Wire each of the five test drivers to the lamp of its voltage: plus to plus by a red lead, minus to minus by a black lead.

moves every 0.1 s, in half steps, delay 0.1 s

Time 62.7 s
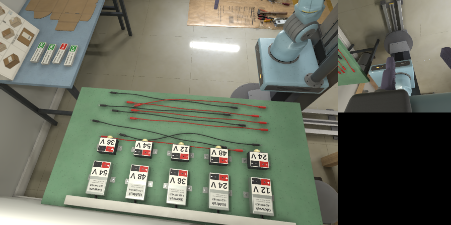C564 R548666471499600500509500600072e619583446

hold
B503500503
B510500509
B521499519
B532499528
B542498536
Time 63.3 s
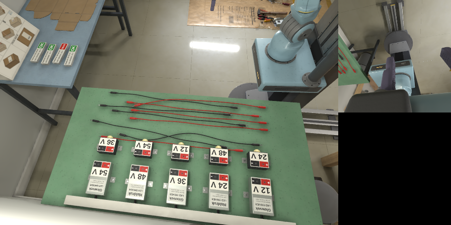C564 R541666468499600500505500600072e615583446

B550496543
B556494550
B561492554
B564489556
B565485559
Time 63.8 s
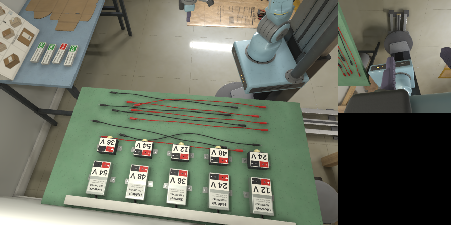C564 R511666449499600500487500599072e589583441

B563482558
B561481556
B555480551
B548479546
B541481541
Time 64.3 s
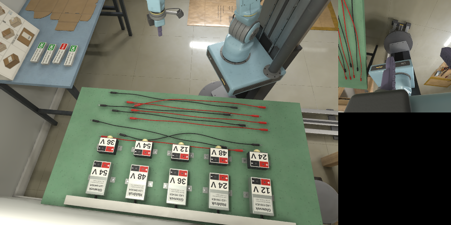C564 R478666427499600500465500594072e553583435

B533484533
B524487524
B515491515
hold
hold
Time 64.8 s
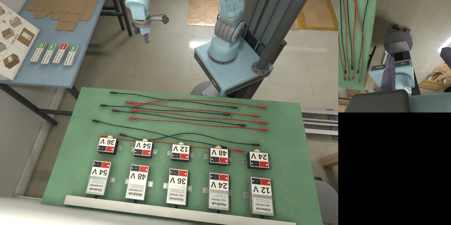C564 R467666419499600500458500591072e542583434

hold
hold
hold
hold
R524508479500502496460
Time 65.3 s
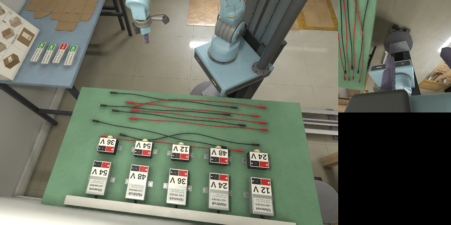C564 R468666419499600500458500591072e542583434

R548516457499506490460
R566518441499508488460
R574522436500510486460
R575524434500510486466
R575524432500510486500
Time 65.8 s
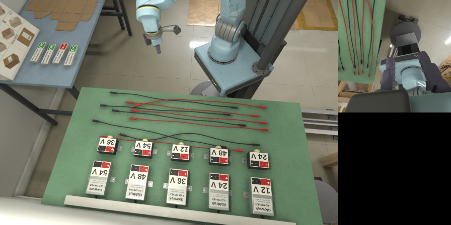C564 R483671406509600499464504593031e546583433

R579524431500510486500
R579522431500510486500
R575522432500508484500
R577524431500508484500
R577524431500510486500
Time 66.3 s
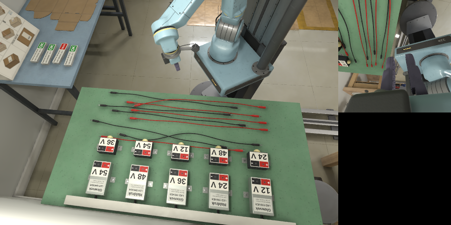C564 R504677387522597498473508596018e549583428

R577522431500510486500
R577524429500510484500e512512459
R575524432500510484500
R575522432502508486500
R575522432502508486500
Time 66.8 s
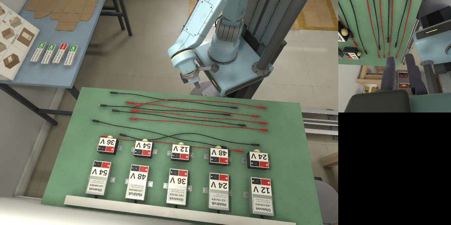C564 R525684368536593496484510598018e551586418

R577524429502510486500
R575522432500510486500
R575522432500508486500
R575522432502508486500
R577522429502510486500
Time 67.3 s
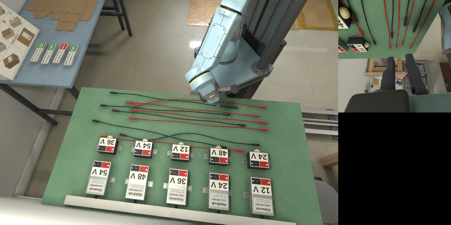C564 R546690349547588495493509599018e554591406

R577524429502510484500
R575524432504508483500e520534444
R575524430504508485500
R575530432502508486500
R571538434502508486500
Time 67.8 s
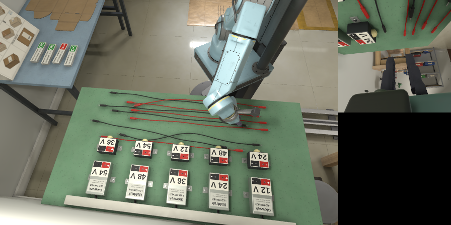C564 R567696330559580494502505600018e559600391

R562552441504508485500
R553566450504508485500
R537574466503506488500
R524574477503504490500
R511564489501504494500
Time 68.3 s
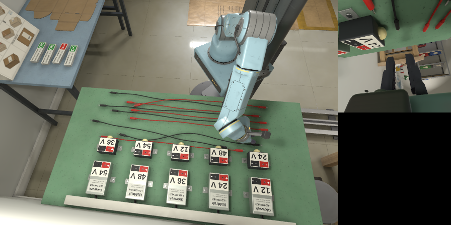C564 R582713317569572494509500600018e561614375

R502552496e499534474
R498530500
hold
hold
hold
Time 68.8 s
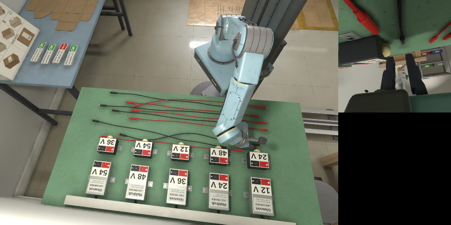C564 R583722316570571493510500599018e561622369

R523502506
R541508512
R539528510
R523546504
R510550503
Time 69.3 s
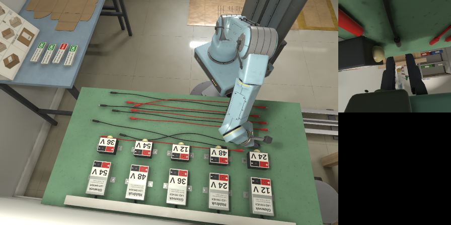C564 R589726318570571493510500599018e564622369

R504538502
R498520500
R498508500
R498506500500500500482
hold
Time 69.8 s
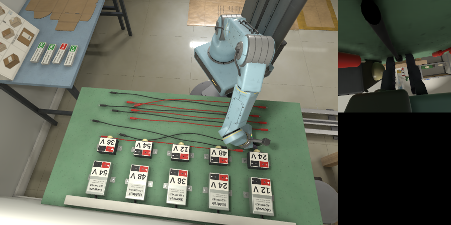C564 R591732318571570493510500599018e563628365

hold
hold
hold
hold
hold
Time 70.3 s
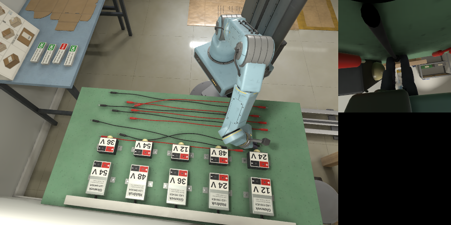C564 R591732318571570492510500599009e563628365

hold
R498482500
R498454500500500504500
R500424500495498511500
R500412498492498519500
R494406499488498523500e543426564
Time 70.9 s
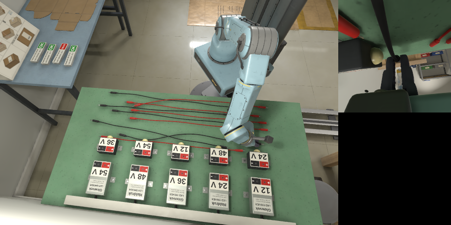C564 R590723318568573492510502599009e565620370

R480404498487496528500
R458412499489496529500
R435422495489496529500
R417446493489494529500
R403468492489494531500
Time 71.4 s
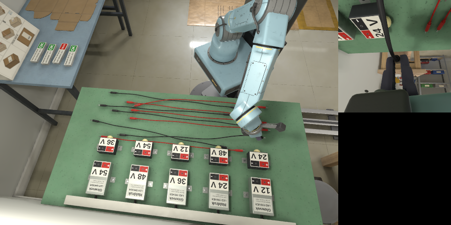C564 R579697317546588484504516599009e572602388

R395484493491494531500
R391492494491494531500
R390496492491494531500
R391494494492494533500
R393494493493494533500e495504492
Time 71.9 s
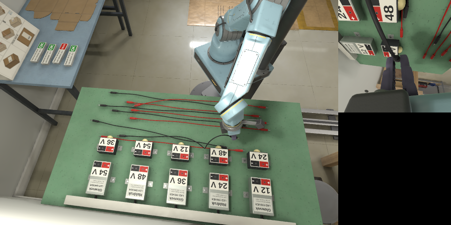C564 R553694316522595479493523597009e568600390

R393494493493494533500e495508488
R392496491495494533500
R391494494495494533500
R393494493495494533500
R393494493497494532500
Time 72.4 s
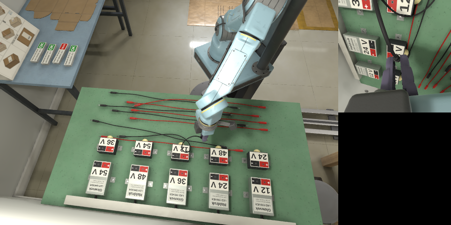C564 R523692314494596474480524595009e565603387

R392494491497494532500
R391494494497494532500
R391494494499494532500
R391494494500496534500
R392496491502496534500
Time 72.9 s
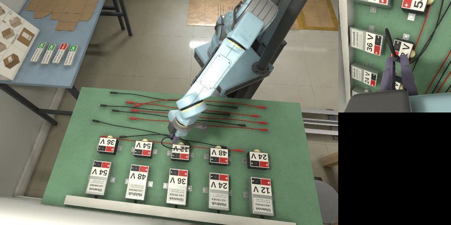C564 R494690312467590472468518593009e559608382

R393498493502496534500
R397514493501496532500
R405530494501496532500
R425554494503498528500
R447570496502498522500
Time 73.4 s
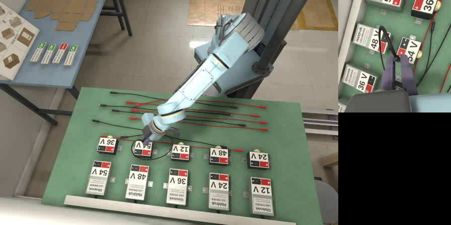C564 R465693311443577471461505592009e551619373

R472576499
R488568501498500504500
R496552500
R502540500
R502522500
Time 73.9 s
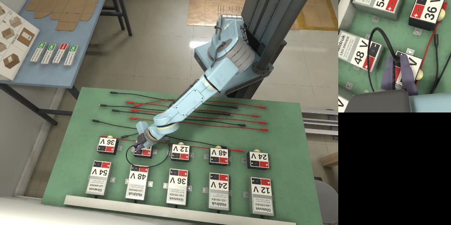C564 R457710310435570471460500592009e548632365

hold
R500500500
hold
hold
hold
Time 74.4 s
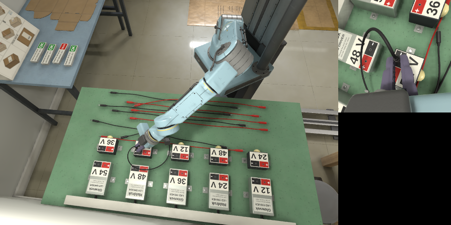C564 R457713310435571471460500592009e548634364

hold
hold
hold
hold
R500502500
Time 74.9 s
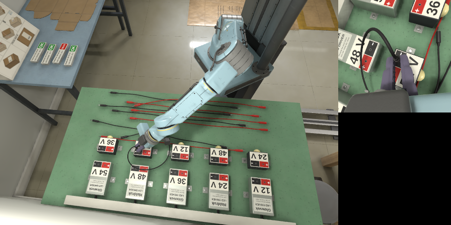C564 R457713310435571471460500592009e548634364

R502510498
R502518498
R502518498
R500514500
R500516500
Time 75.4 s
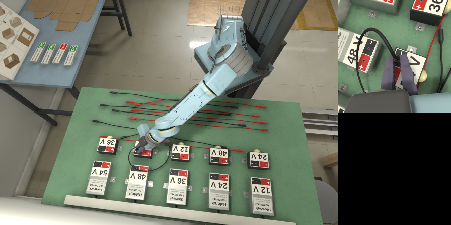C564 R457716310435571471460500592009e548636363

R500522500
R500530500
R500532500
R500530500
R500522500
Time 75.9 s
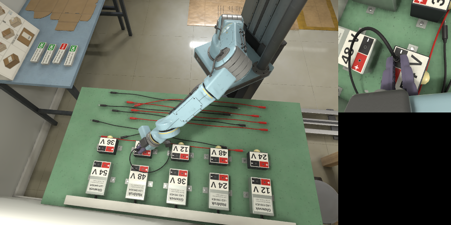C564 R457720310434570471460501592009e548638362

R500512500
R500504500
R500500500
R500498500
hold
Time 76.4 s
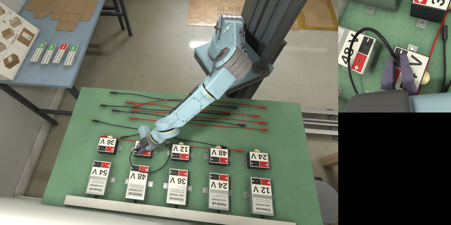C564 R457720310435570471460500592009e547638362

hold
R500498500500500500510
R500498500500500500506
hold
hold
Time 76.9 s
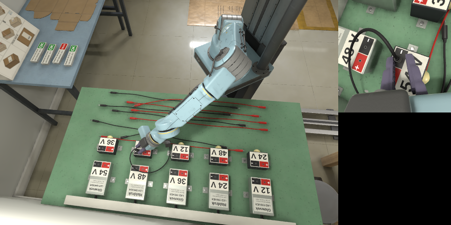C564 R457720310435571471460500592019e547638362

hold
hold
hold
hold
hold
R513482505
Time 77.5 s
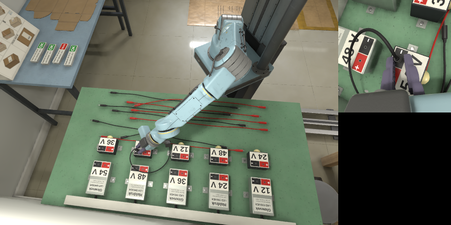C564 R457720310435571471460500592015e547638362

R525462509
R525432509
R513420507502500500500
R504428504510492503500
R500450502519482506500
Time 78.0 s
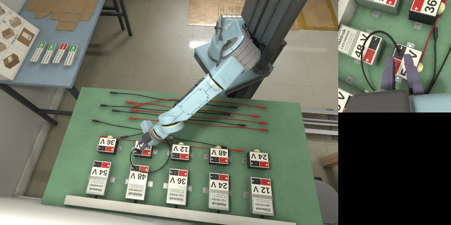C564 R462707311435571471460500591015e553628366

R500470500523478508500
R500474502525476507500
R498478504527474509500
R495478507527474509500
R493482509525474507500
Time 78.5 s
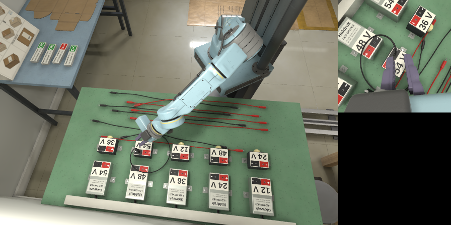C564 R462697312436572473443478579015e552622370

R491482511525474507500
R489486513527474507500
R489490513527474507500
R488492515525472507500
R486496518525474507500
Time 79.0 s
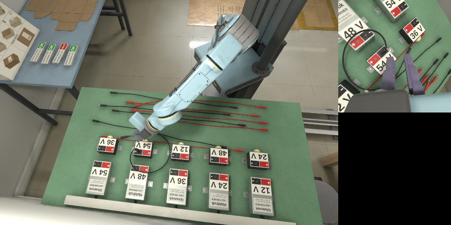C564 R459692315437573476428456554015e548618374

R484500518525474507500
R486500518525474507500
R486502518525472507500
R486504518527472507500
R484506518527472505500
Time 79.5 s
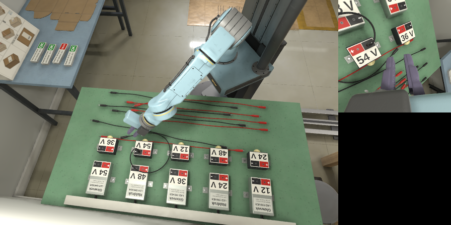C564 R455692320437574477422441523015e542615378

R484506516525474505500
R484506516525474507500
R488508515525472507500
R486508518525472505500
R486510516525472505500
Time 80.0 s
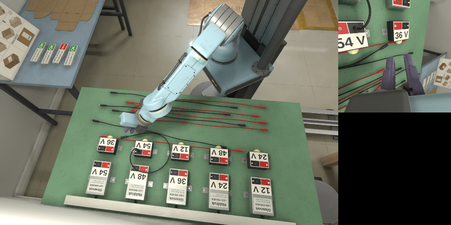C564 R451694324438576479425435488015e537614381

R486512516525472505500
R488512515525472505500
R488512515525472505500
R488514515525474505500
R489516513525474503500
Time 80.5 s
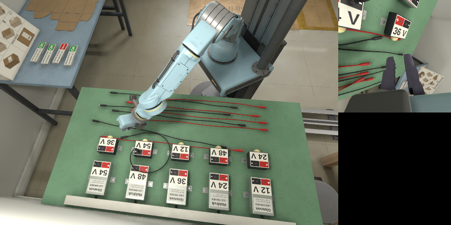C564 R447697329439577481438439450015e530614384

R487516513525472503500
R489516513525472505500
R491516511525472505500e488506499
R491518511523472504500e486506502
R489518511523472504500
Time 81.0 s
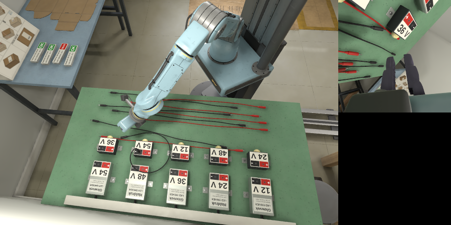C564 R444701332440578484455450426015e526615385

R491520509525472503500
R493520507525470503500
R493522509525470503500
R495520509523472504500
R495520507523472504500
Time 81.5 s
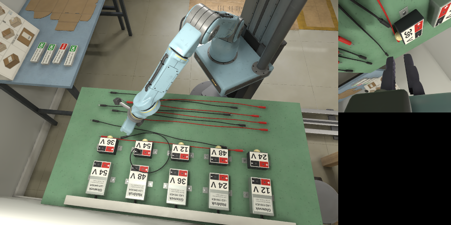C564 R442706335441580485480468407015e521617386

R495522507525472503500
R495522507525472503500
R496524504523470504500
R498524502523470504500
R498526502520474502500
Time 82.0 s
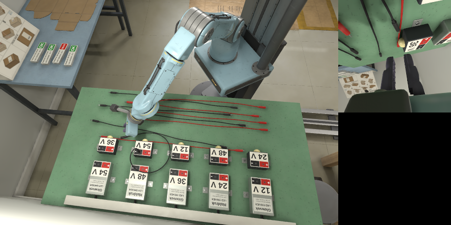C564 R441712337442580487508490401015e517620386

R498536504512486501500
R498544504
R500530500
R498510500500500500500
hold
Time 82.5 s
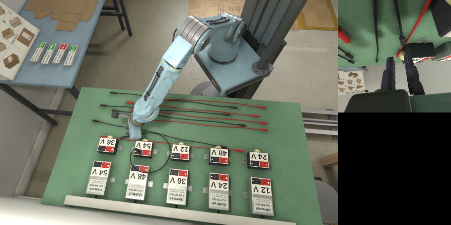C564 R440721337442581489519500402015e515625383

hold
R489512491
R478524484
R476532482
R482530486500498500500
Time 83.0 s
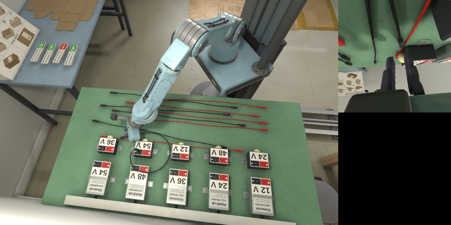C564 R438724335443581489519500402015e513629382

R491528491
R496524498
R499514508
R498506514
R497504512
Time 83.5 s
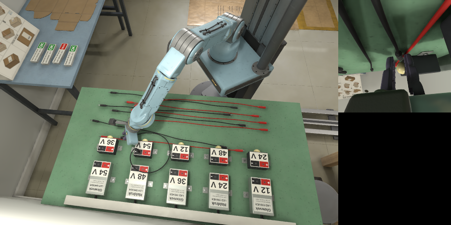C564 R435731334443581488520500402015e510635380

R498506504
R500510500
R500512500
R500510500
hold
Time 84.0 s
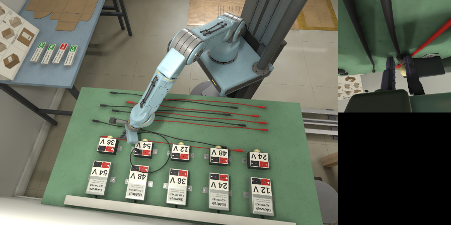C564 R435732336442581488520500402015e510635380

R500510500502500500485
hold
hold
hold
hold
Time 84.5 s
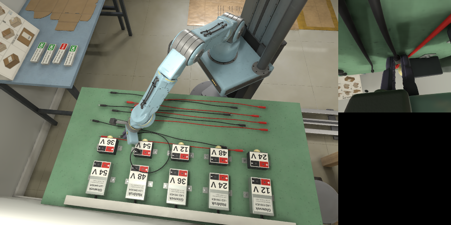C564 R435732335442581487521499402010e511636379

hold
hold
hold
R499484506
R499460506500504498500
R500448502490510499500
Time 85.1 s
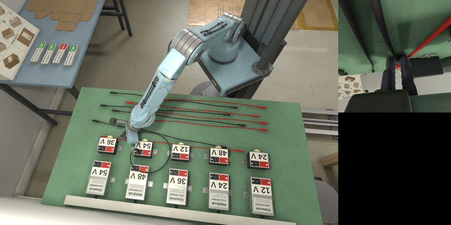C564 R435731335442581488520500402009e510635380

R500456502480520498500
R500466500474524497500
R500468502474526497500
R502468502474526497500
R502470498474526497500
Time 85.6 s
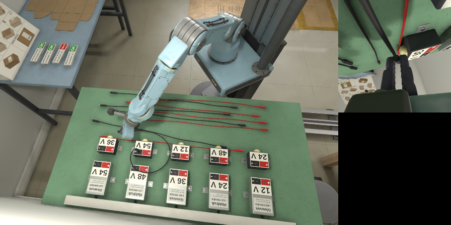C564 R435719336442579483500479402009e514625384

R500468498474526497500
R500470498473524495500
R498470498473524495500
R496470496473524495500
R497472492473524493500
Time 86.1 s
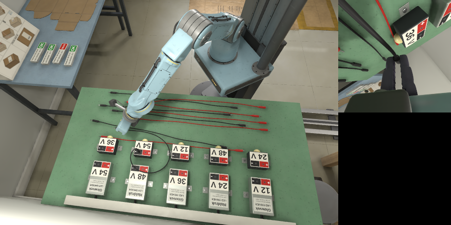C564 R435711336440577478479458412009e516621386

R497472490473524493500
R495472488473524493500
R495472487473524493500
R490474485473524493500
R490476483471524493500
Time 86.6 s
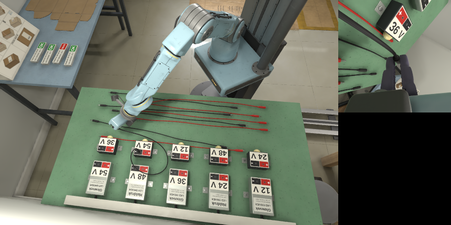C564 R434703333440575472457440432009e517618388

R490480481473522491500
R489478477473522491500
R487480477471524491500
R487484475473522491500
R487486475473522489500
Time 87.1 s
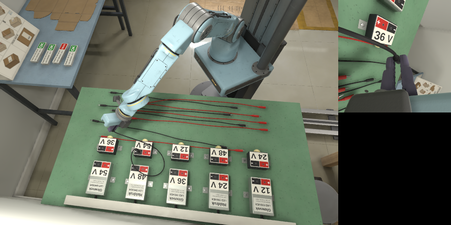C564 R431697327439571466440430462009e516618389

R485488473473522489500
R485490471473522489500
R485492473473520489500
R485492473473520489500
R485492471472522487500
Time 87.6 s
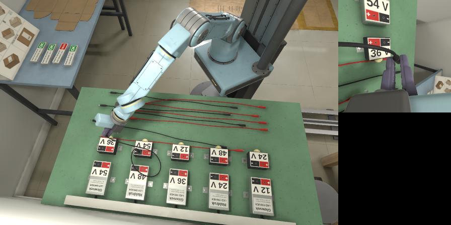C564 R427694320439568460427432494009e513622388

R485494469472522487500
R485494471470520487500
R485496471470520487500
R485496471472520487500
R483500470472520485500
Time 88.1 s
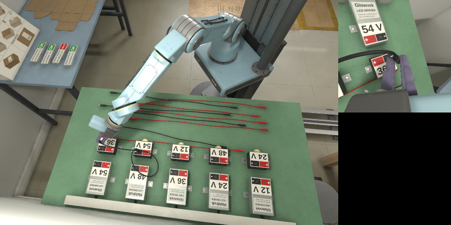C564 R423692313439564454421444526009e510627386

R483500470472520485500
R483504472472518485500
R485504471472518485500
R485510473474518485500
R487512471472518483500
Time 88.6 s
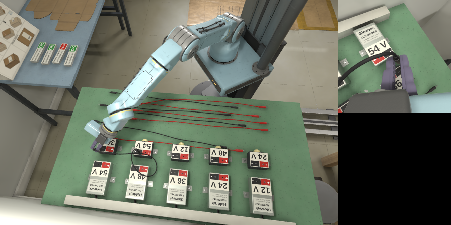C564 R418693304439560448422468554009e505637383

R487518475472518483500
R488522479474518483500
R490530479476516484500
R490538481478514486500
R493552487487508493500
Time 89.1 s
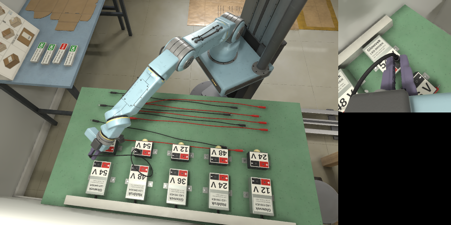C564 R414699298440557444429496571009e502649380

R495560490496502498500
R497554494
R498538498
R500520502
hold
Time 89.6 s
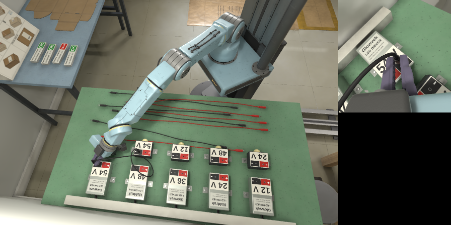C564 R413711296440556443431500572009e500657378

hold
R500500500
R500502500
R498508502
R498514504
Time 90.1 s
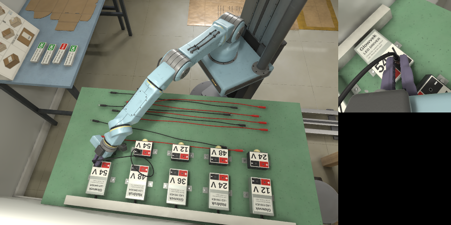C564 R413713296440556443431500572009e500657378

R498516504
R500512502
R500514500
R500522500
R500530500
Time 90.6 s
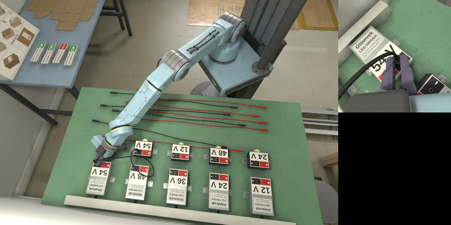C564 R413716297440556443431500572009e499659378

R500534500500500498500
R500532498
R500524500
R500514500
R500504500
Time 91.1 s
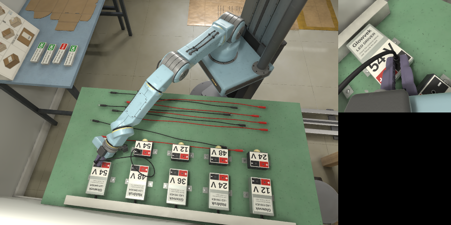C564 R413718297439554442431500572009e499661378

R502502500
R502500500
hold
hold
R500500500500500500510
R500500500500500500509
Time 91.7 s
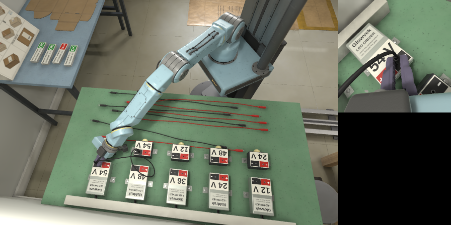C564 R413718297440556443431500572009e499660378

hold
hold
hold
hold
R511484511
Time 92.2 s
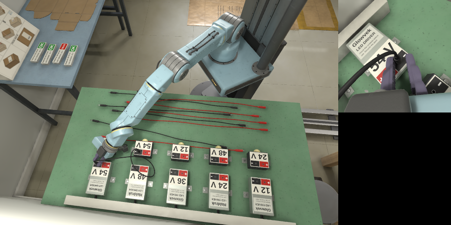C564 R413718297440556443431500572018e499660378

R522466520
R522436520
R515418510502500498500
R515404506501502488500
R527408507502504478500
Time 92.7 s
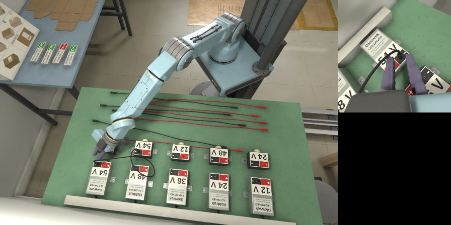C564 R417703300441557443431501572018e502645381

R555424508501504472500
R585450507503504468500e549428507
R603476505502506466500e557436502
R609496504502508466500e555444502
R609508506505508467500
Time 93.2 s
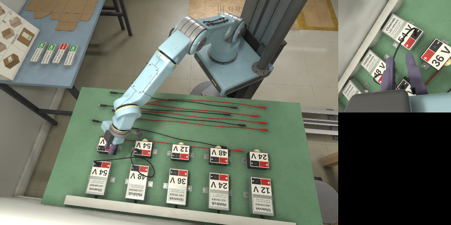C564 R438689302456572446437519576018e512627384

R611512504507508467500
R611514504507508467500
R611512506507510467500
R613512506508510467500
R613514506510510467500
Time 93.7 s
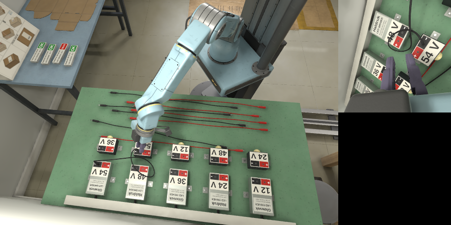C564 R467692303476585453452532581018e526616385

R611514506511510469500
R611512506511510471500
R611512504513510470500
R611512504513512468500
R611510506513512470500
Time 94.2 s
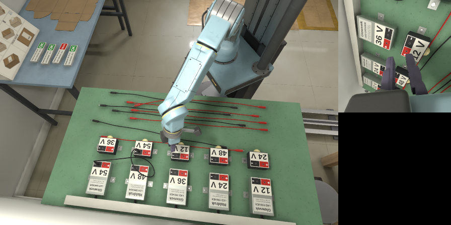C564 R498694305498593463470535589018e538610384

R613512506515512470500
R611512504515512472500
R611510506517512472500
R611508506517510472500
R609510506517510472500
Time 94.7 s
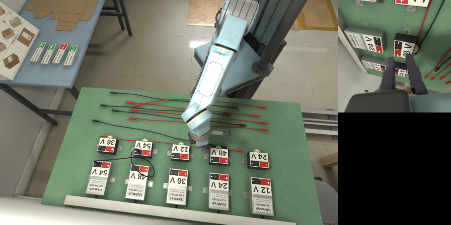C564 R528697306520595475489527596018e548608383

R609514506519512474500
R607520507520512476500
R599538505520510476500
R585554505521510476500e520534466
R563566505520508478500
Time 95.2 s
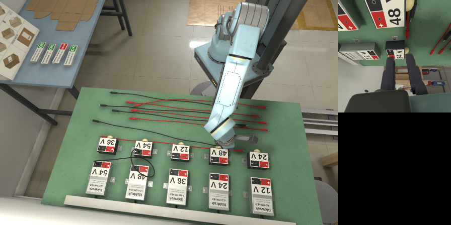C564 R557704308541591489504511599018e555611379

R543572503516506484500
R520566502509504491500
R508554501
R502530502
R500510500500500500500
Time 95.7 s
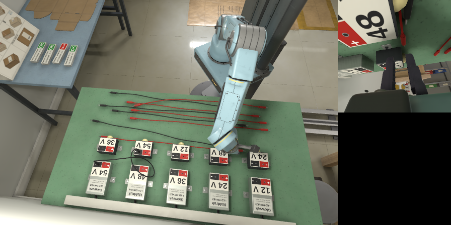C564 R565721309549587496509500600018e556622370

hold
R498498500
hold
hold
R513516507
R526534513
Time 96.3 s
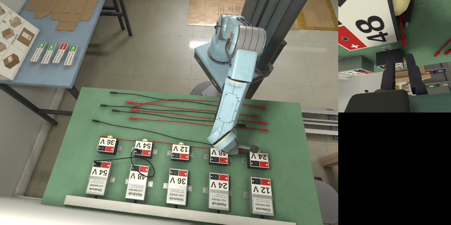C564 R565721309550587496509500600018e555622370

R524544514
R515542508
R507536505500502500500
R502528504
R500516500
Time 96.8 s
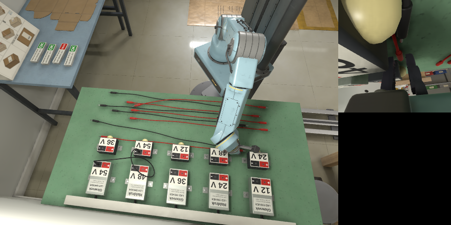C564 R570731311550587496509500600018e556626367

R500506500
R500506500500500500482
hold
hold
hold
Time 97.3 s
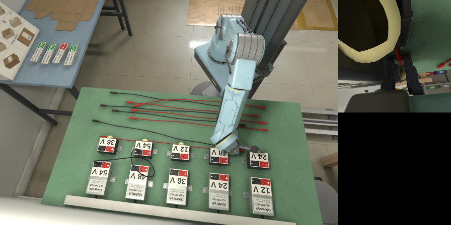C564 R570732311550586495510500600010e556627366

hold
hold
hold
hold
R490492519
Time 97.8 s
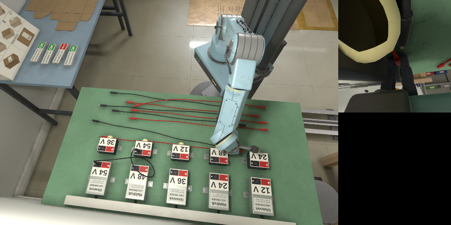C564 R570732311550587495510500600009e556627366

R480474540
R473442551
R475420547500498502500
R481404532499494508500
R486398518496490517500
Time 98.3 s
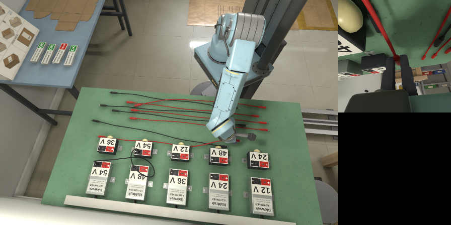C564 R564719322548587495509501600009e554615375

R473400511492484523500
R449408512491482525500
R423432514491480527500
R405454518489478529500
R398474521489476529500
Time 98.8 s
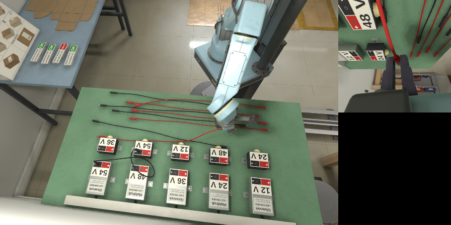C564 R551696326528596494492509599009e558600390

R398486521489476529500
R401492519489478529500
R405492518487478528500
R409492518485478528500
R411492516485480530500
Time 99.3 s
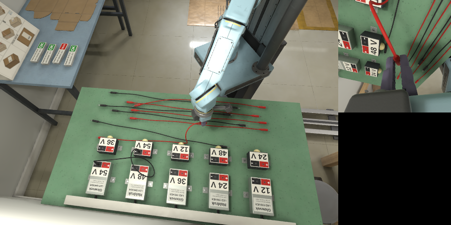C564 R524692331504599486467515593009e554596397

R414494507485480530500
R415494499485480528500
R419492491483482528500
R420492483481484530500
R425494476481484530500
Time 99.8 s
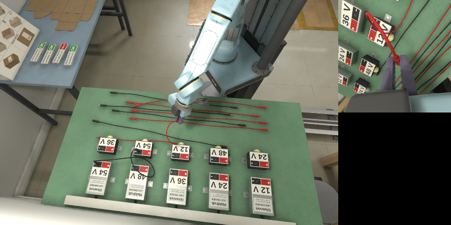C564 R500690331481593470446516583009e548594401

R428496470481484530500
R433496461481486530500
R437498455481488530500
R439500452481490532500
R441506454479490532500
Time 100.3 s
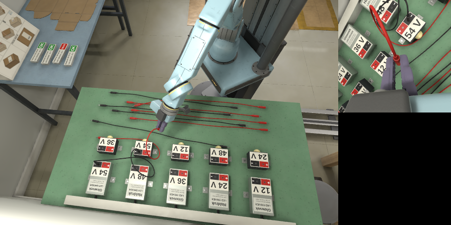C564 R481689322462578451432512572009e540598398

R445518454479492532500
R447530457479494532500
R456546463481496532500e476556446
R465560472485496528500
R478570480490498517500
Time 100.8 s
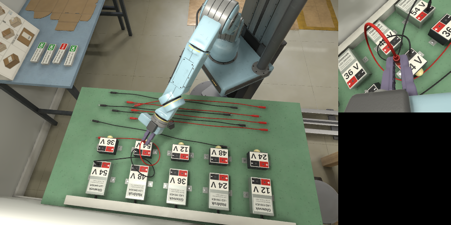C564 R467697311445555437425502566009e534609387

R489572489
R496558496
R498542500
R502524500
hold
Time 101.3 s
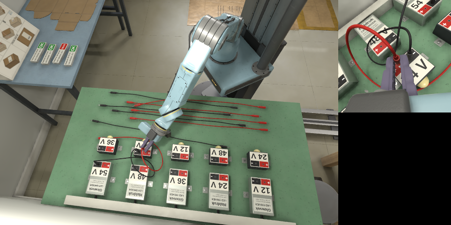C564 R464712309443550435425500566009e528621379

hold
hold
hold
hold
R500508500
R500516500
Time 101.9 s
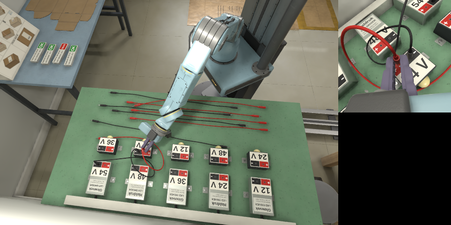C564 R465712309443550435425500566009e528622378

R500518500
R500514500
R500516500
R500522500
R500530500
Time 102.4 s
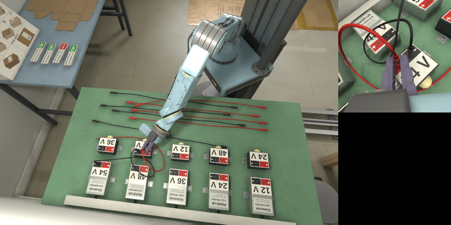C564 R465716309443550435425500566009e527625377

R500534500
R500530500
R500522500504500498500
R500514500
R500504500
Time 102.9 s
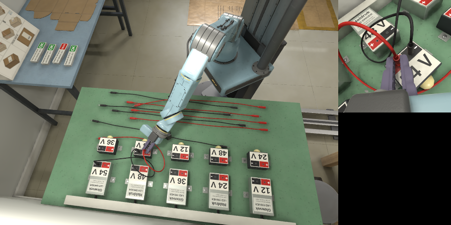C564 R465719309442548434425500566009e526627375

R500500500
hold
R500498500
hold
hold
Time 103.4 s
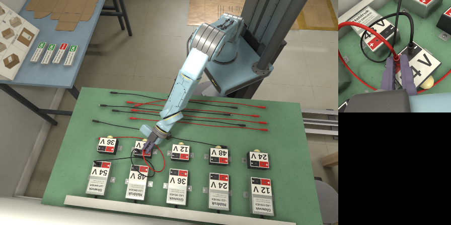C564 R465719309443550435425500566009e527626376

R500498500500500500510
R500498500500500500509
hold
hold
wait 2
R511486513
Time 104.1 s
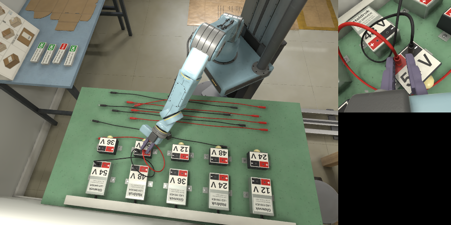C564 R465718309443550435425500566018e527626376

R523468524
R520436522
R511420513502498500500
R505428508510492503500
R502448504521486506500
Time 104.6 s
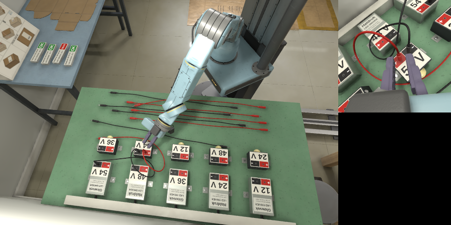C564 R469706313443550435424500566018e531616382

R500466502527480507500
R498472504529476509500
R495474507529474509500
R493478507527474509500
R487480511525474509500
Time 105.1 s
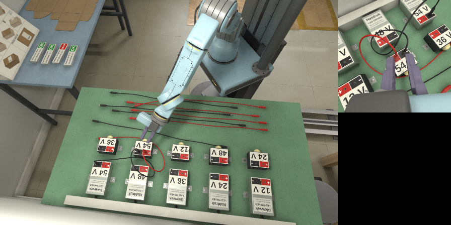C564 R469696314451561438414480548018e532608390

R485484514527474509500
R483488514525474509500
R483494514525472509500
R479498514525470511500
R478500516523472512500
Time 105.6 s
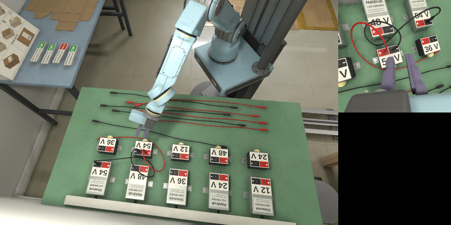C564 R465692318459572443409463518018e523605399

R480504516521472510500
R478506516521472512500
R478506516523472512500
R479508514523472512500
R480510516522472514500
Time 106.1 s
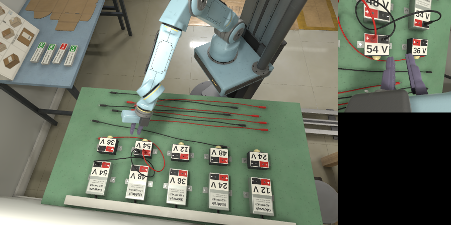C564 R458692322465579450413452485018e511608406

R479510514522472514500
R479510514522472514500
R478512516522472514500
R480514516522472514500
R479514514524472516500
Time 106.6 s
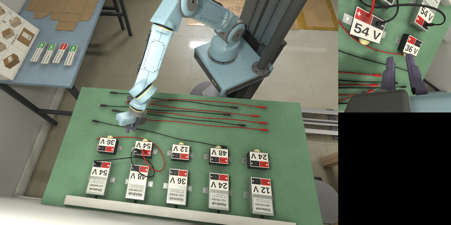C564 R452695327466584458428448453018e505611409

R479514514524474516500
R479516512522474516500
R481520514522474516500
R483520514524476516500
R483518512526476515500
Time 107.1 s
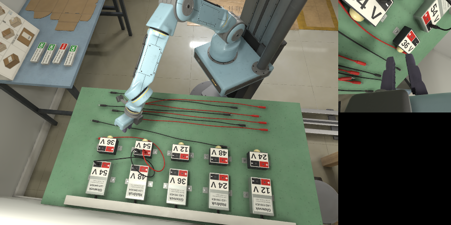C564 R447700331463587468451453427018e502615408

R483520512526476515500
R483522512526476515500
R487522509526476515500
R487524509526476515500
R489526509528476515500
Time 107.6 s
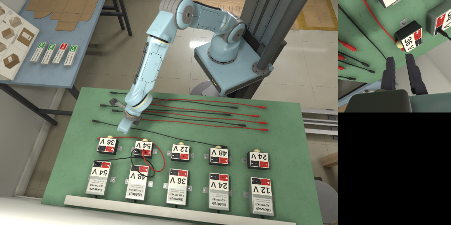C564 R442705334456588481476468409018e502619403

R489526509530478513500
R491526507530480513500
R493528507530480513500
R494532505527480511500
R494538505517488506500
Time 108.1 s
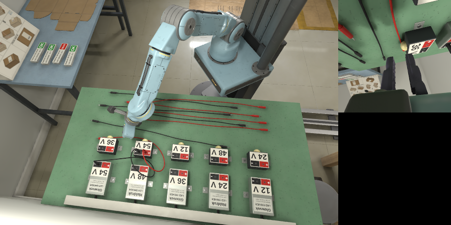C564 R440713336448585494499493400018e503624395

R496546504
R498530502
hold
hold
hold
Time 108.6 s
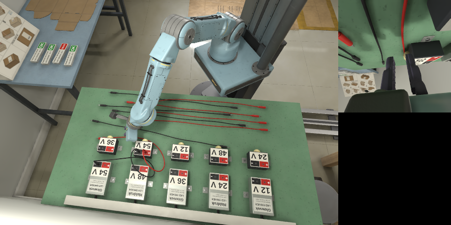C564 R439721337446584498504500400018e503629391

hold
R489516491
R478534482
R480546484
R489542489
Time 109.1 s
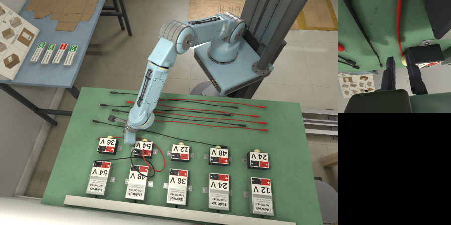C564 R436726334446584498504500400018e501633390

R495536494
R498528498
R500516502
R500510502
R500510502502500498482
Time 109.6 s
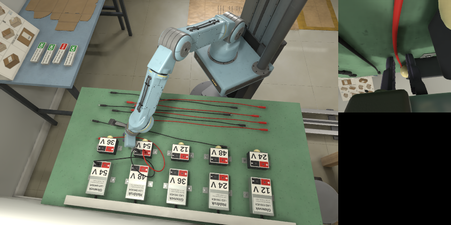C564 R435732333445584497504499400018e500639387

hold
hold
hold
hold
hold
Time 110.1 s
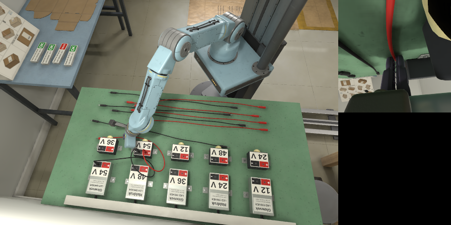C564 R435732332445584497505499400002e500639387

hold
hold
R510502517502502500500
R523496526
R537494524
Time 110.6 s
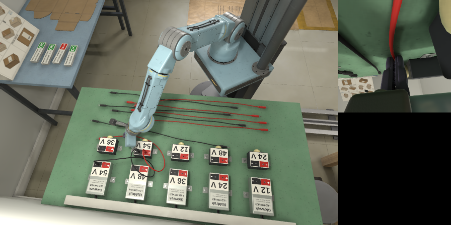C564 R436732335445584498504500400001e500638387

R540494518
R543498511
R545498503
R544498501e520482496
R544498501
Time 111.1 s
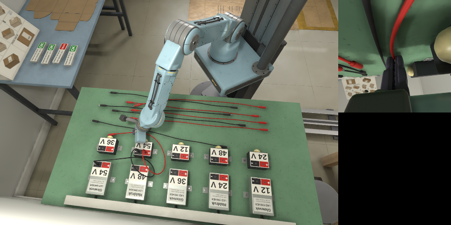C564 R448731338445584498504500400001e506630386

R542500501
R536498498500500500516
R520500500
hold
hold
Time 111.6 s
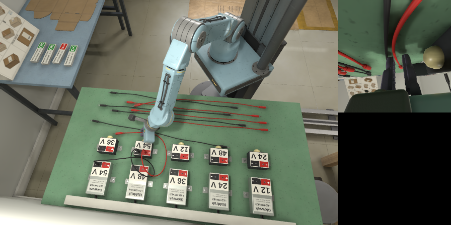C564 R457731338445584498504500400017e512627385

R500500500
hold
hold
R498482502
R492464503500500502500
R468462505499496510500
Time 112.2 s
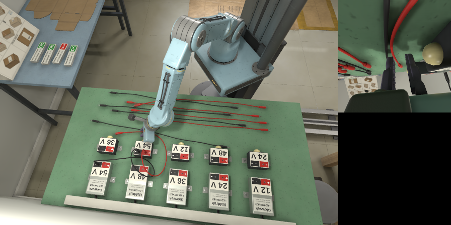C564 R456728338445584498504500400017e512626386

R444474504498490516500
R432482505498488520500
R432488505498490520500
R440492502498492516500
R452496503499494512500
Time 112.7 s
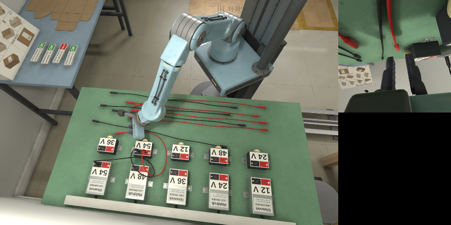C564 R441722339433574492512499401017e512625386

R472496503501496508500
hold
hold
hold
R480512498
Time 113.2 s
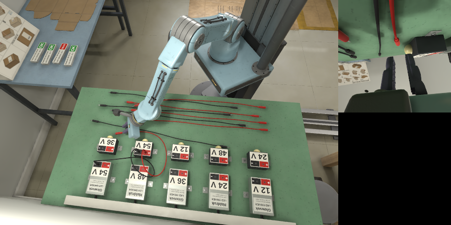C564 R436722340430571490514500401017e511627386

R461524494
R461536494
R475540497
R488536499
R494530501
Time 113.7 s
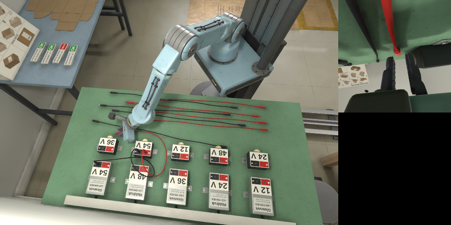C564 R429730339430571490514500401017e506635384

R500516498
hold
R500508500500500500483
hold
hold
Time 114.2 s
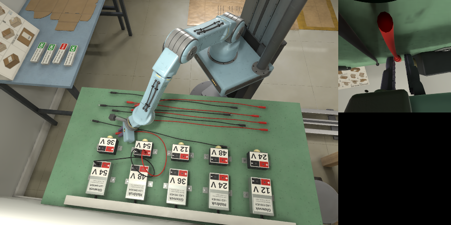C564 R429732338430570489514499401014e505637383

hold
hold
hold
hold
hold
R499482506
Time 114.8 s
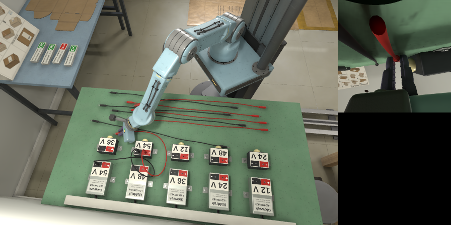C564 R429732338430570489514499401009e505637383

R499456506500504498500
R500446500491510493500
R502458500482518486500
R500466500478522482500
R502466500478524482500
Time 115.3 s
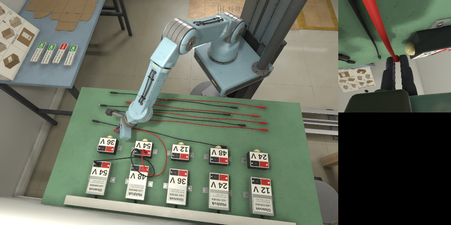C564 R428722339434574490504490401009e504631388

R502470500478524482500
R502470500478524482500
R500468500480526482500
R502470496480526482500
R501470494480526484500
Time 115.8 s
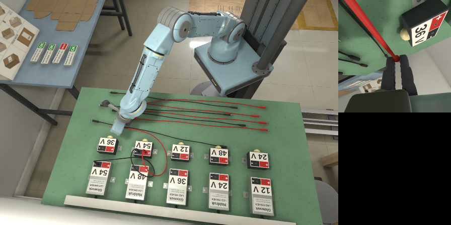C564 R429713339445583488478472407009e500626397

R499470494480528484500
R499470490480528484500
R499472488480528486500
R498472486482528486500
R498474484482528486500
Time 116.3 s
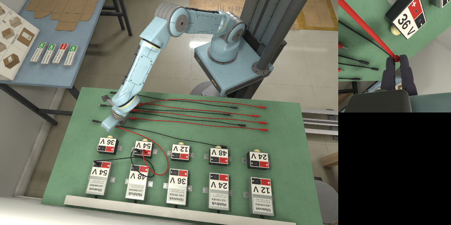C564 R429705336454587485451461423009e497625402

R498476480481530488500
R498476478481530488500
R497478476483528488500
R495480474481530488500
R497482472481530490500
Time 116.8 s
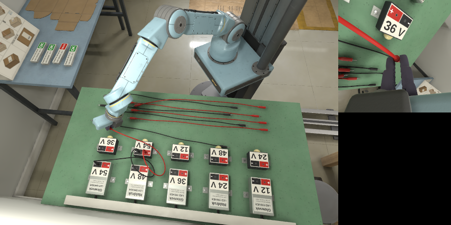C564 R428698331460590481427457447009e496626402

R495486472481530490500
R495488470481530490500
R493488469479530490500
R494490466479530492500
R495490468479528492500
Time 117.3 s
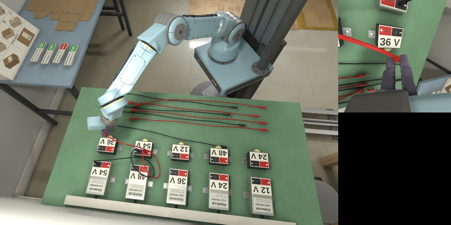C564 R426694323463589475412458479009e496631398

R494492466479528492500
R492494467479528492500
R494496466477528492500
R494496466477528492500
R492498467477528492500
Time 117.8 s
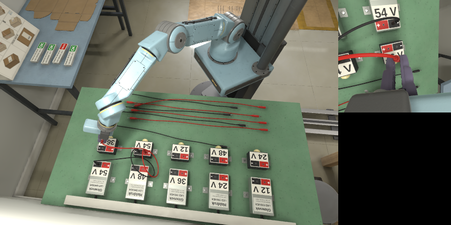C564 R425692314462586467408464512009e496636393

R492500465475528495500
R494504464475528495500
R494506464473526493500
R493510469473524493500
R493514471473526491500
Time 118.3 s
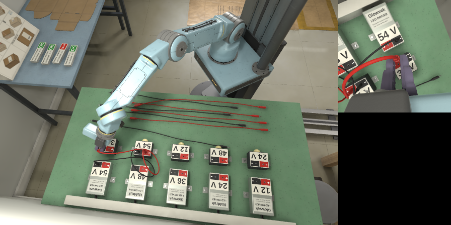C564 R423693305458580457412477542009e496642389

R495518470473526491500
R495524474473522493500
R496532478475520493500
R496540480479518492500
R496554484487510495500
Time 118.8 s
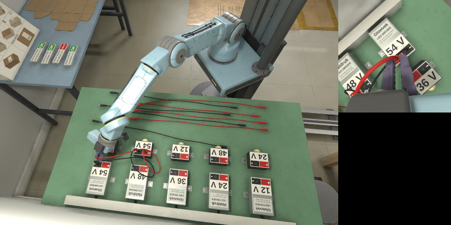C564 R421700297454572448423496564009e496647386

R497560490
R500554496
R500538498500500500500
R500520500
hold
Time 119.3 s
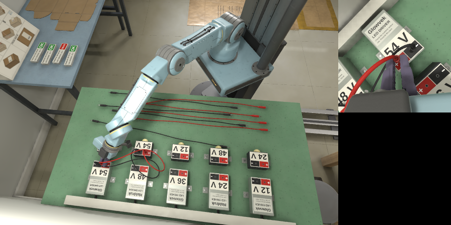C564 R421713296453571447425500566009e495656383

hold
hold
R498504504
R495508509
R497510506
R498514502
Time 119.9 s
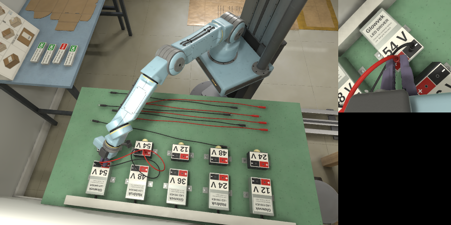C564 R420714296453571447425500566009e495656384

R500518500
R500524500
R502532500
R502540500
R502534500
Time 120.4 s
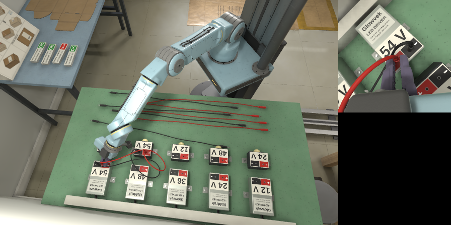C564 R420717296453570446425500566009e494658384

hold
R502516500
R502506500
R502502500
R502500500
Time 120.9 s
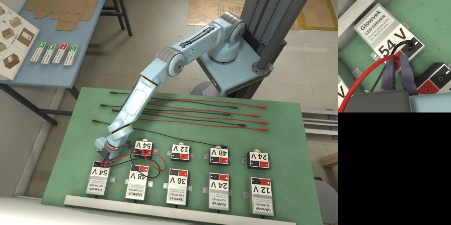C564 R420718296453570446425500566009e494658384

hold
hold
R502500500502500500510
R502500500502500500508
hold
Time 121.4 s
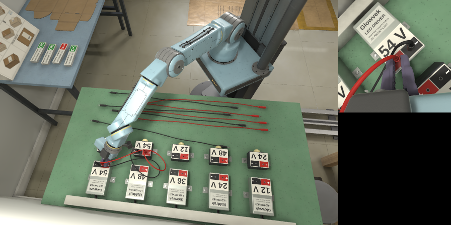C564 R420718296453570447425500566014e494658383

hold
hold
hold
R509482511e498468514
R518460520
R516430518
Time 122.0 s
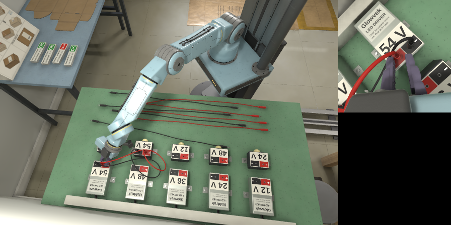C564 R422716298453571447425500566017e494656384

R507418511
R501424510509494507500
R499440510518486514500
R497458510524482518500
R494466517526482519500
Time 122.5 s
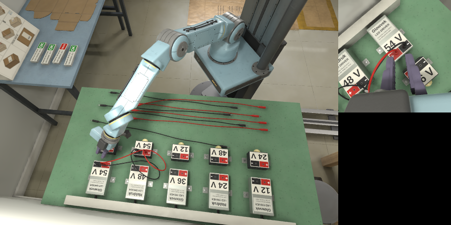C564 R423697301452572450421489560017e497641388

R491472527526480521500
R490480533526480519500
R486488538528482517500
R488492538528482517500
R488498539528480517500
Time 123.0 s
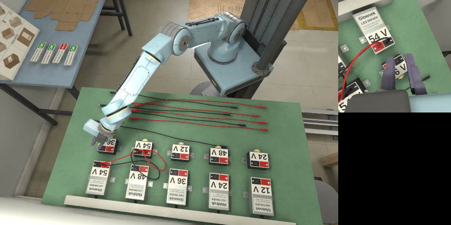C564 R421691309446574460417461539017e499635391

R488500539530480517500
R488504539530480515500
R488506538530480515500
R486506540530480515500
R488508539530480513500
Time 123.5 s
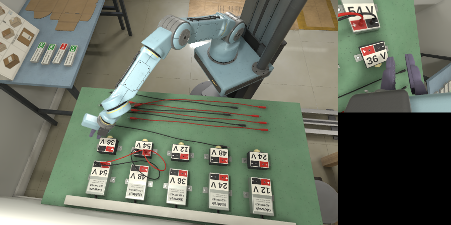C564 R417692320442575470420441509017e499631393

R488508539529480511500
R486510538529480511500
R488510538531480511500
R488508538531480511500
R488508539531480509500
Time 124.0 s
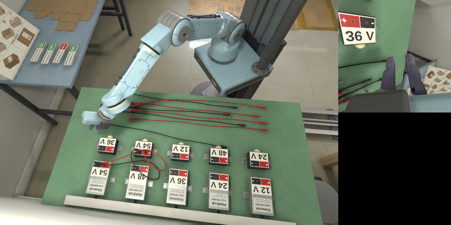C564 R414695330438576480428435477017e499629396

R488510539531480509500
R488510538531480509500
R490512535531480507500
R488514538533480505500
R488516538533480505500
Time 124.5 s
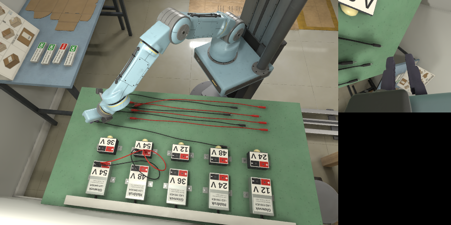C564 R411697341435575491440442445017e499628397

R490520533533480505500
R490522533533480505500
R491524531532480503500
R491524529532480503500
R491528527532482503500
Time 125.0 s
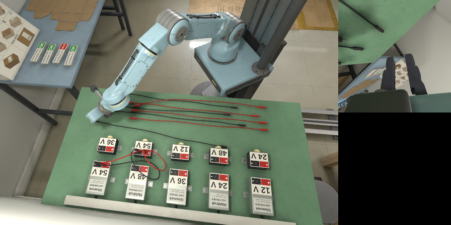C564 R408703350433574502455461419017e497629397

R493530525532482501500
R496532521532480499500
R496534517534480498500
R496536515532482499500
R497538510530484499500
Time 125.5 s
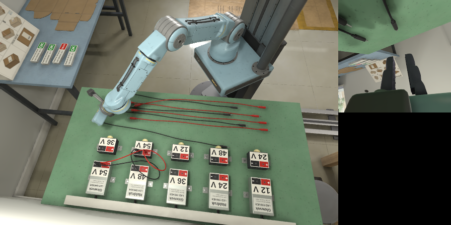C564 R406713356432572513473492404017e496635394

R499542508518490500500
R498548504
R498532504
R500512502500500500500
hold
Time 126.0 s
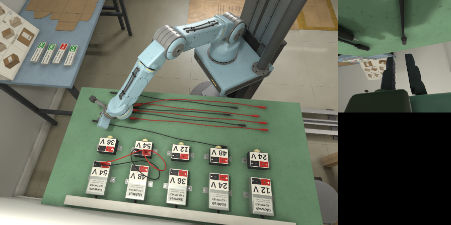C564 R406722357431571516477500403017e495641391

hold
R477510494
R457522491
R455538491
R469540493
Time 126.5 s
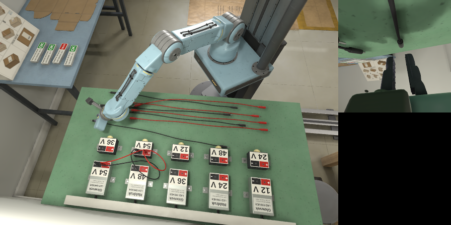C564 R400725356431571516477500403017e492646392

R485536496
R496530498
R500516500
hold
hold
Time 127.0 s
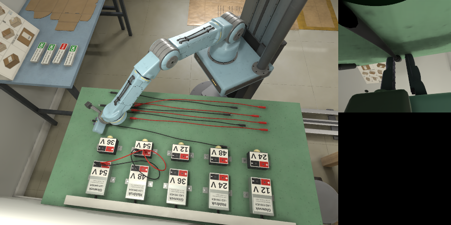C564 R397732355431570516477499403017e489656391

R500508500502498498483
hold
hold
hold
hold
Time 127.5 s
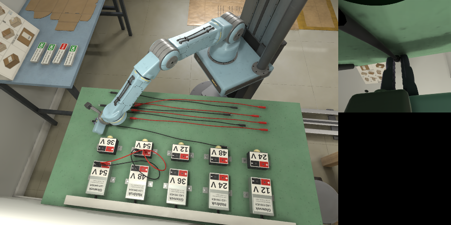C564 R397732355431571515478499402009e489656391

hold
hold
R501508506
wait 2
R481492512
R462474518
R450442520
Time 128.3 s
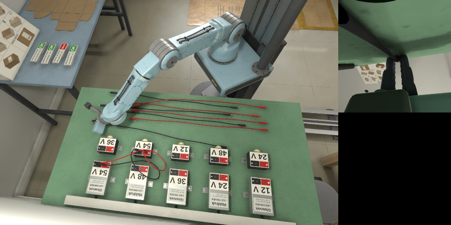C564 R396731356431571516478500402009e488656391

R457422513496502500500
R471428509486506500500
R487448505474510499500
R496456502468514499500
R500460500466516498500
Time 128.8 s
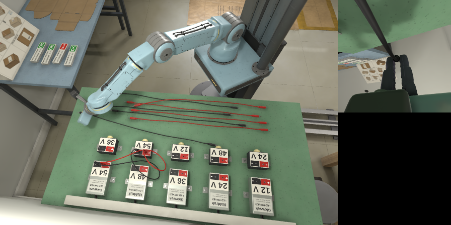C564 R387715359432573512474491404009e484652399

R504464496465516496500
R503464494467516493500
R507464489467516493500
R510468485467516493500
R514470482467516492500
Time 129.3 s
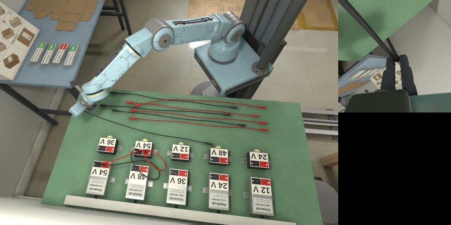C564 R387704358436577498459463417009e484643405

R516472478467518492500
R517476474469518489500e498486516
R519478470469518489500
R519482470468518487500
R521486468468516487500
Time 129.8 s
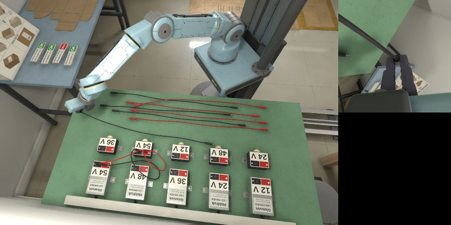C564 R392697352441579484443445440009e484638409

R521488468470516487500
R523490467470518485500
R524492465470518483500
R522494465472518483500
R522494465472518483500
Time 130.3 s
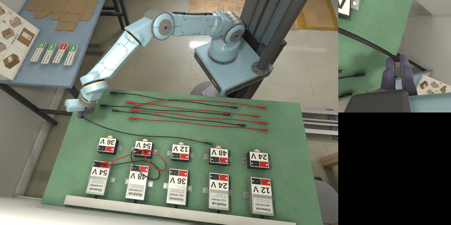C564 R398694342449580468426440470009e484636411

R524494463472518483500
R524492465472518481500
R524494463474516479500
R522498463474516479500
R522498465474518479500
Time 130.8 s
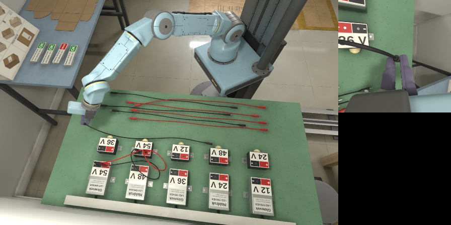C564 R404692333456579457414449495009e484636410

R524500465476518479500
R524504465475516477500
R522510465475516477500
R521514468477516474500
R521520470479516474500
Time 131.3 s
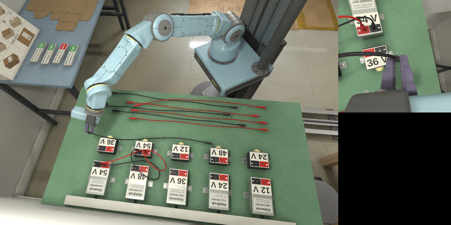C564 R410693324464575445407470520009e484638409

R519524472479516474500
R516534476479514476500
R514544480484512478500
R511556487491506487500
R507560491
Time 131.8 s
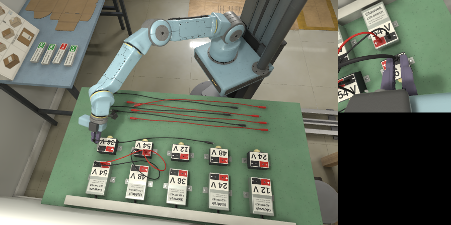C564 R415702316474571435407499536009e480647409

R504556496
R500542498
R500522500
R500508502
hold
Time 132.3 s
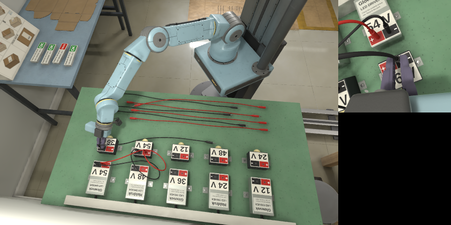C564 R416713315474571434407500536009e479652408

hold
R496502504
R493504507
R493508507
R498512502
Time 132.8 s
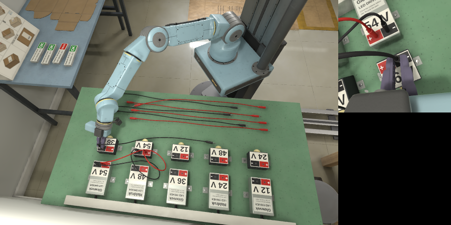C564 R415714316474571434407500536009e478653409

R500516500
R500522500
R500528500
R500532500
R500532500
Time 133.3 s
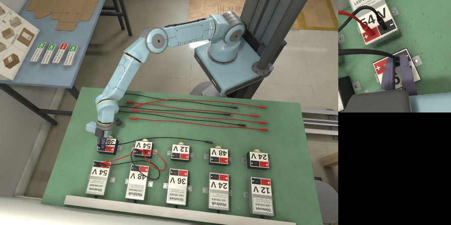C564 R414717316474570433407499536009e477655409

hold
R500514500
R500504500
R500500500
hold
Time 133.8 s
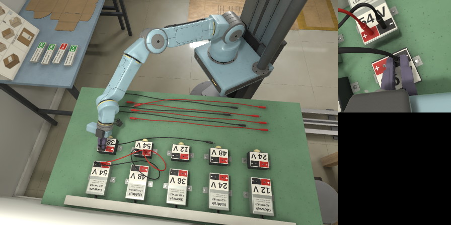C564 R414718316474570433407500536009e477655409

R500498500
hold
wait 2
R500498500500500500510
R500498500500500500509
hold
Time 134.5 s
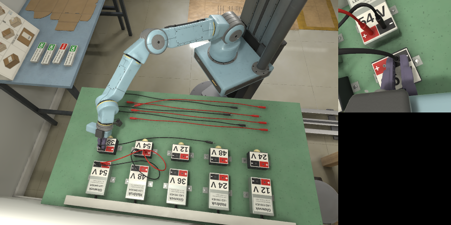C564 R414718316474571434407500536010e477655409

hold
hold
hold
R505484513
R511462525
R511434523
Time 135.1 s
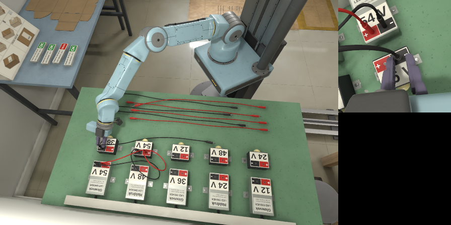C564 R415715318474571434407500536018e477653410

R505420513500502498500
R511414507501504488500
R519418504501508476500
R538440502503510470500
R558458500504512465500
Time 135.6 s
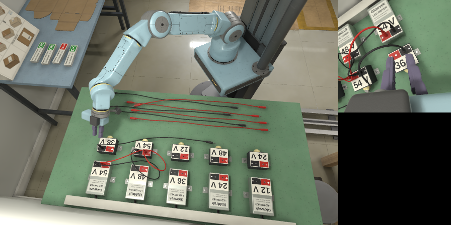C564 R419694321480573435409511540018e481639414

R572476500504514465500
R576492500504514465500
R579502502506514465500
R579506502508514465500
R580508499508514467500
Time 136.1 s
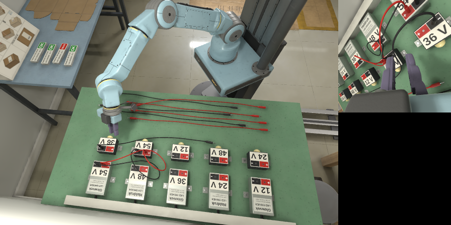C564 R439690321497580440423536552018e488628414

R580510499510514467500e516480498
R578510500510514467500
R576510500513514468500
R576510500513514468500
R580508499515514468500
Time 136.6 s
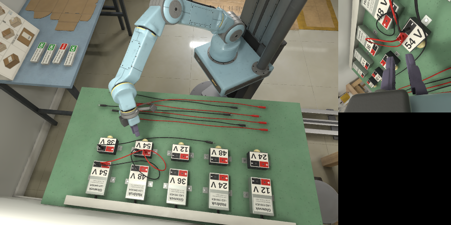C564 R461693320515583447445552566018e493622413

R579508502515516470500
R578508500517516470500
R576510500517514470500
R576510500517514472500
R578508500519514472500
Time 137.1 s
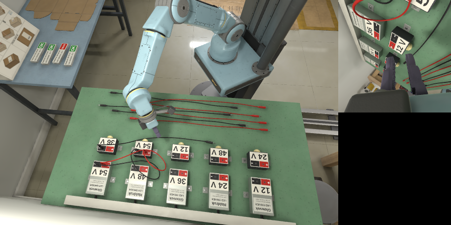C564 R483696320532584456471553580018e498618409

R580508499521514472500
R576508500521516474500
R577508502521514476500
R577510502523514475500
R576514500525514475500
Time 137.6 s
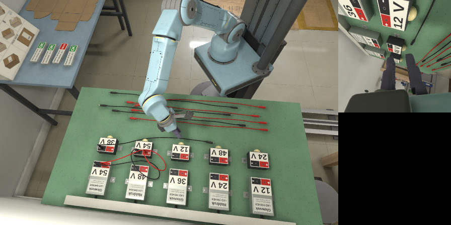C564 R504698320548581467495541591018e504616404

R576520500525514475500
R570528500526512477500
R563538501526512477500
R555550502526512479500
R542560501528512481500
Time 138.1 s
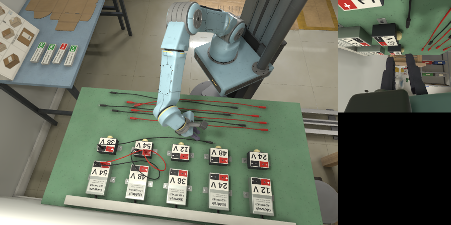C564 R523706320562575479514516598018e508619396

R530564501526510481500
R518560500515506488500
R508552501
R502530502
hold
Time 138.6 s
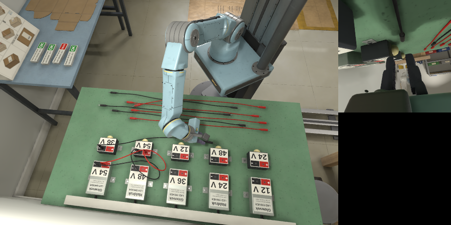C564 R529721320569571486521499598018e506630387

hold
hold
R519512504
R537524508500502500500
R537534506e497512494
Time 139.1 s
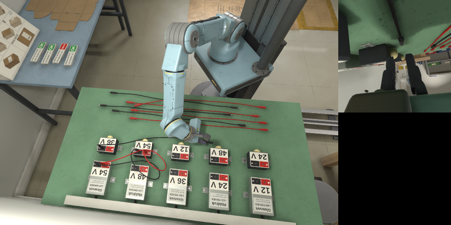C564 R532723321569571485521500598018e506631386

R523540506500502500500
R508538503
R504528502
R500516500
hold
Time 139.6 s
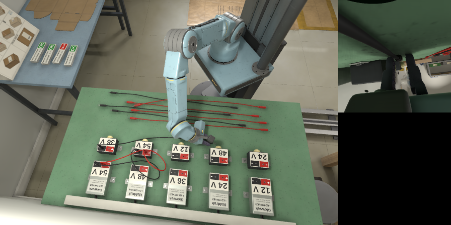C564 R536731322569570484522500598018e505636384

R500508500500502502482
hold
hold
hold
hold
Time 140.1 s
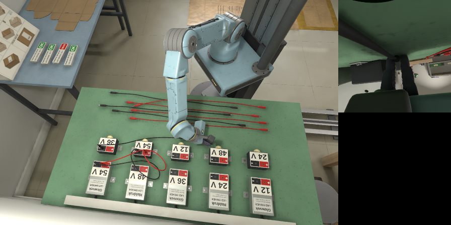C564 R536731322569571483523501597009e505635384

hold
hold
hold
R490484499
R482458498500498502500
R480444498489496509500
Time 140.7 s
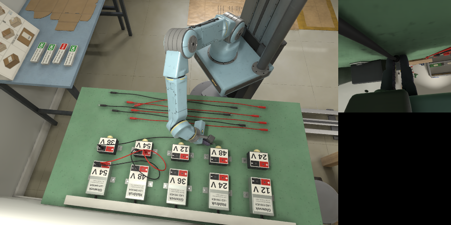C564 R535729321569571484523500597009e506633386

R482448500478492518500
R484452500474488523500
R484456500475488525500
R482456498475488527500
R484454498477488527500
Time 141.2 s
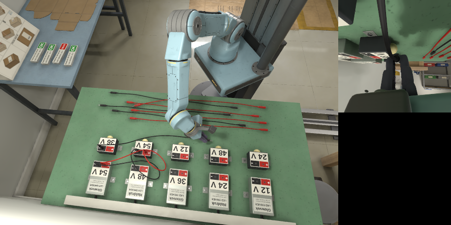C564 R531717321558578475513521597009e508621393

R483456494477486527500
R479458492477486529500
R477462490479488528500
R478460486479486528500
R478464482481486530500
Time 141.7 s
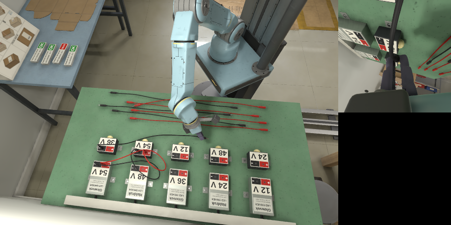C564 R525705320540584464493542590009e514610400

R474466479483486532500
R473470477483486530500
R473474475485486532500
R473478471487486532500
R474480467488486534500
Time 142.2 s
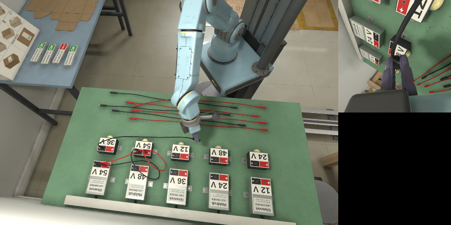C564 R518696314520586454468550580009e521604402

R470484467488486534500
R472486465490486533500
R472490463490486535500
R472492461492486535500
R472494463494486535500
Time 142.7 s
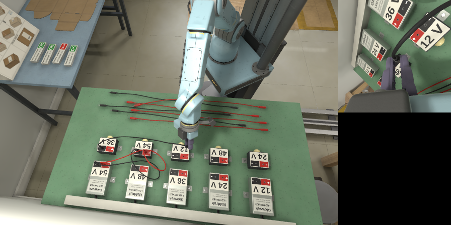C564 R511692305500584447442544569009e527604398

R470498463494486537500
R470504463496488537500
R472510463498488536500
R474520467498488536500
R474526469498490536500
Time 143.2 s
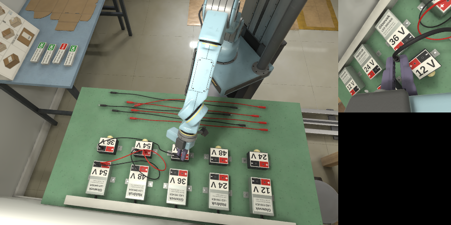C564 R503692295479579442422523559009e536607388

R477538474500492534500
R484548480501492530500
R488558485502496518500
R491564491501500506500
R494558497500500502500
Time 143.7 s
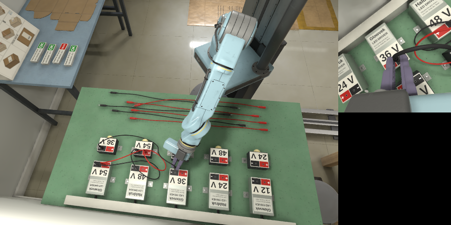C564 R498703288464571440415500552009e548617375

R500544500
R502522502
hold
hold
hold
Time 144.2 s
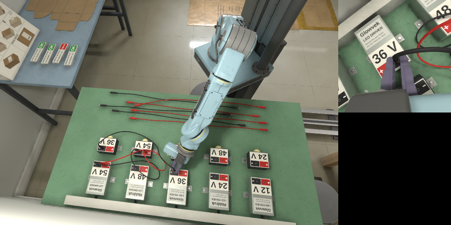C564 R498713287463571440415500552009e549623370

R502508500
R504514498
R504516498
R502514500
R500516500
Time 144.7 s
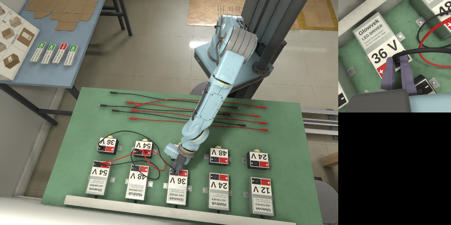C564 R498716287463571440415500552009e549625369

R500520500
R500530500
R500536500
R500532500
hold
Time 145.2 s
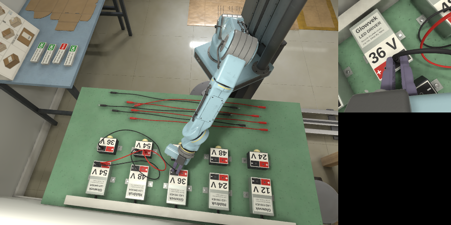C564 R498719287462569439415500552009e550627367

R498512500
R498504500
R500500500
R500498500
hold
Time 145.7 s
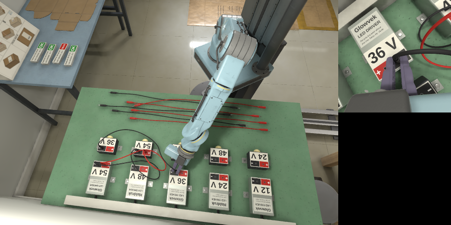C564 R498719287463570439415500552009e550627368

hold
R500498500500500500510
R500498500500500500509
hold
hold
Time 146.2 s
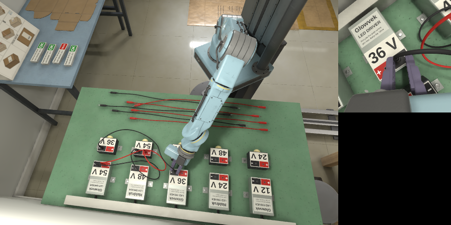C564 R498719287463571440415500552018e549627368

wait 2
R507484511
R515464523
R514436521
R507420513500502498500
R511408511503506490500
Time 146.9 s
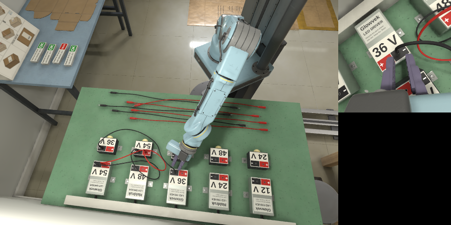C564 R500711290463570439415500552018e551620372

R522408514506512483500
R547430523508518477500
R572458534509522473500
R585482539509524473500
R585500541509524473500
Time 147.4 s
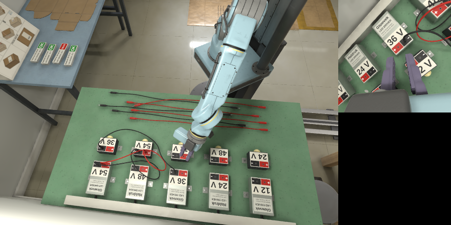C564 R510691296468579448423511563018e554605385

R587512539509524473500
R580514538509524473500
R580514536509522473500e516484518
R578514536509522471500
R576514536509522471500
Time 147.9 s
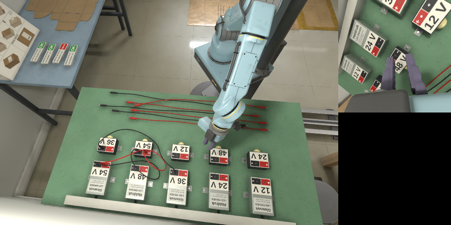C564 R533693306480590460443522579018e564600390

R576514532507520471500
R572512532509520469500
R568510531509518469500
R570510531509518469500
R569512529509518469500
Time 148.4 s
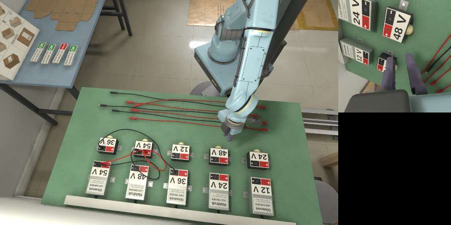C564 R553696316499595469466529590018e565597394

R565510527508516467500
R566510529510514467500
R565508527510512467500
R565510527512512466500
R561514528512512466500
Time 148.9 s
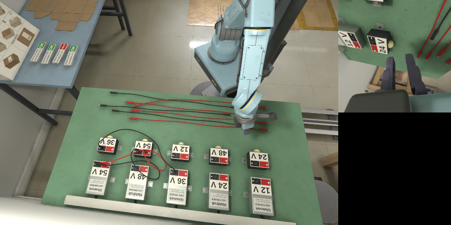C564 R572699323524594476489527596018e561596396

R561518526512510466500
R557524524513508468500
R553532522515506468500
R547538521516506466500
R538544518517506468500
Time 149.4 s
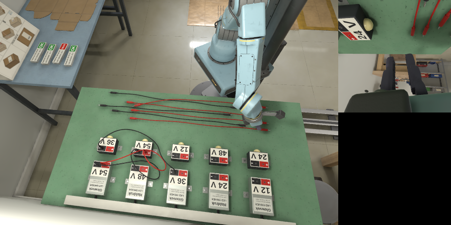C564 R588704330550585484505516599018e554600391

R532552515517504468500
R525556511515502472500
R513556507510502483500
R507550505
R502528502
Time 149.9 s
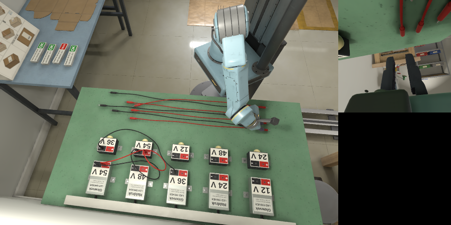C564 R596718334570571493510500599018e543614379

R500510500
hold
hold
R519510506
R538522512
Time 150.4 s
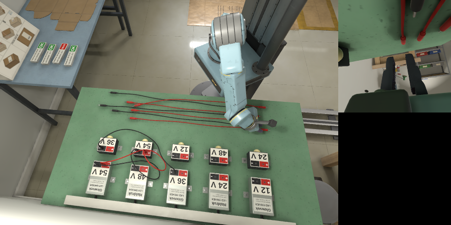C564 R596722334570571493510500599018e541617377

R538534512
R523540508
R511538505500502500500
R504530502
R500514502
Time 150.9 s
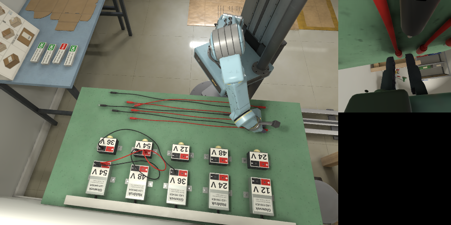C564 R603731336570571492511500599018e541624371

R500506500
R500506500500500500482
hold
hold
hold
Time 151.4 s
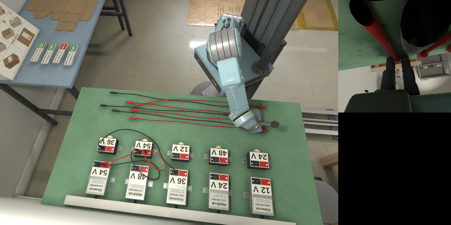C564 R603732336571570492511501599010e540626371

hold
hold
hold
hold
R500480500
R500450500500500502500
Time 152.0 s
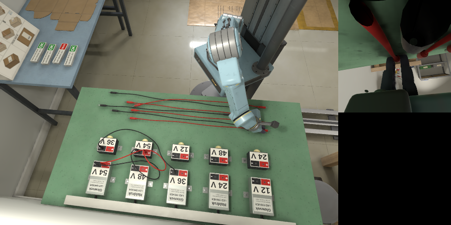C564 R603732336571570492511501599009e540626371

R500422500491496511500
R500410498480494520500
R491404493475492525500
R483408490475492527500
R466418482477492529500
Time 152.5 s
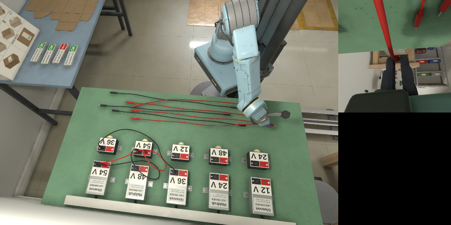C564 R603711336561578485506514599009e550605385

R451428473477490529500
R434448465477488529500
R423468460479488530500
R417482457481490530500
R415490455481490532500
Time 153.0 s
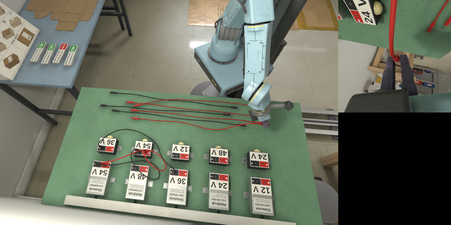C564 R588695328540587472490534593009e559593400

R413494455484488534500
R415494455484488534500
R415494457486488534500
R415496457488488534500
R417494455488488534500
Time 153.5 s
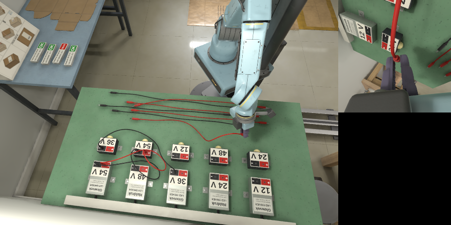C564 R562692315514591461466542584009e560595398

R415494457488488534500
R413494457490488535500
R413496455492490537500
R415494455494490537500
R417494457494490537500
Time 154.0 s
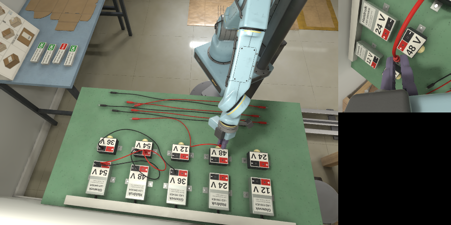C564 R541691304491588453446535576009e560598393

R413496457496490537500
R413500455496490537500
R415510457498490538500
R419524458498490538500
R434548465500492534500
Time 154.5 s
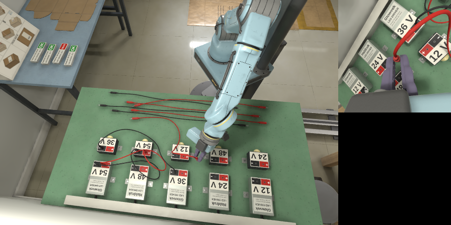C564 R517690293467579448430516569009e562607382

R447568476501494530500
R468576485500498518500
R485574494
R496560498500500502500
R500544500
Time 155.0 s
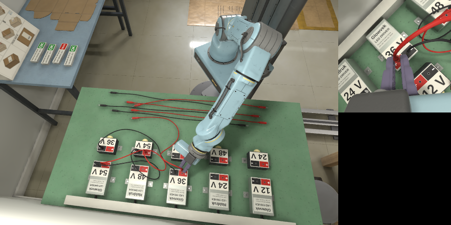C564 R505707286454571447425500566009e566623369

R502526500
R500508502
hold
hold
hold
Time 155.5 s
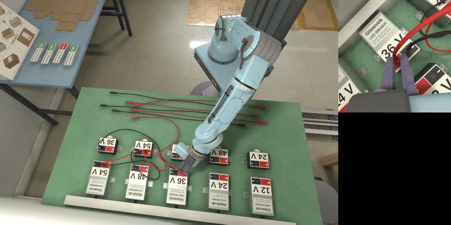C564 R505713286453571447425500566009e567627366

hold
R502508498
R506518497
R504518498
R502512500
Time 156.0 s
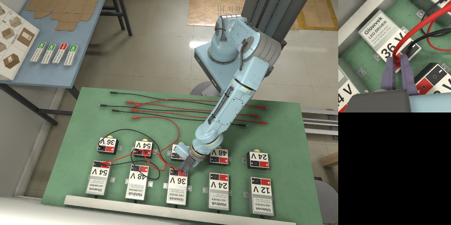C564 R506715286453571447425500566009e567628365

R500516500
R500522500
R500530500
R500534500
R500534500
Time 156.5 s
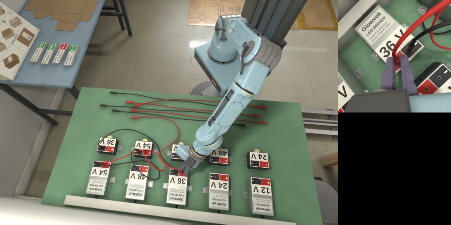C564 R506718286453570446425500566009e568631364

R500528500
R500512500
R500504500
R500500500
R500498500
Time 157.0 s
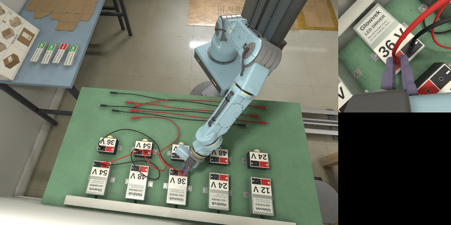C564 R506720286453570446425500566009e568631363

hold
hold
R500498500500500500510
R500498500500500500508
hold
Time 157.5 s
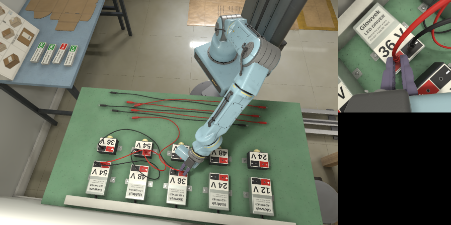C564 R506719286453571447425500566012e568631363

hold
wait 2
R509484511
R518464518
R518436516
R509422511
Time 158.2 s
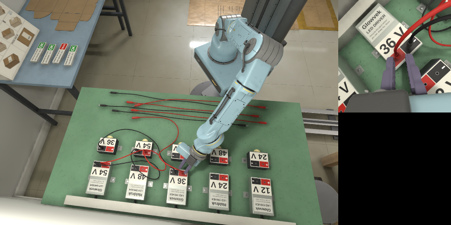C564 R508715288453570447425500566017e569627366

R503420508507494505500
R499430508515488512500
R493444511520482518500
R486456520522480520500
R479466528522480520500
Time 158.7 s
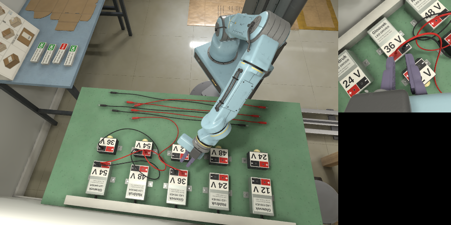C564 R508696291452571449420488559017e570615374

R474474535524480520500
R470486539524480520500
R468494542524480518500
R468498542524480518500
R468500542524480518500
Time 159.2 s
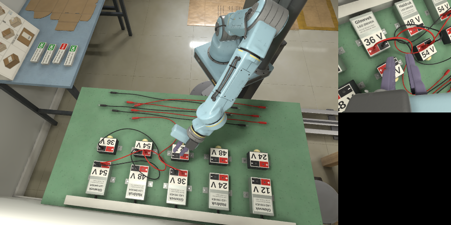C564 R500690302447573456415459535017e566608381

R468504542524478518500
R466506542526478517500
R466508542526480517500
R468508542526480515500
R468508542526480515500
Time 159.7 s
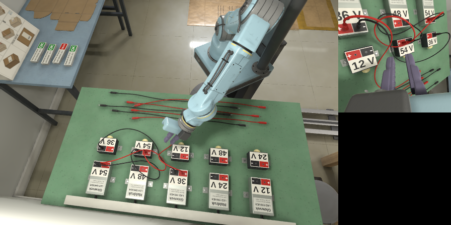C564 R491691313443573463420441506017e563606383

R466508542526478515500
R470508541526478513500
R468506542526480513500
R468508542528480513500
R468510540528480513500
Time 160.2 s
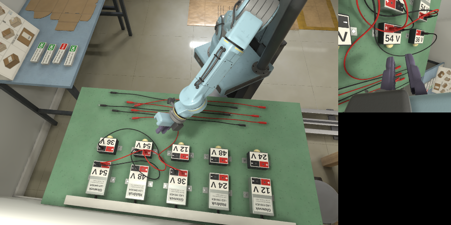C564 R483693323440574468429433478017e560605384

R467508544528480513500
R468506542527478511500
R468506542527478511500
R468508542527480511500
R470508539527480511500
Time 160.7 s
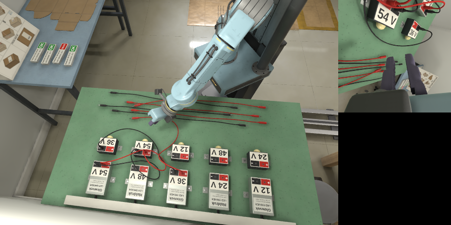C564 R474695335437574475445435448017e556604385

R468508542529480511500
R468508542529480509500
R468508542529478509500
R468510542529478507500
R470514539529480507500
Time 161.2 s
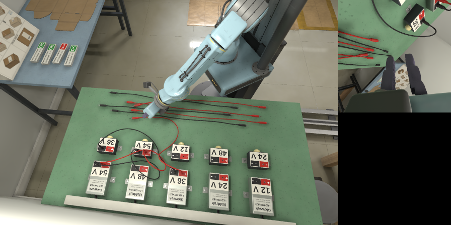C564 R466698346434573483464449422017e553606385

R468518540529480507500
R472522535529480507500
R474526535529480507500
R477532531529480507500
R481536526529480507500
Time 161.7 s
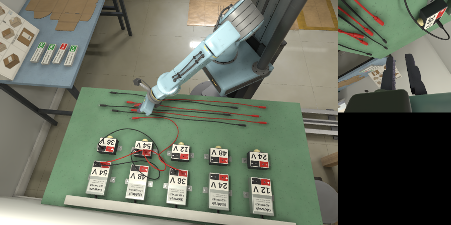C564 R458703356432572490484471406017e551612379

R482540522531480507500
R486544518529480505500
R489546513525482503500
R493548507516490502500
R496546504506496501500
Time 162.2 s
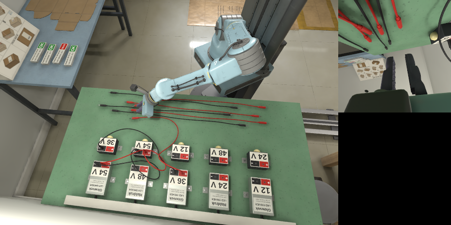C564 R453715362430571496503497400017e558633363

R498530502
R500510500
hold
hold
R487516489
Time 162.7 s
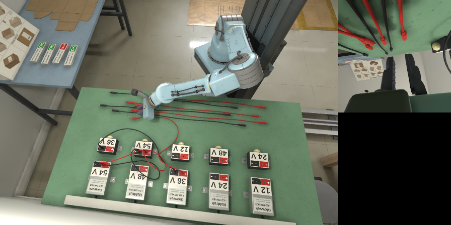C564 R453722363429571497504500400017e559642358

R474532479500498500500
R474542481500496500500
R485542488500496500500
R491538493500496500500
R496530496
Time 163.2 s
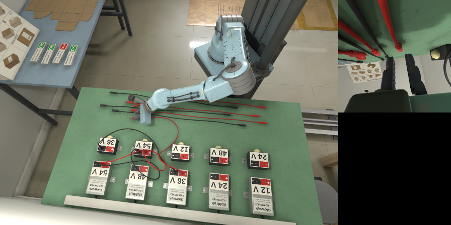C564 R448730359429571496506500400017e554650356

R500514500
hold
R502504500500498500483
hold
hold
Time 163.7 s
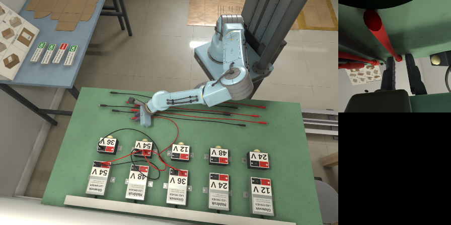C564 R448733359429571494508499400017e554655354

hold
hold
hold
hold
hold
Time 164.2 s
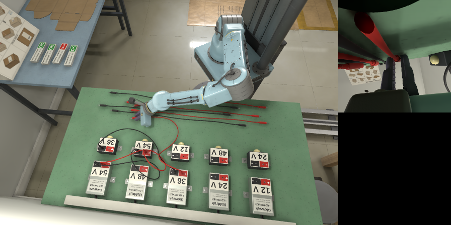C564 R448733358429570494508499400010e555656354

hold
hold
R500478502
R500454504500502498500
R500446504488510497500
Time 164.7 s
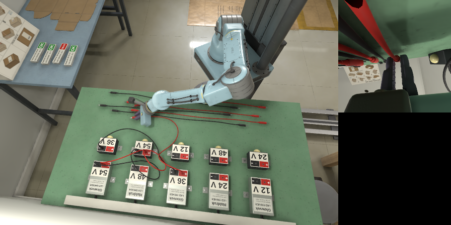C564 R448730359430571494508500400009e555654355

R500456502477518496500
R500462500473520495500
R500462502471522495500e491448525
R502464502469522495500e491452525
R502466498469522493500e487448530
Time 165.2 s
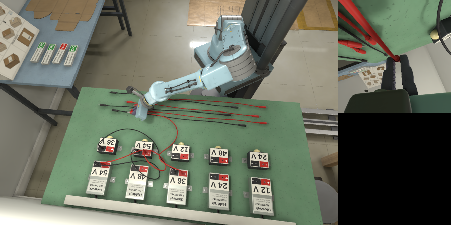C564 R448717359431572489489474404009e551634363

R500466498471522493500e482446534
R498466498471522493500e480446536
R498466496469522493500e478446541
R497468492471522491500e474448543
R495468488471522491500e473452545
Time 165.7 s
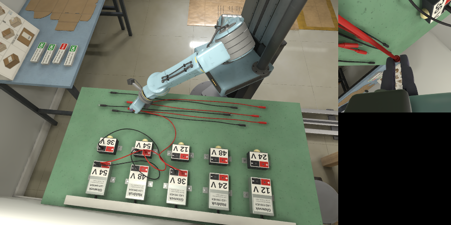C564 R448708358433572483467451419009e545619373

R493468487471522491500
R492472485471522491500
R490472481471522491500
R487474477473522489500
R485476475473522489500
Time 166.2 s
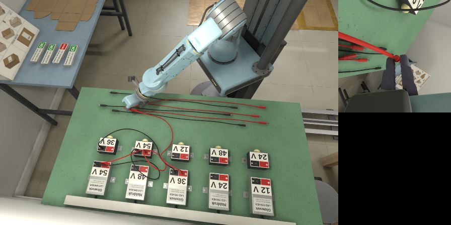C564 R446700354435573478449436442009e539611383

R485480473473522489500
R487484469471522489500
R483486472471522489500
R483490470473520489500
R482492468472522487500
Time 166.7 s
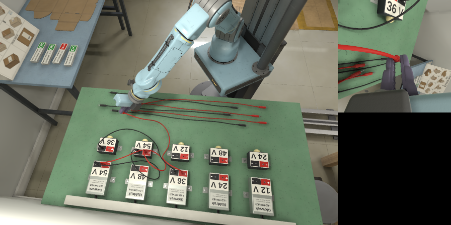C564 R441695346437573472433431472009e528606393

R482492468472522487500
R482494466474522487500
R482496466474522487500
R480496466472522485500
R482494468472522485500
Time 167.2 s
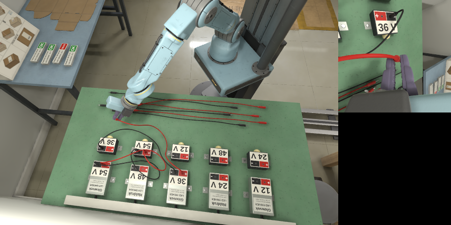C564 R436693337440573466422438505009e520609397

R482494468474522485500
R482494466474522485500
R480496466474522485500
R480500466476522484500
R482502466476522484500
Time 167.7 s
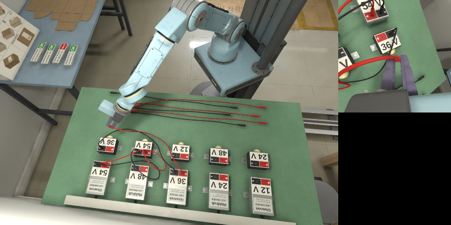C564 R431692328443572460418455535009e512614398

R482506466474522483500
R482510468474522483500
R482514468476522482500
R485520471476522482500
R487524473476522480500
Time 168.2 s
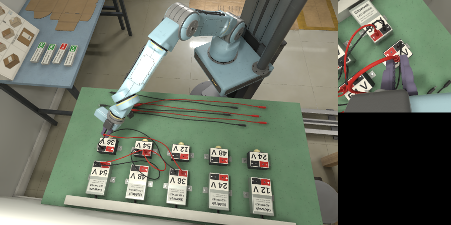C564 R426694319446571455423480560009e506621395

R487534477478520482500
R490542481482516486500
R493554487489510491500
R495560490
R498556496
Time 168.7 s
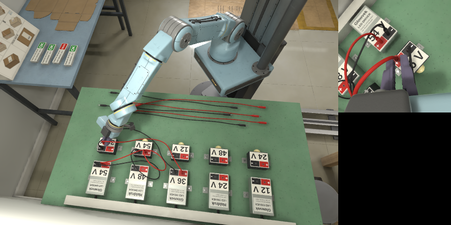C564 R423706314449571451431500572009e500631392

R500542498
R500520500
hold
hold
hold
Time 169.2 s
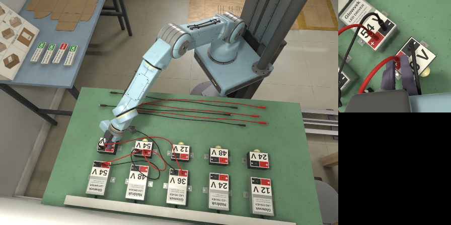C564 R423713314449571451431500572009e499637389

hold
R498502502
R496508502
R496512502
R498512500
R500514500
R500520500
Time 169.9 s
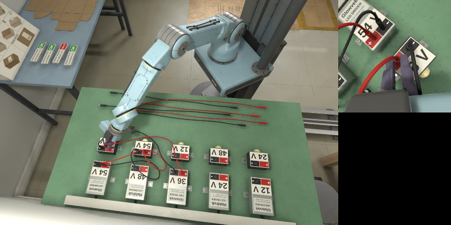C564 R422715314449571451431500572009e498638389

R500530500
R500534500
R500530500
hold
R500512500
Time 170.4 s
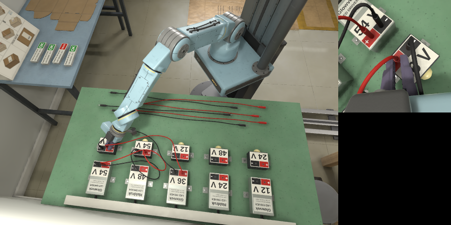C564 R422718314448569450431500572009e498640388

R500504500
R500500500
R500498500
hold
hold
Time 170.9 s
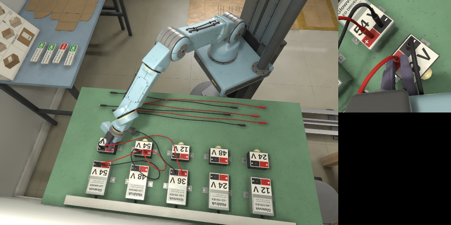C564 R422718314449571451431500572009e498640388

hold
R502498500
hold
R502496502
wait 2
R502496502500500500510
R502496502500500500508
hold
R500502500
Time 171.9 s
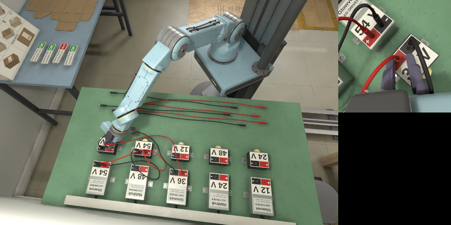C564 R423718314449570451431500572017e498639388

hold
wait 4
R500502500
hold
hold
hold
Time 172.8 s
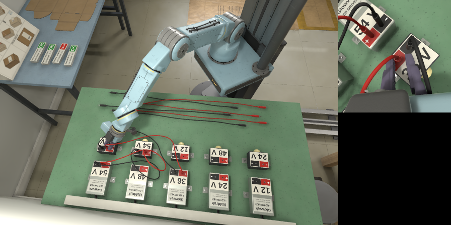C564 R423718314449571451431500572017e498639388

R509482509
R520460516
R518432516
R509420511502500500500
R503426508509494505500
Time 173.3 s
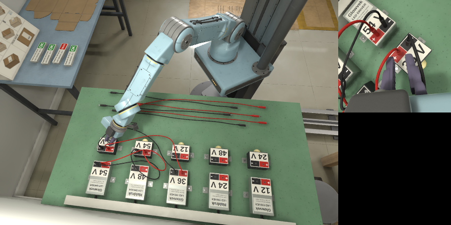C564 R426708317449571451431500572017e501632391

R503442506517486512500
R501458508522482518500
R500466514524480518500
R500474522526480517500
R499480528528480517500
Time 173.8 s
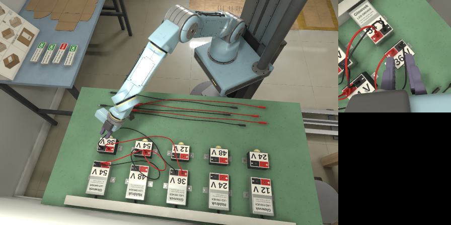C564 R426694320446572456423478560017e505623394

R501486532528480517500
R502490534526480515500
R502494536528478515500
R500498538528478515500
R502502536528480515500
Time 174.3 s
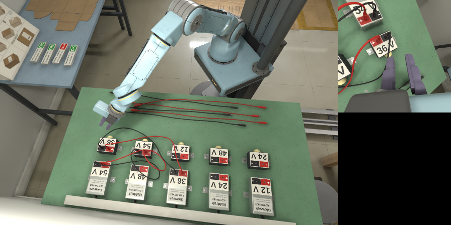C564 R426691329442574465419453535017e509617397

R502504534528480515500
R502504534528480513500
R500506538530480513500
R500508538529478511500
R502508534529478511500
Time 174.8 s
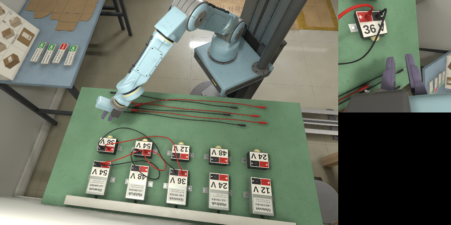C564 R427693339438574473422437504017e512613398

R500508538529480511500
R504508534529480511500
R502508534529478509500
R502510536531478509500
R500510536531480509500
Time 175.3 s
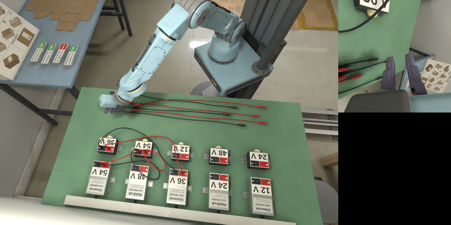C564 R427695348436574481431433471017e514611398

R502510534531480507500
R502512534529480507500
R500514534531480507500
R501516530531478507500
R501516532531478505500
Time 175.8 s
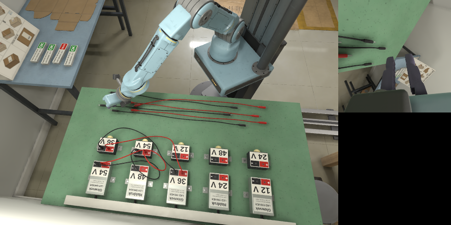C564 R428698358433574490445442440017e516611397

R503518530531480505500
R501522528531480505500
R501524526532480503500
R501524526530480503500
R501526524530480503500
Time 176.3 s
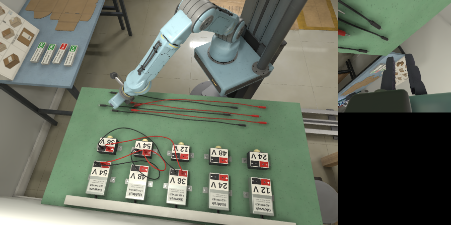C564 R428704365432573499461462416017e517612394

R502530520532480501500
R500530518532480501500
R500530516532480501500
R501532512532480499500
R501536510528482499500
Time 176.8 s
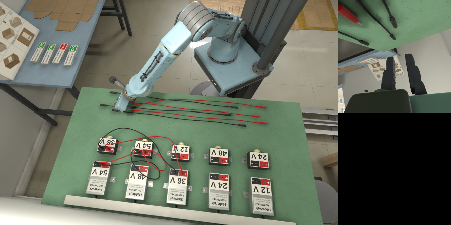C564 R428712371430571507479490403017e517617389

R501542508516490500500
R502546504
R498530502
R500510500500500500500
hold
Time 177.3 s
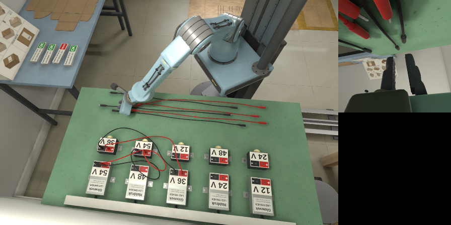C564 R428722372430571510486500401017e517625382

hold
R479512494
R462526488
R462538488
R475540491
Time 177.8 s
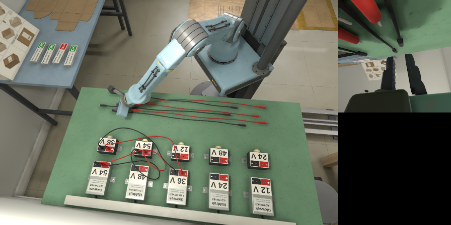C564 R423726370430571510485500401017e513628383

R485538496
R496530498
R500514498
R500506500
hold
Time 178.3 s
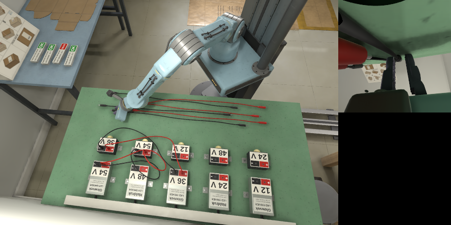C564 R421732369430571510485499401017e509636380

R502506500502498500483
hold
R502506500500500498500
hold
R501506506
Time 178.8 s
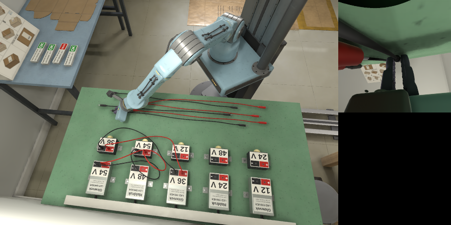C564 R421732369430571509486499401009e510636380

hold
hold
hold
R500482504
R500454504
R500422502489502495500
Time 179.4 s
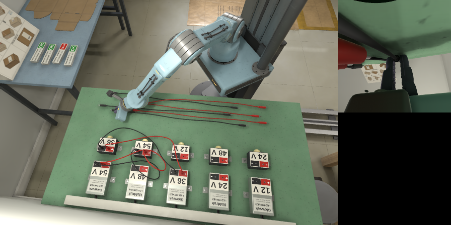C564 R421731369430571510486500401009e510635381

R502410500479506488500
R508406495474508485500
R519406486474508483500
R537414472472508483500
R554426460472508481500
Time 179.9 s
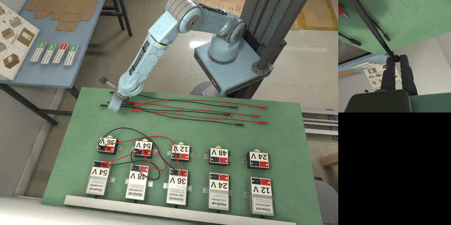C564 R423708368438578500480484403009e507615402

R571450448474508479500
R582470441474510479500
R588486436474512479500
R588494436476512479500
R590498436478510478500
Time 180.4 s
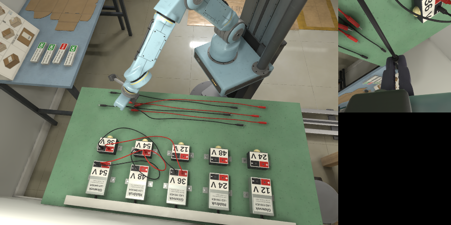C564 R442695354452586484467465412006e512604412

R588496438478510478500
R588496436477512476500
R588496436479512474500
R588496436479510474500
R588496436479510474500
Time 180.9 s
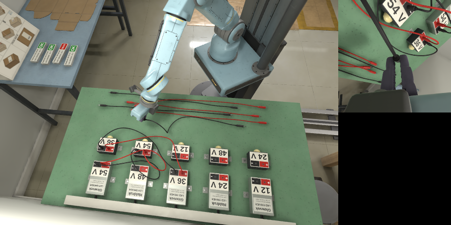C564 R468693335471590468448457426009e516602411

R590496436481512474500
R588496436483512474500
R590494436483512472500
R588494438485510471500
R588496438485510471500
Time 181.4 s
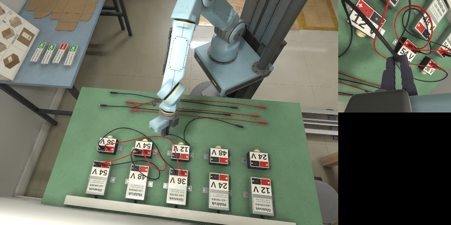C564 R490692319488589455432460439009e518603407

R588494436485510469500
R588494436487510471500
R588494436489510471500
R588494436489510469500
R586498438489508469500
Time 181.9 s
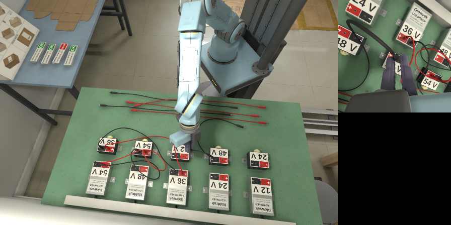C564 R515690302507583445417474451009e519607400

R584512441491508469500
R580530443491508469500
R564552455493506473500
R547570469496506478500
R528576483497504486500
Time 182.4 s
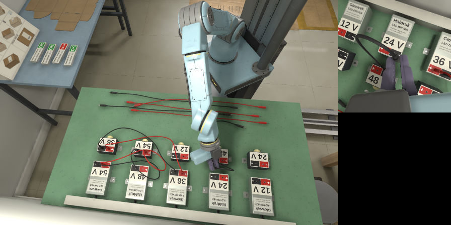C564 R536696286525573437409495458009e517618389

R513568493
R502552500
R500540502
R500522502
hold
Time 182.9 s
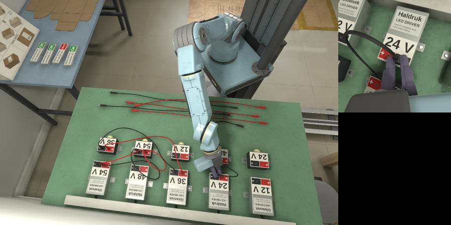C564 R540712284528571435408500460009e513630382

hold
hold
hold
hold
hold
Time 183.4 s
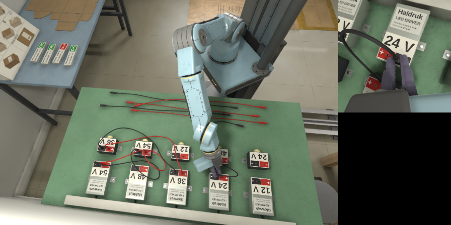C564 R540713284528571435408500460009e513630382

R498506498
R496512496
R496514498
R498512500
R500516500
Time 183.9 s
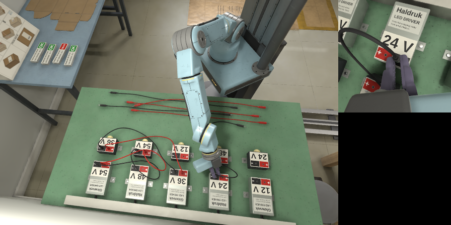C564 R539715283528571435408500460009e512632381

R500524500
R498532502
R498534502
R498532500
hold
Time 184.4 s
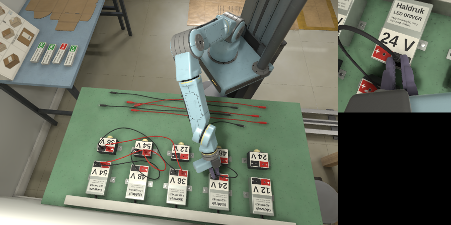C564 R540719283529569434408500460010e510635380

R498512500
R498502500
R498498500504500502500
hold
hold
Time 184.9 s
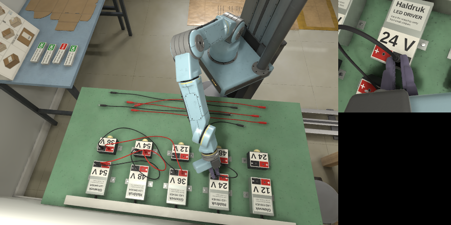C564 R540719283529570435408500460009e511635380

R498498500500500500510
R498498500500500500508
hold
hold
hold
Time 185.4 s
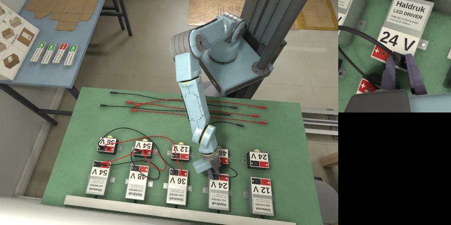C564 R540719283529571435408500460017e511635380

hold
R493480513
R490460523
R490434521
R493418513502502500500
R499424508510508495500
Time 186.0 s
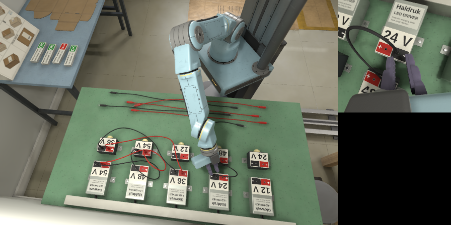C564 R538711287528570435408500460017e510628385

R501440506517514488500
R503456508523518485500
R504466516525522485500
R511472523525524485500
R513478529525526485500
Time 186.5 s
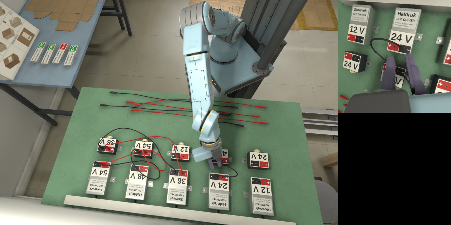C564 R538695290528577443405515474017e519615389

R516484533525526485500
R518492534525526485500
R518496536525526485500
R518500536523526485500
R518502536521528488500
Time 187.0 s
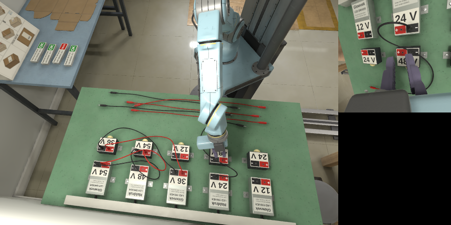C564 R543692299527585455405532503017e529607392

R518506534521528488500
R520506534521528486500
R518508534521528486500
R520508534521528486500
R520508534521528486500
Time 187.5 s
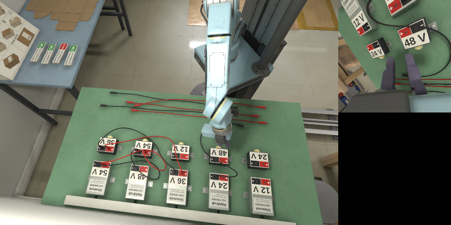C564 R548693308528589464415540534017e536602394

R520508534519528486500
R520508534519528486500
R520508534519530486500
R520508532518530484500
R520508534516528484500
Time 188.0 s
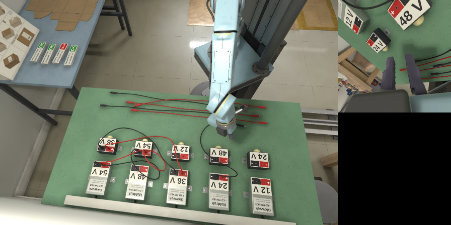C564 R553695318532591473434542563017e541599396

R518510532516528484500
R520510532516528484500
R522510532518530482500
R520512532518528482500
R517514530516528482500
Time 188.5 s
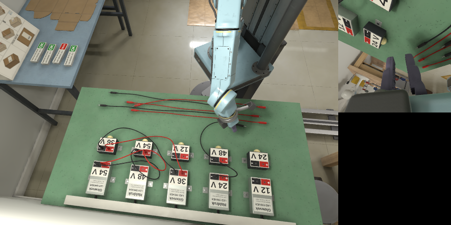C564 R559698326540589477462539584017e542598398

R519518530516528480500
R519518528516526480500
R517522526516526480500
R517524524518526478500
R515528525518526478500
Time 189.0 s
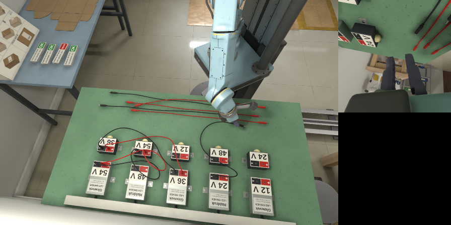C564 R564703334550584479491529595017e539598398

R514528521518524478500
R514530519518524478500
R510534515520522478500e477526476
R509536511520522478500e477532474
R509538509518520480500e471536473
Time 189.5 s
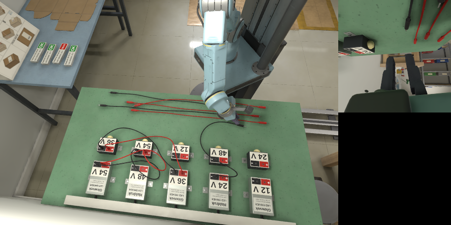C564 R568711340563575480519511598017e532604394

R505544508511512489500e471538473
R503546506
R502530504502500500500
R500510502
hold
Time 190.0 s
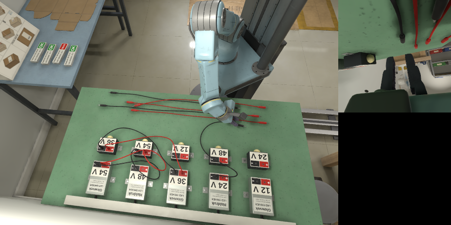C564 R569722341568571480528500596017e526613387

hold
R518512502
R535524506500502500500
R533534507
R521538504
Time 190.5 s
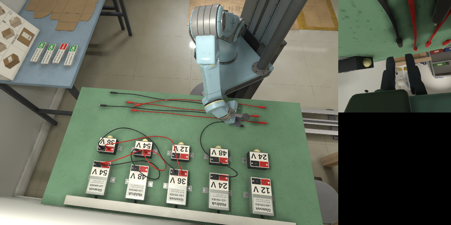C564 R574725342568571480529500596017e526615385

R510536501500502500500
R504530502
R500516502
hold
R500506500500500500482
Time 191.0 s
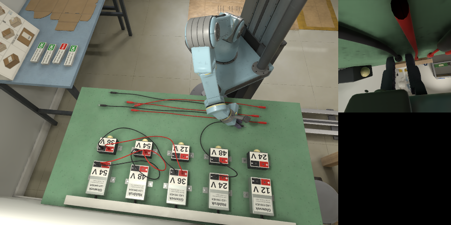C564 R576732342567571479530500595017e522622381

hold
hold
hold
hold
hold
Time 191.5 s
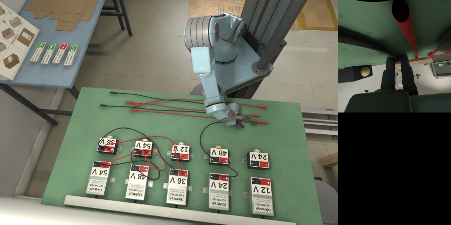C564 R576732342568570478530500595009e522622381

hold
hold
R500480500
R500454498500498502500
R502442500493490507500
R502448500485480514500
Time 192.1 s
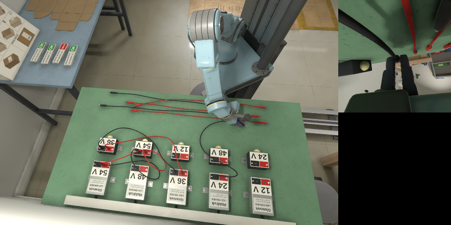C564 R576725342567571479529501596009e525617384

R500452500484474516500
R502454500482472516500
R500456498482472516500
R502456498482472516500
R503456494482470516500
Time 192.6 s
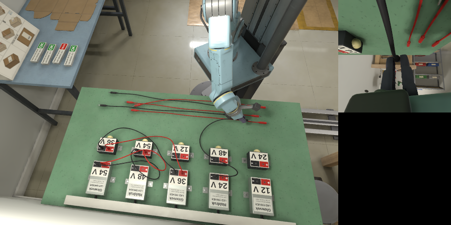C564 R576713342560578482503520598009e535605392

R503460492481472514500
R503462488481472514500
R502462484481472514500
R506466479482472516500
R505470475480472516500
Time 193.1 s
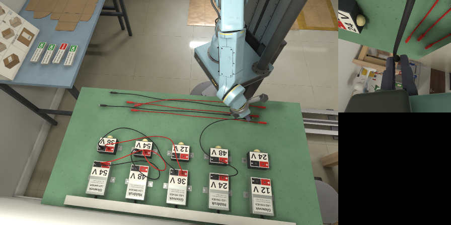C564 R577702339553583484473535590009e543597399

R505472471479472514500
R505474469477474515500
R507478469478476516500
R507482467478476516500
R506486465478476516500
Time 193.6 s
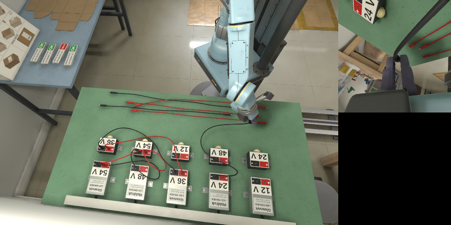C564 R579694331545587479447545572009e548594401

R506488465478476516500
R508490465476476517500
R506494463476478517500
R504494463476478519500
R506494463476478521500
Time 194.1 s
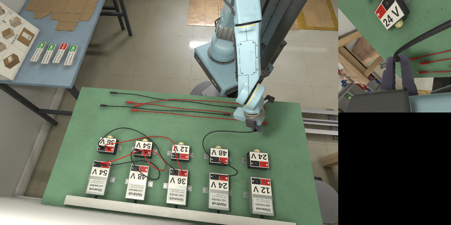C564 R580692322536588468426548547009e550595400

R506496463476480521500
R506498465476482521500
R506498465474482521500
R506500465474484523500
R504504463477484525500
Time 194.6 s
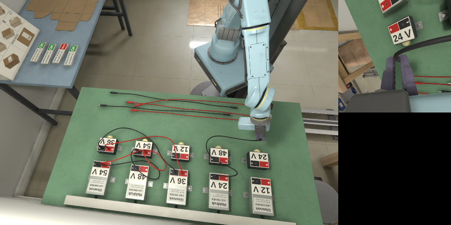C564 R582691312526585454411539522009e555596397

R506506463477484525500
R504510465477486525500
R503516470477488525500
R503522472477488527500
R503526474479488528500
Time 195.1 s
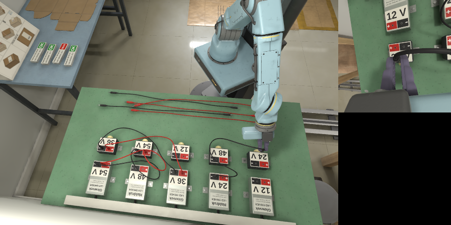C564 R583694302514578439402519502009e564598393

R503534475481490526500
R502544480482492524500
R500556486
R501560492496498504500
R499554494
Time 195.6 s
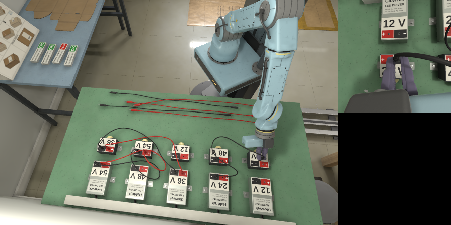C564 R584706297505571429400500494009e578605385

R500540498
R500522500
hold
hold
hold
R504506502
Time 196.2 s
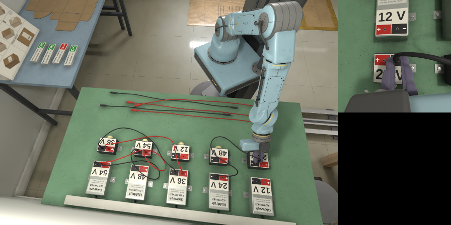C564 R584713296505570429400500493009e578610379

R510512503
R508514503
R502514502
R500518500
R500522500
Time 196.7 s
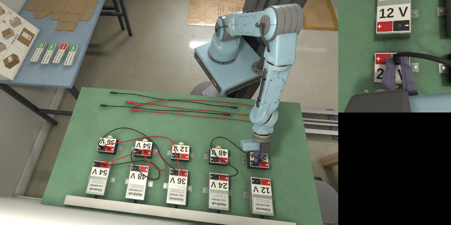C564 R585716297505570429400500493009e579612378

R500528500
R500530500
R500526500
hold
R500512500
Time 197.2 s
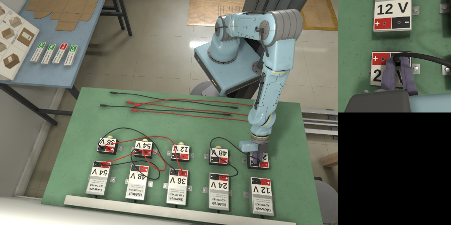C564 R585719297505569428400500493009e579615376

R500502500
R500498500
hold
hold
hold
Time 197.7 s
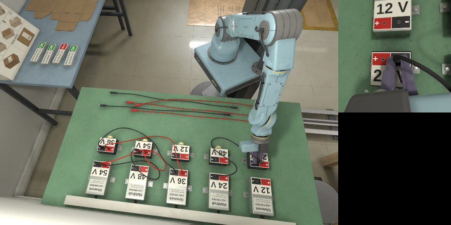C564 R585719297505570429400500493009e579614376

hold
hold
hold
R500498502500500500510
R500498502500500500508
hold
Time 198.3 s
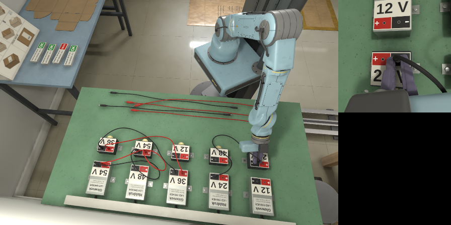C564 R585719297505570429400500493011e579614376

R500500500
hold
hold
R500484514
R501462526
R501436524
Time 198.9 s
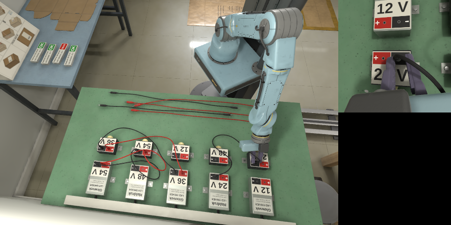C564 R585718298505571429400500493017e579613378

R499422512502502500500
R499428508507506493500
R499444506514512484500
R499460508520516482500
R503468512524518479500
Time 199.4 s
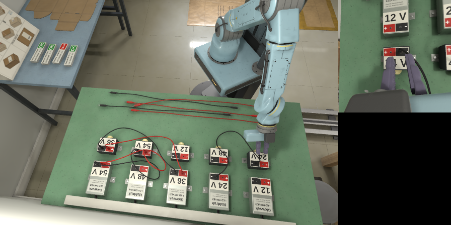C564 R585700302506574433400506498017e577601390

R506474519524520479500
R503478524524520479500
R505484530522522480500
R505490532522524482500
R510498533522524482500
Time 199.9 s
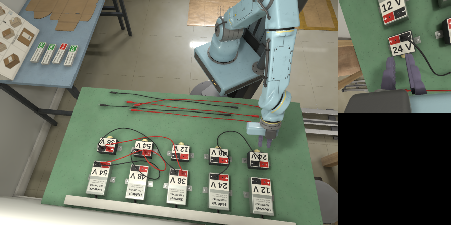C564 R586693308510585449405523520017e575596396

R510500533522524482500
R506504534522524482500
R508506535520524482500
R508508533520526482500
R508508533520526482500
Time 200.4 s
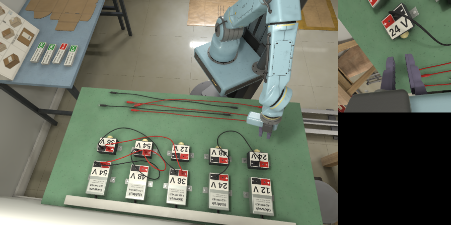C564 R588693317516592464417532546017e575595398

R507510531518526482500
R507510531518526482500
R509512531518526482500
R509514531518526480500
R507514529518524480500
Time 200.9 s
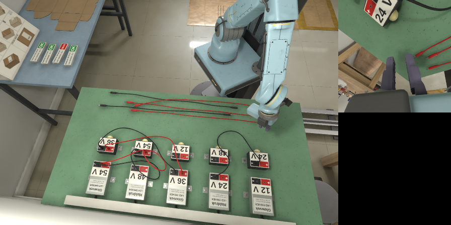C564 R591697327526594476441535573017e573594399

R507516527518524480500
R509518527518526480500
R509518527518526480500
R507520525516524480500
R509522523516524478500
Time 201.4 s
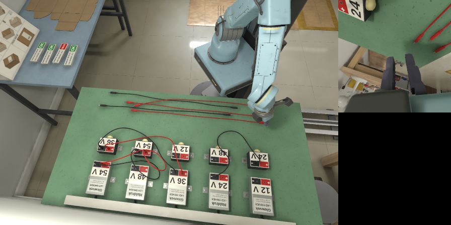C564 R593701334538591484464531588017e570595398

R506524521518524478500
R506524519518524476500
R508526517518522476500
R506528515520522476500
R505528513520520476500
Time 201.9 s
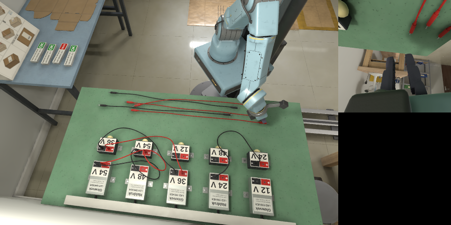C564 R595708340555583488493519598017e562599391

R505528512520518476500
R505530512520518476500
R505534510520516480500
R503542508513508487500
R500546504504502496500
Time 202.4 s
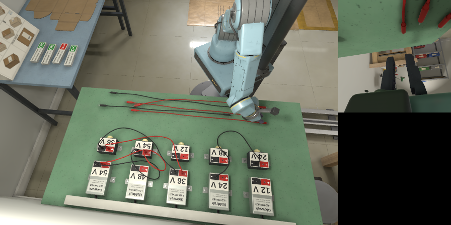C564 R597715342569572491511502599017e556606384

R500530502
hold
R500500500
hold
R502502502
R519510506
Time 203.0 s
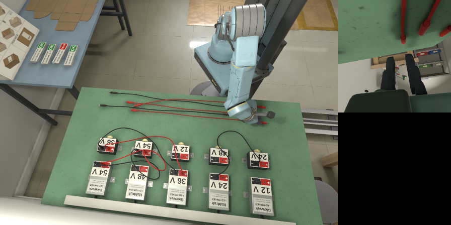C564 R597722343570571492512500599017e554611379

R536524512
R536536512e520524476
R523540510
R511536505
R504528502
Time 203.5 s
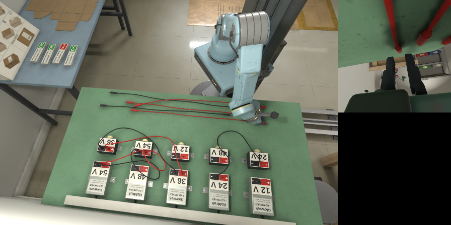C564 R604730345570571492512500599017e557617373

R500516500
hold
R500506500500502502482
hold
hold
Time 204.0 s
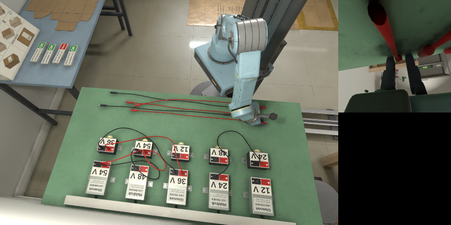C564 R604732345570571491512500599011e557618372

hold
hold
hold
hold
hold
R500480498
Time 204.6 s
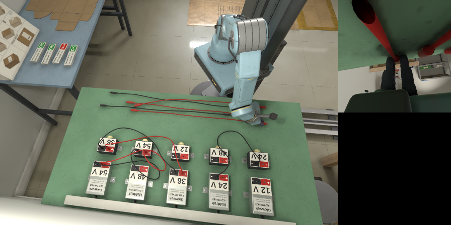C564 R604732345570571491512500599009e557618372

R500450498500498502500
R500428500489496509500
R500422500480494520500
R498420498475492527500
R495422492475492527500
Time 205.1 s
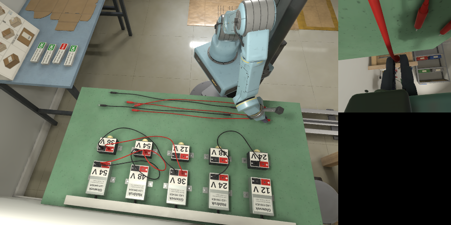C564 R604718345565575487509509599009e561606384

R486426483477490527500
R479432474477490529500
R470442463477490531500
R463452456479490530500
R454466447481488530500
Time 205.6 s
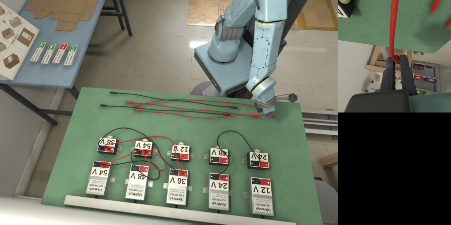C564 R598698339542586473493533594009e570590405

R452478445483488532500
R450488443484488534500
R449492441484488534500
R447494439486488534500
R447494439486488534500
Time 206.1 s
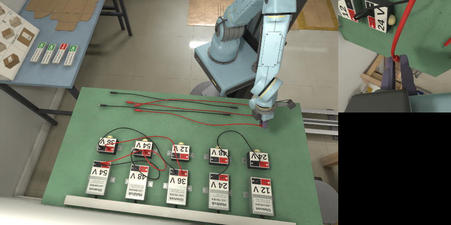C564 R586693325521591463473541587009e575591404

R449494441488488534500
R447494441490488535500
R450494443490488535500
R447494441492488537500
R447494441494490537500
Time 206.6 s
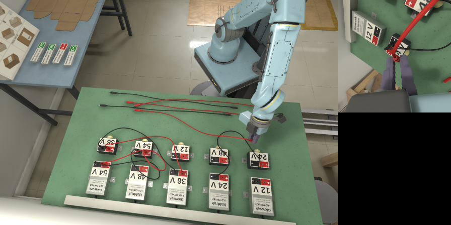C564 R570691307494588454448537577009e584598395

R449494441494490537500
R447496439494490537500
R447502441496490537500
R450516443498490536500
R450530447500492538500
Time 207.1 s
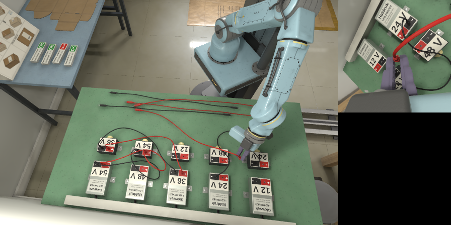C564 R558690293472581449432521570009e592607387

R459548456502494536500
R470562465501494530500
R480570478500496518500
R489570491
R496558498
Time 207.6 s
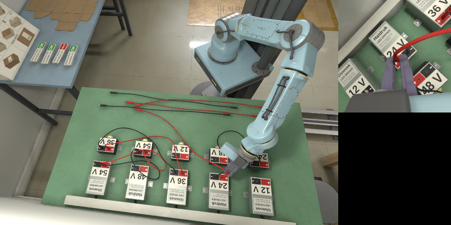C564 R548703282454571447425500566009e601626374

R498544500500500500500
R498524500
hold
hold
hold
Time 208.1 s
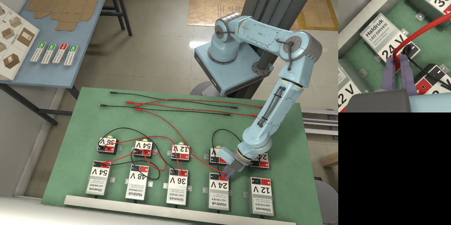C564 R547713281453571447425500566009e602632370

R502510502
R506520501
R506522499
R502516500
R500516500
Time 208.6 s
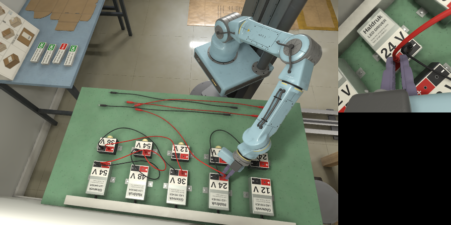C564 R548717282453571447425500566009e603635370

R500522500
R500530500
R500532500
R500528500
R500524500
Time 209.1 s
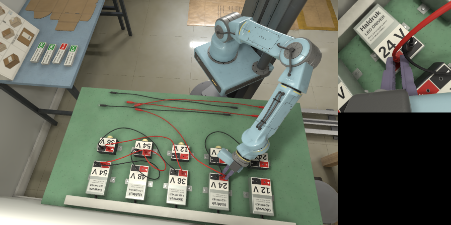C564 R548720282453569446425500566009e604638368

R500514500
R500506500
R500502500
R500500500
hold
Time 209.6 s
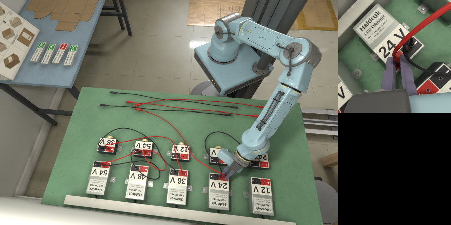C564 R548720282453570446425500566009e604637369

hold
R500500500500500500510
R500500500500500500509
hold
hold
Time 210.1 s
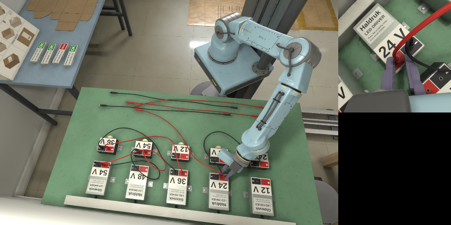C564 R548720282453570446425500566018e604637368

hold
hold
R509482511
R518460518
R518432518
R509416511502500502500
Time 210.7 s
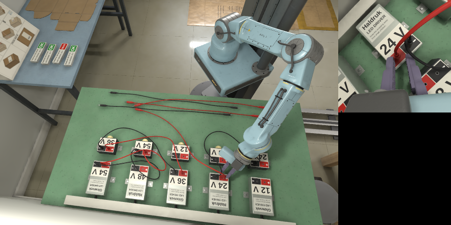C564 R550716284453570447425500566018e605634371

R499412510511494507500
R491420513518488514500
R478434522524484518500
R466450536526482519500
R451468546528482519500
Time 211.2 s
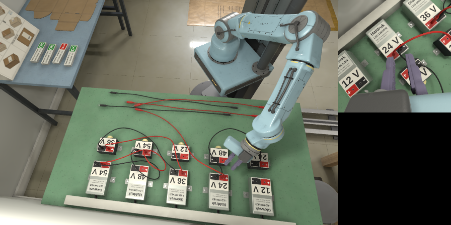C564 R549694288451572451421486559018e603620380

R445484550528482517500
R443496552528482517500
R444502554528482517500
R443508552530480517500
R441508553530480515500
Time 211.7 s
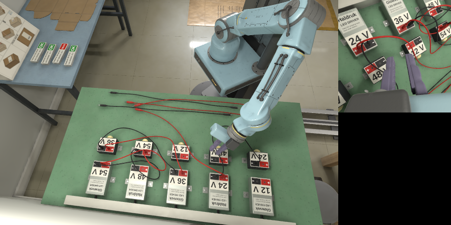C564 R535690301446574461417459537018e595611384

R441508553530482515500
R443508552530482515500
R443510552530480513500
R444510554529480511500
R444508554529480511500
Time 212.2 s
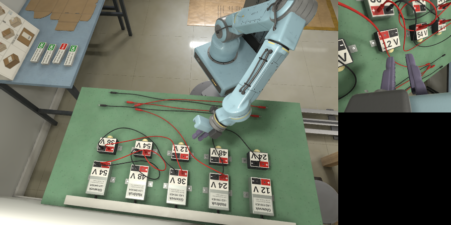C564 R519692316441576472420441507018e586606386

R443508552532480513500
R443508552531482511500
R443508552531482509500
R444508554531480509500
R445508552531480509500
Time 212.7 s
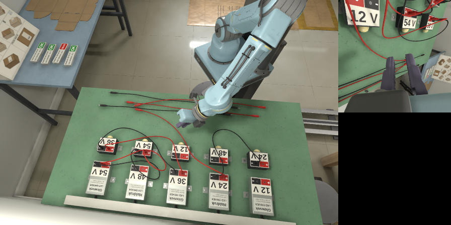C564 R503694330438576483428436475018e577604386

R443508552531482507500
R441508553533482505500
R443508552533480505500
R445506552533480505500e471504495
R445508552533480505500e471506495
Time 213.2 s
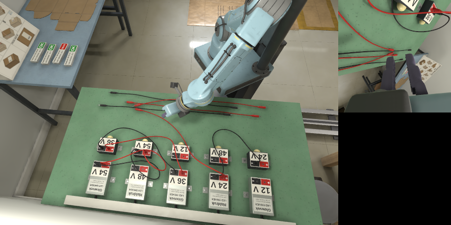C564 R488697345435576494439444444018e567603386

R443508552532480503500e463504496
R443510552532482503500e461504496
R443512552532482503500e461508494
R445518550532482501500e462516488
R449524548532482499500
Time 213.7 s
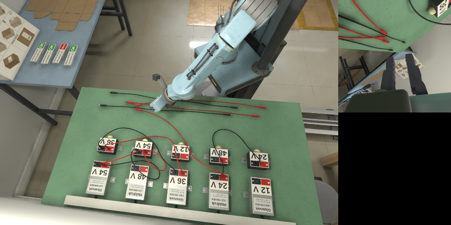C564 R472699359433574505454464419018e558605385

R454538543532482499500
R460550539534480498500
R469558530532482499500
R478564522530484499500
R487562511518490498500
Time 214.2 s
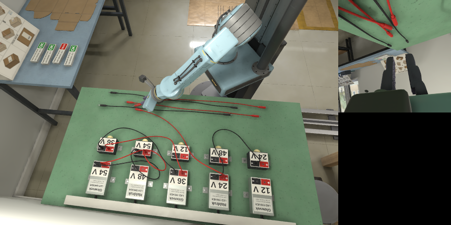C564 R460711370432572516469492405018e549614377

R494552505
R498528502
R502510500
hold
hold
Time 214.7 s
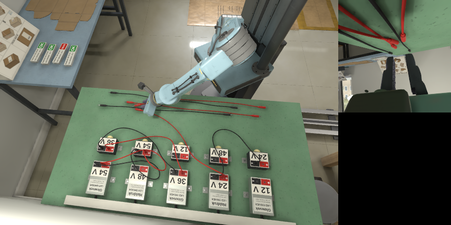C564 R459722372432571519473500404018e548625369

R483512496
R467524492500498500500
R465532490
R473532493500498500500
R485528496500498500500
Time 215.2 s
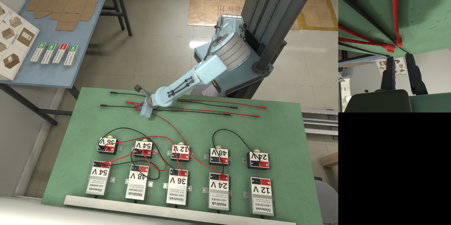C564 R453727370432571518474500403018e543632366

R494524497
R497514494
R497508490500498500500
R499502488
R499500488
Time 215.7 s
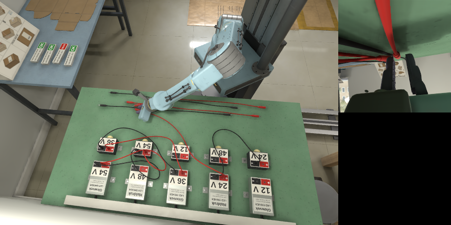C564 R451732369432571518475500403018e542635364

R497502494
R498506500
R500510500
R500510500
R500506500
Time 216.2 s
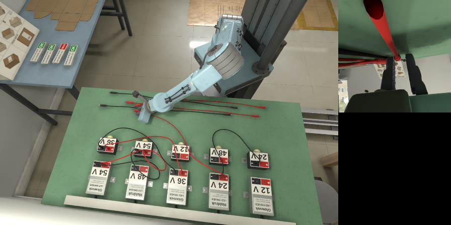C564 R451733367432571517475500403018e541637364

R500506500
hold
R500506500502500500482
hold
hold
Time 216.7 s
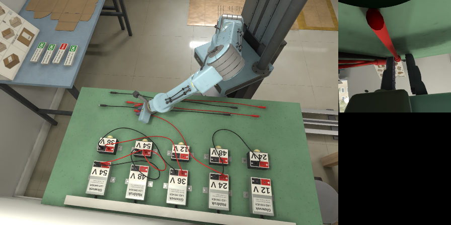C564 R451733367431571517475499403017e542637364

hold
hold
hold
hold
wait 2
Re487494507
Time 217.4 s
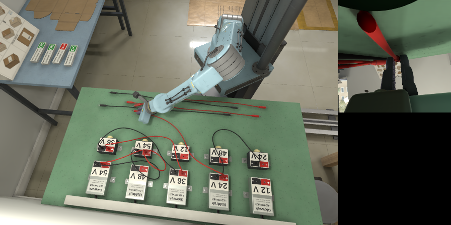C564 R451733367431570517476500403009e542637363

Re479488512
R501508506e473484515
Re470484517
Re468482520
Re464482524
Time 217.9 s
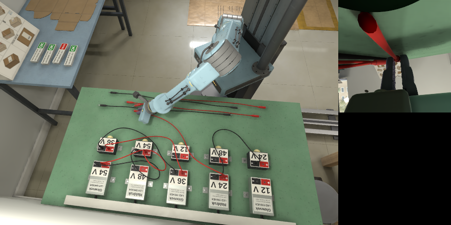C564 R451733367431570517476499403009e538634366

Re461482526
R502508504e461482526
R508490499e477474527
R517466490
R526436479492510497500
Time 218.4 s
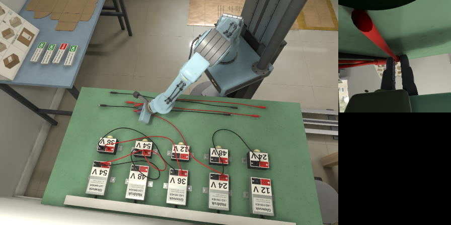C564 R451732367431570517475500403009e530628373

R533420474481520496500
R537412472477526496500
R541414469477528496500
R546420465475530497500
R556428462475530497500
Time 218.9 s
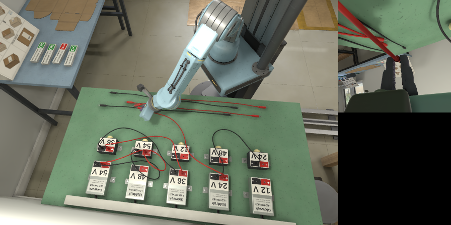C564 R460711360436575518459486410009e534611385

R568442460475530497500
R576454460475530497500
R584468457476530499500
R588482456478530498500
R588492456476530499500
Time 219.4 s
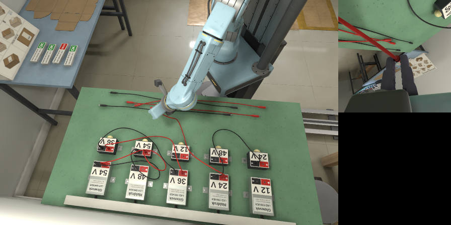C564 R482695348444581516433467433009e546601392

R586494459476528499500
R588496460474528499500
R586496461474528499500
R586496459474528499500
R584496459474526501500
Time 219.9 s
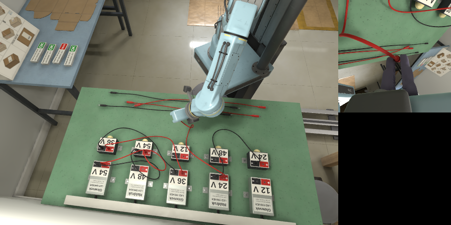C564 R504694338448585511419456460009e554600391

R586496459472526501500
R584496461472524499500
R582496461472524499500
R582496459470524499500
R582496459470522499500
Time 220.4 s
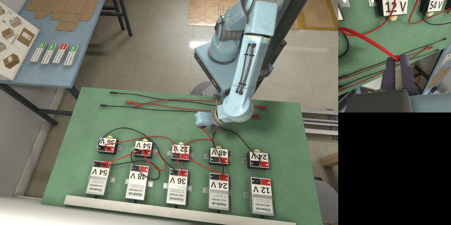C564 R527693327450587501413451493009e566600390

R582494459468522497500
R580496461468520497500
R580496461468520497500
R580496461468520497500
R580494459467518495500
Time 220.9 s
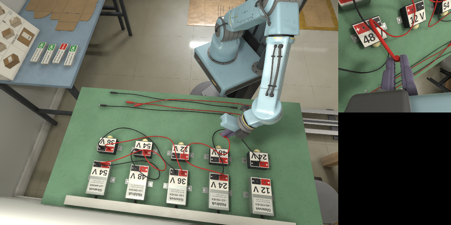C564 R549691316451586485414455525009e578601390

R578494461467516495500
R578494461465516494500
R578496461465516494500
R578500461465516492500
R578510461465514492500
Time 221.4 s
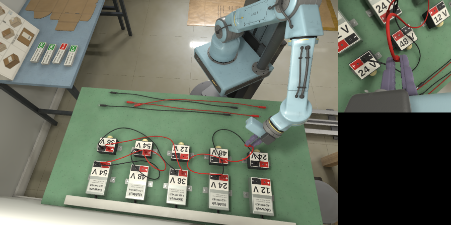C564 R571690305451581467419471551009e592604390

R573522464465514490500
R563542467467512490500
R548560475471510489500
R531570485479506494500
R515570494
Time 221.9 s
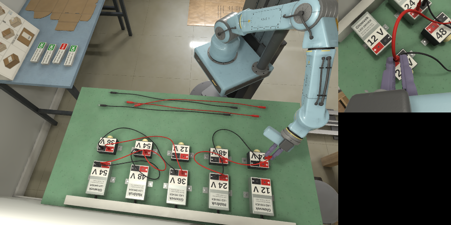C564 R589699296453572449424497565009e609614388

R506560497
R502546500e510526483
R500524502
R498508500
hold
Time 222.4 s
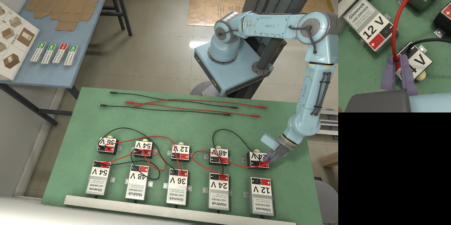C564 R592713295453570447425500566009e616624384

R500500500
hold
hold
hold
R506504501
R510508503e500502498
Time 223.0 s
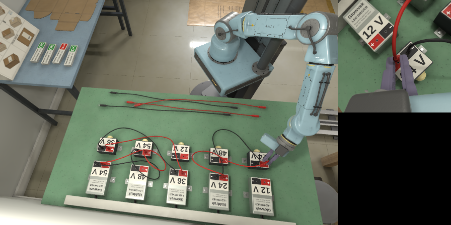C564 R591713295453571447425500566009e616624384

R508512501
R502512500
R500516500
R500520500
R500530500
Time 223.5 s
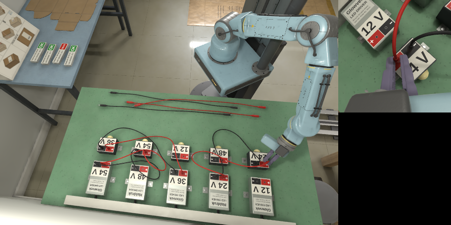C564 R593716295453570447425500566009e617625383

R500536500e503520488
R500534500
R500522500
R500512500
R500502500
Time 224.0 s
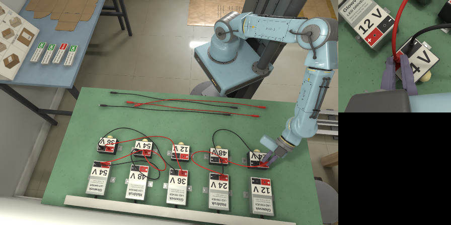C564 R593719295452569446425500566009e618628383

R500498500
hold
hold
R500496500500500500510
R500496500500500500508
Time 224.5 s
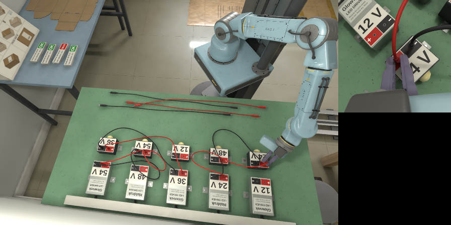C564 R593719295453570447425500566009e617627382

hold
R500502502
hold
hold
hold
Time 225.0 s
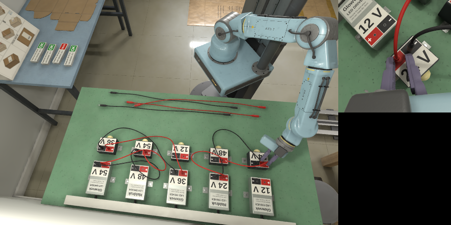C564 R593718295453570447425500566017e617627383

R509482509
R518462518e488464521
R518434518e477448527
R509416511502502498500e467442530
R506412515503508488500
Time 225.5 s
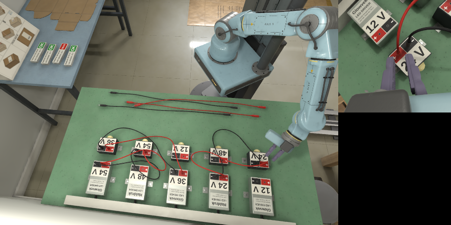C564 R596705299453571447425500566017e612617388

R503424524504514479500
R501442542507520473500
R500466560507522471500
R499486568507522471500
R500500570507524471500
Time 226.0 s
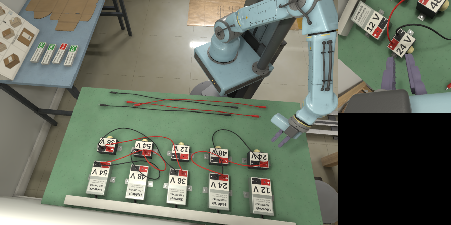C564 R596692309462582457437512577017e601604395

R499508568507524469500
R499512568507524469500
R499514564507522469500
R500516560507522467500
R502514558505520467500
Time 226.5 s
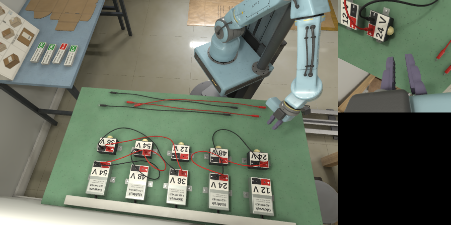C564 R597694327480593468460522589017e591595403

R502514556505520467500
R502512556507518467500
R502512552507516467500
R503512550506516465500
R503514550508516465500
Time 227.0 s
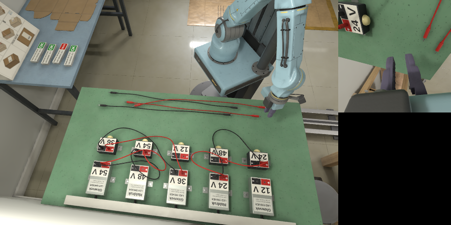C564 R597697342504597474484526595017e580590409

R503516544508512467500
R504516540507510469500
R504518536507508471500
R503520532507508473500
R503520528507508473500
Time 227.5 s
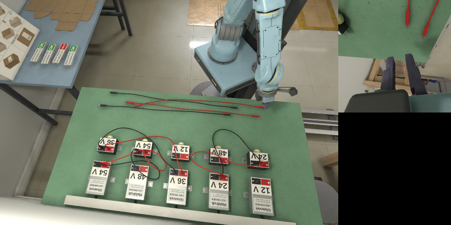C564 R598702354529593479502522598017e563589408

R505522530509506471500
R503528530510506467500
R505534528510506465500
R505536526512506464500
R504536522512504466500
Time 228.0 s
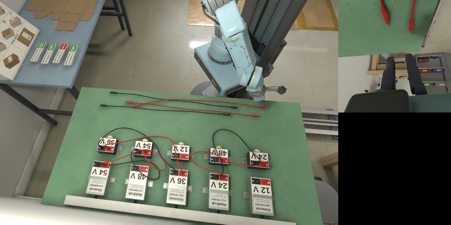C564 R599709361554582484513511599017e534600398

R506540517512502466500
R505544512509502475500
R503550508
R501536506
R500516504
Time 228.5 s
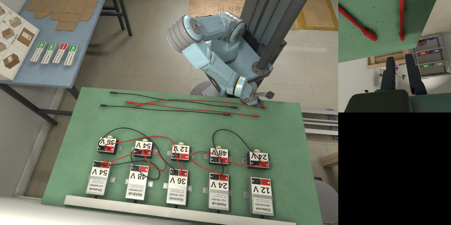C564 R600721364570571488517500599017e508628387

hold
hold
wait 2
R500500498
hold
R500498498
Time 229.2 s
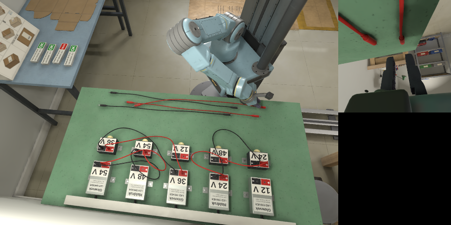C564 R600722365570571488517500599017e508630386

hold
hold
hold
R519512504500498500500
R537526508
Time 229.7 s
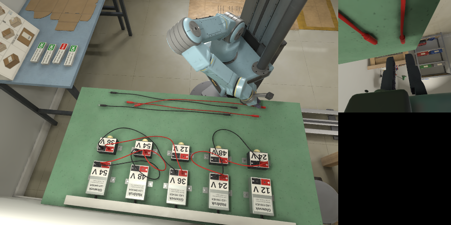C564 R601722365570571488516500599017e509631385

R535536508
R523540508e500560464
R510536503500498500500e495552474
R504530500e496536484
R500516500
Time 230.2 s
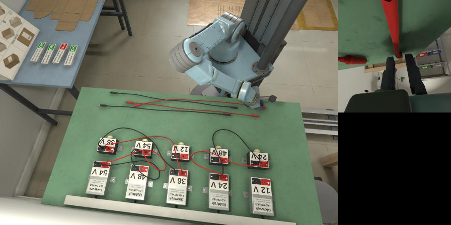C564 R607731366570571489515500599017e509642377

R500500500
hold
hold
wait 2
R500502500500500500482
R500504500
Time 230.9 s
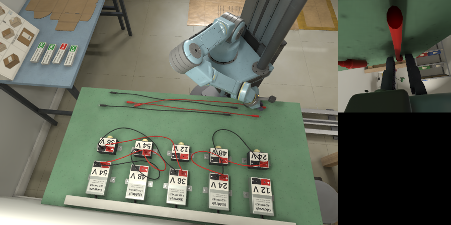C564 R607732366570571489515500599017e509644376

hold
hold
hold
hold
R500478500
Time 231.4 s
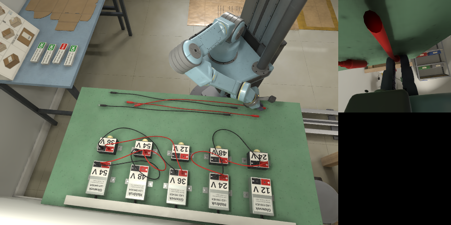C564 R607732366570571489515500599009e509644376

R500450498498500502500
R502432496489496509500
R501424492480492516500
R501424490474492521500
R499424488472490523500
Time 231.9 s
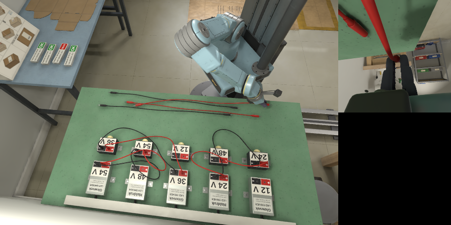C564 R607718365565574486512509599009e516624383

R496428482473488525500
R493432475475488525500
R492442461477488527500
R488452445477488527500
R489466435477488527500
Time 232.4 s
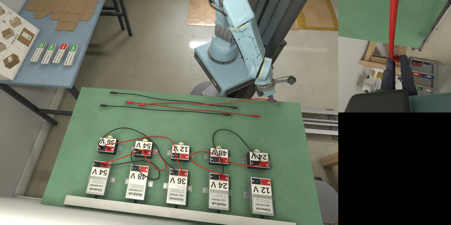C564 R606700359549583473496534594009e541594405

R486478429479488528500
R486486429481488528500e575490502
R486490429481488528500e564498493
R484494427483488530500e561506485
R486494425483488532500
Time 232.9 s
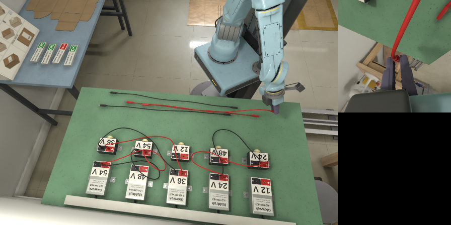C564 R602693341531587461474547584009e562588409

R486496425485488532500
R486496425485486532500
R486496425488486534500
R486496425488488534500
R486498425490488533500
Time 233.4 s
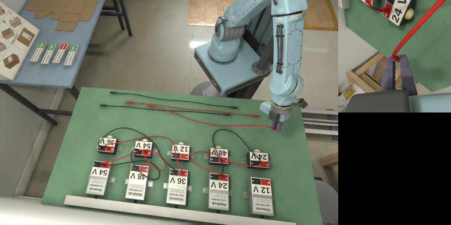C564 R599691320510587452450547573009e579592404

R484498423492486535500
R484498423492486537500
R486498423492488535500
R486500425494488535500
R484506425496488537500
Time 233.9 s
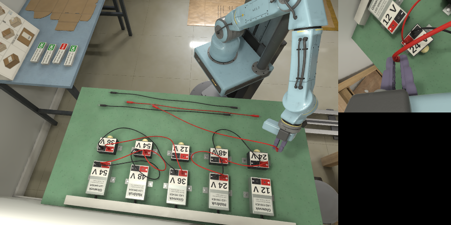C564 R595690300489582444429532562009e593601395

R486518427496490537500
R487530431498490536500
R488548441500490534500
R489562455499492530500
R495570470500496520500
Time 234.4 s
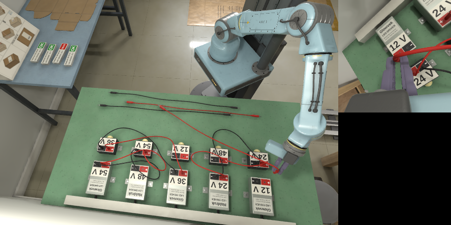C564 R591695281469574441416507554009e605617383

R496574484499498508500
R497564494
R500544500
R500526500
hold
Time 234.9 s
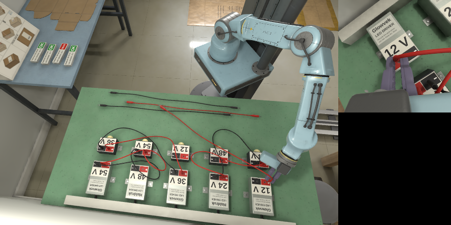C564 R590712277464570439414500552009e613631377

hold
hold
R504508502
R506516503
R506518501
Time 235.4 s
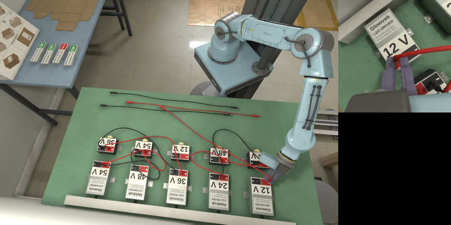C564 R590714277464571439414500552009e613633376

R502514500
R500516500
R500522500
R500530500
R500536500
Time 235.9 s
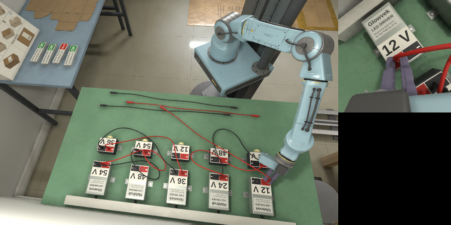C564 R591718277463570439414500552009e615636375

R500534500
hold
R498514500
R498504500
R500502500
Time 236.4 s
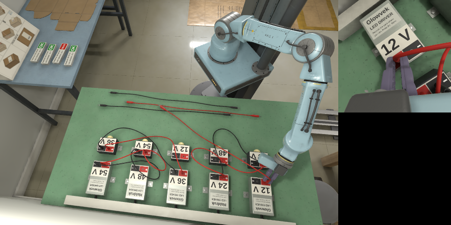C564 R591720277463570439414500552009e617637375

R500500500
hold
hold
R500500500502500500510
R500500500502500500506
hold
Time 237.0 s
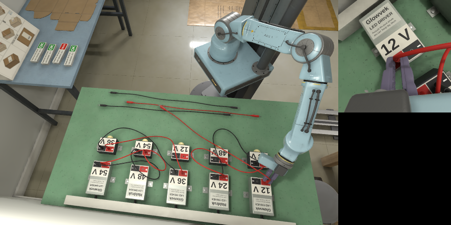C564 R591719277463571440415500552012e616637375

hold
hold
hold
R507482511
R514460521
R514432521
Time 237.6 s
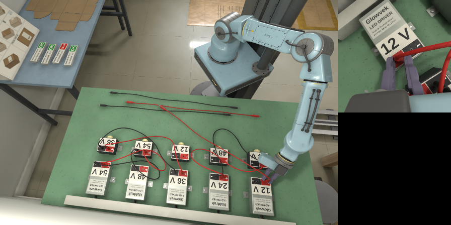C564 R591718278463571440415499552015e616635376

R505416513e475436527
R495410513509494507500
R484412518520490516500
R465432532526488519500
R447452548530488521500
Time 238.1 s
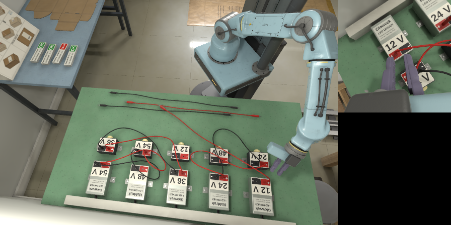C564 R592696283461573443413491548015e608619383

R434476557530486519500
R430494560530486519500
R428504560532486519500
R428508562532486517500
R428510560532486515500
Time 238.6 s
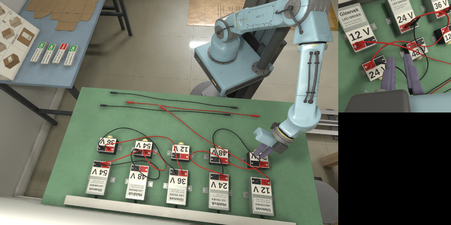C564 R575690298454579459412464530015e597607388

R430510560532484515500
R428510562534484512500
R426510562534484512500
R428510560533484510500
R430510560533486508500
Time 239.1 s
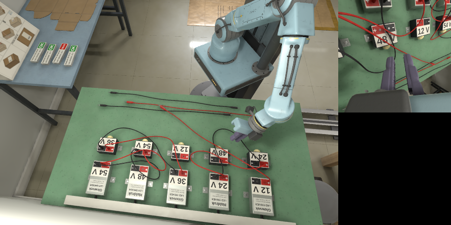C564 R555693314448582476415447503015e587601391

R430508562533486508500
R430508562533484508500
R430508560535484506500
R428510562535484504500
R430510560534484502500
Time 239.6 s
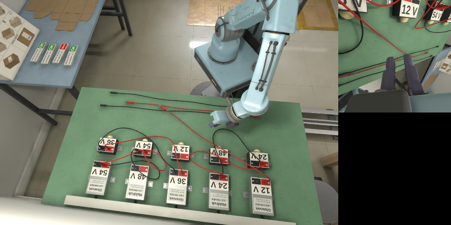C564 R535695331444582494421444473015e577598393

R430508562534484502500
R430508560534484502500
R430508562534484500500
R432508560536486498500
R432508560536486498500e473506493
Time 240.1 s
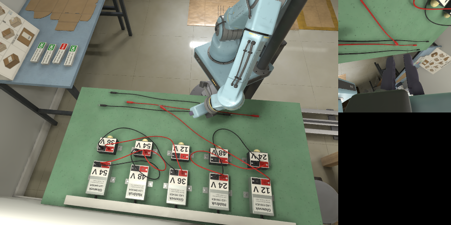C564 R516698348442580512429457445015e567597393

R432514560534484498500
R434522557534486496500
R437536553536486494500
R447550548535486492500
R460564539533486492500
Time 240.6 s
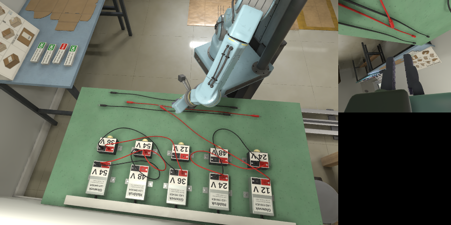C564 R498703364441575530437481425015e558601389

R473570525529490493500
R485566514518494496500
R493552507
R498530502
hold
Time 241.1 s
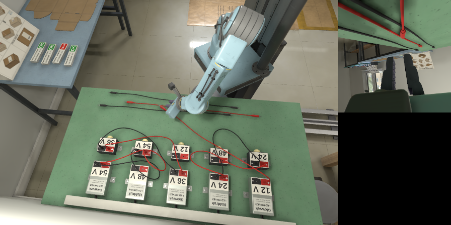C564 R491720370442571541443500418015e552614377

R502500500
hold
R504498498500500500503
R515492486
R530488477500502500500
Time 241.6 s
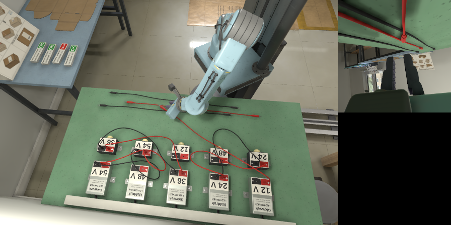C564 R491722370442571541443500418016e552615376

R539488472500504500500
R539494472
R530506477
R519516486
R509514493
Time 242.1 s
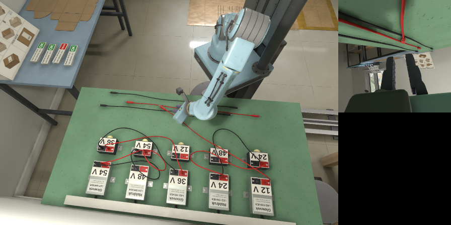C564 R500720363443571541441500419018e556614376

hold
hold
hold
R480514502
R462528504
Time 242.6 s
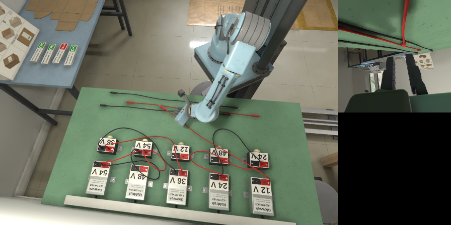C564 R501722362443571541441500419018e557616374

R462538504
R476540503
R488538501
R496530500
R500516500
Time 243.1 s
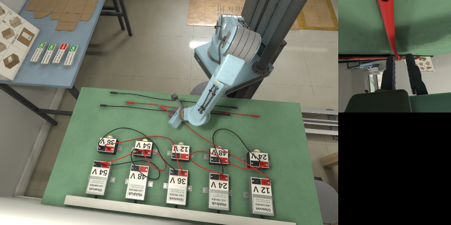C564 R494732363443571542441500419018e552624369

R502506500500500500500
R502506500502500500482
hold
hold
hold
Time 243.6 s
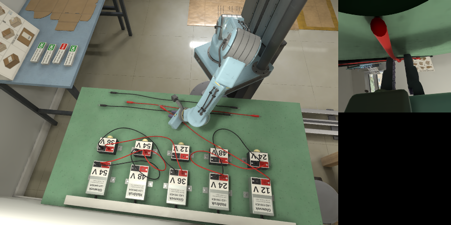C564 R493733362442570542441499419007e552625368

hold
hold
hold
hold
R515502494
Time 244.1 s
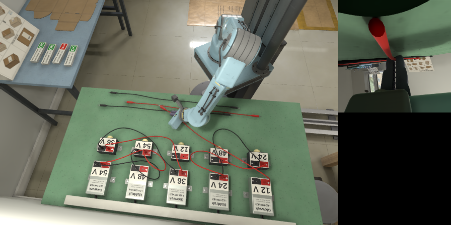C564 R494733362442570542441499419002e552625368

R526500481
R537498470
R539498470
R539500474
R537500474
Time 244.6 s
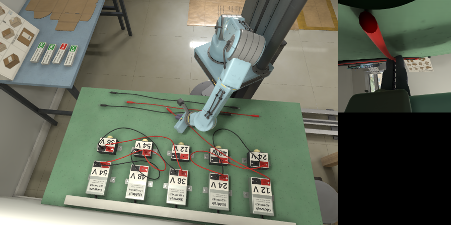C564 R501732357443570542441500419002e555625367

R534500476e526504495
R526500483500500500516
R515500490
hold
hold
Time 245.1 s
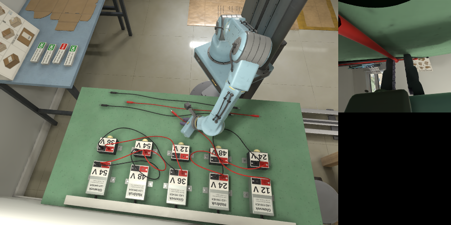C564 R508732352443570542441500419018e560626366

hold
hold
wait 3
R498502502
hold
R500500500
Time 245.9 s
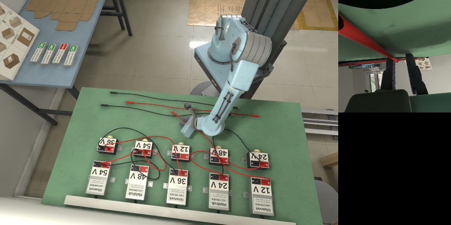C564 R508733353443571542441500419018e560626366

hold
R500498500
R500484502
R501468506
R496460517498498500500
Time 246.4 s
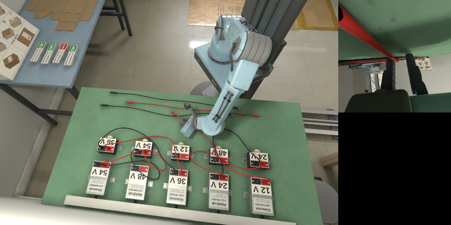C564 R508731353443570542441501419018e560625367

R489462527
R488470534500498500500
R487478532502498500500
R492488519
hold
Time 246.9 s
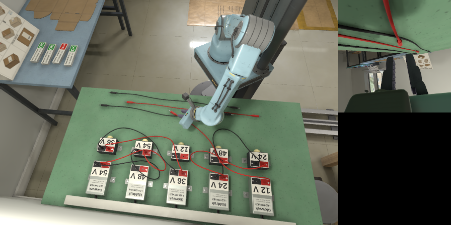C564 R506722359442571541442500418018e560617373

hold
R481514508
R461528514
R461538514
R473540511498502500500
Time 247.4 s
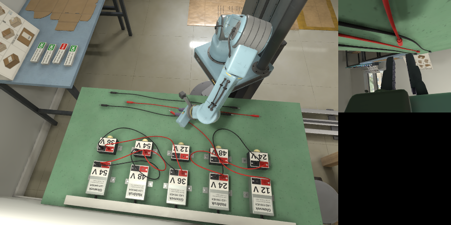C564 R501725362442570541442501418018e557618372

R487538505
R494530503
R500518500
R500512500502500498482
R500510500502500498500
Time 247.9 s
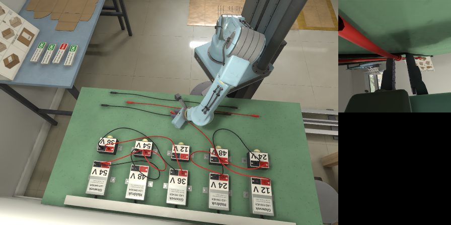C564 R497732363442570541441499419018e555624368

hold
hold
hold
hold
hold
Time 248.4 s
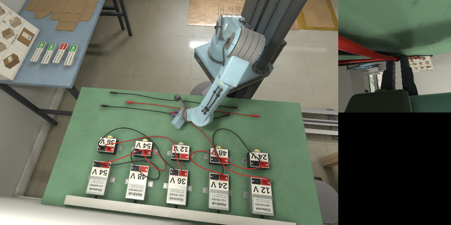C564 R497732362442570541442498419009e555624368

hold
R512486499
R521464492500500496500
R519454488485502496500
R517454486471504493500
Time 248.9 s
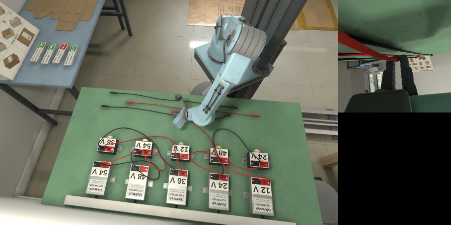C564 R499729362443571541442499419009e555621370

R513460489465506492500
R513462489465508490500
R513462487464508488500
R513462487464510488500
R514464484464512488500
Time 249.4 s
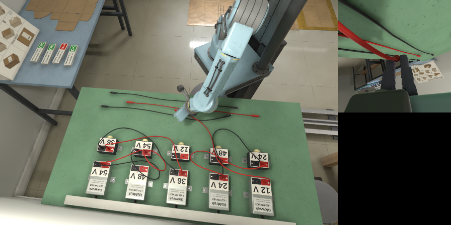C564 R503716358452586517436479426009e553603388

R514464484466512488500
R512464481468512485500
R512464477466514486500
R511466475466516486500
R511466473468516485500
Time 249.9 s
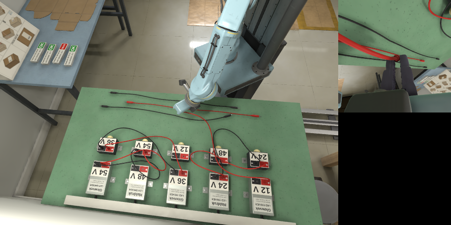C564 R506707353462593496425467442009e550595399

R508468467470518485500
R508470463470520483500
R506474459472520483500
R503476457472520485500
R503478453472520485500
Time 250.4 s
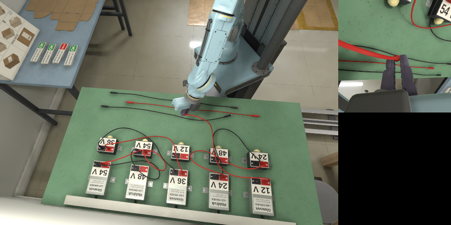C564 R509698344474593475412466466009e546591407

R503480451472522485500
R500484448472524485500
R500488446472524487500
R498490446474524487500
R496492442474524487500
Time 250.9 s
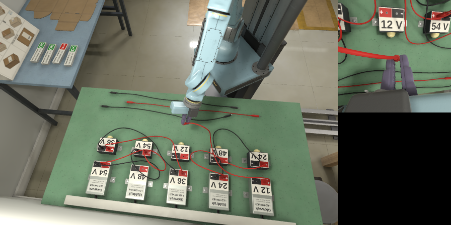C564 R509693331479588457404474494009e542592407

R496494440474526487500
R498500440474526487500
R498510440474526487500
R496524442475524489500
R496540448477524488500
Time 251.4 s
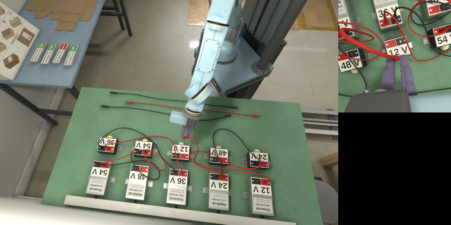C564 R508693313477577440404490524009e541599397

R498552460479520490500
R499564474487512493500
R499566488496504498500
R500556496
R502542500
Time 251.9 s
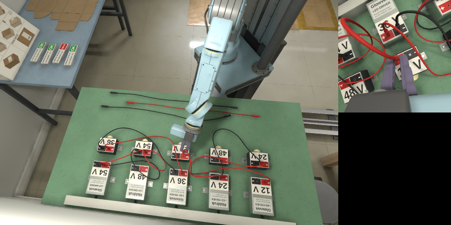C564 R507707305474571434407500536009e539608386

R502522500
hold
hold
hold
R500500500
R500502500498500500500
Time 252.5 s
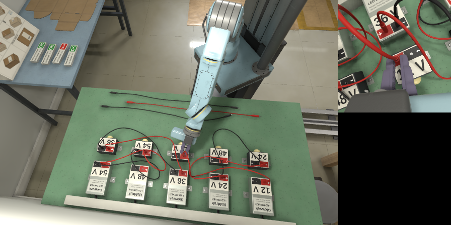C564 R508713305474571434407500536009e538611383

R500508500494500503500
R500512500492500503500
R500514500
R500512500
R500510500
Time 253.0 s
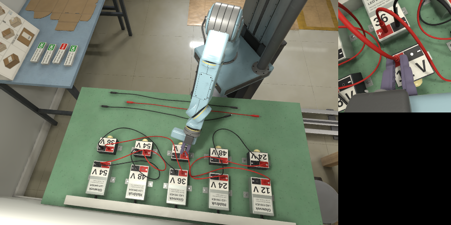C564 R508715305473568431407500536009e537612382

R500512500
hold
hold
R500504500
R500498500504500498500
R500496500508500497500
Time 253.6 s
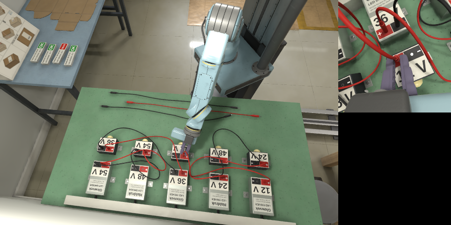C564 R508715305473567431407500536009e537613382

R500496500512500497500
R500500500510500497500
R500502500
R500506500
R500508500
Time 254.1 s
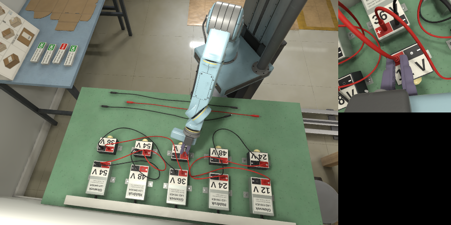C564 R508715305475572436407500536009e538612383

R500508500
R500510500
hold
hold
hold
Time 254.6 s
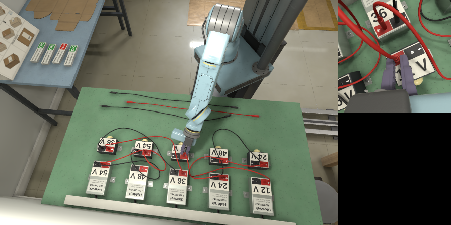C564 R508716305475572436407500536009e538613382

R498508498
R498514498
R498524498
R498532500500500500500
R498528500
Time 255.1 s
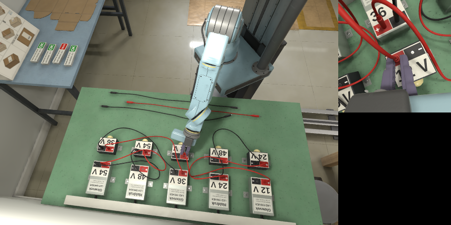C564 R508718305475572435407500536009e537614381

R500524500
R500514500
R500506500
R500502500
R500500500
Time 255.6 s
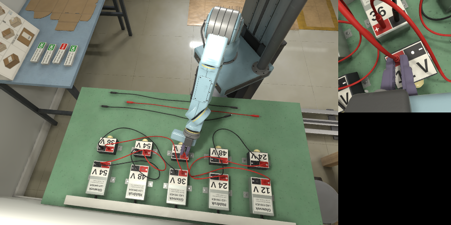C564 R508718305475571435407500536009e537614381

hold
hold
R500500500500500500510
R500500500500500500509
hold
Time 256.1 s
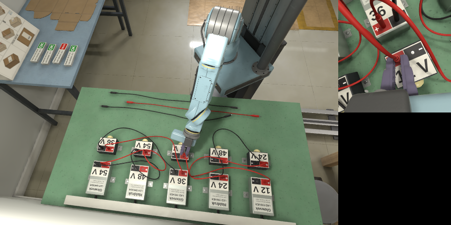C564 R508718305475572435407500536013e537614381

hold
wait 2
R505482513
R511462523
R510434521
R505420512502500498500
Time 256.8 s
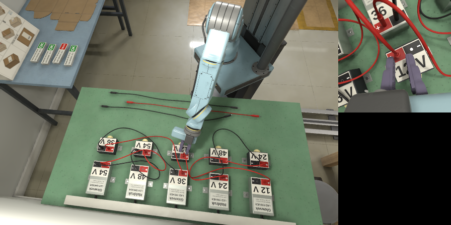C564 R509714307475572435407500536018e538610384

R505420510505502487500
R509436511508506477500
R516452514511508471500
R526462521512508466500
R535474530514508466500
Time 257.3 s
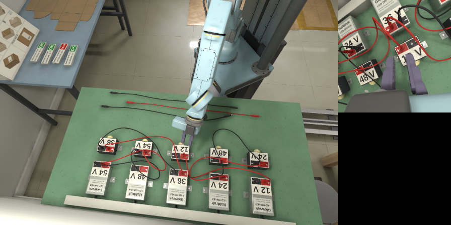C564 R512696311483578440409511540018e538599398

R540486534516508466500
R544496533517510468500
R544504535519512468500
R546508537521512468500
R544510537521510470500
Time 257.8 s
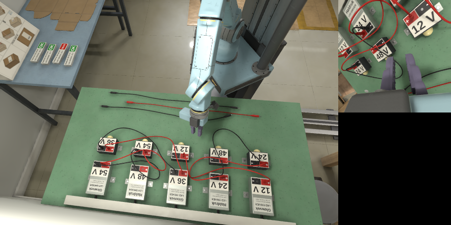C564 R522692320504588453420531551018e534596406

R542512536521510472500
R542512536521512472500
R542512536523512471500
R544512537523512473500
R544512535525512475500
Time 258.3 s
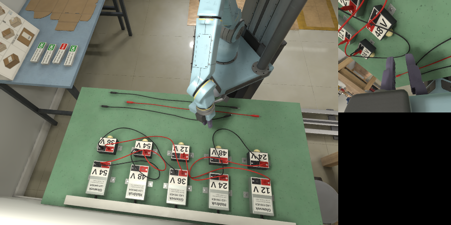C564 R534695330525592470436540566018e532596407

R542512536525512475500
R540516536526510477500
R540518536528510477500
R540522534530510477500
R536526532530510479500
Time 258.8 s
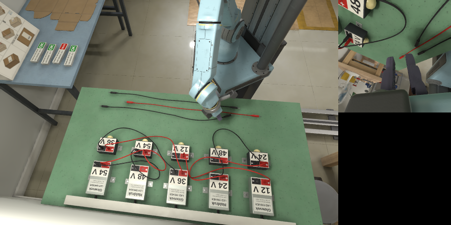C564 R546699340544589488453534581018e532598404

R533530531530510481500
R531532527530510481500
R529538523532510482500
R524542521532508482500
R518546518533506484500
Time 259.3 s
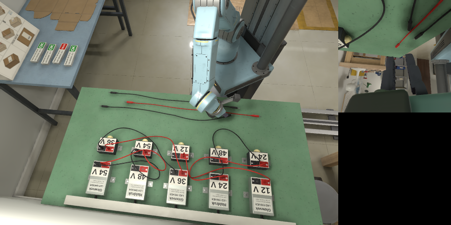C564 R555708348560580507467516593018e528605396

R512546515529506487500
R509550509517504492500
R506548503
R502530502
hold
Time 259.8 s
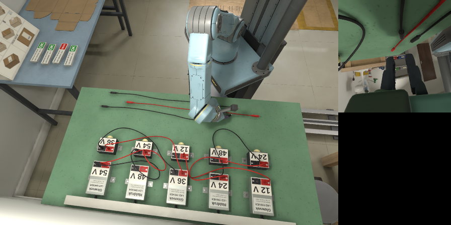C564 R558721351568571520472501596018e523617386

hold
hold
R513512511502500500500
R524526521
R524536520
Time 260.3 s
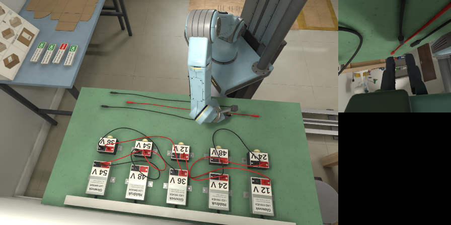C564 R560724353568570520472500596018e523618385

R516538514
R509536507
R502528502
R500514500
R498506500
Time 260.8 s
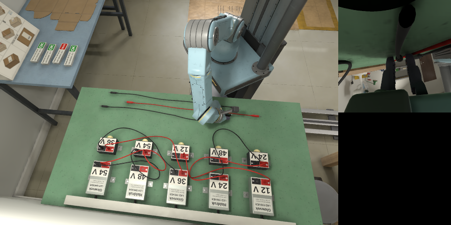C564 R563732355568570520472500596018e521624380

R498506500500500502482
hold
hold
hold
hold
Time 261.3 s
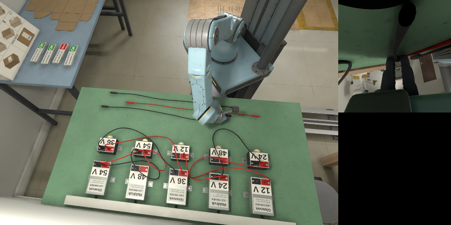C564 R563732355568570520471500596010e521624380

hold
hold
hold
R498480500
R498452500498500502500
R502430500489496511500
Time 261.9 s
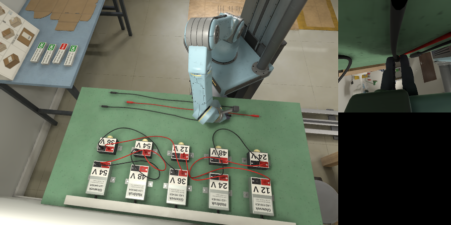C564 R563729355568571520472500596009e522622381

R500422498482492520500
R498422498481488526500
R493424495479486528500
R485430490479486526500
R476434482481484526500
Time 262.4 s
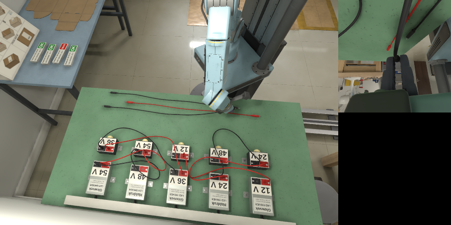C564 R562709354550586512462509592009e536601396

R467442473481482526500
R460454464479480526500
R449466459479480524500
R445476458480480524500
R443486458480480524500
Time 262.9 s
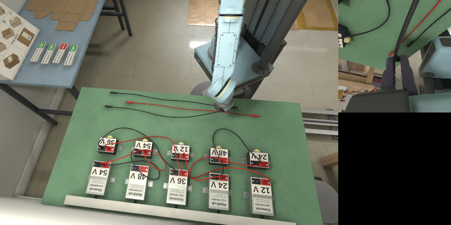C564 R551695346526596501444514581009e545592406

R443490456479478524500
R443492456478478522500
R443494454478478522500
R443496454476478521500
R443494456476478521500
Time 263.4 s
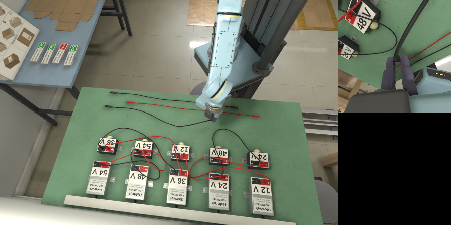C564 R534693332505598483424515563009e544593405

R441494456476480521500
R443494454476480519500
R443494454474480519500
R443494456472482519500
R443496454472482521500
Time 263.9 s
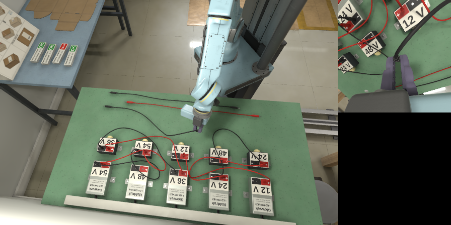C564 R520691321493592463412512546009e540595404

R441502452472484521500
R441514454472486519500
R445530458472488519500
R454550463474490519500
R465564472476492519500
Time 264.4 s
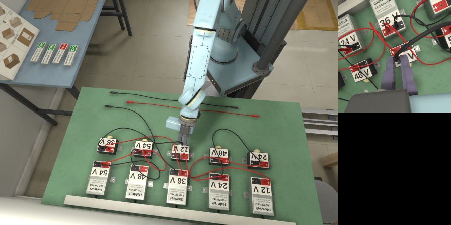C564 R504695309484577439405504531009e531600400

R478568484485496512500
R489568493
R498558498
R500542500
R500522502
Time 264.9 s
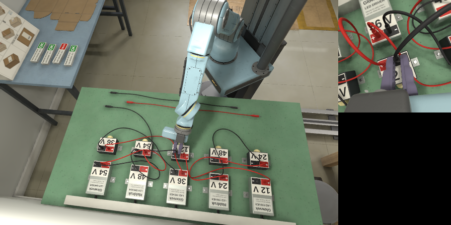C564 R500712306480571432404500528009e528611388

hold
hold
hold
R500506498
R500510498
R500512498
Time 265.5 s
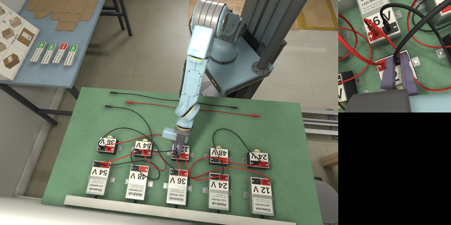C564 R500714306480571432404500528009e527613387

R500512500
R500516500
R500522500
R500530500
R500536500
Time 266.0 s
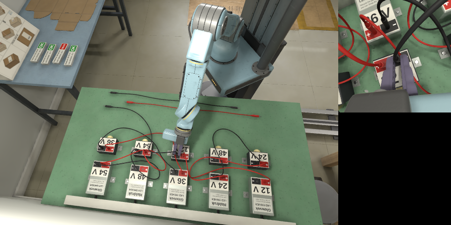C564 R500717306480570432404500528009e527615385

R500532500
hold
R500512500
R500502500
R500500500
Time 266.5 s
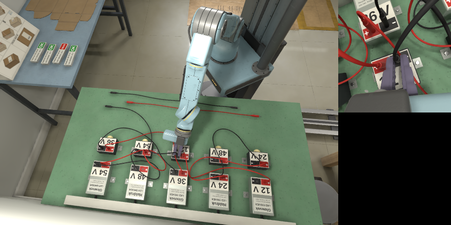C564 R500719306480570431404500528009e527616384

R500498500
hold
hold
R500498500500500500510
R500498500500500500508
hold
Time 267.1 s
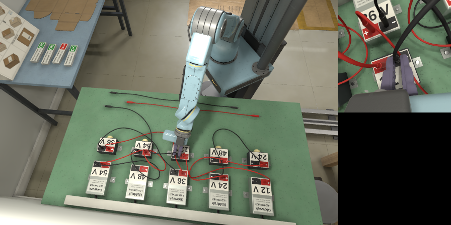C564 R500719305480571432404500528009e526616384

hold
hold
hold
R503482514
R509462525
R509434523
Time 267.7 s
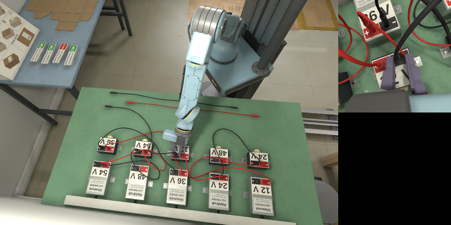C564 R500718306480571432404500528017e527615385

R503418512502498502500
R495414511507494509500
R487420513512490519500
R476438521517486524500
R461456530519486528500
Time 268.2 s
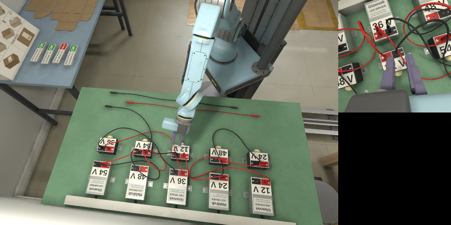C564 R500697311478572435403492524017e533601397

R448474540519484528500
R444486542521484528500
R438496545521484526500
R442502542523484526500
R440508545523484524500
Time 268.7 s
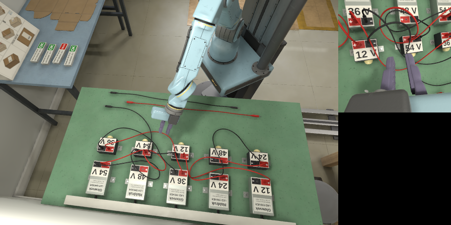C564 R487690322467576444407464505017e534597403

R444510544523482524500
R441510547525482523500
R442508544524484521500
R442508544524482521500
R442508544526482521500
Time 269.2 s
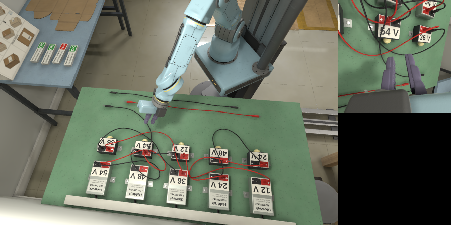C564 R469693335457579457420444478017e530598404

R440510545528482521500
R442510542526482519500
R442508544526484517500
R442508544528484517500
R442508544530482517500
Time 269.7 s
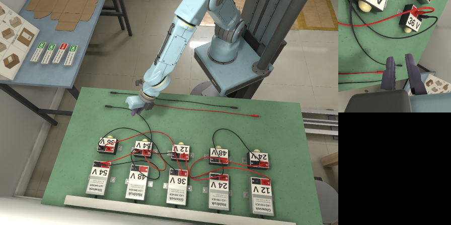C564 R455695346449580468435440454017e526600404

R442508544530482517500
R442508544530482515500
R442508544530482513500
R442508544530484513500
R444508544530484513500
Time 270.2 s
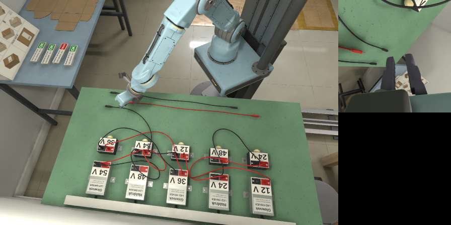C564 R439697358441579482453449428017e519604405

R444510542531482511500
R442514544533484510500
R444520542533484510500
R450530538533484508500
R456540537533484507500
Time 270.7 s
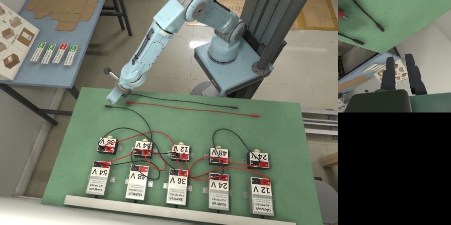C564 R424701370435576496471470409017e511610403

R461548532533484507500
R470556523533484507500
R478560516531486505500
R489558509519492504500
R495548507
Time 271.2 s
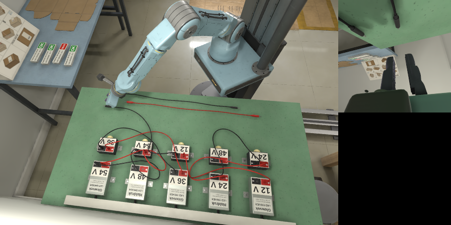C564 R414715378431571509486498401017e506622394

R500528500
R500510500
hold
R500500500
R498502498
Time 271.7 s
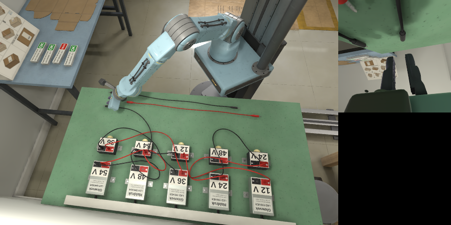C564 R414722379430570510486500401017e506628389

R487516493
R477530488500502500500
R479538488
R487538493500502500500
R494534497
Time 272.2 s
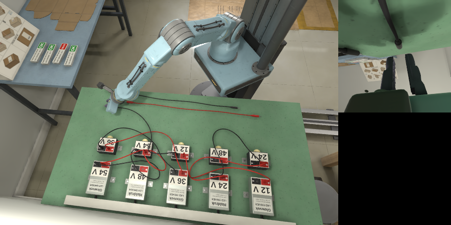C564 R410728377430570511485500401017e501636388

R498528500500502500500
R500512498
hold
hold
R502508500500500498483
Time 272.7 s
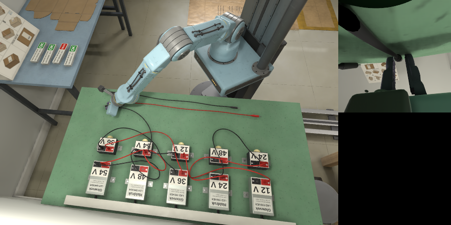C564 R409732377430570511484500401017e500638387

hold
hold
hold
hold
R501506506
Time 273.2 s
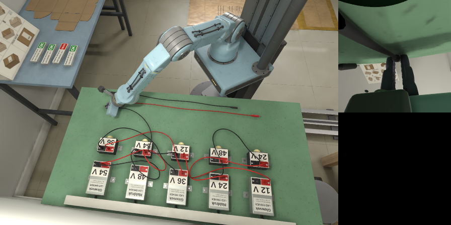C564 R409732376430570511484499401009e500638387

hold
hold
R500506504502500500500
hold
hold
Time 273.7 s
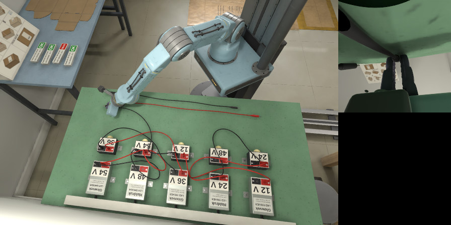C564 R409732376430570511484499401009e500638387

R502482504
R506454501500500498500
R510424495493502495500
R511410491487504489500
R517406488482504486500
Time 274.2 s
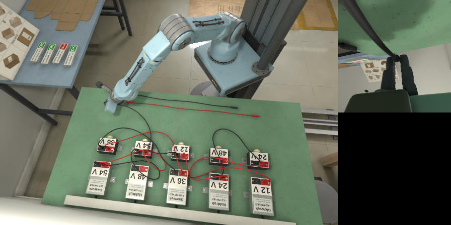C564 R411720375432572509483497401009e501630392

R528408483480504484500
R547414473480504484500
R562430463480506484500
R579452453480506484500
R587474450482506484500
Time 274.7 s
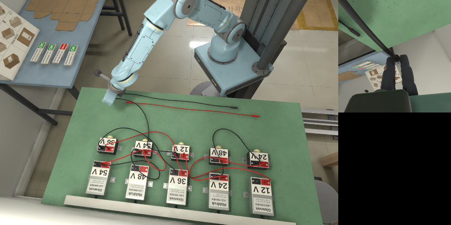C564 R423698368443582498478482404009e504611410

R593486448482506482500
R595494446482506482500
R593498450482506482500
R595498448482508482500
R595496448484508482500
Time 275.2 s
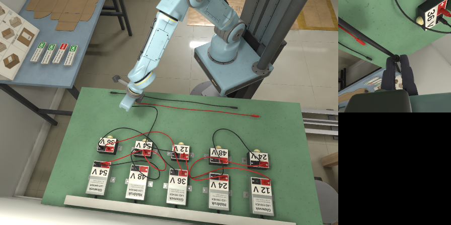C564 R448695354456589486469470410009e513603412

R595498448484506482500
R595498448484506480500
R595496448486508479500
R595498448486508479500
R595496448486508479500
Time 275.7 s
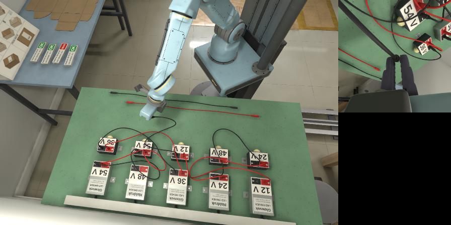C564 R474694340471592475457464417009e519600411

R595496446486508479500
R595496446486508479500
R595496448488506479500
R595496448488506479500
R595498446488508479500
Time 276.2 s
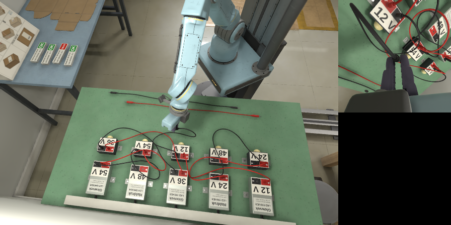C564 R503692324489592463443464426009e525599407

R597496445489508477500
R595494448489506477500
R593496450490506479500
R595498448490506479500
R595496448491506477500
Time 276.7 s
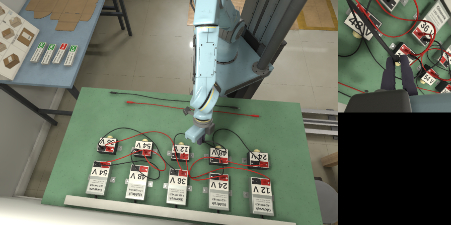C564 R526692310503590456433469433009e528601402

R593494448491506477500
R595496448491506477500
R595496446491506477500
R595496448491506477500
R595496448493506477500
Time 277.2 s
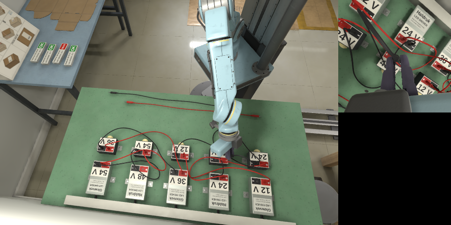C564 R552690296520583448423480439009e532605392

R595500449493506475500
R593512448493506475500
R587530452495504476500
R570554462496504478500
R550570475496504482500
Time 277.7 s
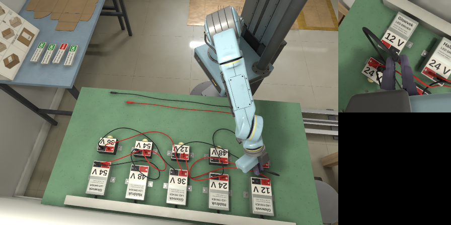C564 R577694282535574443418495443009e537615380

R529574485497502490500
R511568493
R504556500
R502540502
R502522502
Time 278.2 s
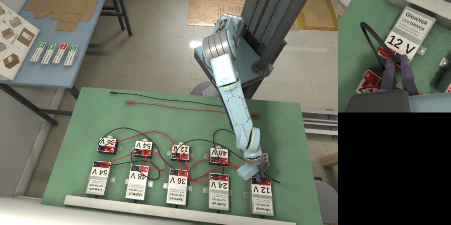C564 R582712279539571441417500445009e536628370

hold
hold
hold
hold
hold
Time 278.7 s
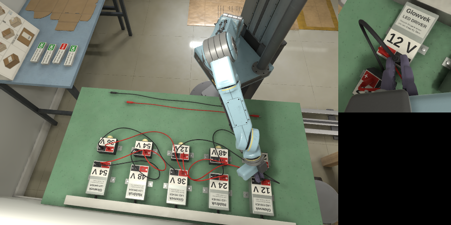C564 R582713279539571441417500445009e536629369

hold
hold
hold
hold
hold
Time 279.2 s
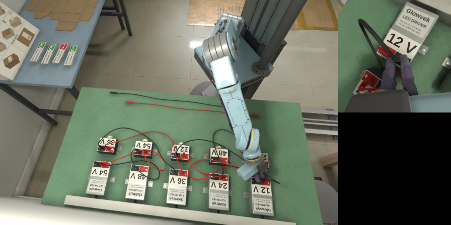C564 R582713279539571441417500445009e536629370

hold
hold
hold
R500510498
R500518496
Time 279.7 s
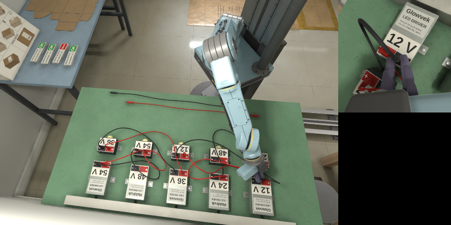C564 R582713279539571441417500445009e536629370

R500518496
R500514500
R500518500
R500522500
R500530500
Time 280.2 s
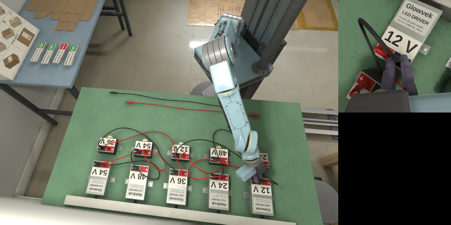C564 R582718279539571441417500445009e536632368

R500534500
R500532500
hold
R500514500
R500504500
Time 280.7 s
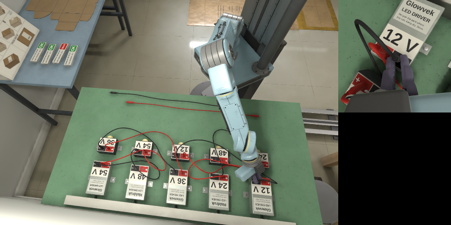C564 R582720279539569440417499445009e535635367

R500500500
hold
R500498500
hold
hold
R500498500500500500510
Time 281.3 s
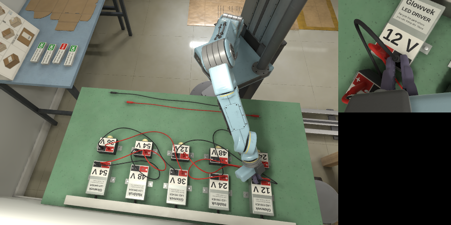C564 R582720279539571441417500445009e535634367

R500498500500500500508
hold
hold
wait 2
R491484511
R486462522
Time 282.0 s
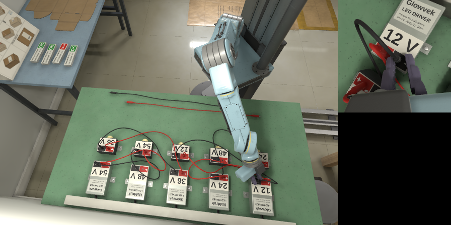C564 R582720279539571441417500444017e535634367

R486430520
R491414513502500498500
R497422506509506491500
R499438506514514482500
R501454510518520478500
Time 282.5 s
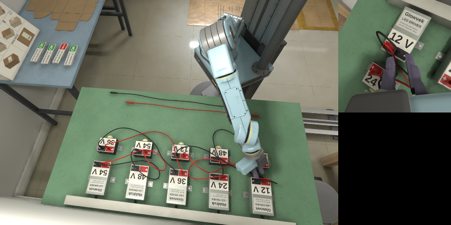C564 R579702283540571442416504446017e533622376

R502460518522522478500
R503468526522520478500
R503476532522520478500
R504484540522522478500
R507488544524522477500
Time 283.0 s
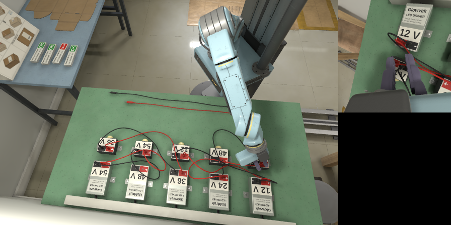C564 R580692289545572448411530466017e533615382

R505494544524522477500
R505500544524522477500
R507504544524520479500
R507504544524520481500
R507506544524522481500
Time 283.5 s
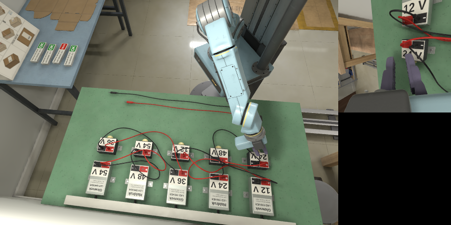C564 R582691301550573454416554494017e531610388

R507508544524522481500
R505508542524522481500
R505508544526522481500
R507508544526520483500
R507508544526520483500e503486514
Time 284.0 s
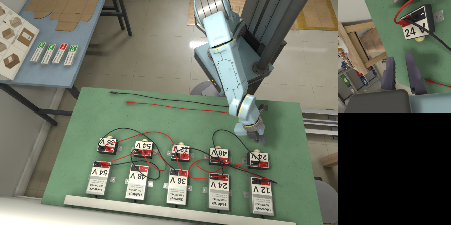C564 R583693313555574460429566525017e529607392

R505508544526522483500
R505508544527522485500
R507508544529522485500
R507508544529522485500
R505508544527522485500
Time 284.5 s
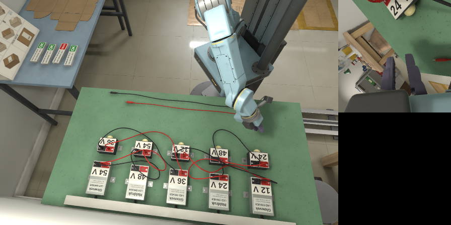C564 R585695325559574467448566554017e530604396

R505510544527520485500
R507510544529520487500
R506512542529522487500
R506516540529522489500
R504520540529520489500
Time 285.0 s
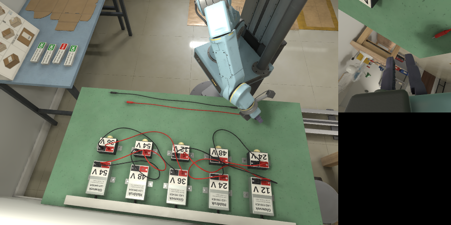C564 R587698336563573474470554579017e529602399

R506522540529520489500
R504524536531522489500
R503528532531522489500
R505532530529520491500
R505534526529520491500
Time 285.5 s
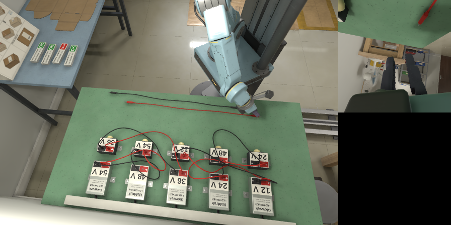C564 R588705346567572482493531595017e529603397

R502538522531520491500
R502540518531520493500
R502542516530520495500
R503548512518512496500
R501548506
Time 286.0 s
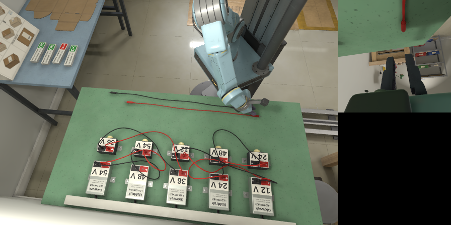C564 R589715352570571489513503599017e528609390

R498530502
R500508502
hold
hold
R519512504
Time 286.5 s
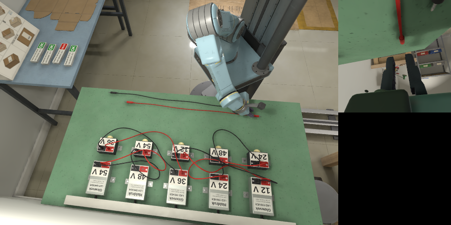C564 R589722353570570490514500599017e523616386

R535526508
R535536508
R523538508
R511536505
R502528502
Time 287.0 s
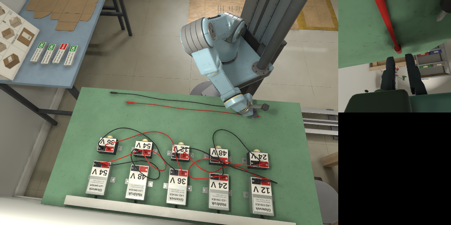C564 R596729354570570489515500599017e518627380

R500516500
hold
R500508500502498502482
hold
R500508500500500502500
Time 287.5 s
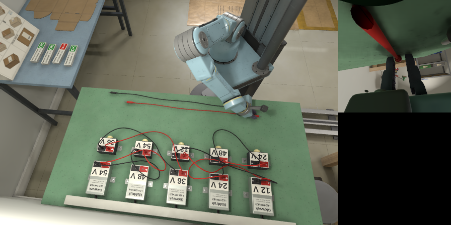C564 R596732354571570490514500599015e515631379

hold
hold
hold
hold
hold
R500480498
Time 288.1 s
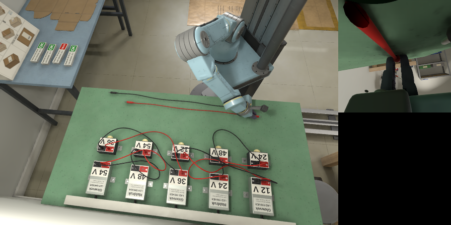C564 R596732354570570490514501599009e515632379

R500454498498500502500
R502438500487494507500
R500436500475490513500
R498438498471488515500
R498440498470486517500
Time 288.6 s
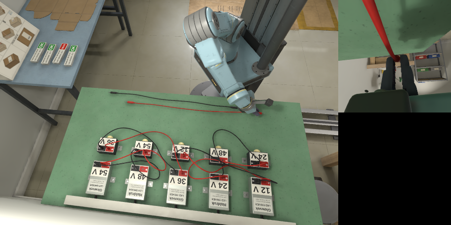C564 R596720354567573485510511599009e521617386

R497442494470484519500
R491442489472486519500
R488446483472486521500
R482450478472484521500
R477456470474484523500
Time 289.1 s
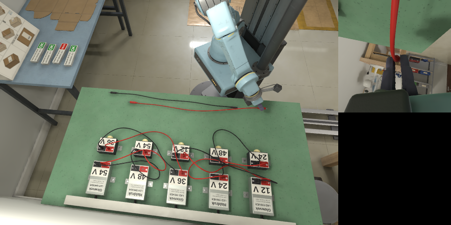C564 R595704352555579473492537592009e530600401

R472460465474486523500
R470470461476486523500
R463478458477484525500
R463484458477482527500
R463490456477484527500
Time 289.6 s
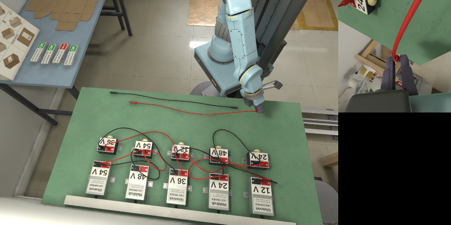C564 R587694343542582461469553579009e543590410

R461492454479484526500
R461494454481484528500
R461494456481484530500
R463494456481484530500
R463494454481484530500
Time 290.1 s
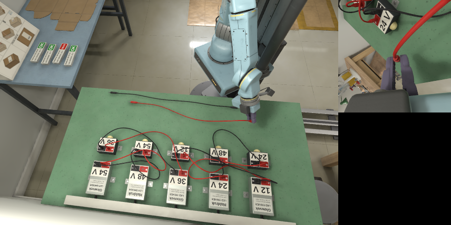C564 R576692331528582451443555561009e547590409

R461496456483484530500
R461494456485484532500
R461494456487484532500
R463496456487486532500
R459498454488486534500
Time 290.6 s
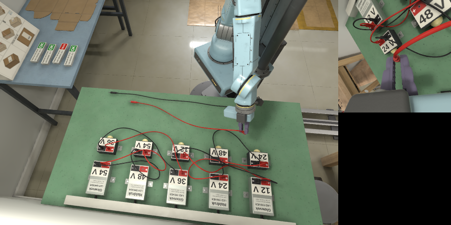C564 R566691319512580442420543542009e552591405

R461504456490486533500
R461510456490484533500
R463520458490486533500
R466530461492486535500
R472544469493488533500
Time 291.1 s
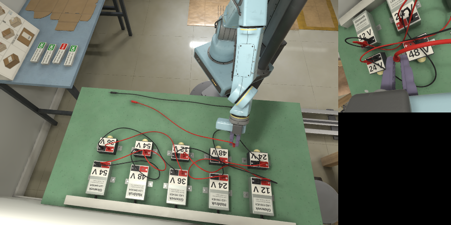C564 R555693307496575434406519527009e558595397

R477554476495490529500
R484562484498494516500
R493566491499498506500
R496558496
R500542500
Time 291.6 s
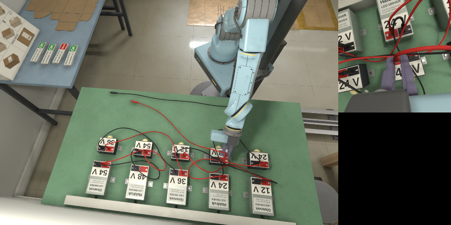C564 R550707300486571431402500519009e559605384

R500520502
R500506502
hold
hold
R504506498
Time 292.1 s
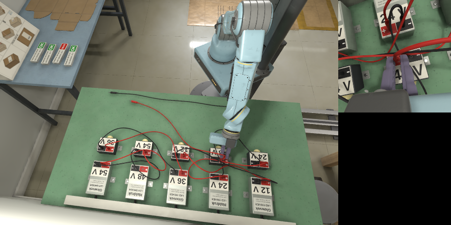C564 R550713300486571431402500519009e558609380

R506512497
R504514498
R502512500
R500516500
R500522500
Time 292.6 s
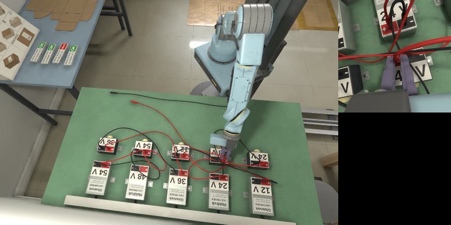C564 R550716300486571431402500519009e558611379

R500530500
R500534500
R500530500
hold
R500514500
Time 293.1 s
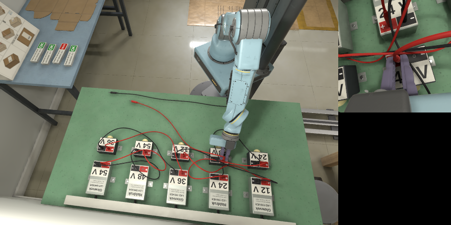C564 R550719300486569429402500519009e557613376

R500504500
R500500500
hold
hold
R500500500502500500510
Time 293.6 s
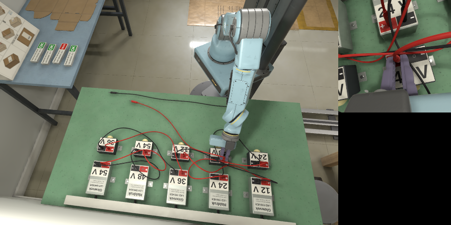C564 R550719300486570430402500519009e557613377

R500500500502500500508
hold
hold
hold
hold
R503482514
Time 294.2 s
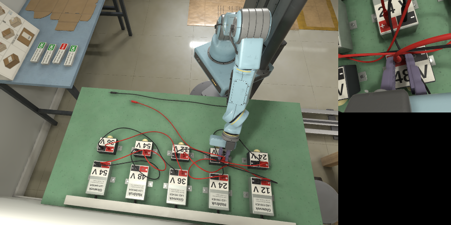C564 R550719300486571431402500519017e558613377

R507462525
R507436523
R502420514
R495410513509496505500
R486414518519492510500
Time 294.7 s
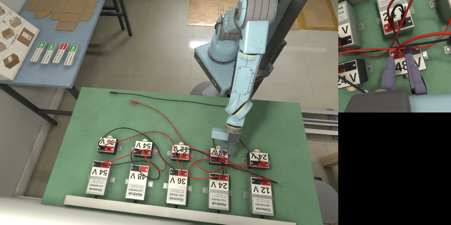C564 R551706304486571431402500519017e560603386

R469432530526488513500
R448452544528484513500
R435476553530482513500
R432494556530482513500
R434506555530480513500
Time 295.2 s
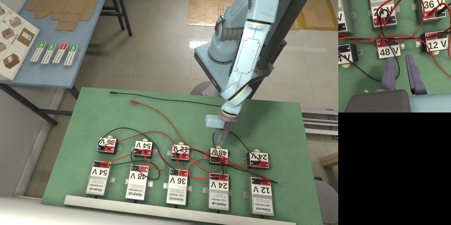C564 R541690314485583447401485505017e566593400

R431510554528480513500
R431510554528478513500
R435510553527478511500
R435510553525478511500
R435510551526476513500e480502500
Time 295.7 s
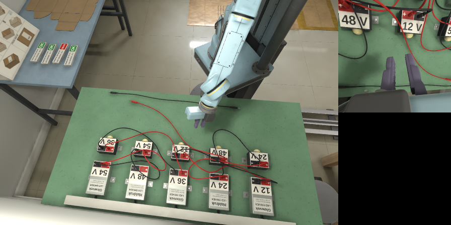C564 R522692329483593467405475480017e558592402

R433510553526476513500e482504498
R433510553526476513500e479504496
R433510553524476514500e480504498
R435508551524476514500e479506496
R433508551524476514500e481506496
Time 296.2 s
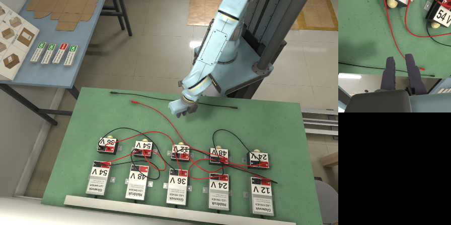C564 R504695344476596484416472453017e552593402

R431508552524476514500
R433510551524476516500
R433508551522476516500
R433506551522478516500
R429506554524478518500
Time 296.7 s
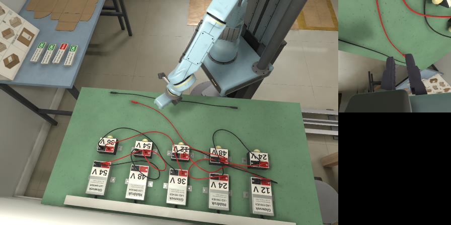C564 R486698358465594499434474430017e547595401

R431508552524478518500
R431510552524478518500
R431514552524480520500
R433522549526480519500
R439536547526482519500
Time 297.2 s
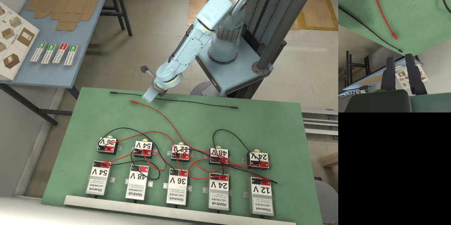C564 R467700372449585511453483413017e543599395

R446550540526484519500
R459562531526486517500
R470566521524488516500
R483560512513492511500
R494550503
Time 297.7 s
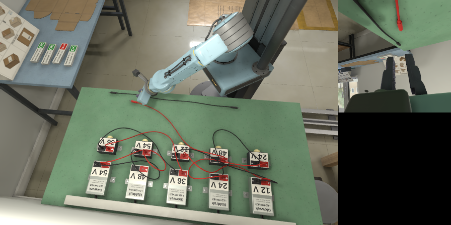C564 R453715382434572521468499405017e545620373

R498528502
R500510500
hold
hold
R481514496
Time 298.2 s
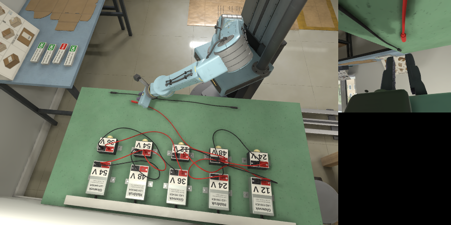C564 R453722383433571522470500405017e547630366

R463530494500498500500
R461542496
R474542497500496500500
R488538497
R496530498
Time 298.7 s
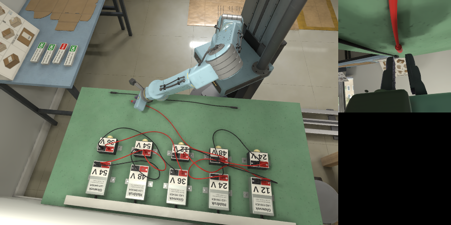C564 R446730382432571521471500404017e540638363

R500516500
hold
R500506500502498500482
hold
hold
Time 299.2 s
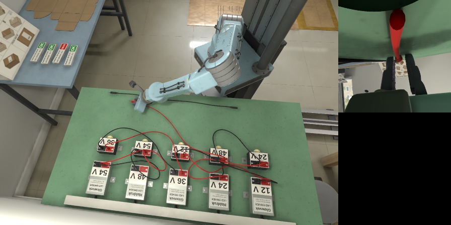C564 R445733382432570520472500404017e541643361

hold
hold
hold
hold
hold
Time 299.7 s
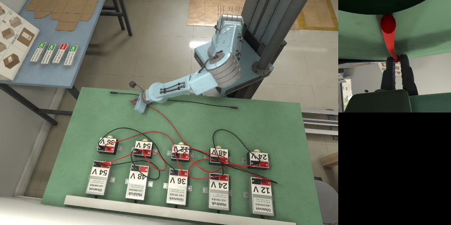C564 R445733382431570519472500404009e541643361

R512484497
R523460487498502496500
R526446481485504496500
R524450483473508491500
R524452483466510488500
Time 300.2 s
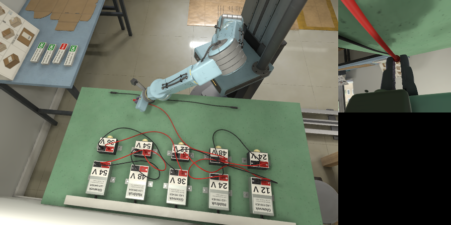C564 R450725379434573516470494405009e542633366

R524454483466512486500
R524456481466514486500
R524456479466514486500
R524456477466514484500
R523456473468514483500
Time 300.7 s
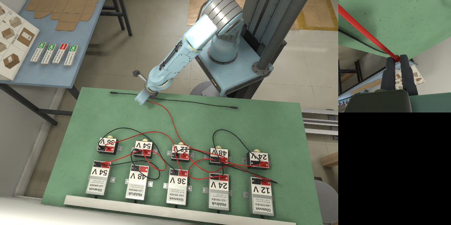C564 R456712373445583498457469415009e536609387

R521458468470516483500
R520462464472518483500
R518464458470518483500e478476555
R515468454470518483500e480486542
R513474448472520481500e477494533
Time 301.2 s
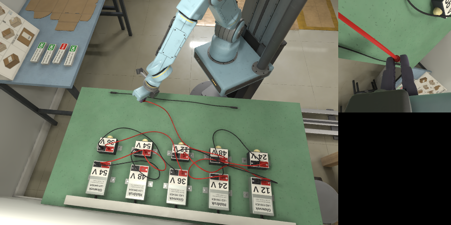C564 R461700364456588481439456434009e529597407

R508478445474522481500
R506482441474522483500
R505486439474522483500
R503492437476524482500
R501494436476524482500
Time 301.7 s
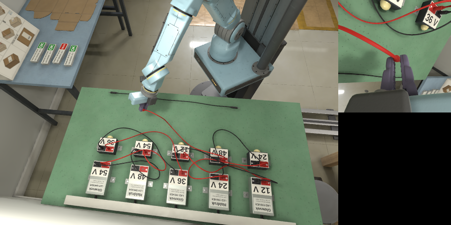C564 R463695348466588467420455460009e523597412

R501494434476524482500
R499494436478526484500
R501494436478526484500
R503494431478528484500
R499492434478528486500
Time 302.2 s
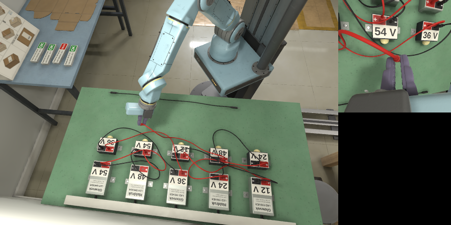C564 R464693330471585456407464490009e519602407

R500492430478528486500
R499492432478528486500
R500494430478528486500
R500496428478528486500
R498500428479528488500
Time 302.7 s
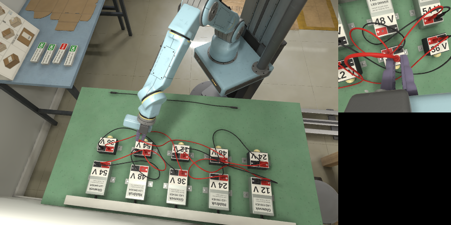C564 R464691311470579447405478522009e520609397

R499514432479530488500
R501528434478530486500
R500544444479526488500
R497556456481522490500
R499564474487514495500
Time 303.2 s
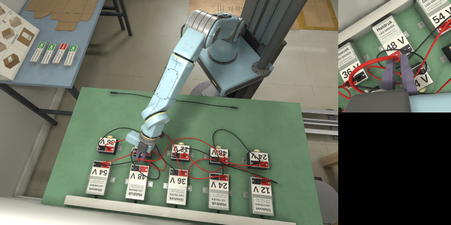C564 R463699294465572441412497548009e522620383

R500568486496504498500
R502560496
R498540500
R500522502
hold
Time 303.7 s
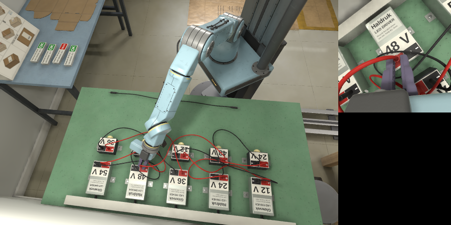C564 R463713291464571440414500552009e518629378

hold
hold
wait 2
R500504498
R500508498
R500512500
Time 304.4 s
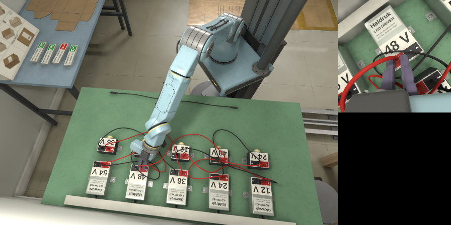C564 R463714291464571440414500552009e518630378

R500512500
R500516500
R500522500
R500532500
R500538500
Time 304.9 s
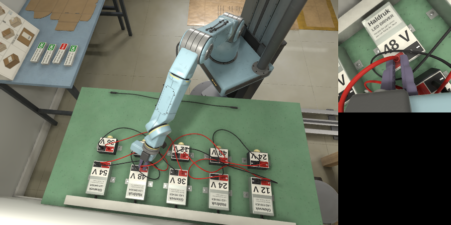C564 R463716291463571440414499551009e517632377

R500534500
hold
R502516500
R502506500
R502502500
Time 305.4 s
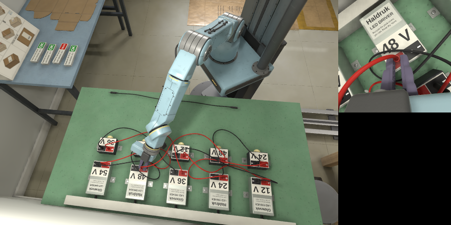C564 R463718291463570439414499551009e517633377

hold
R502500500
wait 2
R502500500498502500510
R502500500498502500508
hold
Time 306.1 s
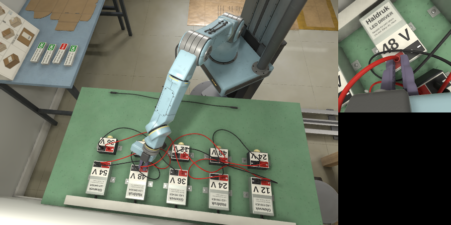C564 R463718291463571440414499551013e517633377

hold
R500502502
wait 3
R509486513
R516464522
R514434521
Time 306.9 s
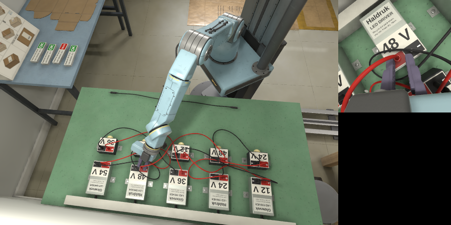C564 R464716293463571440414500552017e518629379

R505414512500498500500
R499412510507494507500
R494422517516490516500
R489440527520484522500
R481454544523482524500
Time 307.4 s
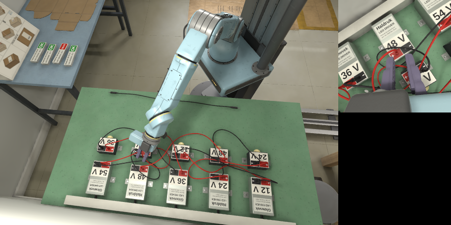C564 R465697296462572442413492548017e525618383

R474472557525482523500
R476486561525482523500
R473496563524482521500
R471502564524482520500
R473504563524482520500
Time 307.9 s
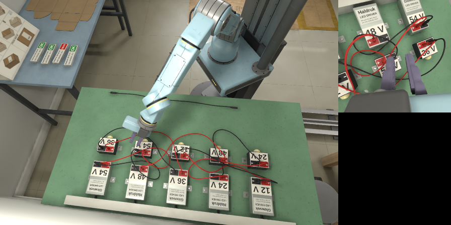C564 R459690311454574451411464527017e529610389

R475508565526480519500
R473508563526480519500
R473508563526482519500
R475508563526482517500
R475508563528480517500
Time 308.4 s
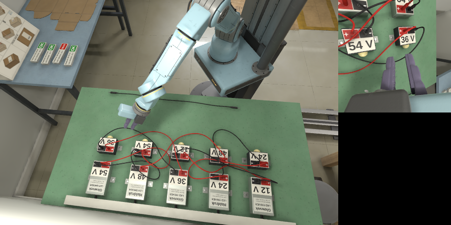C564 R452692329448576461417444500017e528606394

R471508566530480517500
R473508563528482515500
R473508565528482515500
R473508563530482513500
R475508563530480513500
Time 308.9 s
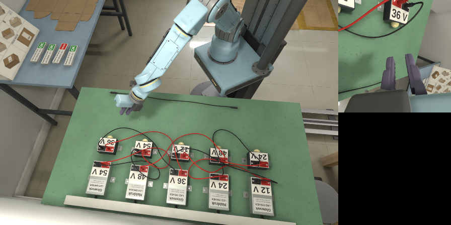C564 R444694346442577471429436470017e527604397

R475508563530480513500
R473508565531480511500
R474508561529482511500
R473508565529482511500
R475508563531480509500
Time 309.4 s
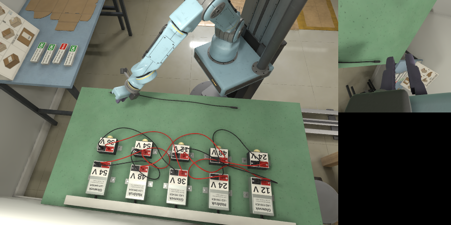C564 R437696364438576482445441440017e526604398

R473508563533480508500
R473508565531482509500
R474510561531482507500
R474514561531482507500
R476522559533482505500
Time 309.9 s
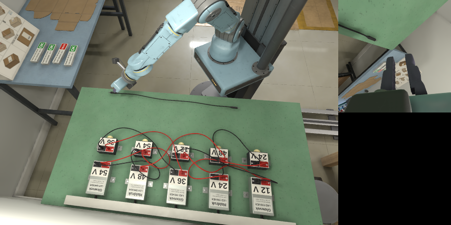C564 R430699381434575493463459417017e523606397

R478530555533482505500
R479538551533482505500
R484546542533482505500e492560443
R488554534532484503500e493572438
R489558525530486503500e495580436
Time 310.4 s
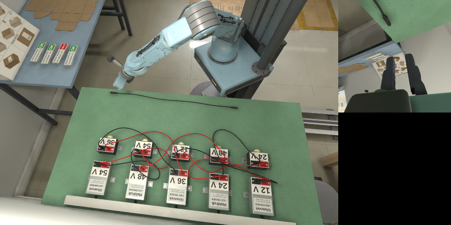C564 R424708395431572504480486403017e521617387

R493556513518490502500e496574446
R497548506e494560462
R498528504
R500510500
hold
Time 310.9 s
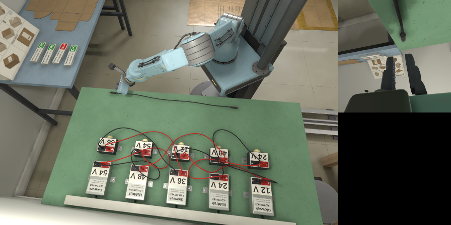C564 R422722399430571509487500401017e519634375

hold
R481514494
R463530490
R463542490500498500500
R477542492500498500500
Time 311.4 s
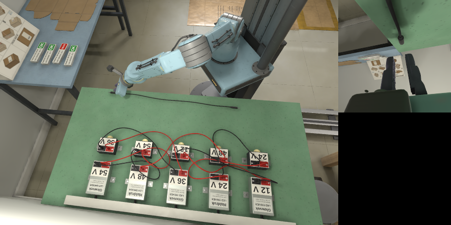C564 R417726398430571509487500401017e514639375

R489538493
R494530497
R498514500
R500506502
hold
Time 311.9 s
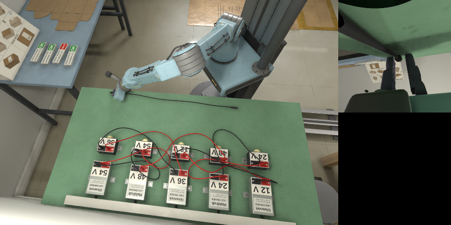C564 R415733397430570509487500401017e512645373

R500506500502500500482
hold
hold
R501506508502500498500
R501506506
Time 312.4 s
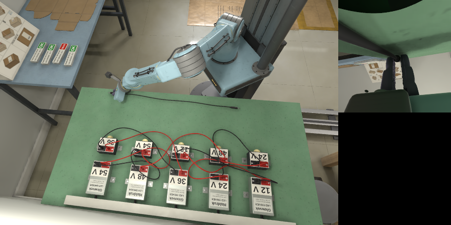C564 R415733396429570508488499401010e512646373

hold
hold
hold
hold
R500482502
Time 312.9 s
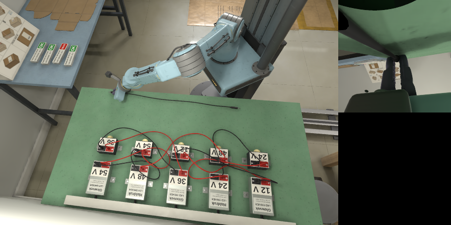C564 R415733397429570508488500401008e512646373

R500454502500502498500
R502424502490508499500
R502410500482514498500
R505406493475518495500
R508402483473520495500
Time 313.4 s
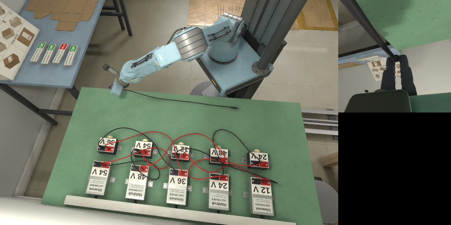C564 R415719397430571507483493402009e512629382

R516410460471518493500
R523428437473518493500
R530448420471518491500
R536470408471518489500
R536484404470518487500
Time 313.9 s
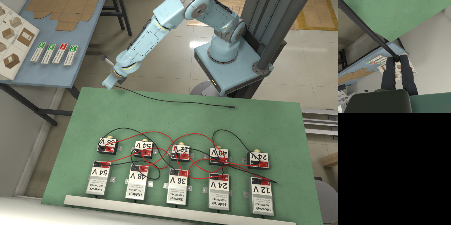C564 R421696382436577499463468413009e514606406

R536492406470516485500
R536496406470514483500
R535496410472514481500
R533496414474512479500
R531496416472512479500
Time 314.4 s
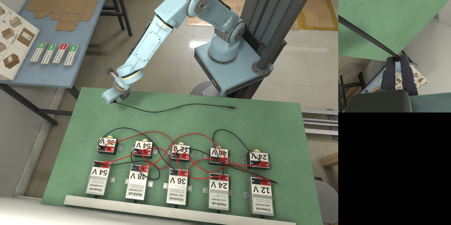C564 R430693359447583487447455429009e513607406

R530498420473510477500
R530496420473510475500
R530496424475508475500
R528496427477508474500e479524492
R528496427477508472500e479528490
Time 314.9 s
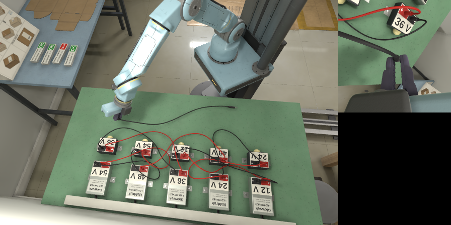C564 R439692335466588468429454448009e506613405

R528496429477506472500
R527496433479506472500
R527496433479506470500
R527498433478504468500
R525498437480504468500
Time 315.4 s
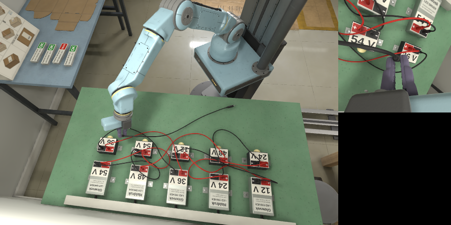C564 R446691318485587453416464460009e501620403

R525504437482502468500
R525510437482502468500
R524522441484502467500
R522534447484502467500
R519548456487502469500
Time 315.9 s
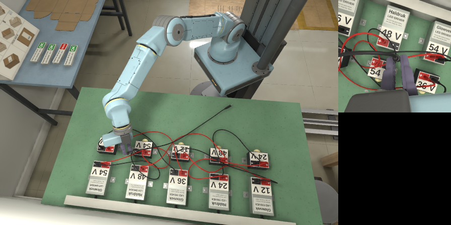C564 R453693300512578438407488467009e492639396

R512560466489500475500
R508564481495500487500
R505564489
R504552496
R502540498500500500500
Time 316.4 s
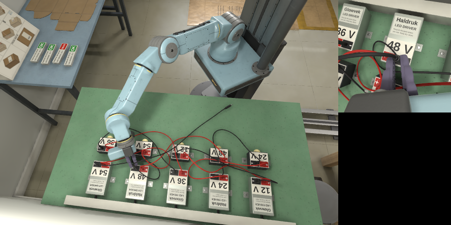C564 R456708293523571433405500468009e489652392

R500520502
R500506502
hold
hold
hold
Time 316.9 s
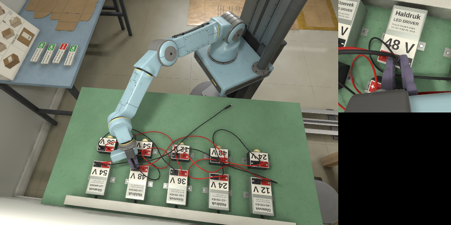C564 R456713293523571433405500468009e488655392

R497506506
R497512512
R506510517
R514502517
R504498504
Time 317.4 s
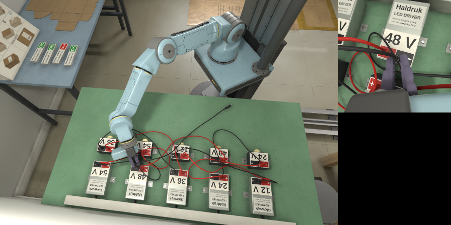C564 R457715296523571433405500468009e487654394

R491498491
R486498485
R489492489
hold
hold
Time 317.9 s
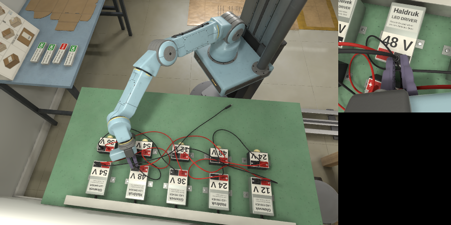C564 R455714294523571433405500468009e487655393

R498500500
hold
R500500500
hold
R500504500
R500508500
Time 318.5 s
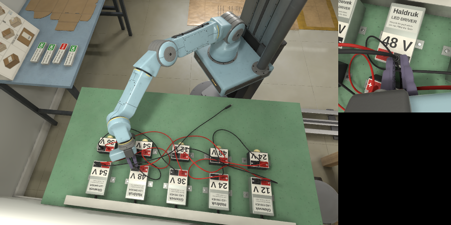C564 R455714294523571433405500468009e487655392

R500510500
R500510500
R500510500
R500508500
hold
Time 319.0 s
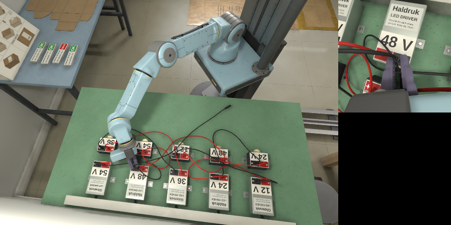C564 R455716294523571433405500468009e487657392

hold
R500512500
R500520500
R500530500
R500534500
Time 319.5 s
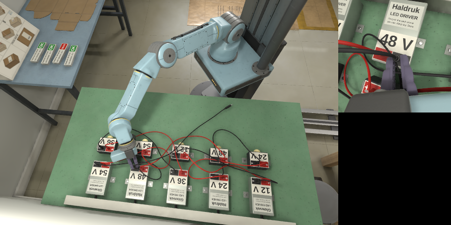C564 R454718294523570433405500468009e487658392

R500534500
hold
R500514500
R500504500
R500502500
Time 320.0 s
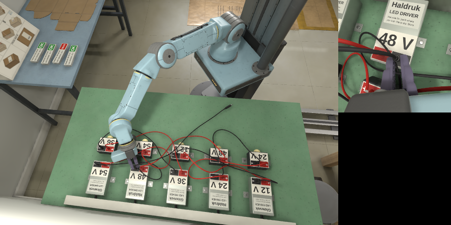C564 R454719294523570433405500468009e486659393

R500500500
hold
hold
R500500500500500500510
R500500500500500500508
hold
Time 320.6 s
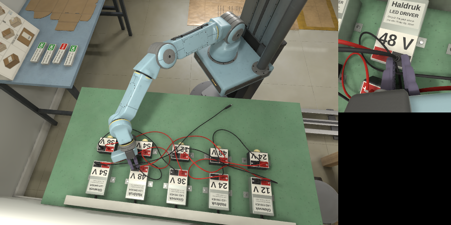C564 R455719294523571433405500468015e487658392

hold
hold
hold
R495482513
R493460525
R493432525
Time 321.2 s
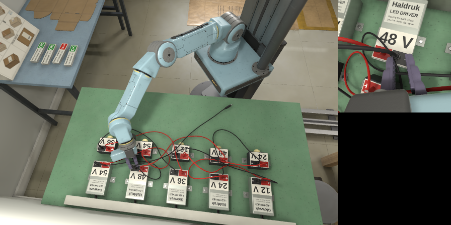C564 R454716296522571433405500468017e486657393

R496414515502500498500
R505406512512504497500
R518412518523510493500
R544432531531514491500
R563458543533516490500
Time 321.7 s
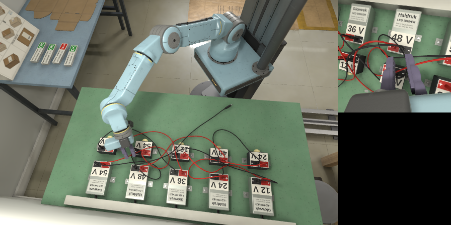C564 R456694301522577440404507473017e491641396

R576482550533518490500
R578498550533520492500
R580508550533520492500
R580510550531520493500
R578512548531522493500
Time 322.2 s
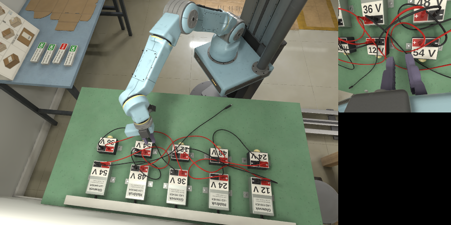C564 R479692315521591464402521497017e508616399

R580512550531524493500
R580512548529524491500
R578512548529524491500
R580512548531524491500
R581512546529524491500e553474492
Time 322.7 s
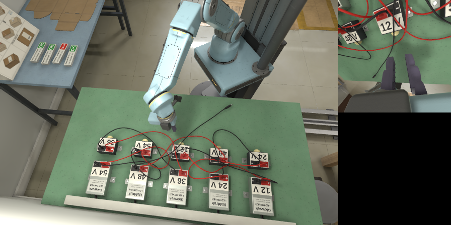C564 R498694326522596483406526523017e519607399

R582512548529524491500
R579510546529524489500
R579508546529524489500
R581510546527524489500
R581508546527524487500
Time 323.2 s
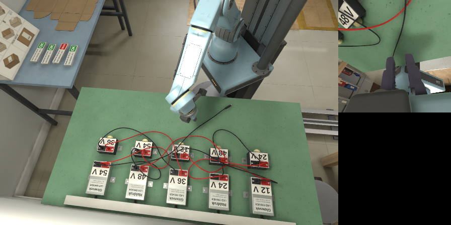C564 R520697339530595502417525550017e532601398

R582510548529522487500
R581508546529522487500
R584508547529522485500
R579514546529520485500
R579522544531518485500
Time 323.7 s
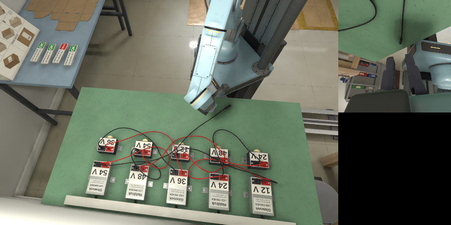C564 R543699352544588518433518572017e539598398

R575536540531518485500
R567550539531516487500
R552562531531514487500
R536570520527512489500
R517566510515506494500
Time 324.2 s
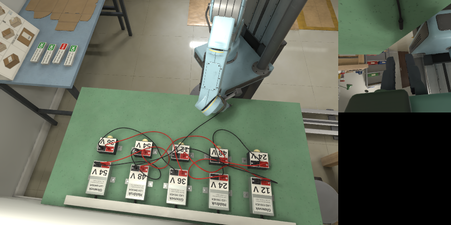C564 R560712361559573534447503585017e540605389

R507554505506502497500
R502530502
R500510500
hold
hold
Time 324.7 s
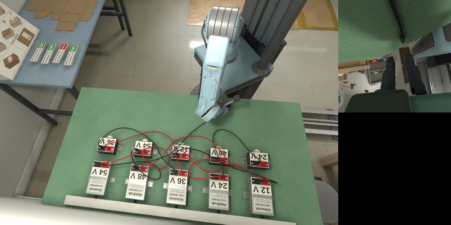C564 R562722362561571536449500586017e537614381

R510512515
R519526530
R519536530
R512540521e504522479
R505536510e502524480
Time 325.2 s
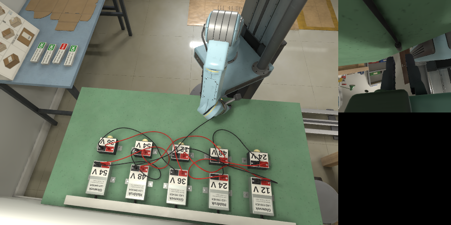C564 R565728367561570536449501586017e537616379

R502528504
R500516500
hold
R500506500500502502482
hold
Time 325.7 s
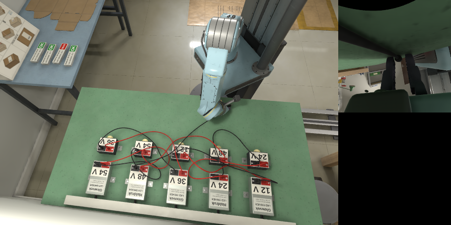C564 R566732368561570536449500586017e537619376

hold
hold
hold
hold
hold
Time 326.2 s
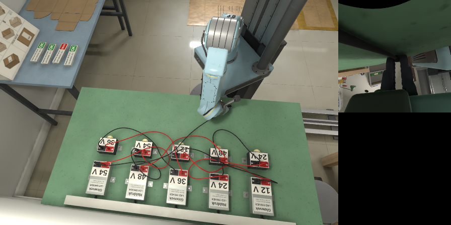C564 R566732368561570536450500586009e537619376

hold
R489486491
R476462482498498502500
R465438476490492505500
R459428472481486512500
R459428470475482515500
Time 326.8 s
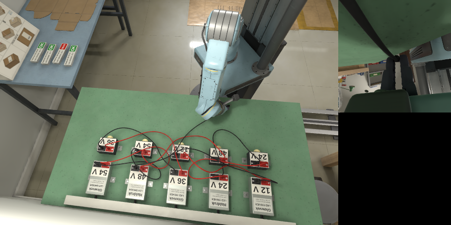C564 R561725365559573535447502585009e538614381

R461430472475480515500
R462434468475480515500
R466440465473478515500
R471446459473478515500
R475454454473480515500
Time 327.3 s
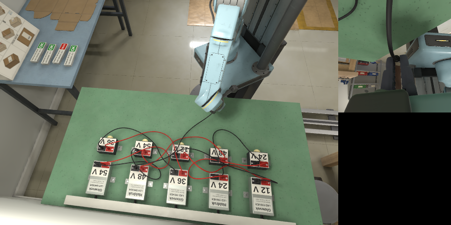C564 R550706357542587525432512572009e543599395

R479462450471482515500
R482468448471482515500
R486474445471482515500
R490480443469484513500
R494486442469484513500
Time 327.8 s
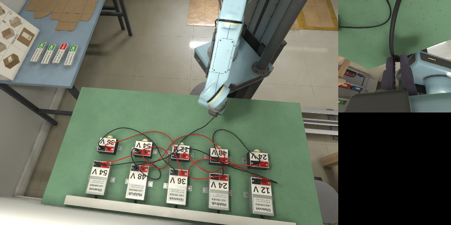C564 R545695343525597507418517554009e547595401

R496488444469486515500
R496492444469486515500
R496492446469488515500
R496494446467490516500
R498494448467490516500
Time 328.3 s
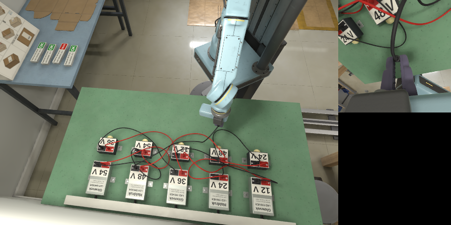C564 R543692327512597481409518537009e549594401

R496496448468490518500
R496502448468492518500
R497508450468494518500
R497512452468494520500
R497520454470496519500
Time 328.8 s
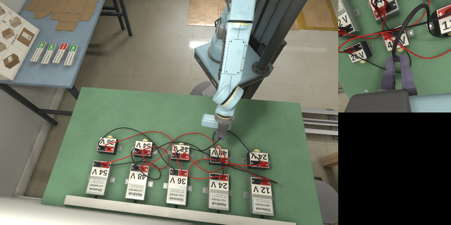C564 R543692312499587451403512523009e552595398

R498530460470496519500
R496542466472498519500
R497552474478500516500
R498560482487500509500
R499564492
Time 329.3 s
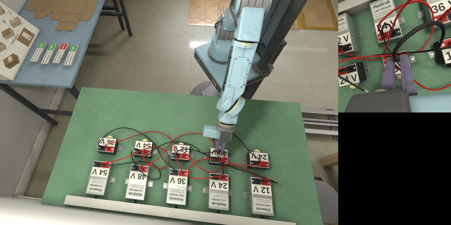C564 R542701302488572432402501519009e558601389

R498556498
R500540500
R500522500
hold
R500500500500500502500
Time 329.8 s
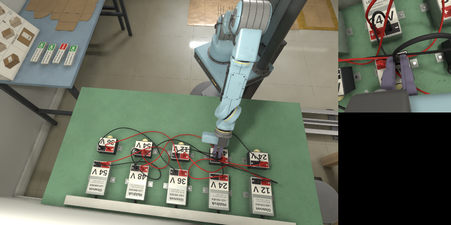C564 R542713301487571431402500519009e557609381

hold
hold
R501508494
R503512488
R500510480
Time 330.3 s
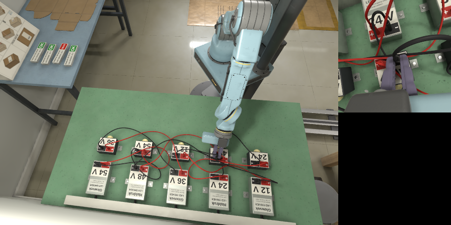C564 R542714300486571431402500519009e558610379

R498504480
R499500494
R503498512
R506494517
R505494513
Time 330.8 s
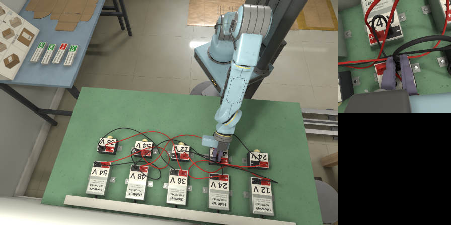C564 R542715299486571431402500519009e558611379

R505496508
hold
R500500500
hold
hold
R500504500
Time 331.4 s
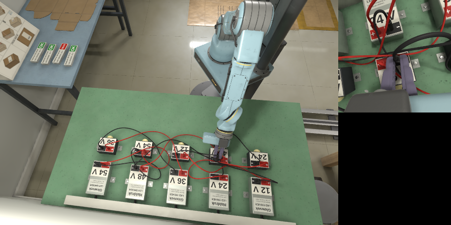C564 R543714301486571431402500519009e558609380

R500506500
R500510500
R500512500
R500518500
R500522500
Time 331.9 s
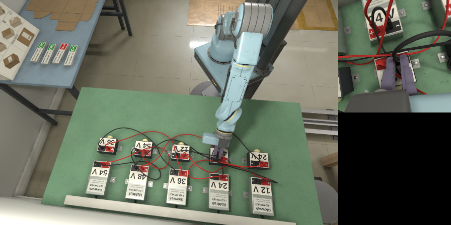C564 R543716301486571431402500519009e558610379

R500530500
R500534500
R500532500
R500522500
R500512500
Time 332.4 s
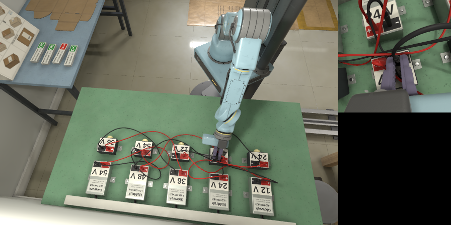C564 R543719301486569429402499519009e557613377

R500504500
R500500500
R500498500
hold
hold
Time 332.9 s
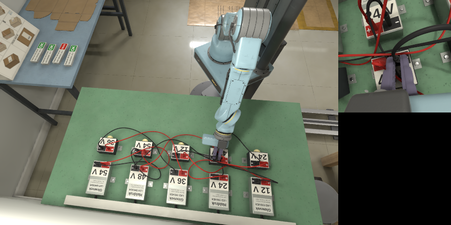C564 R543719301486571430402500519009e557612377

R500498500500500500510
R500498500500500500509
hold
hold
hold
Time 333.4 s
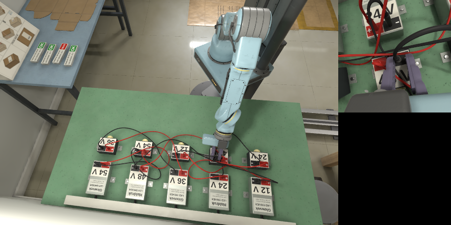C564 R543719301486571431402500519018e557612377

hold
R503484514
R507462525
R507432523
R503414514
R501400510
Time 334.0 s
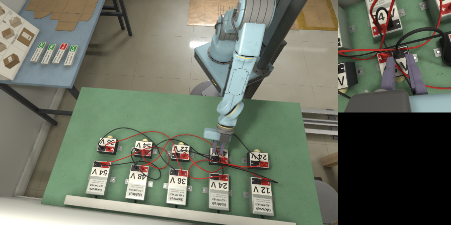C564 R544708305486571431402500519018e559606383

R500396516
R502402534
R504414556
R508426574500500498500
R507442584
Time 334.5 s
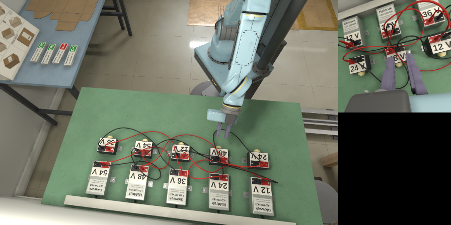C564 R545682315486571430402500519018e562590405

R507456586
R509468582
R507478568
R504484554
R503492528
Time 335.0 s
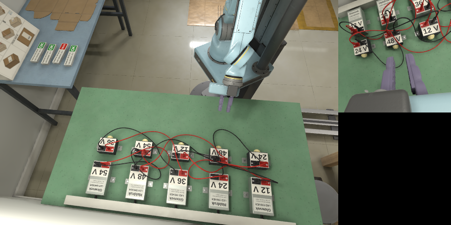C564 R547672337486571430402500519018e564581432

R501498508
hold
hold
hold
hold
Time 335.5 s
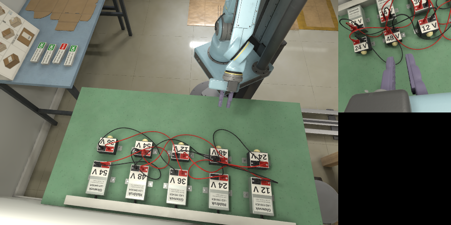C564 R547671338486571431402500519018e565580433

hold
hold
hold
hold
hold
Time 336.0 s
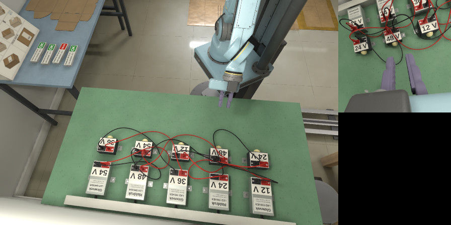C564 R547671338486571431402500519018e565580433

done
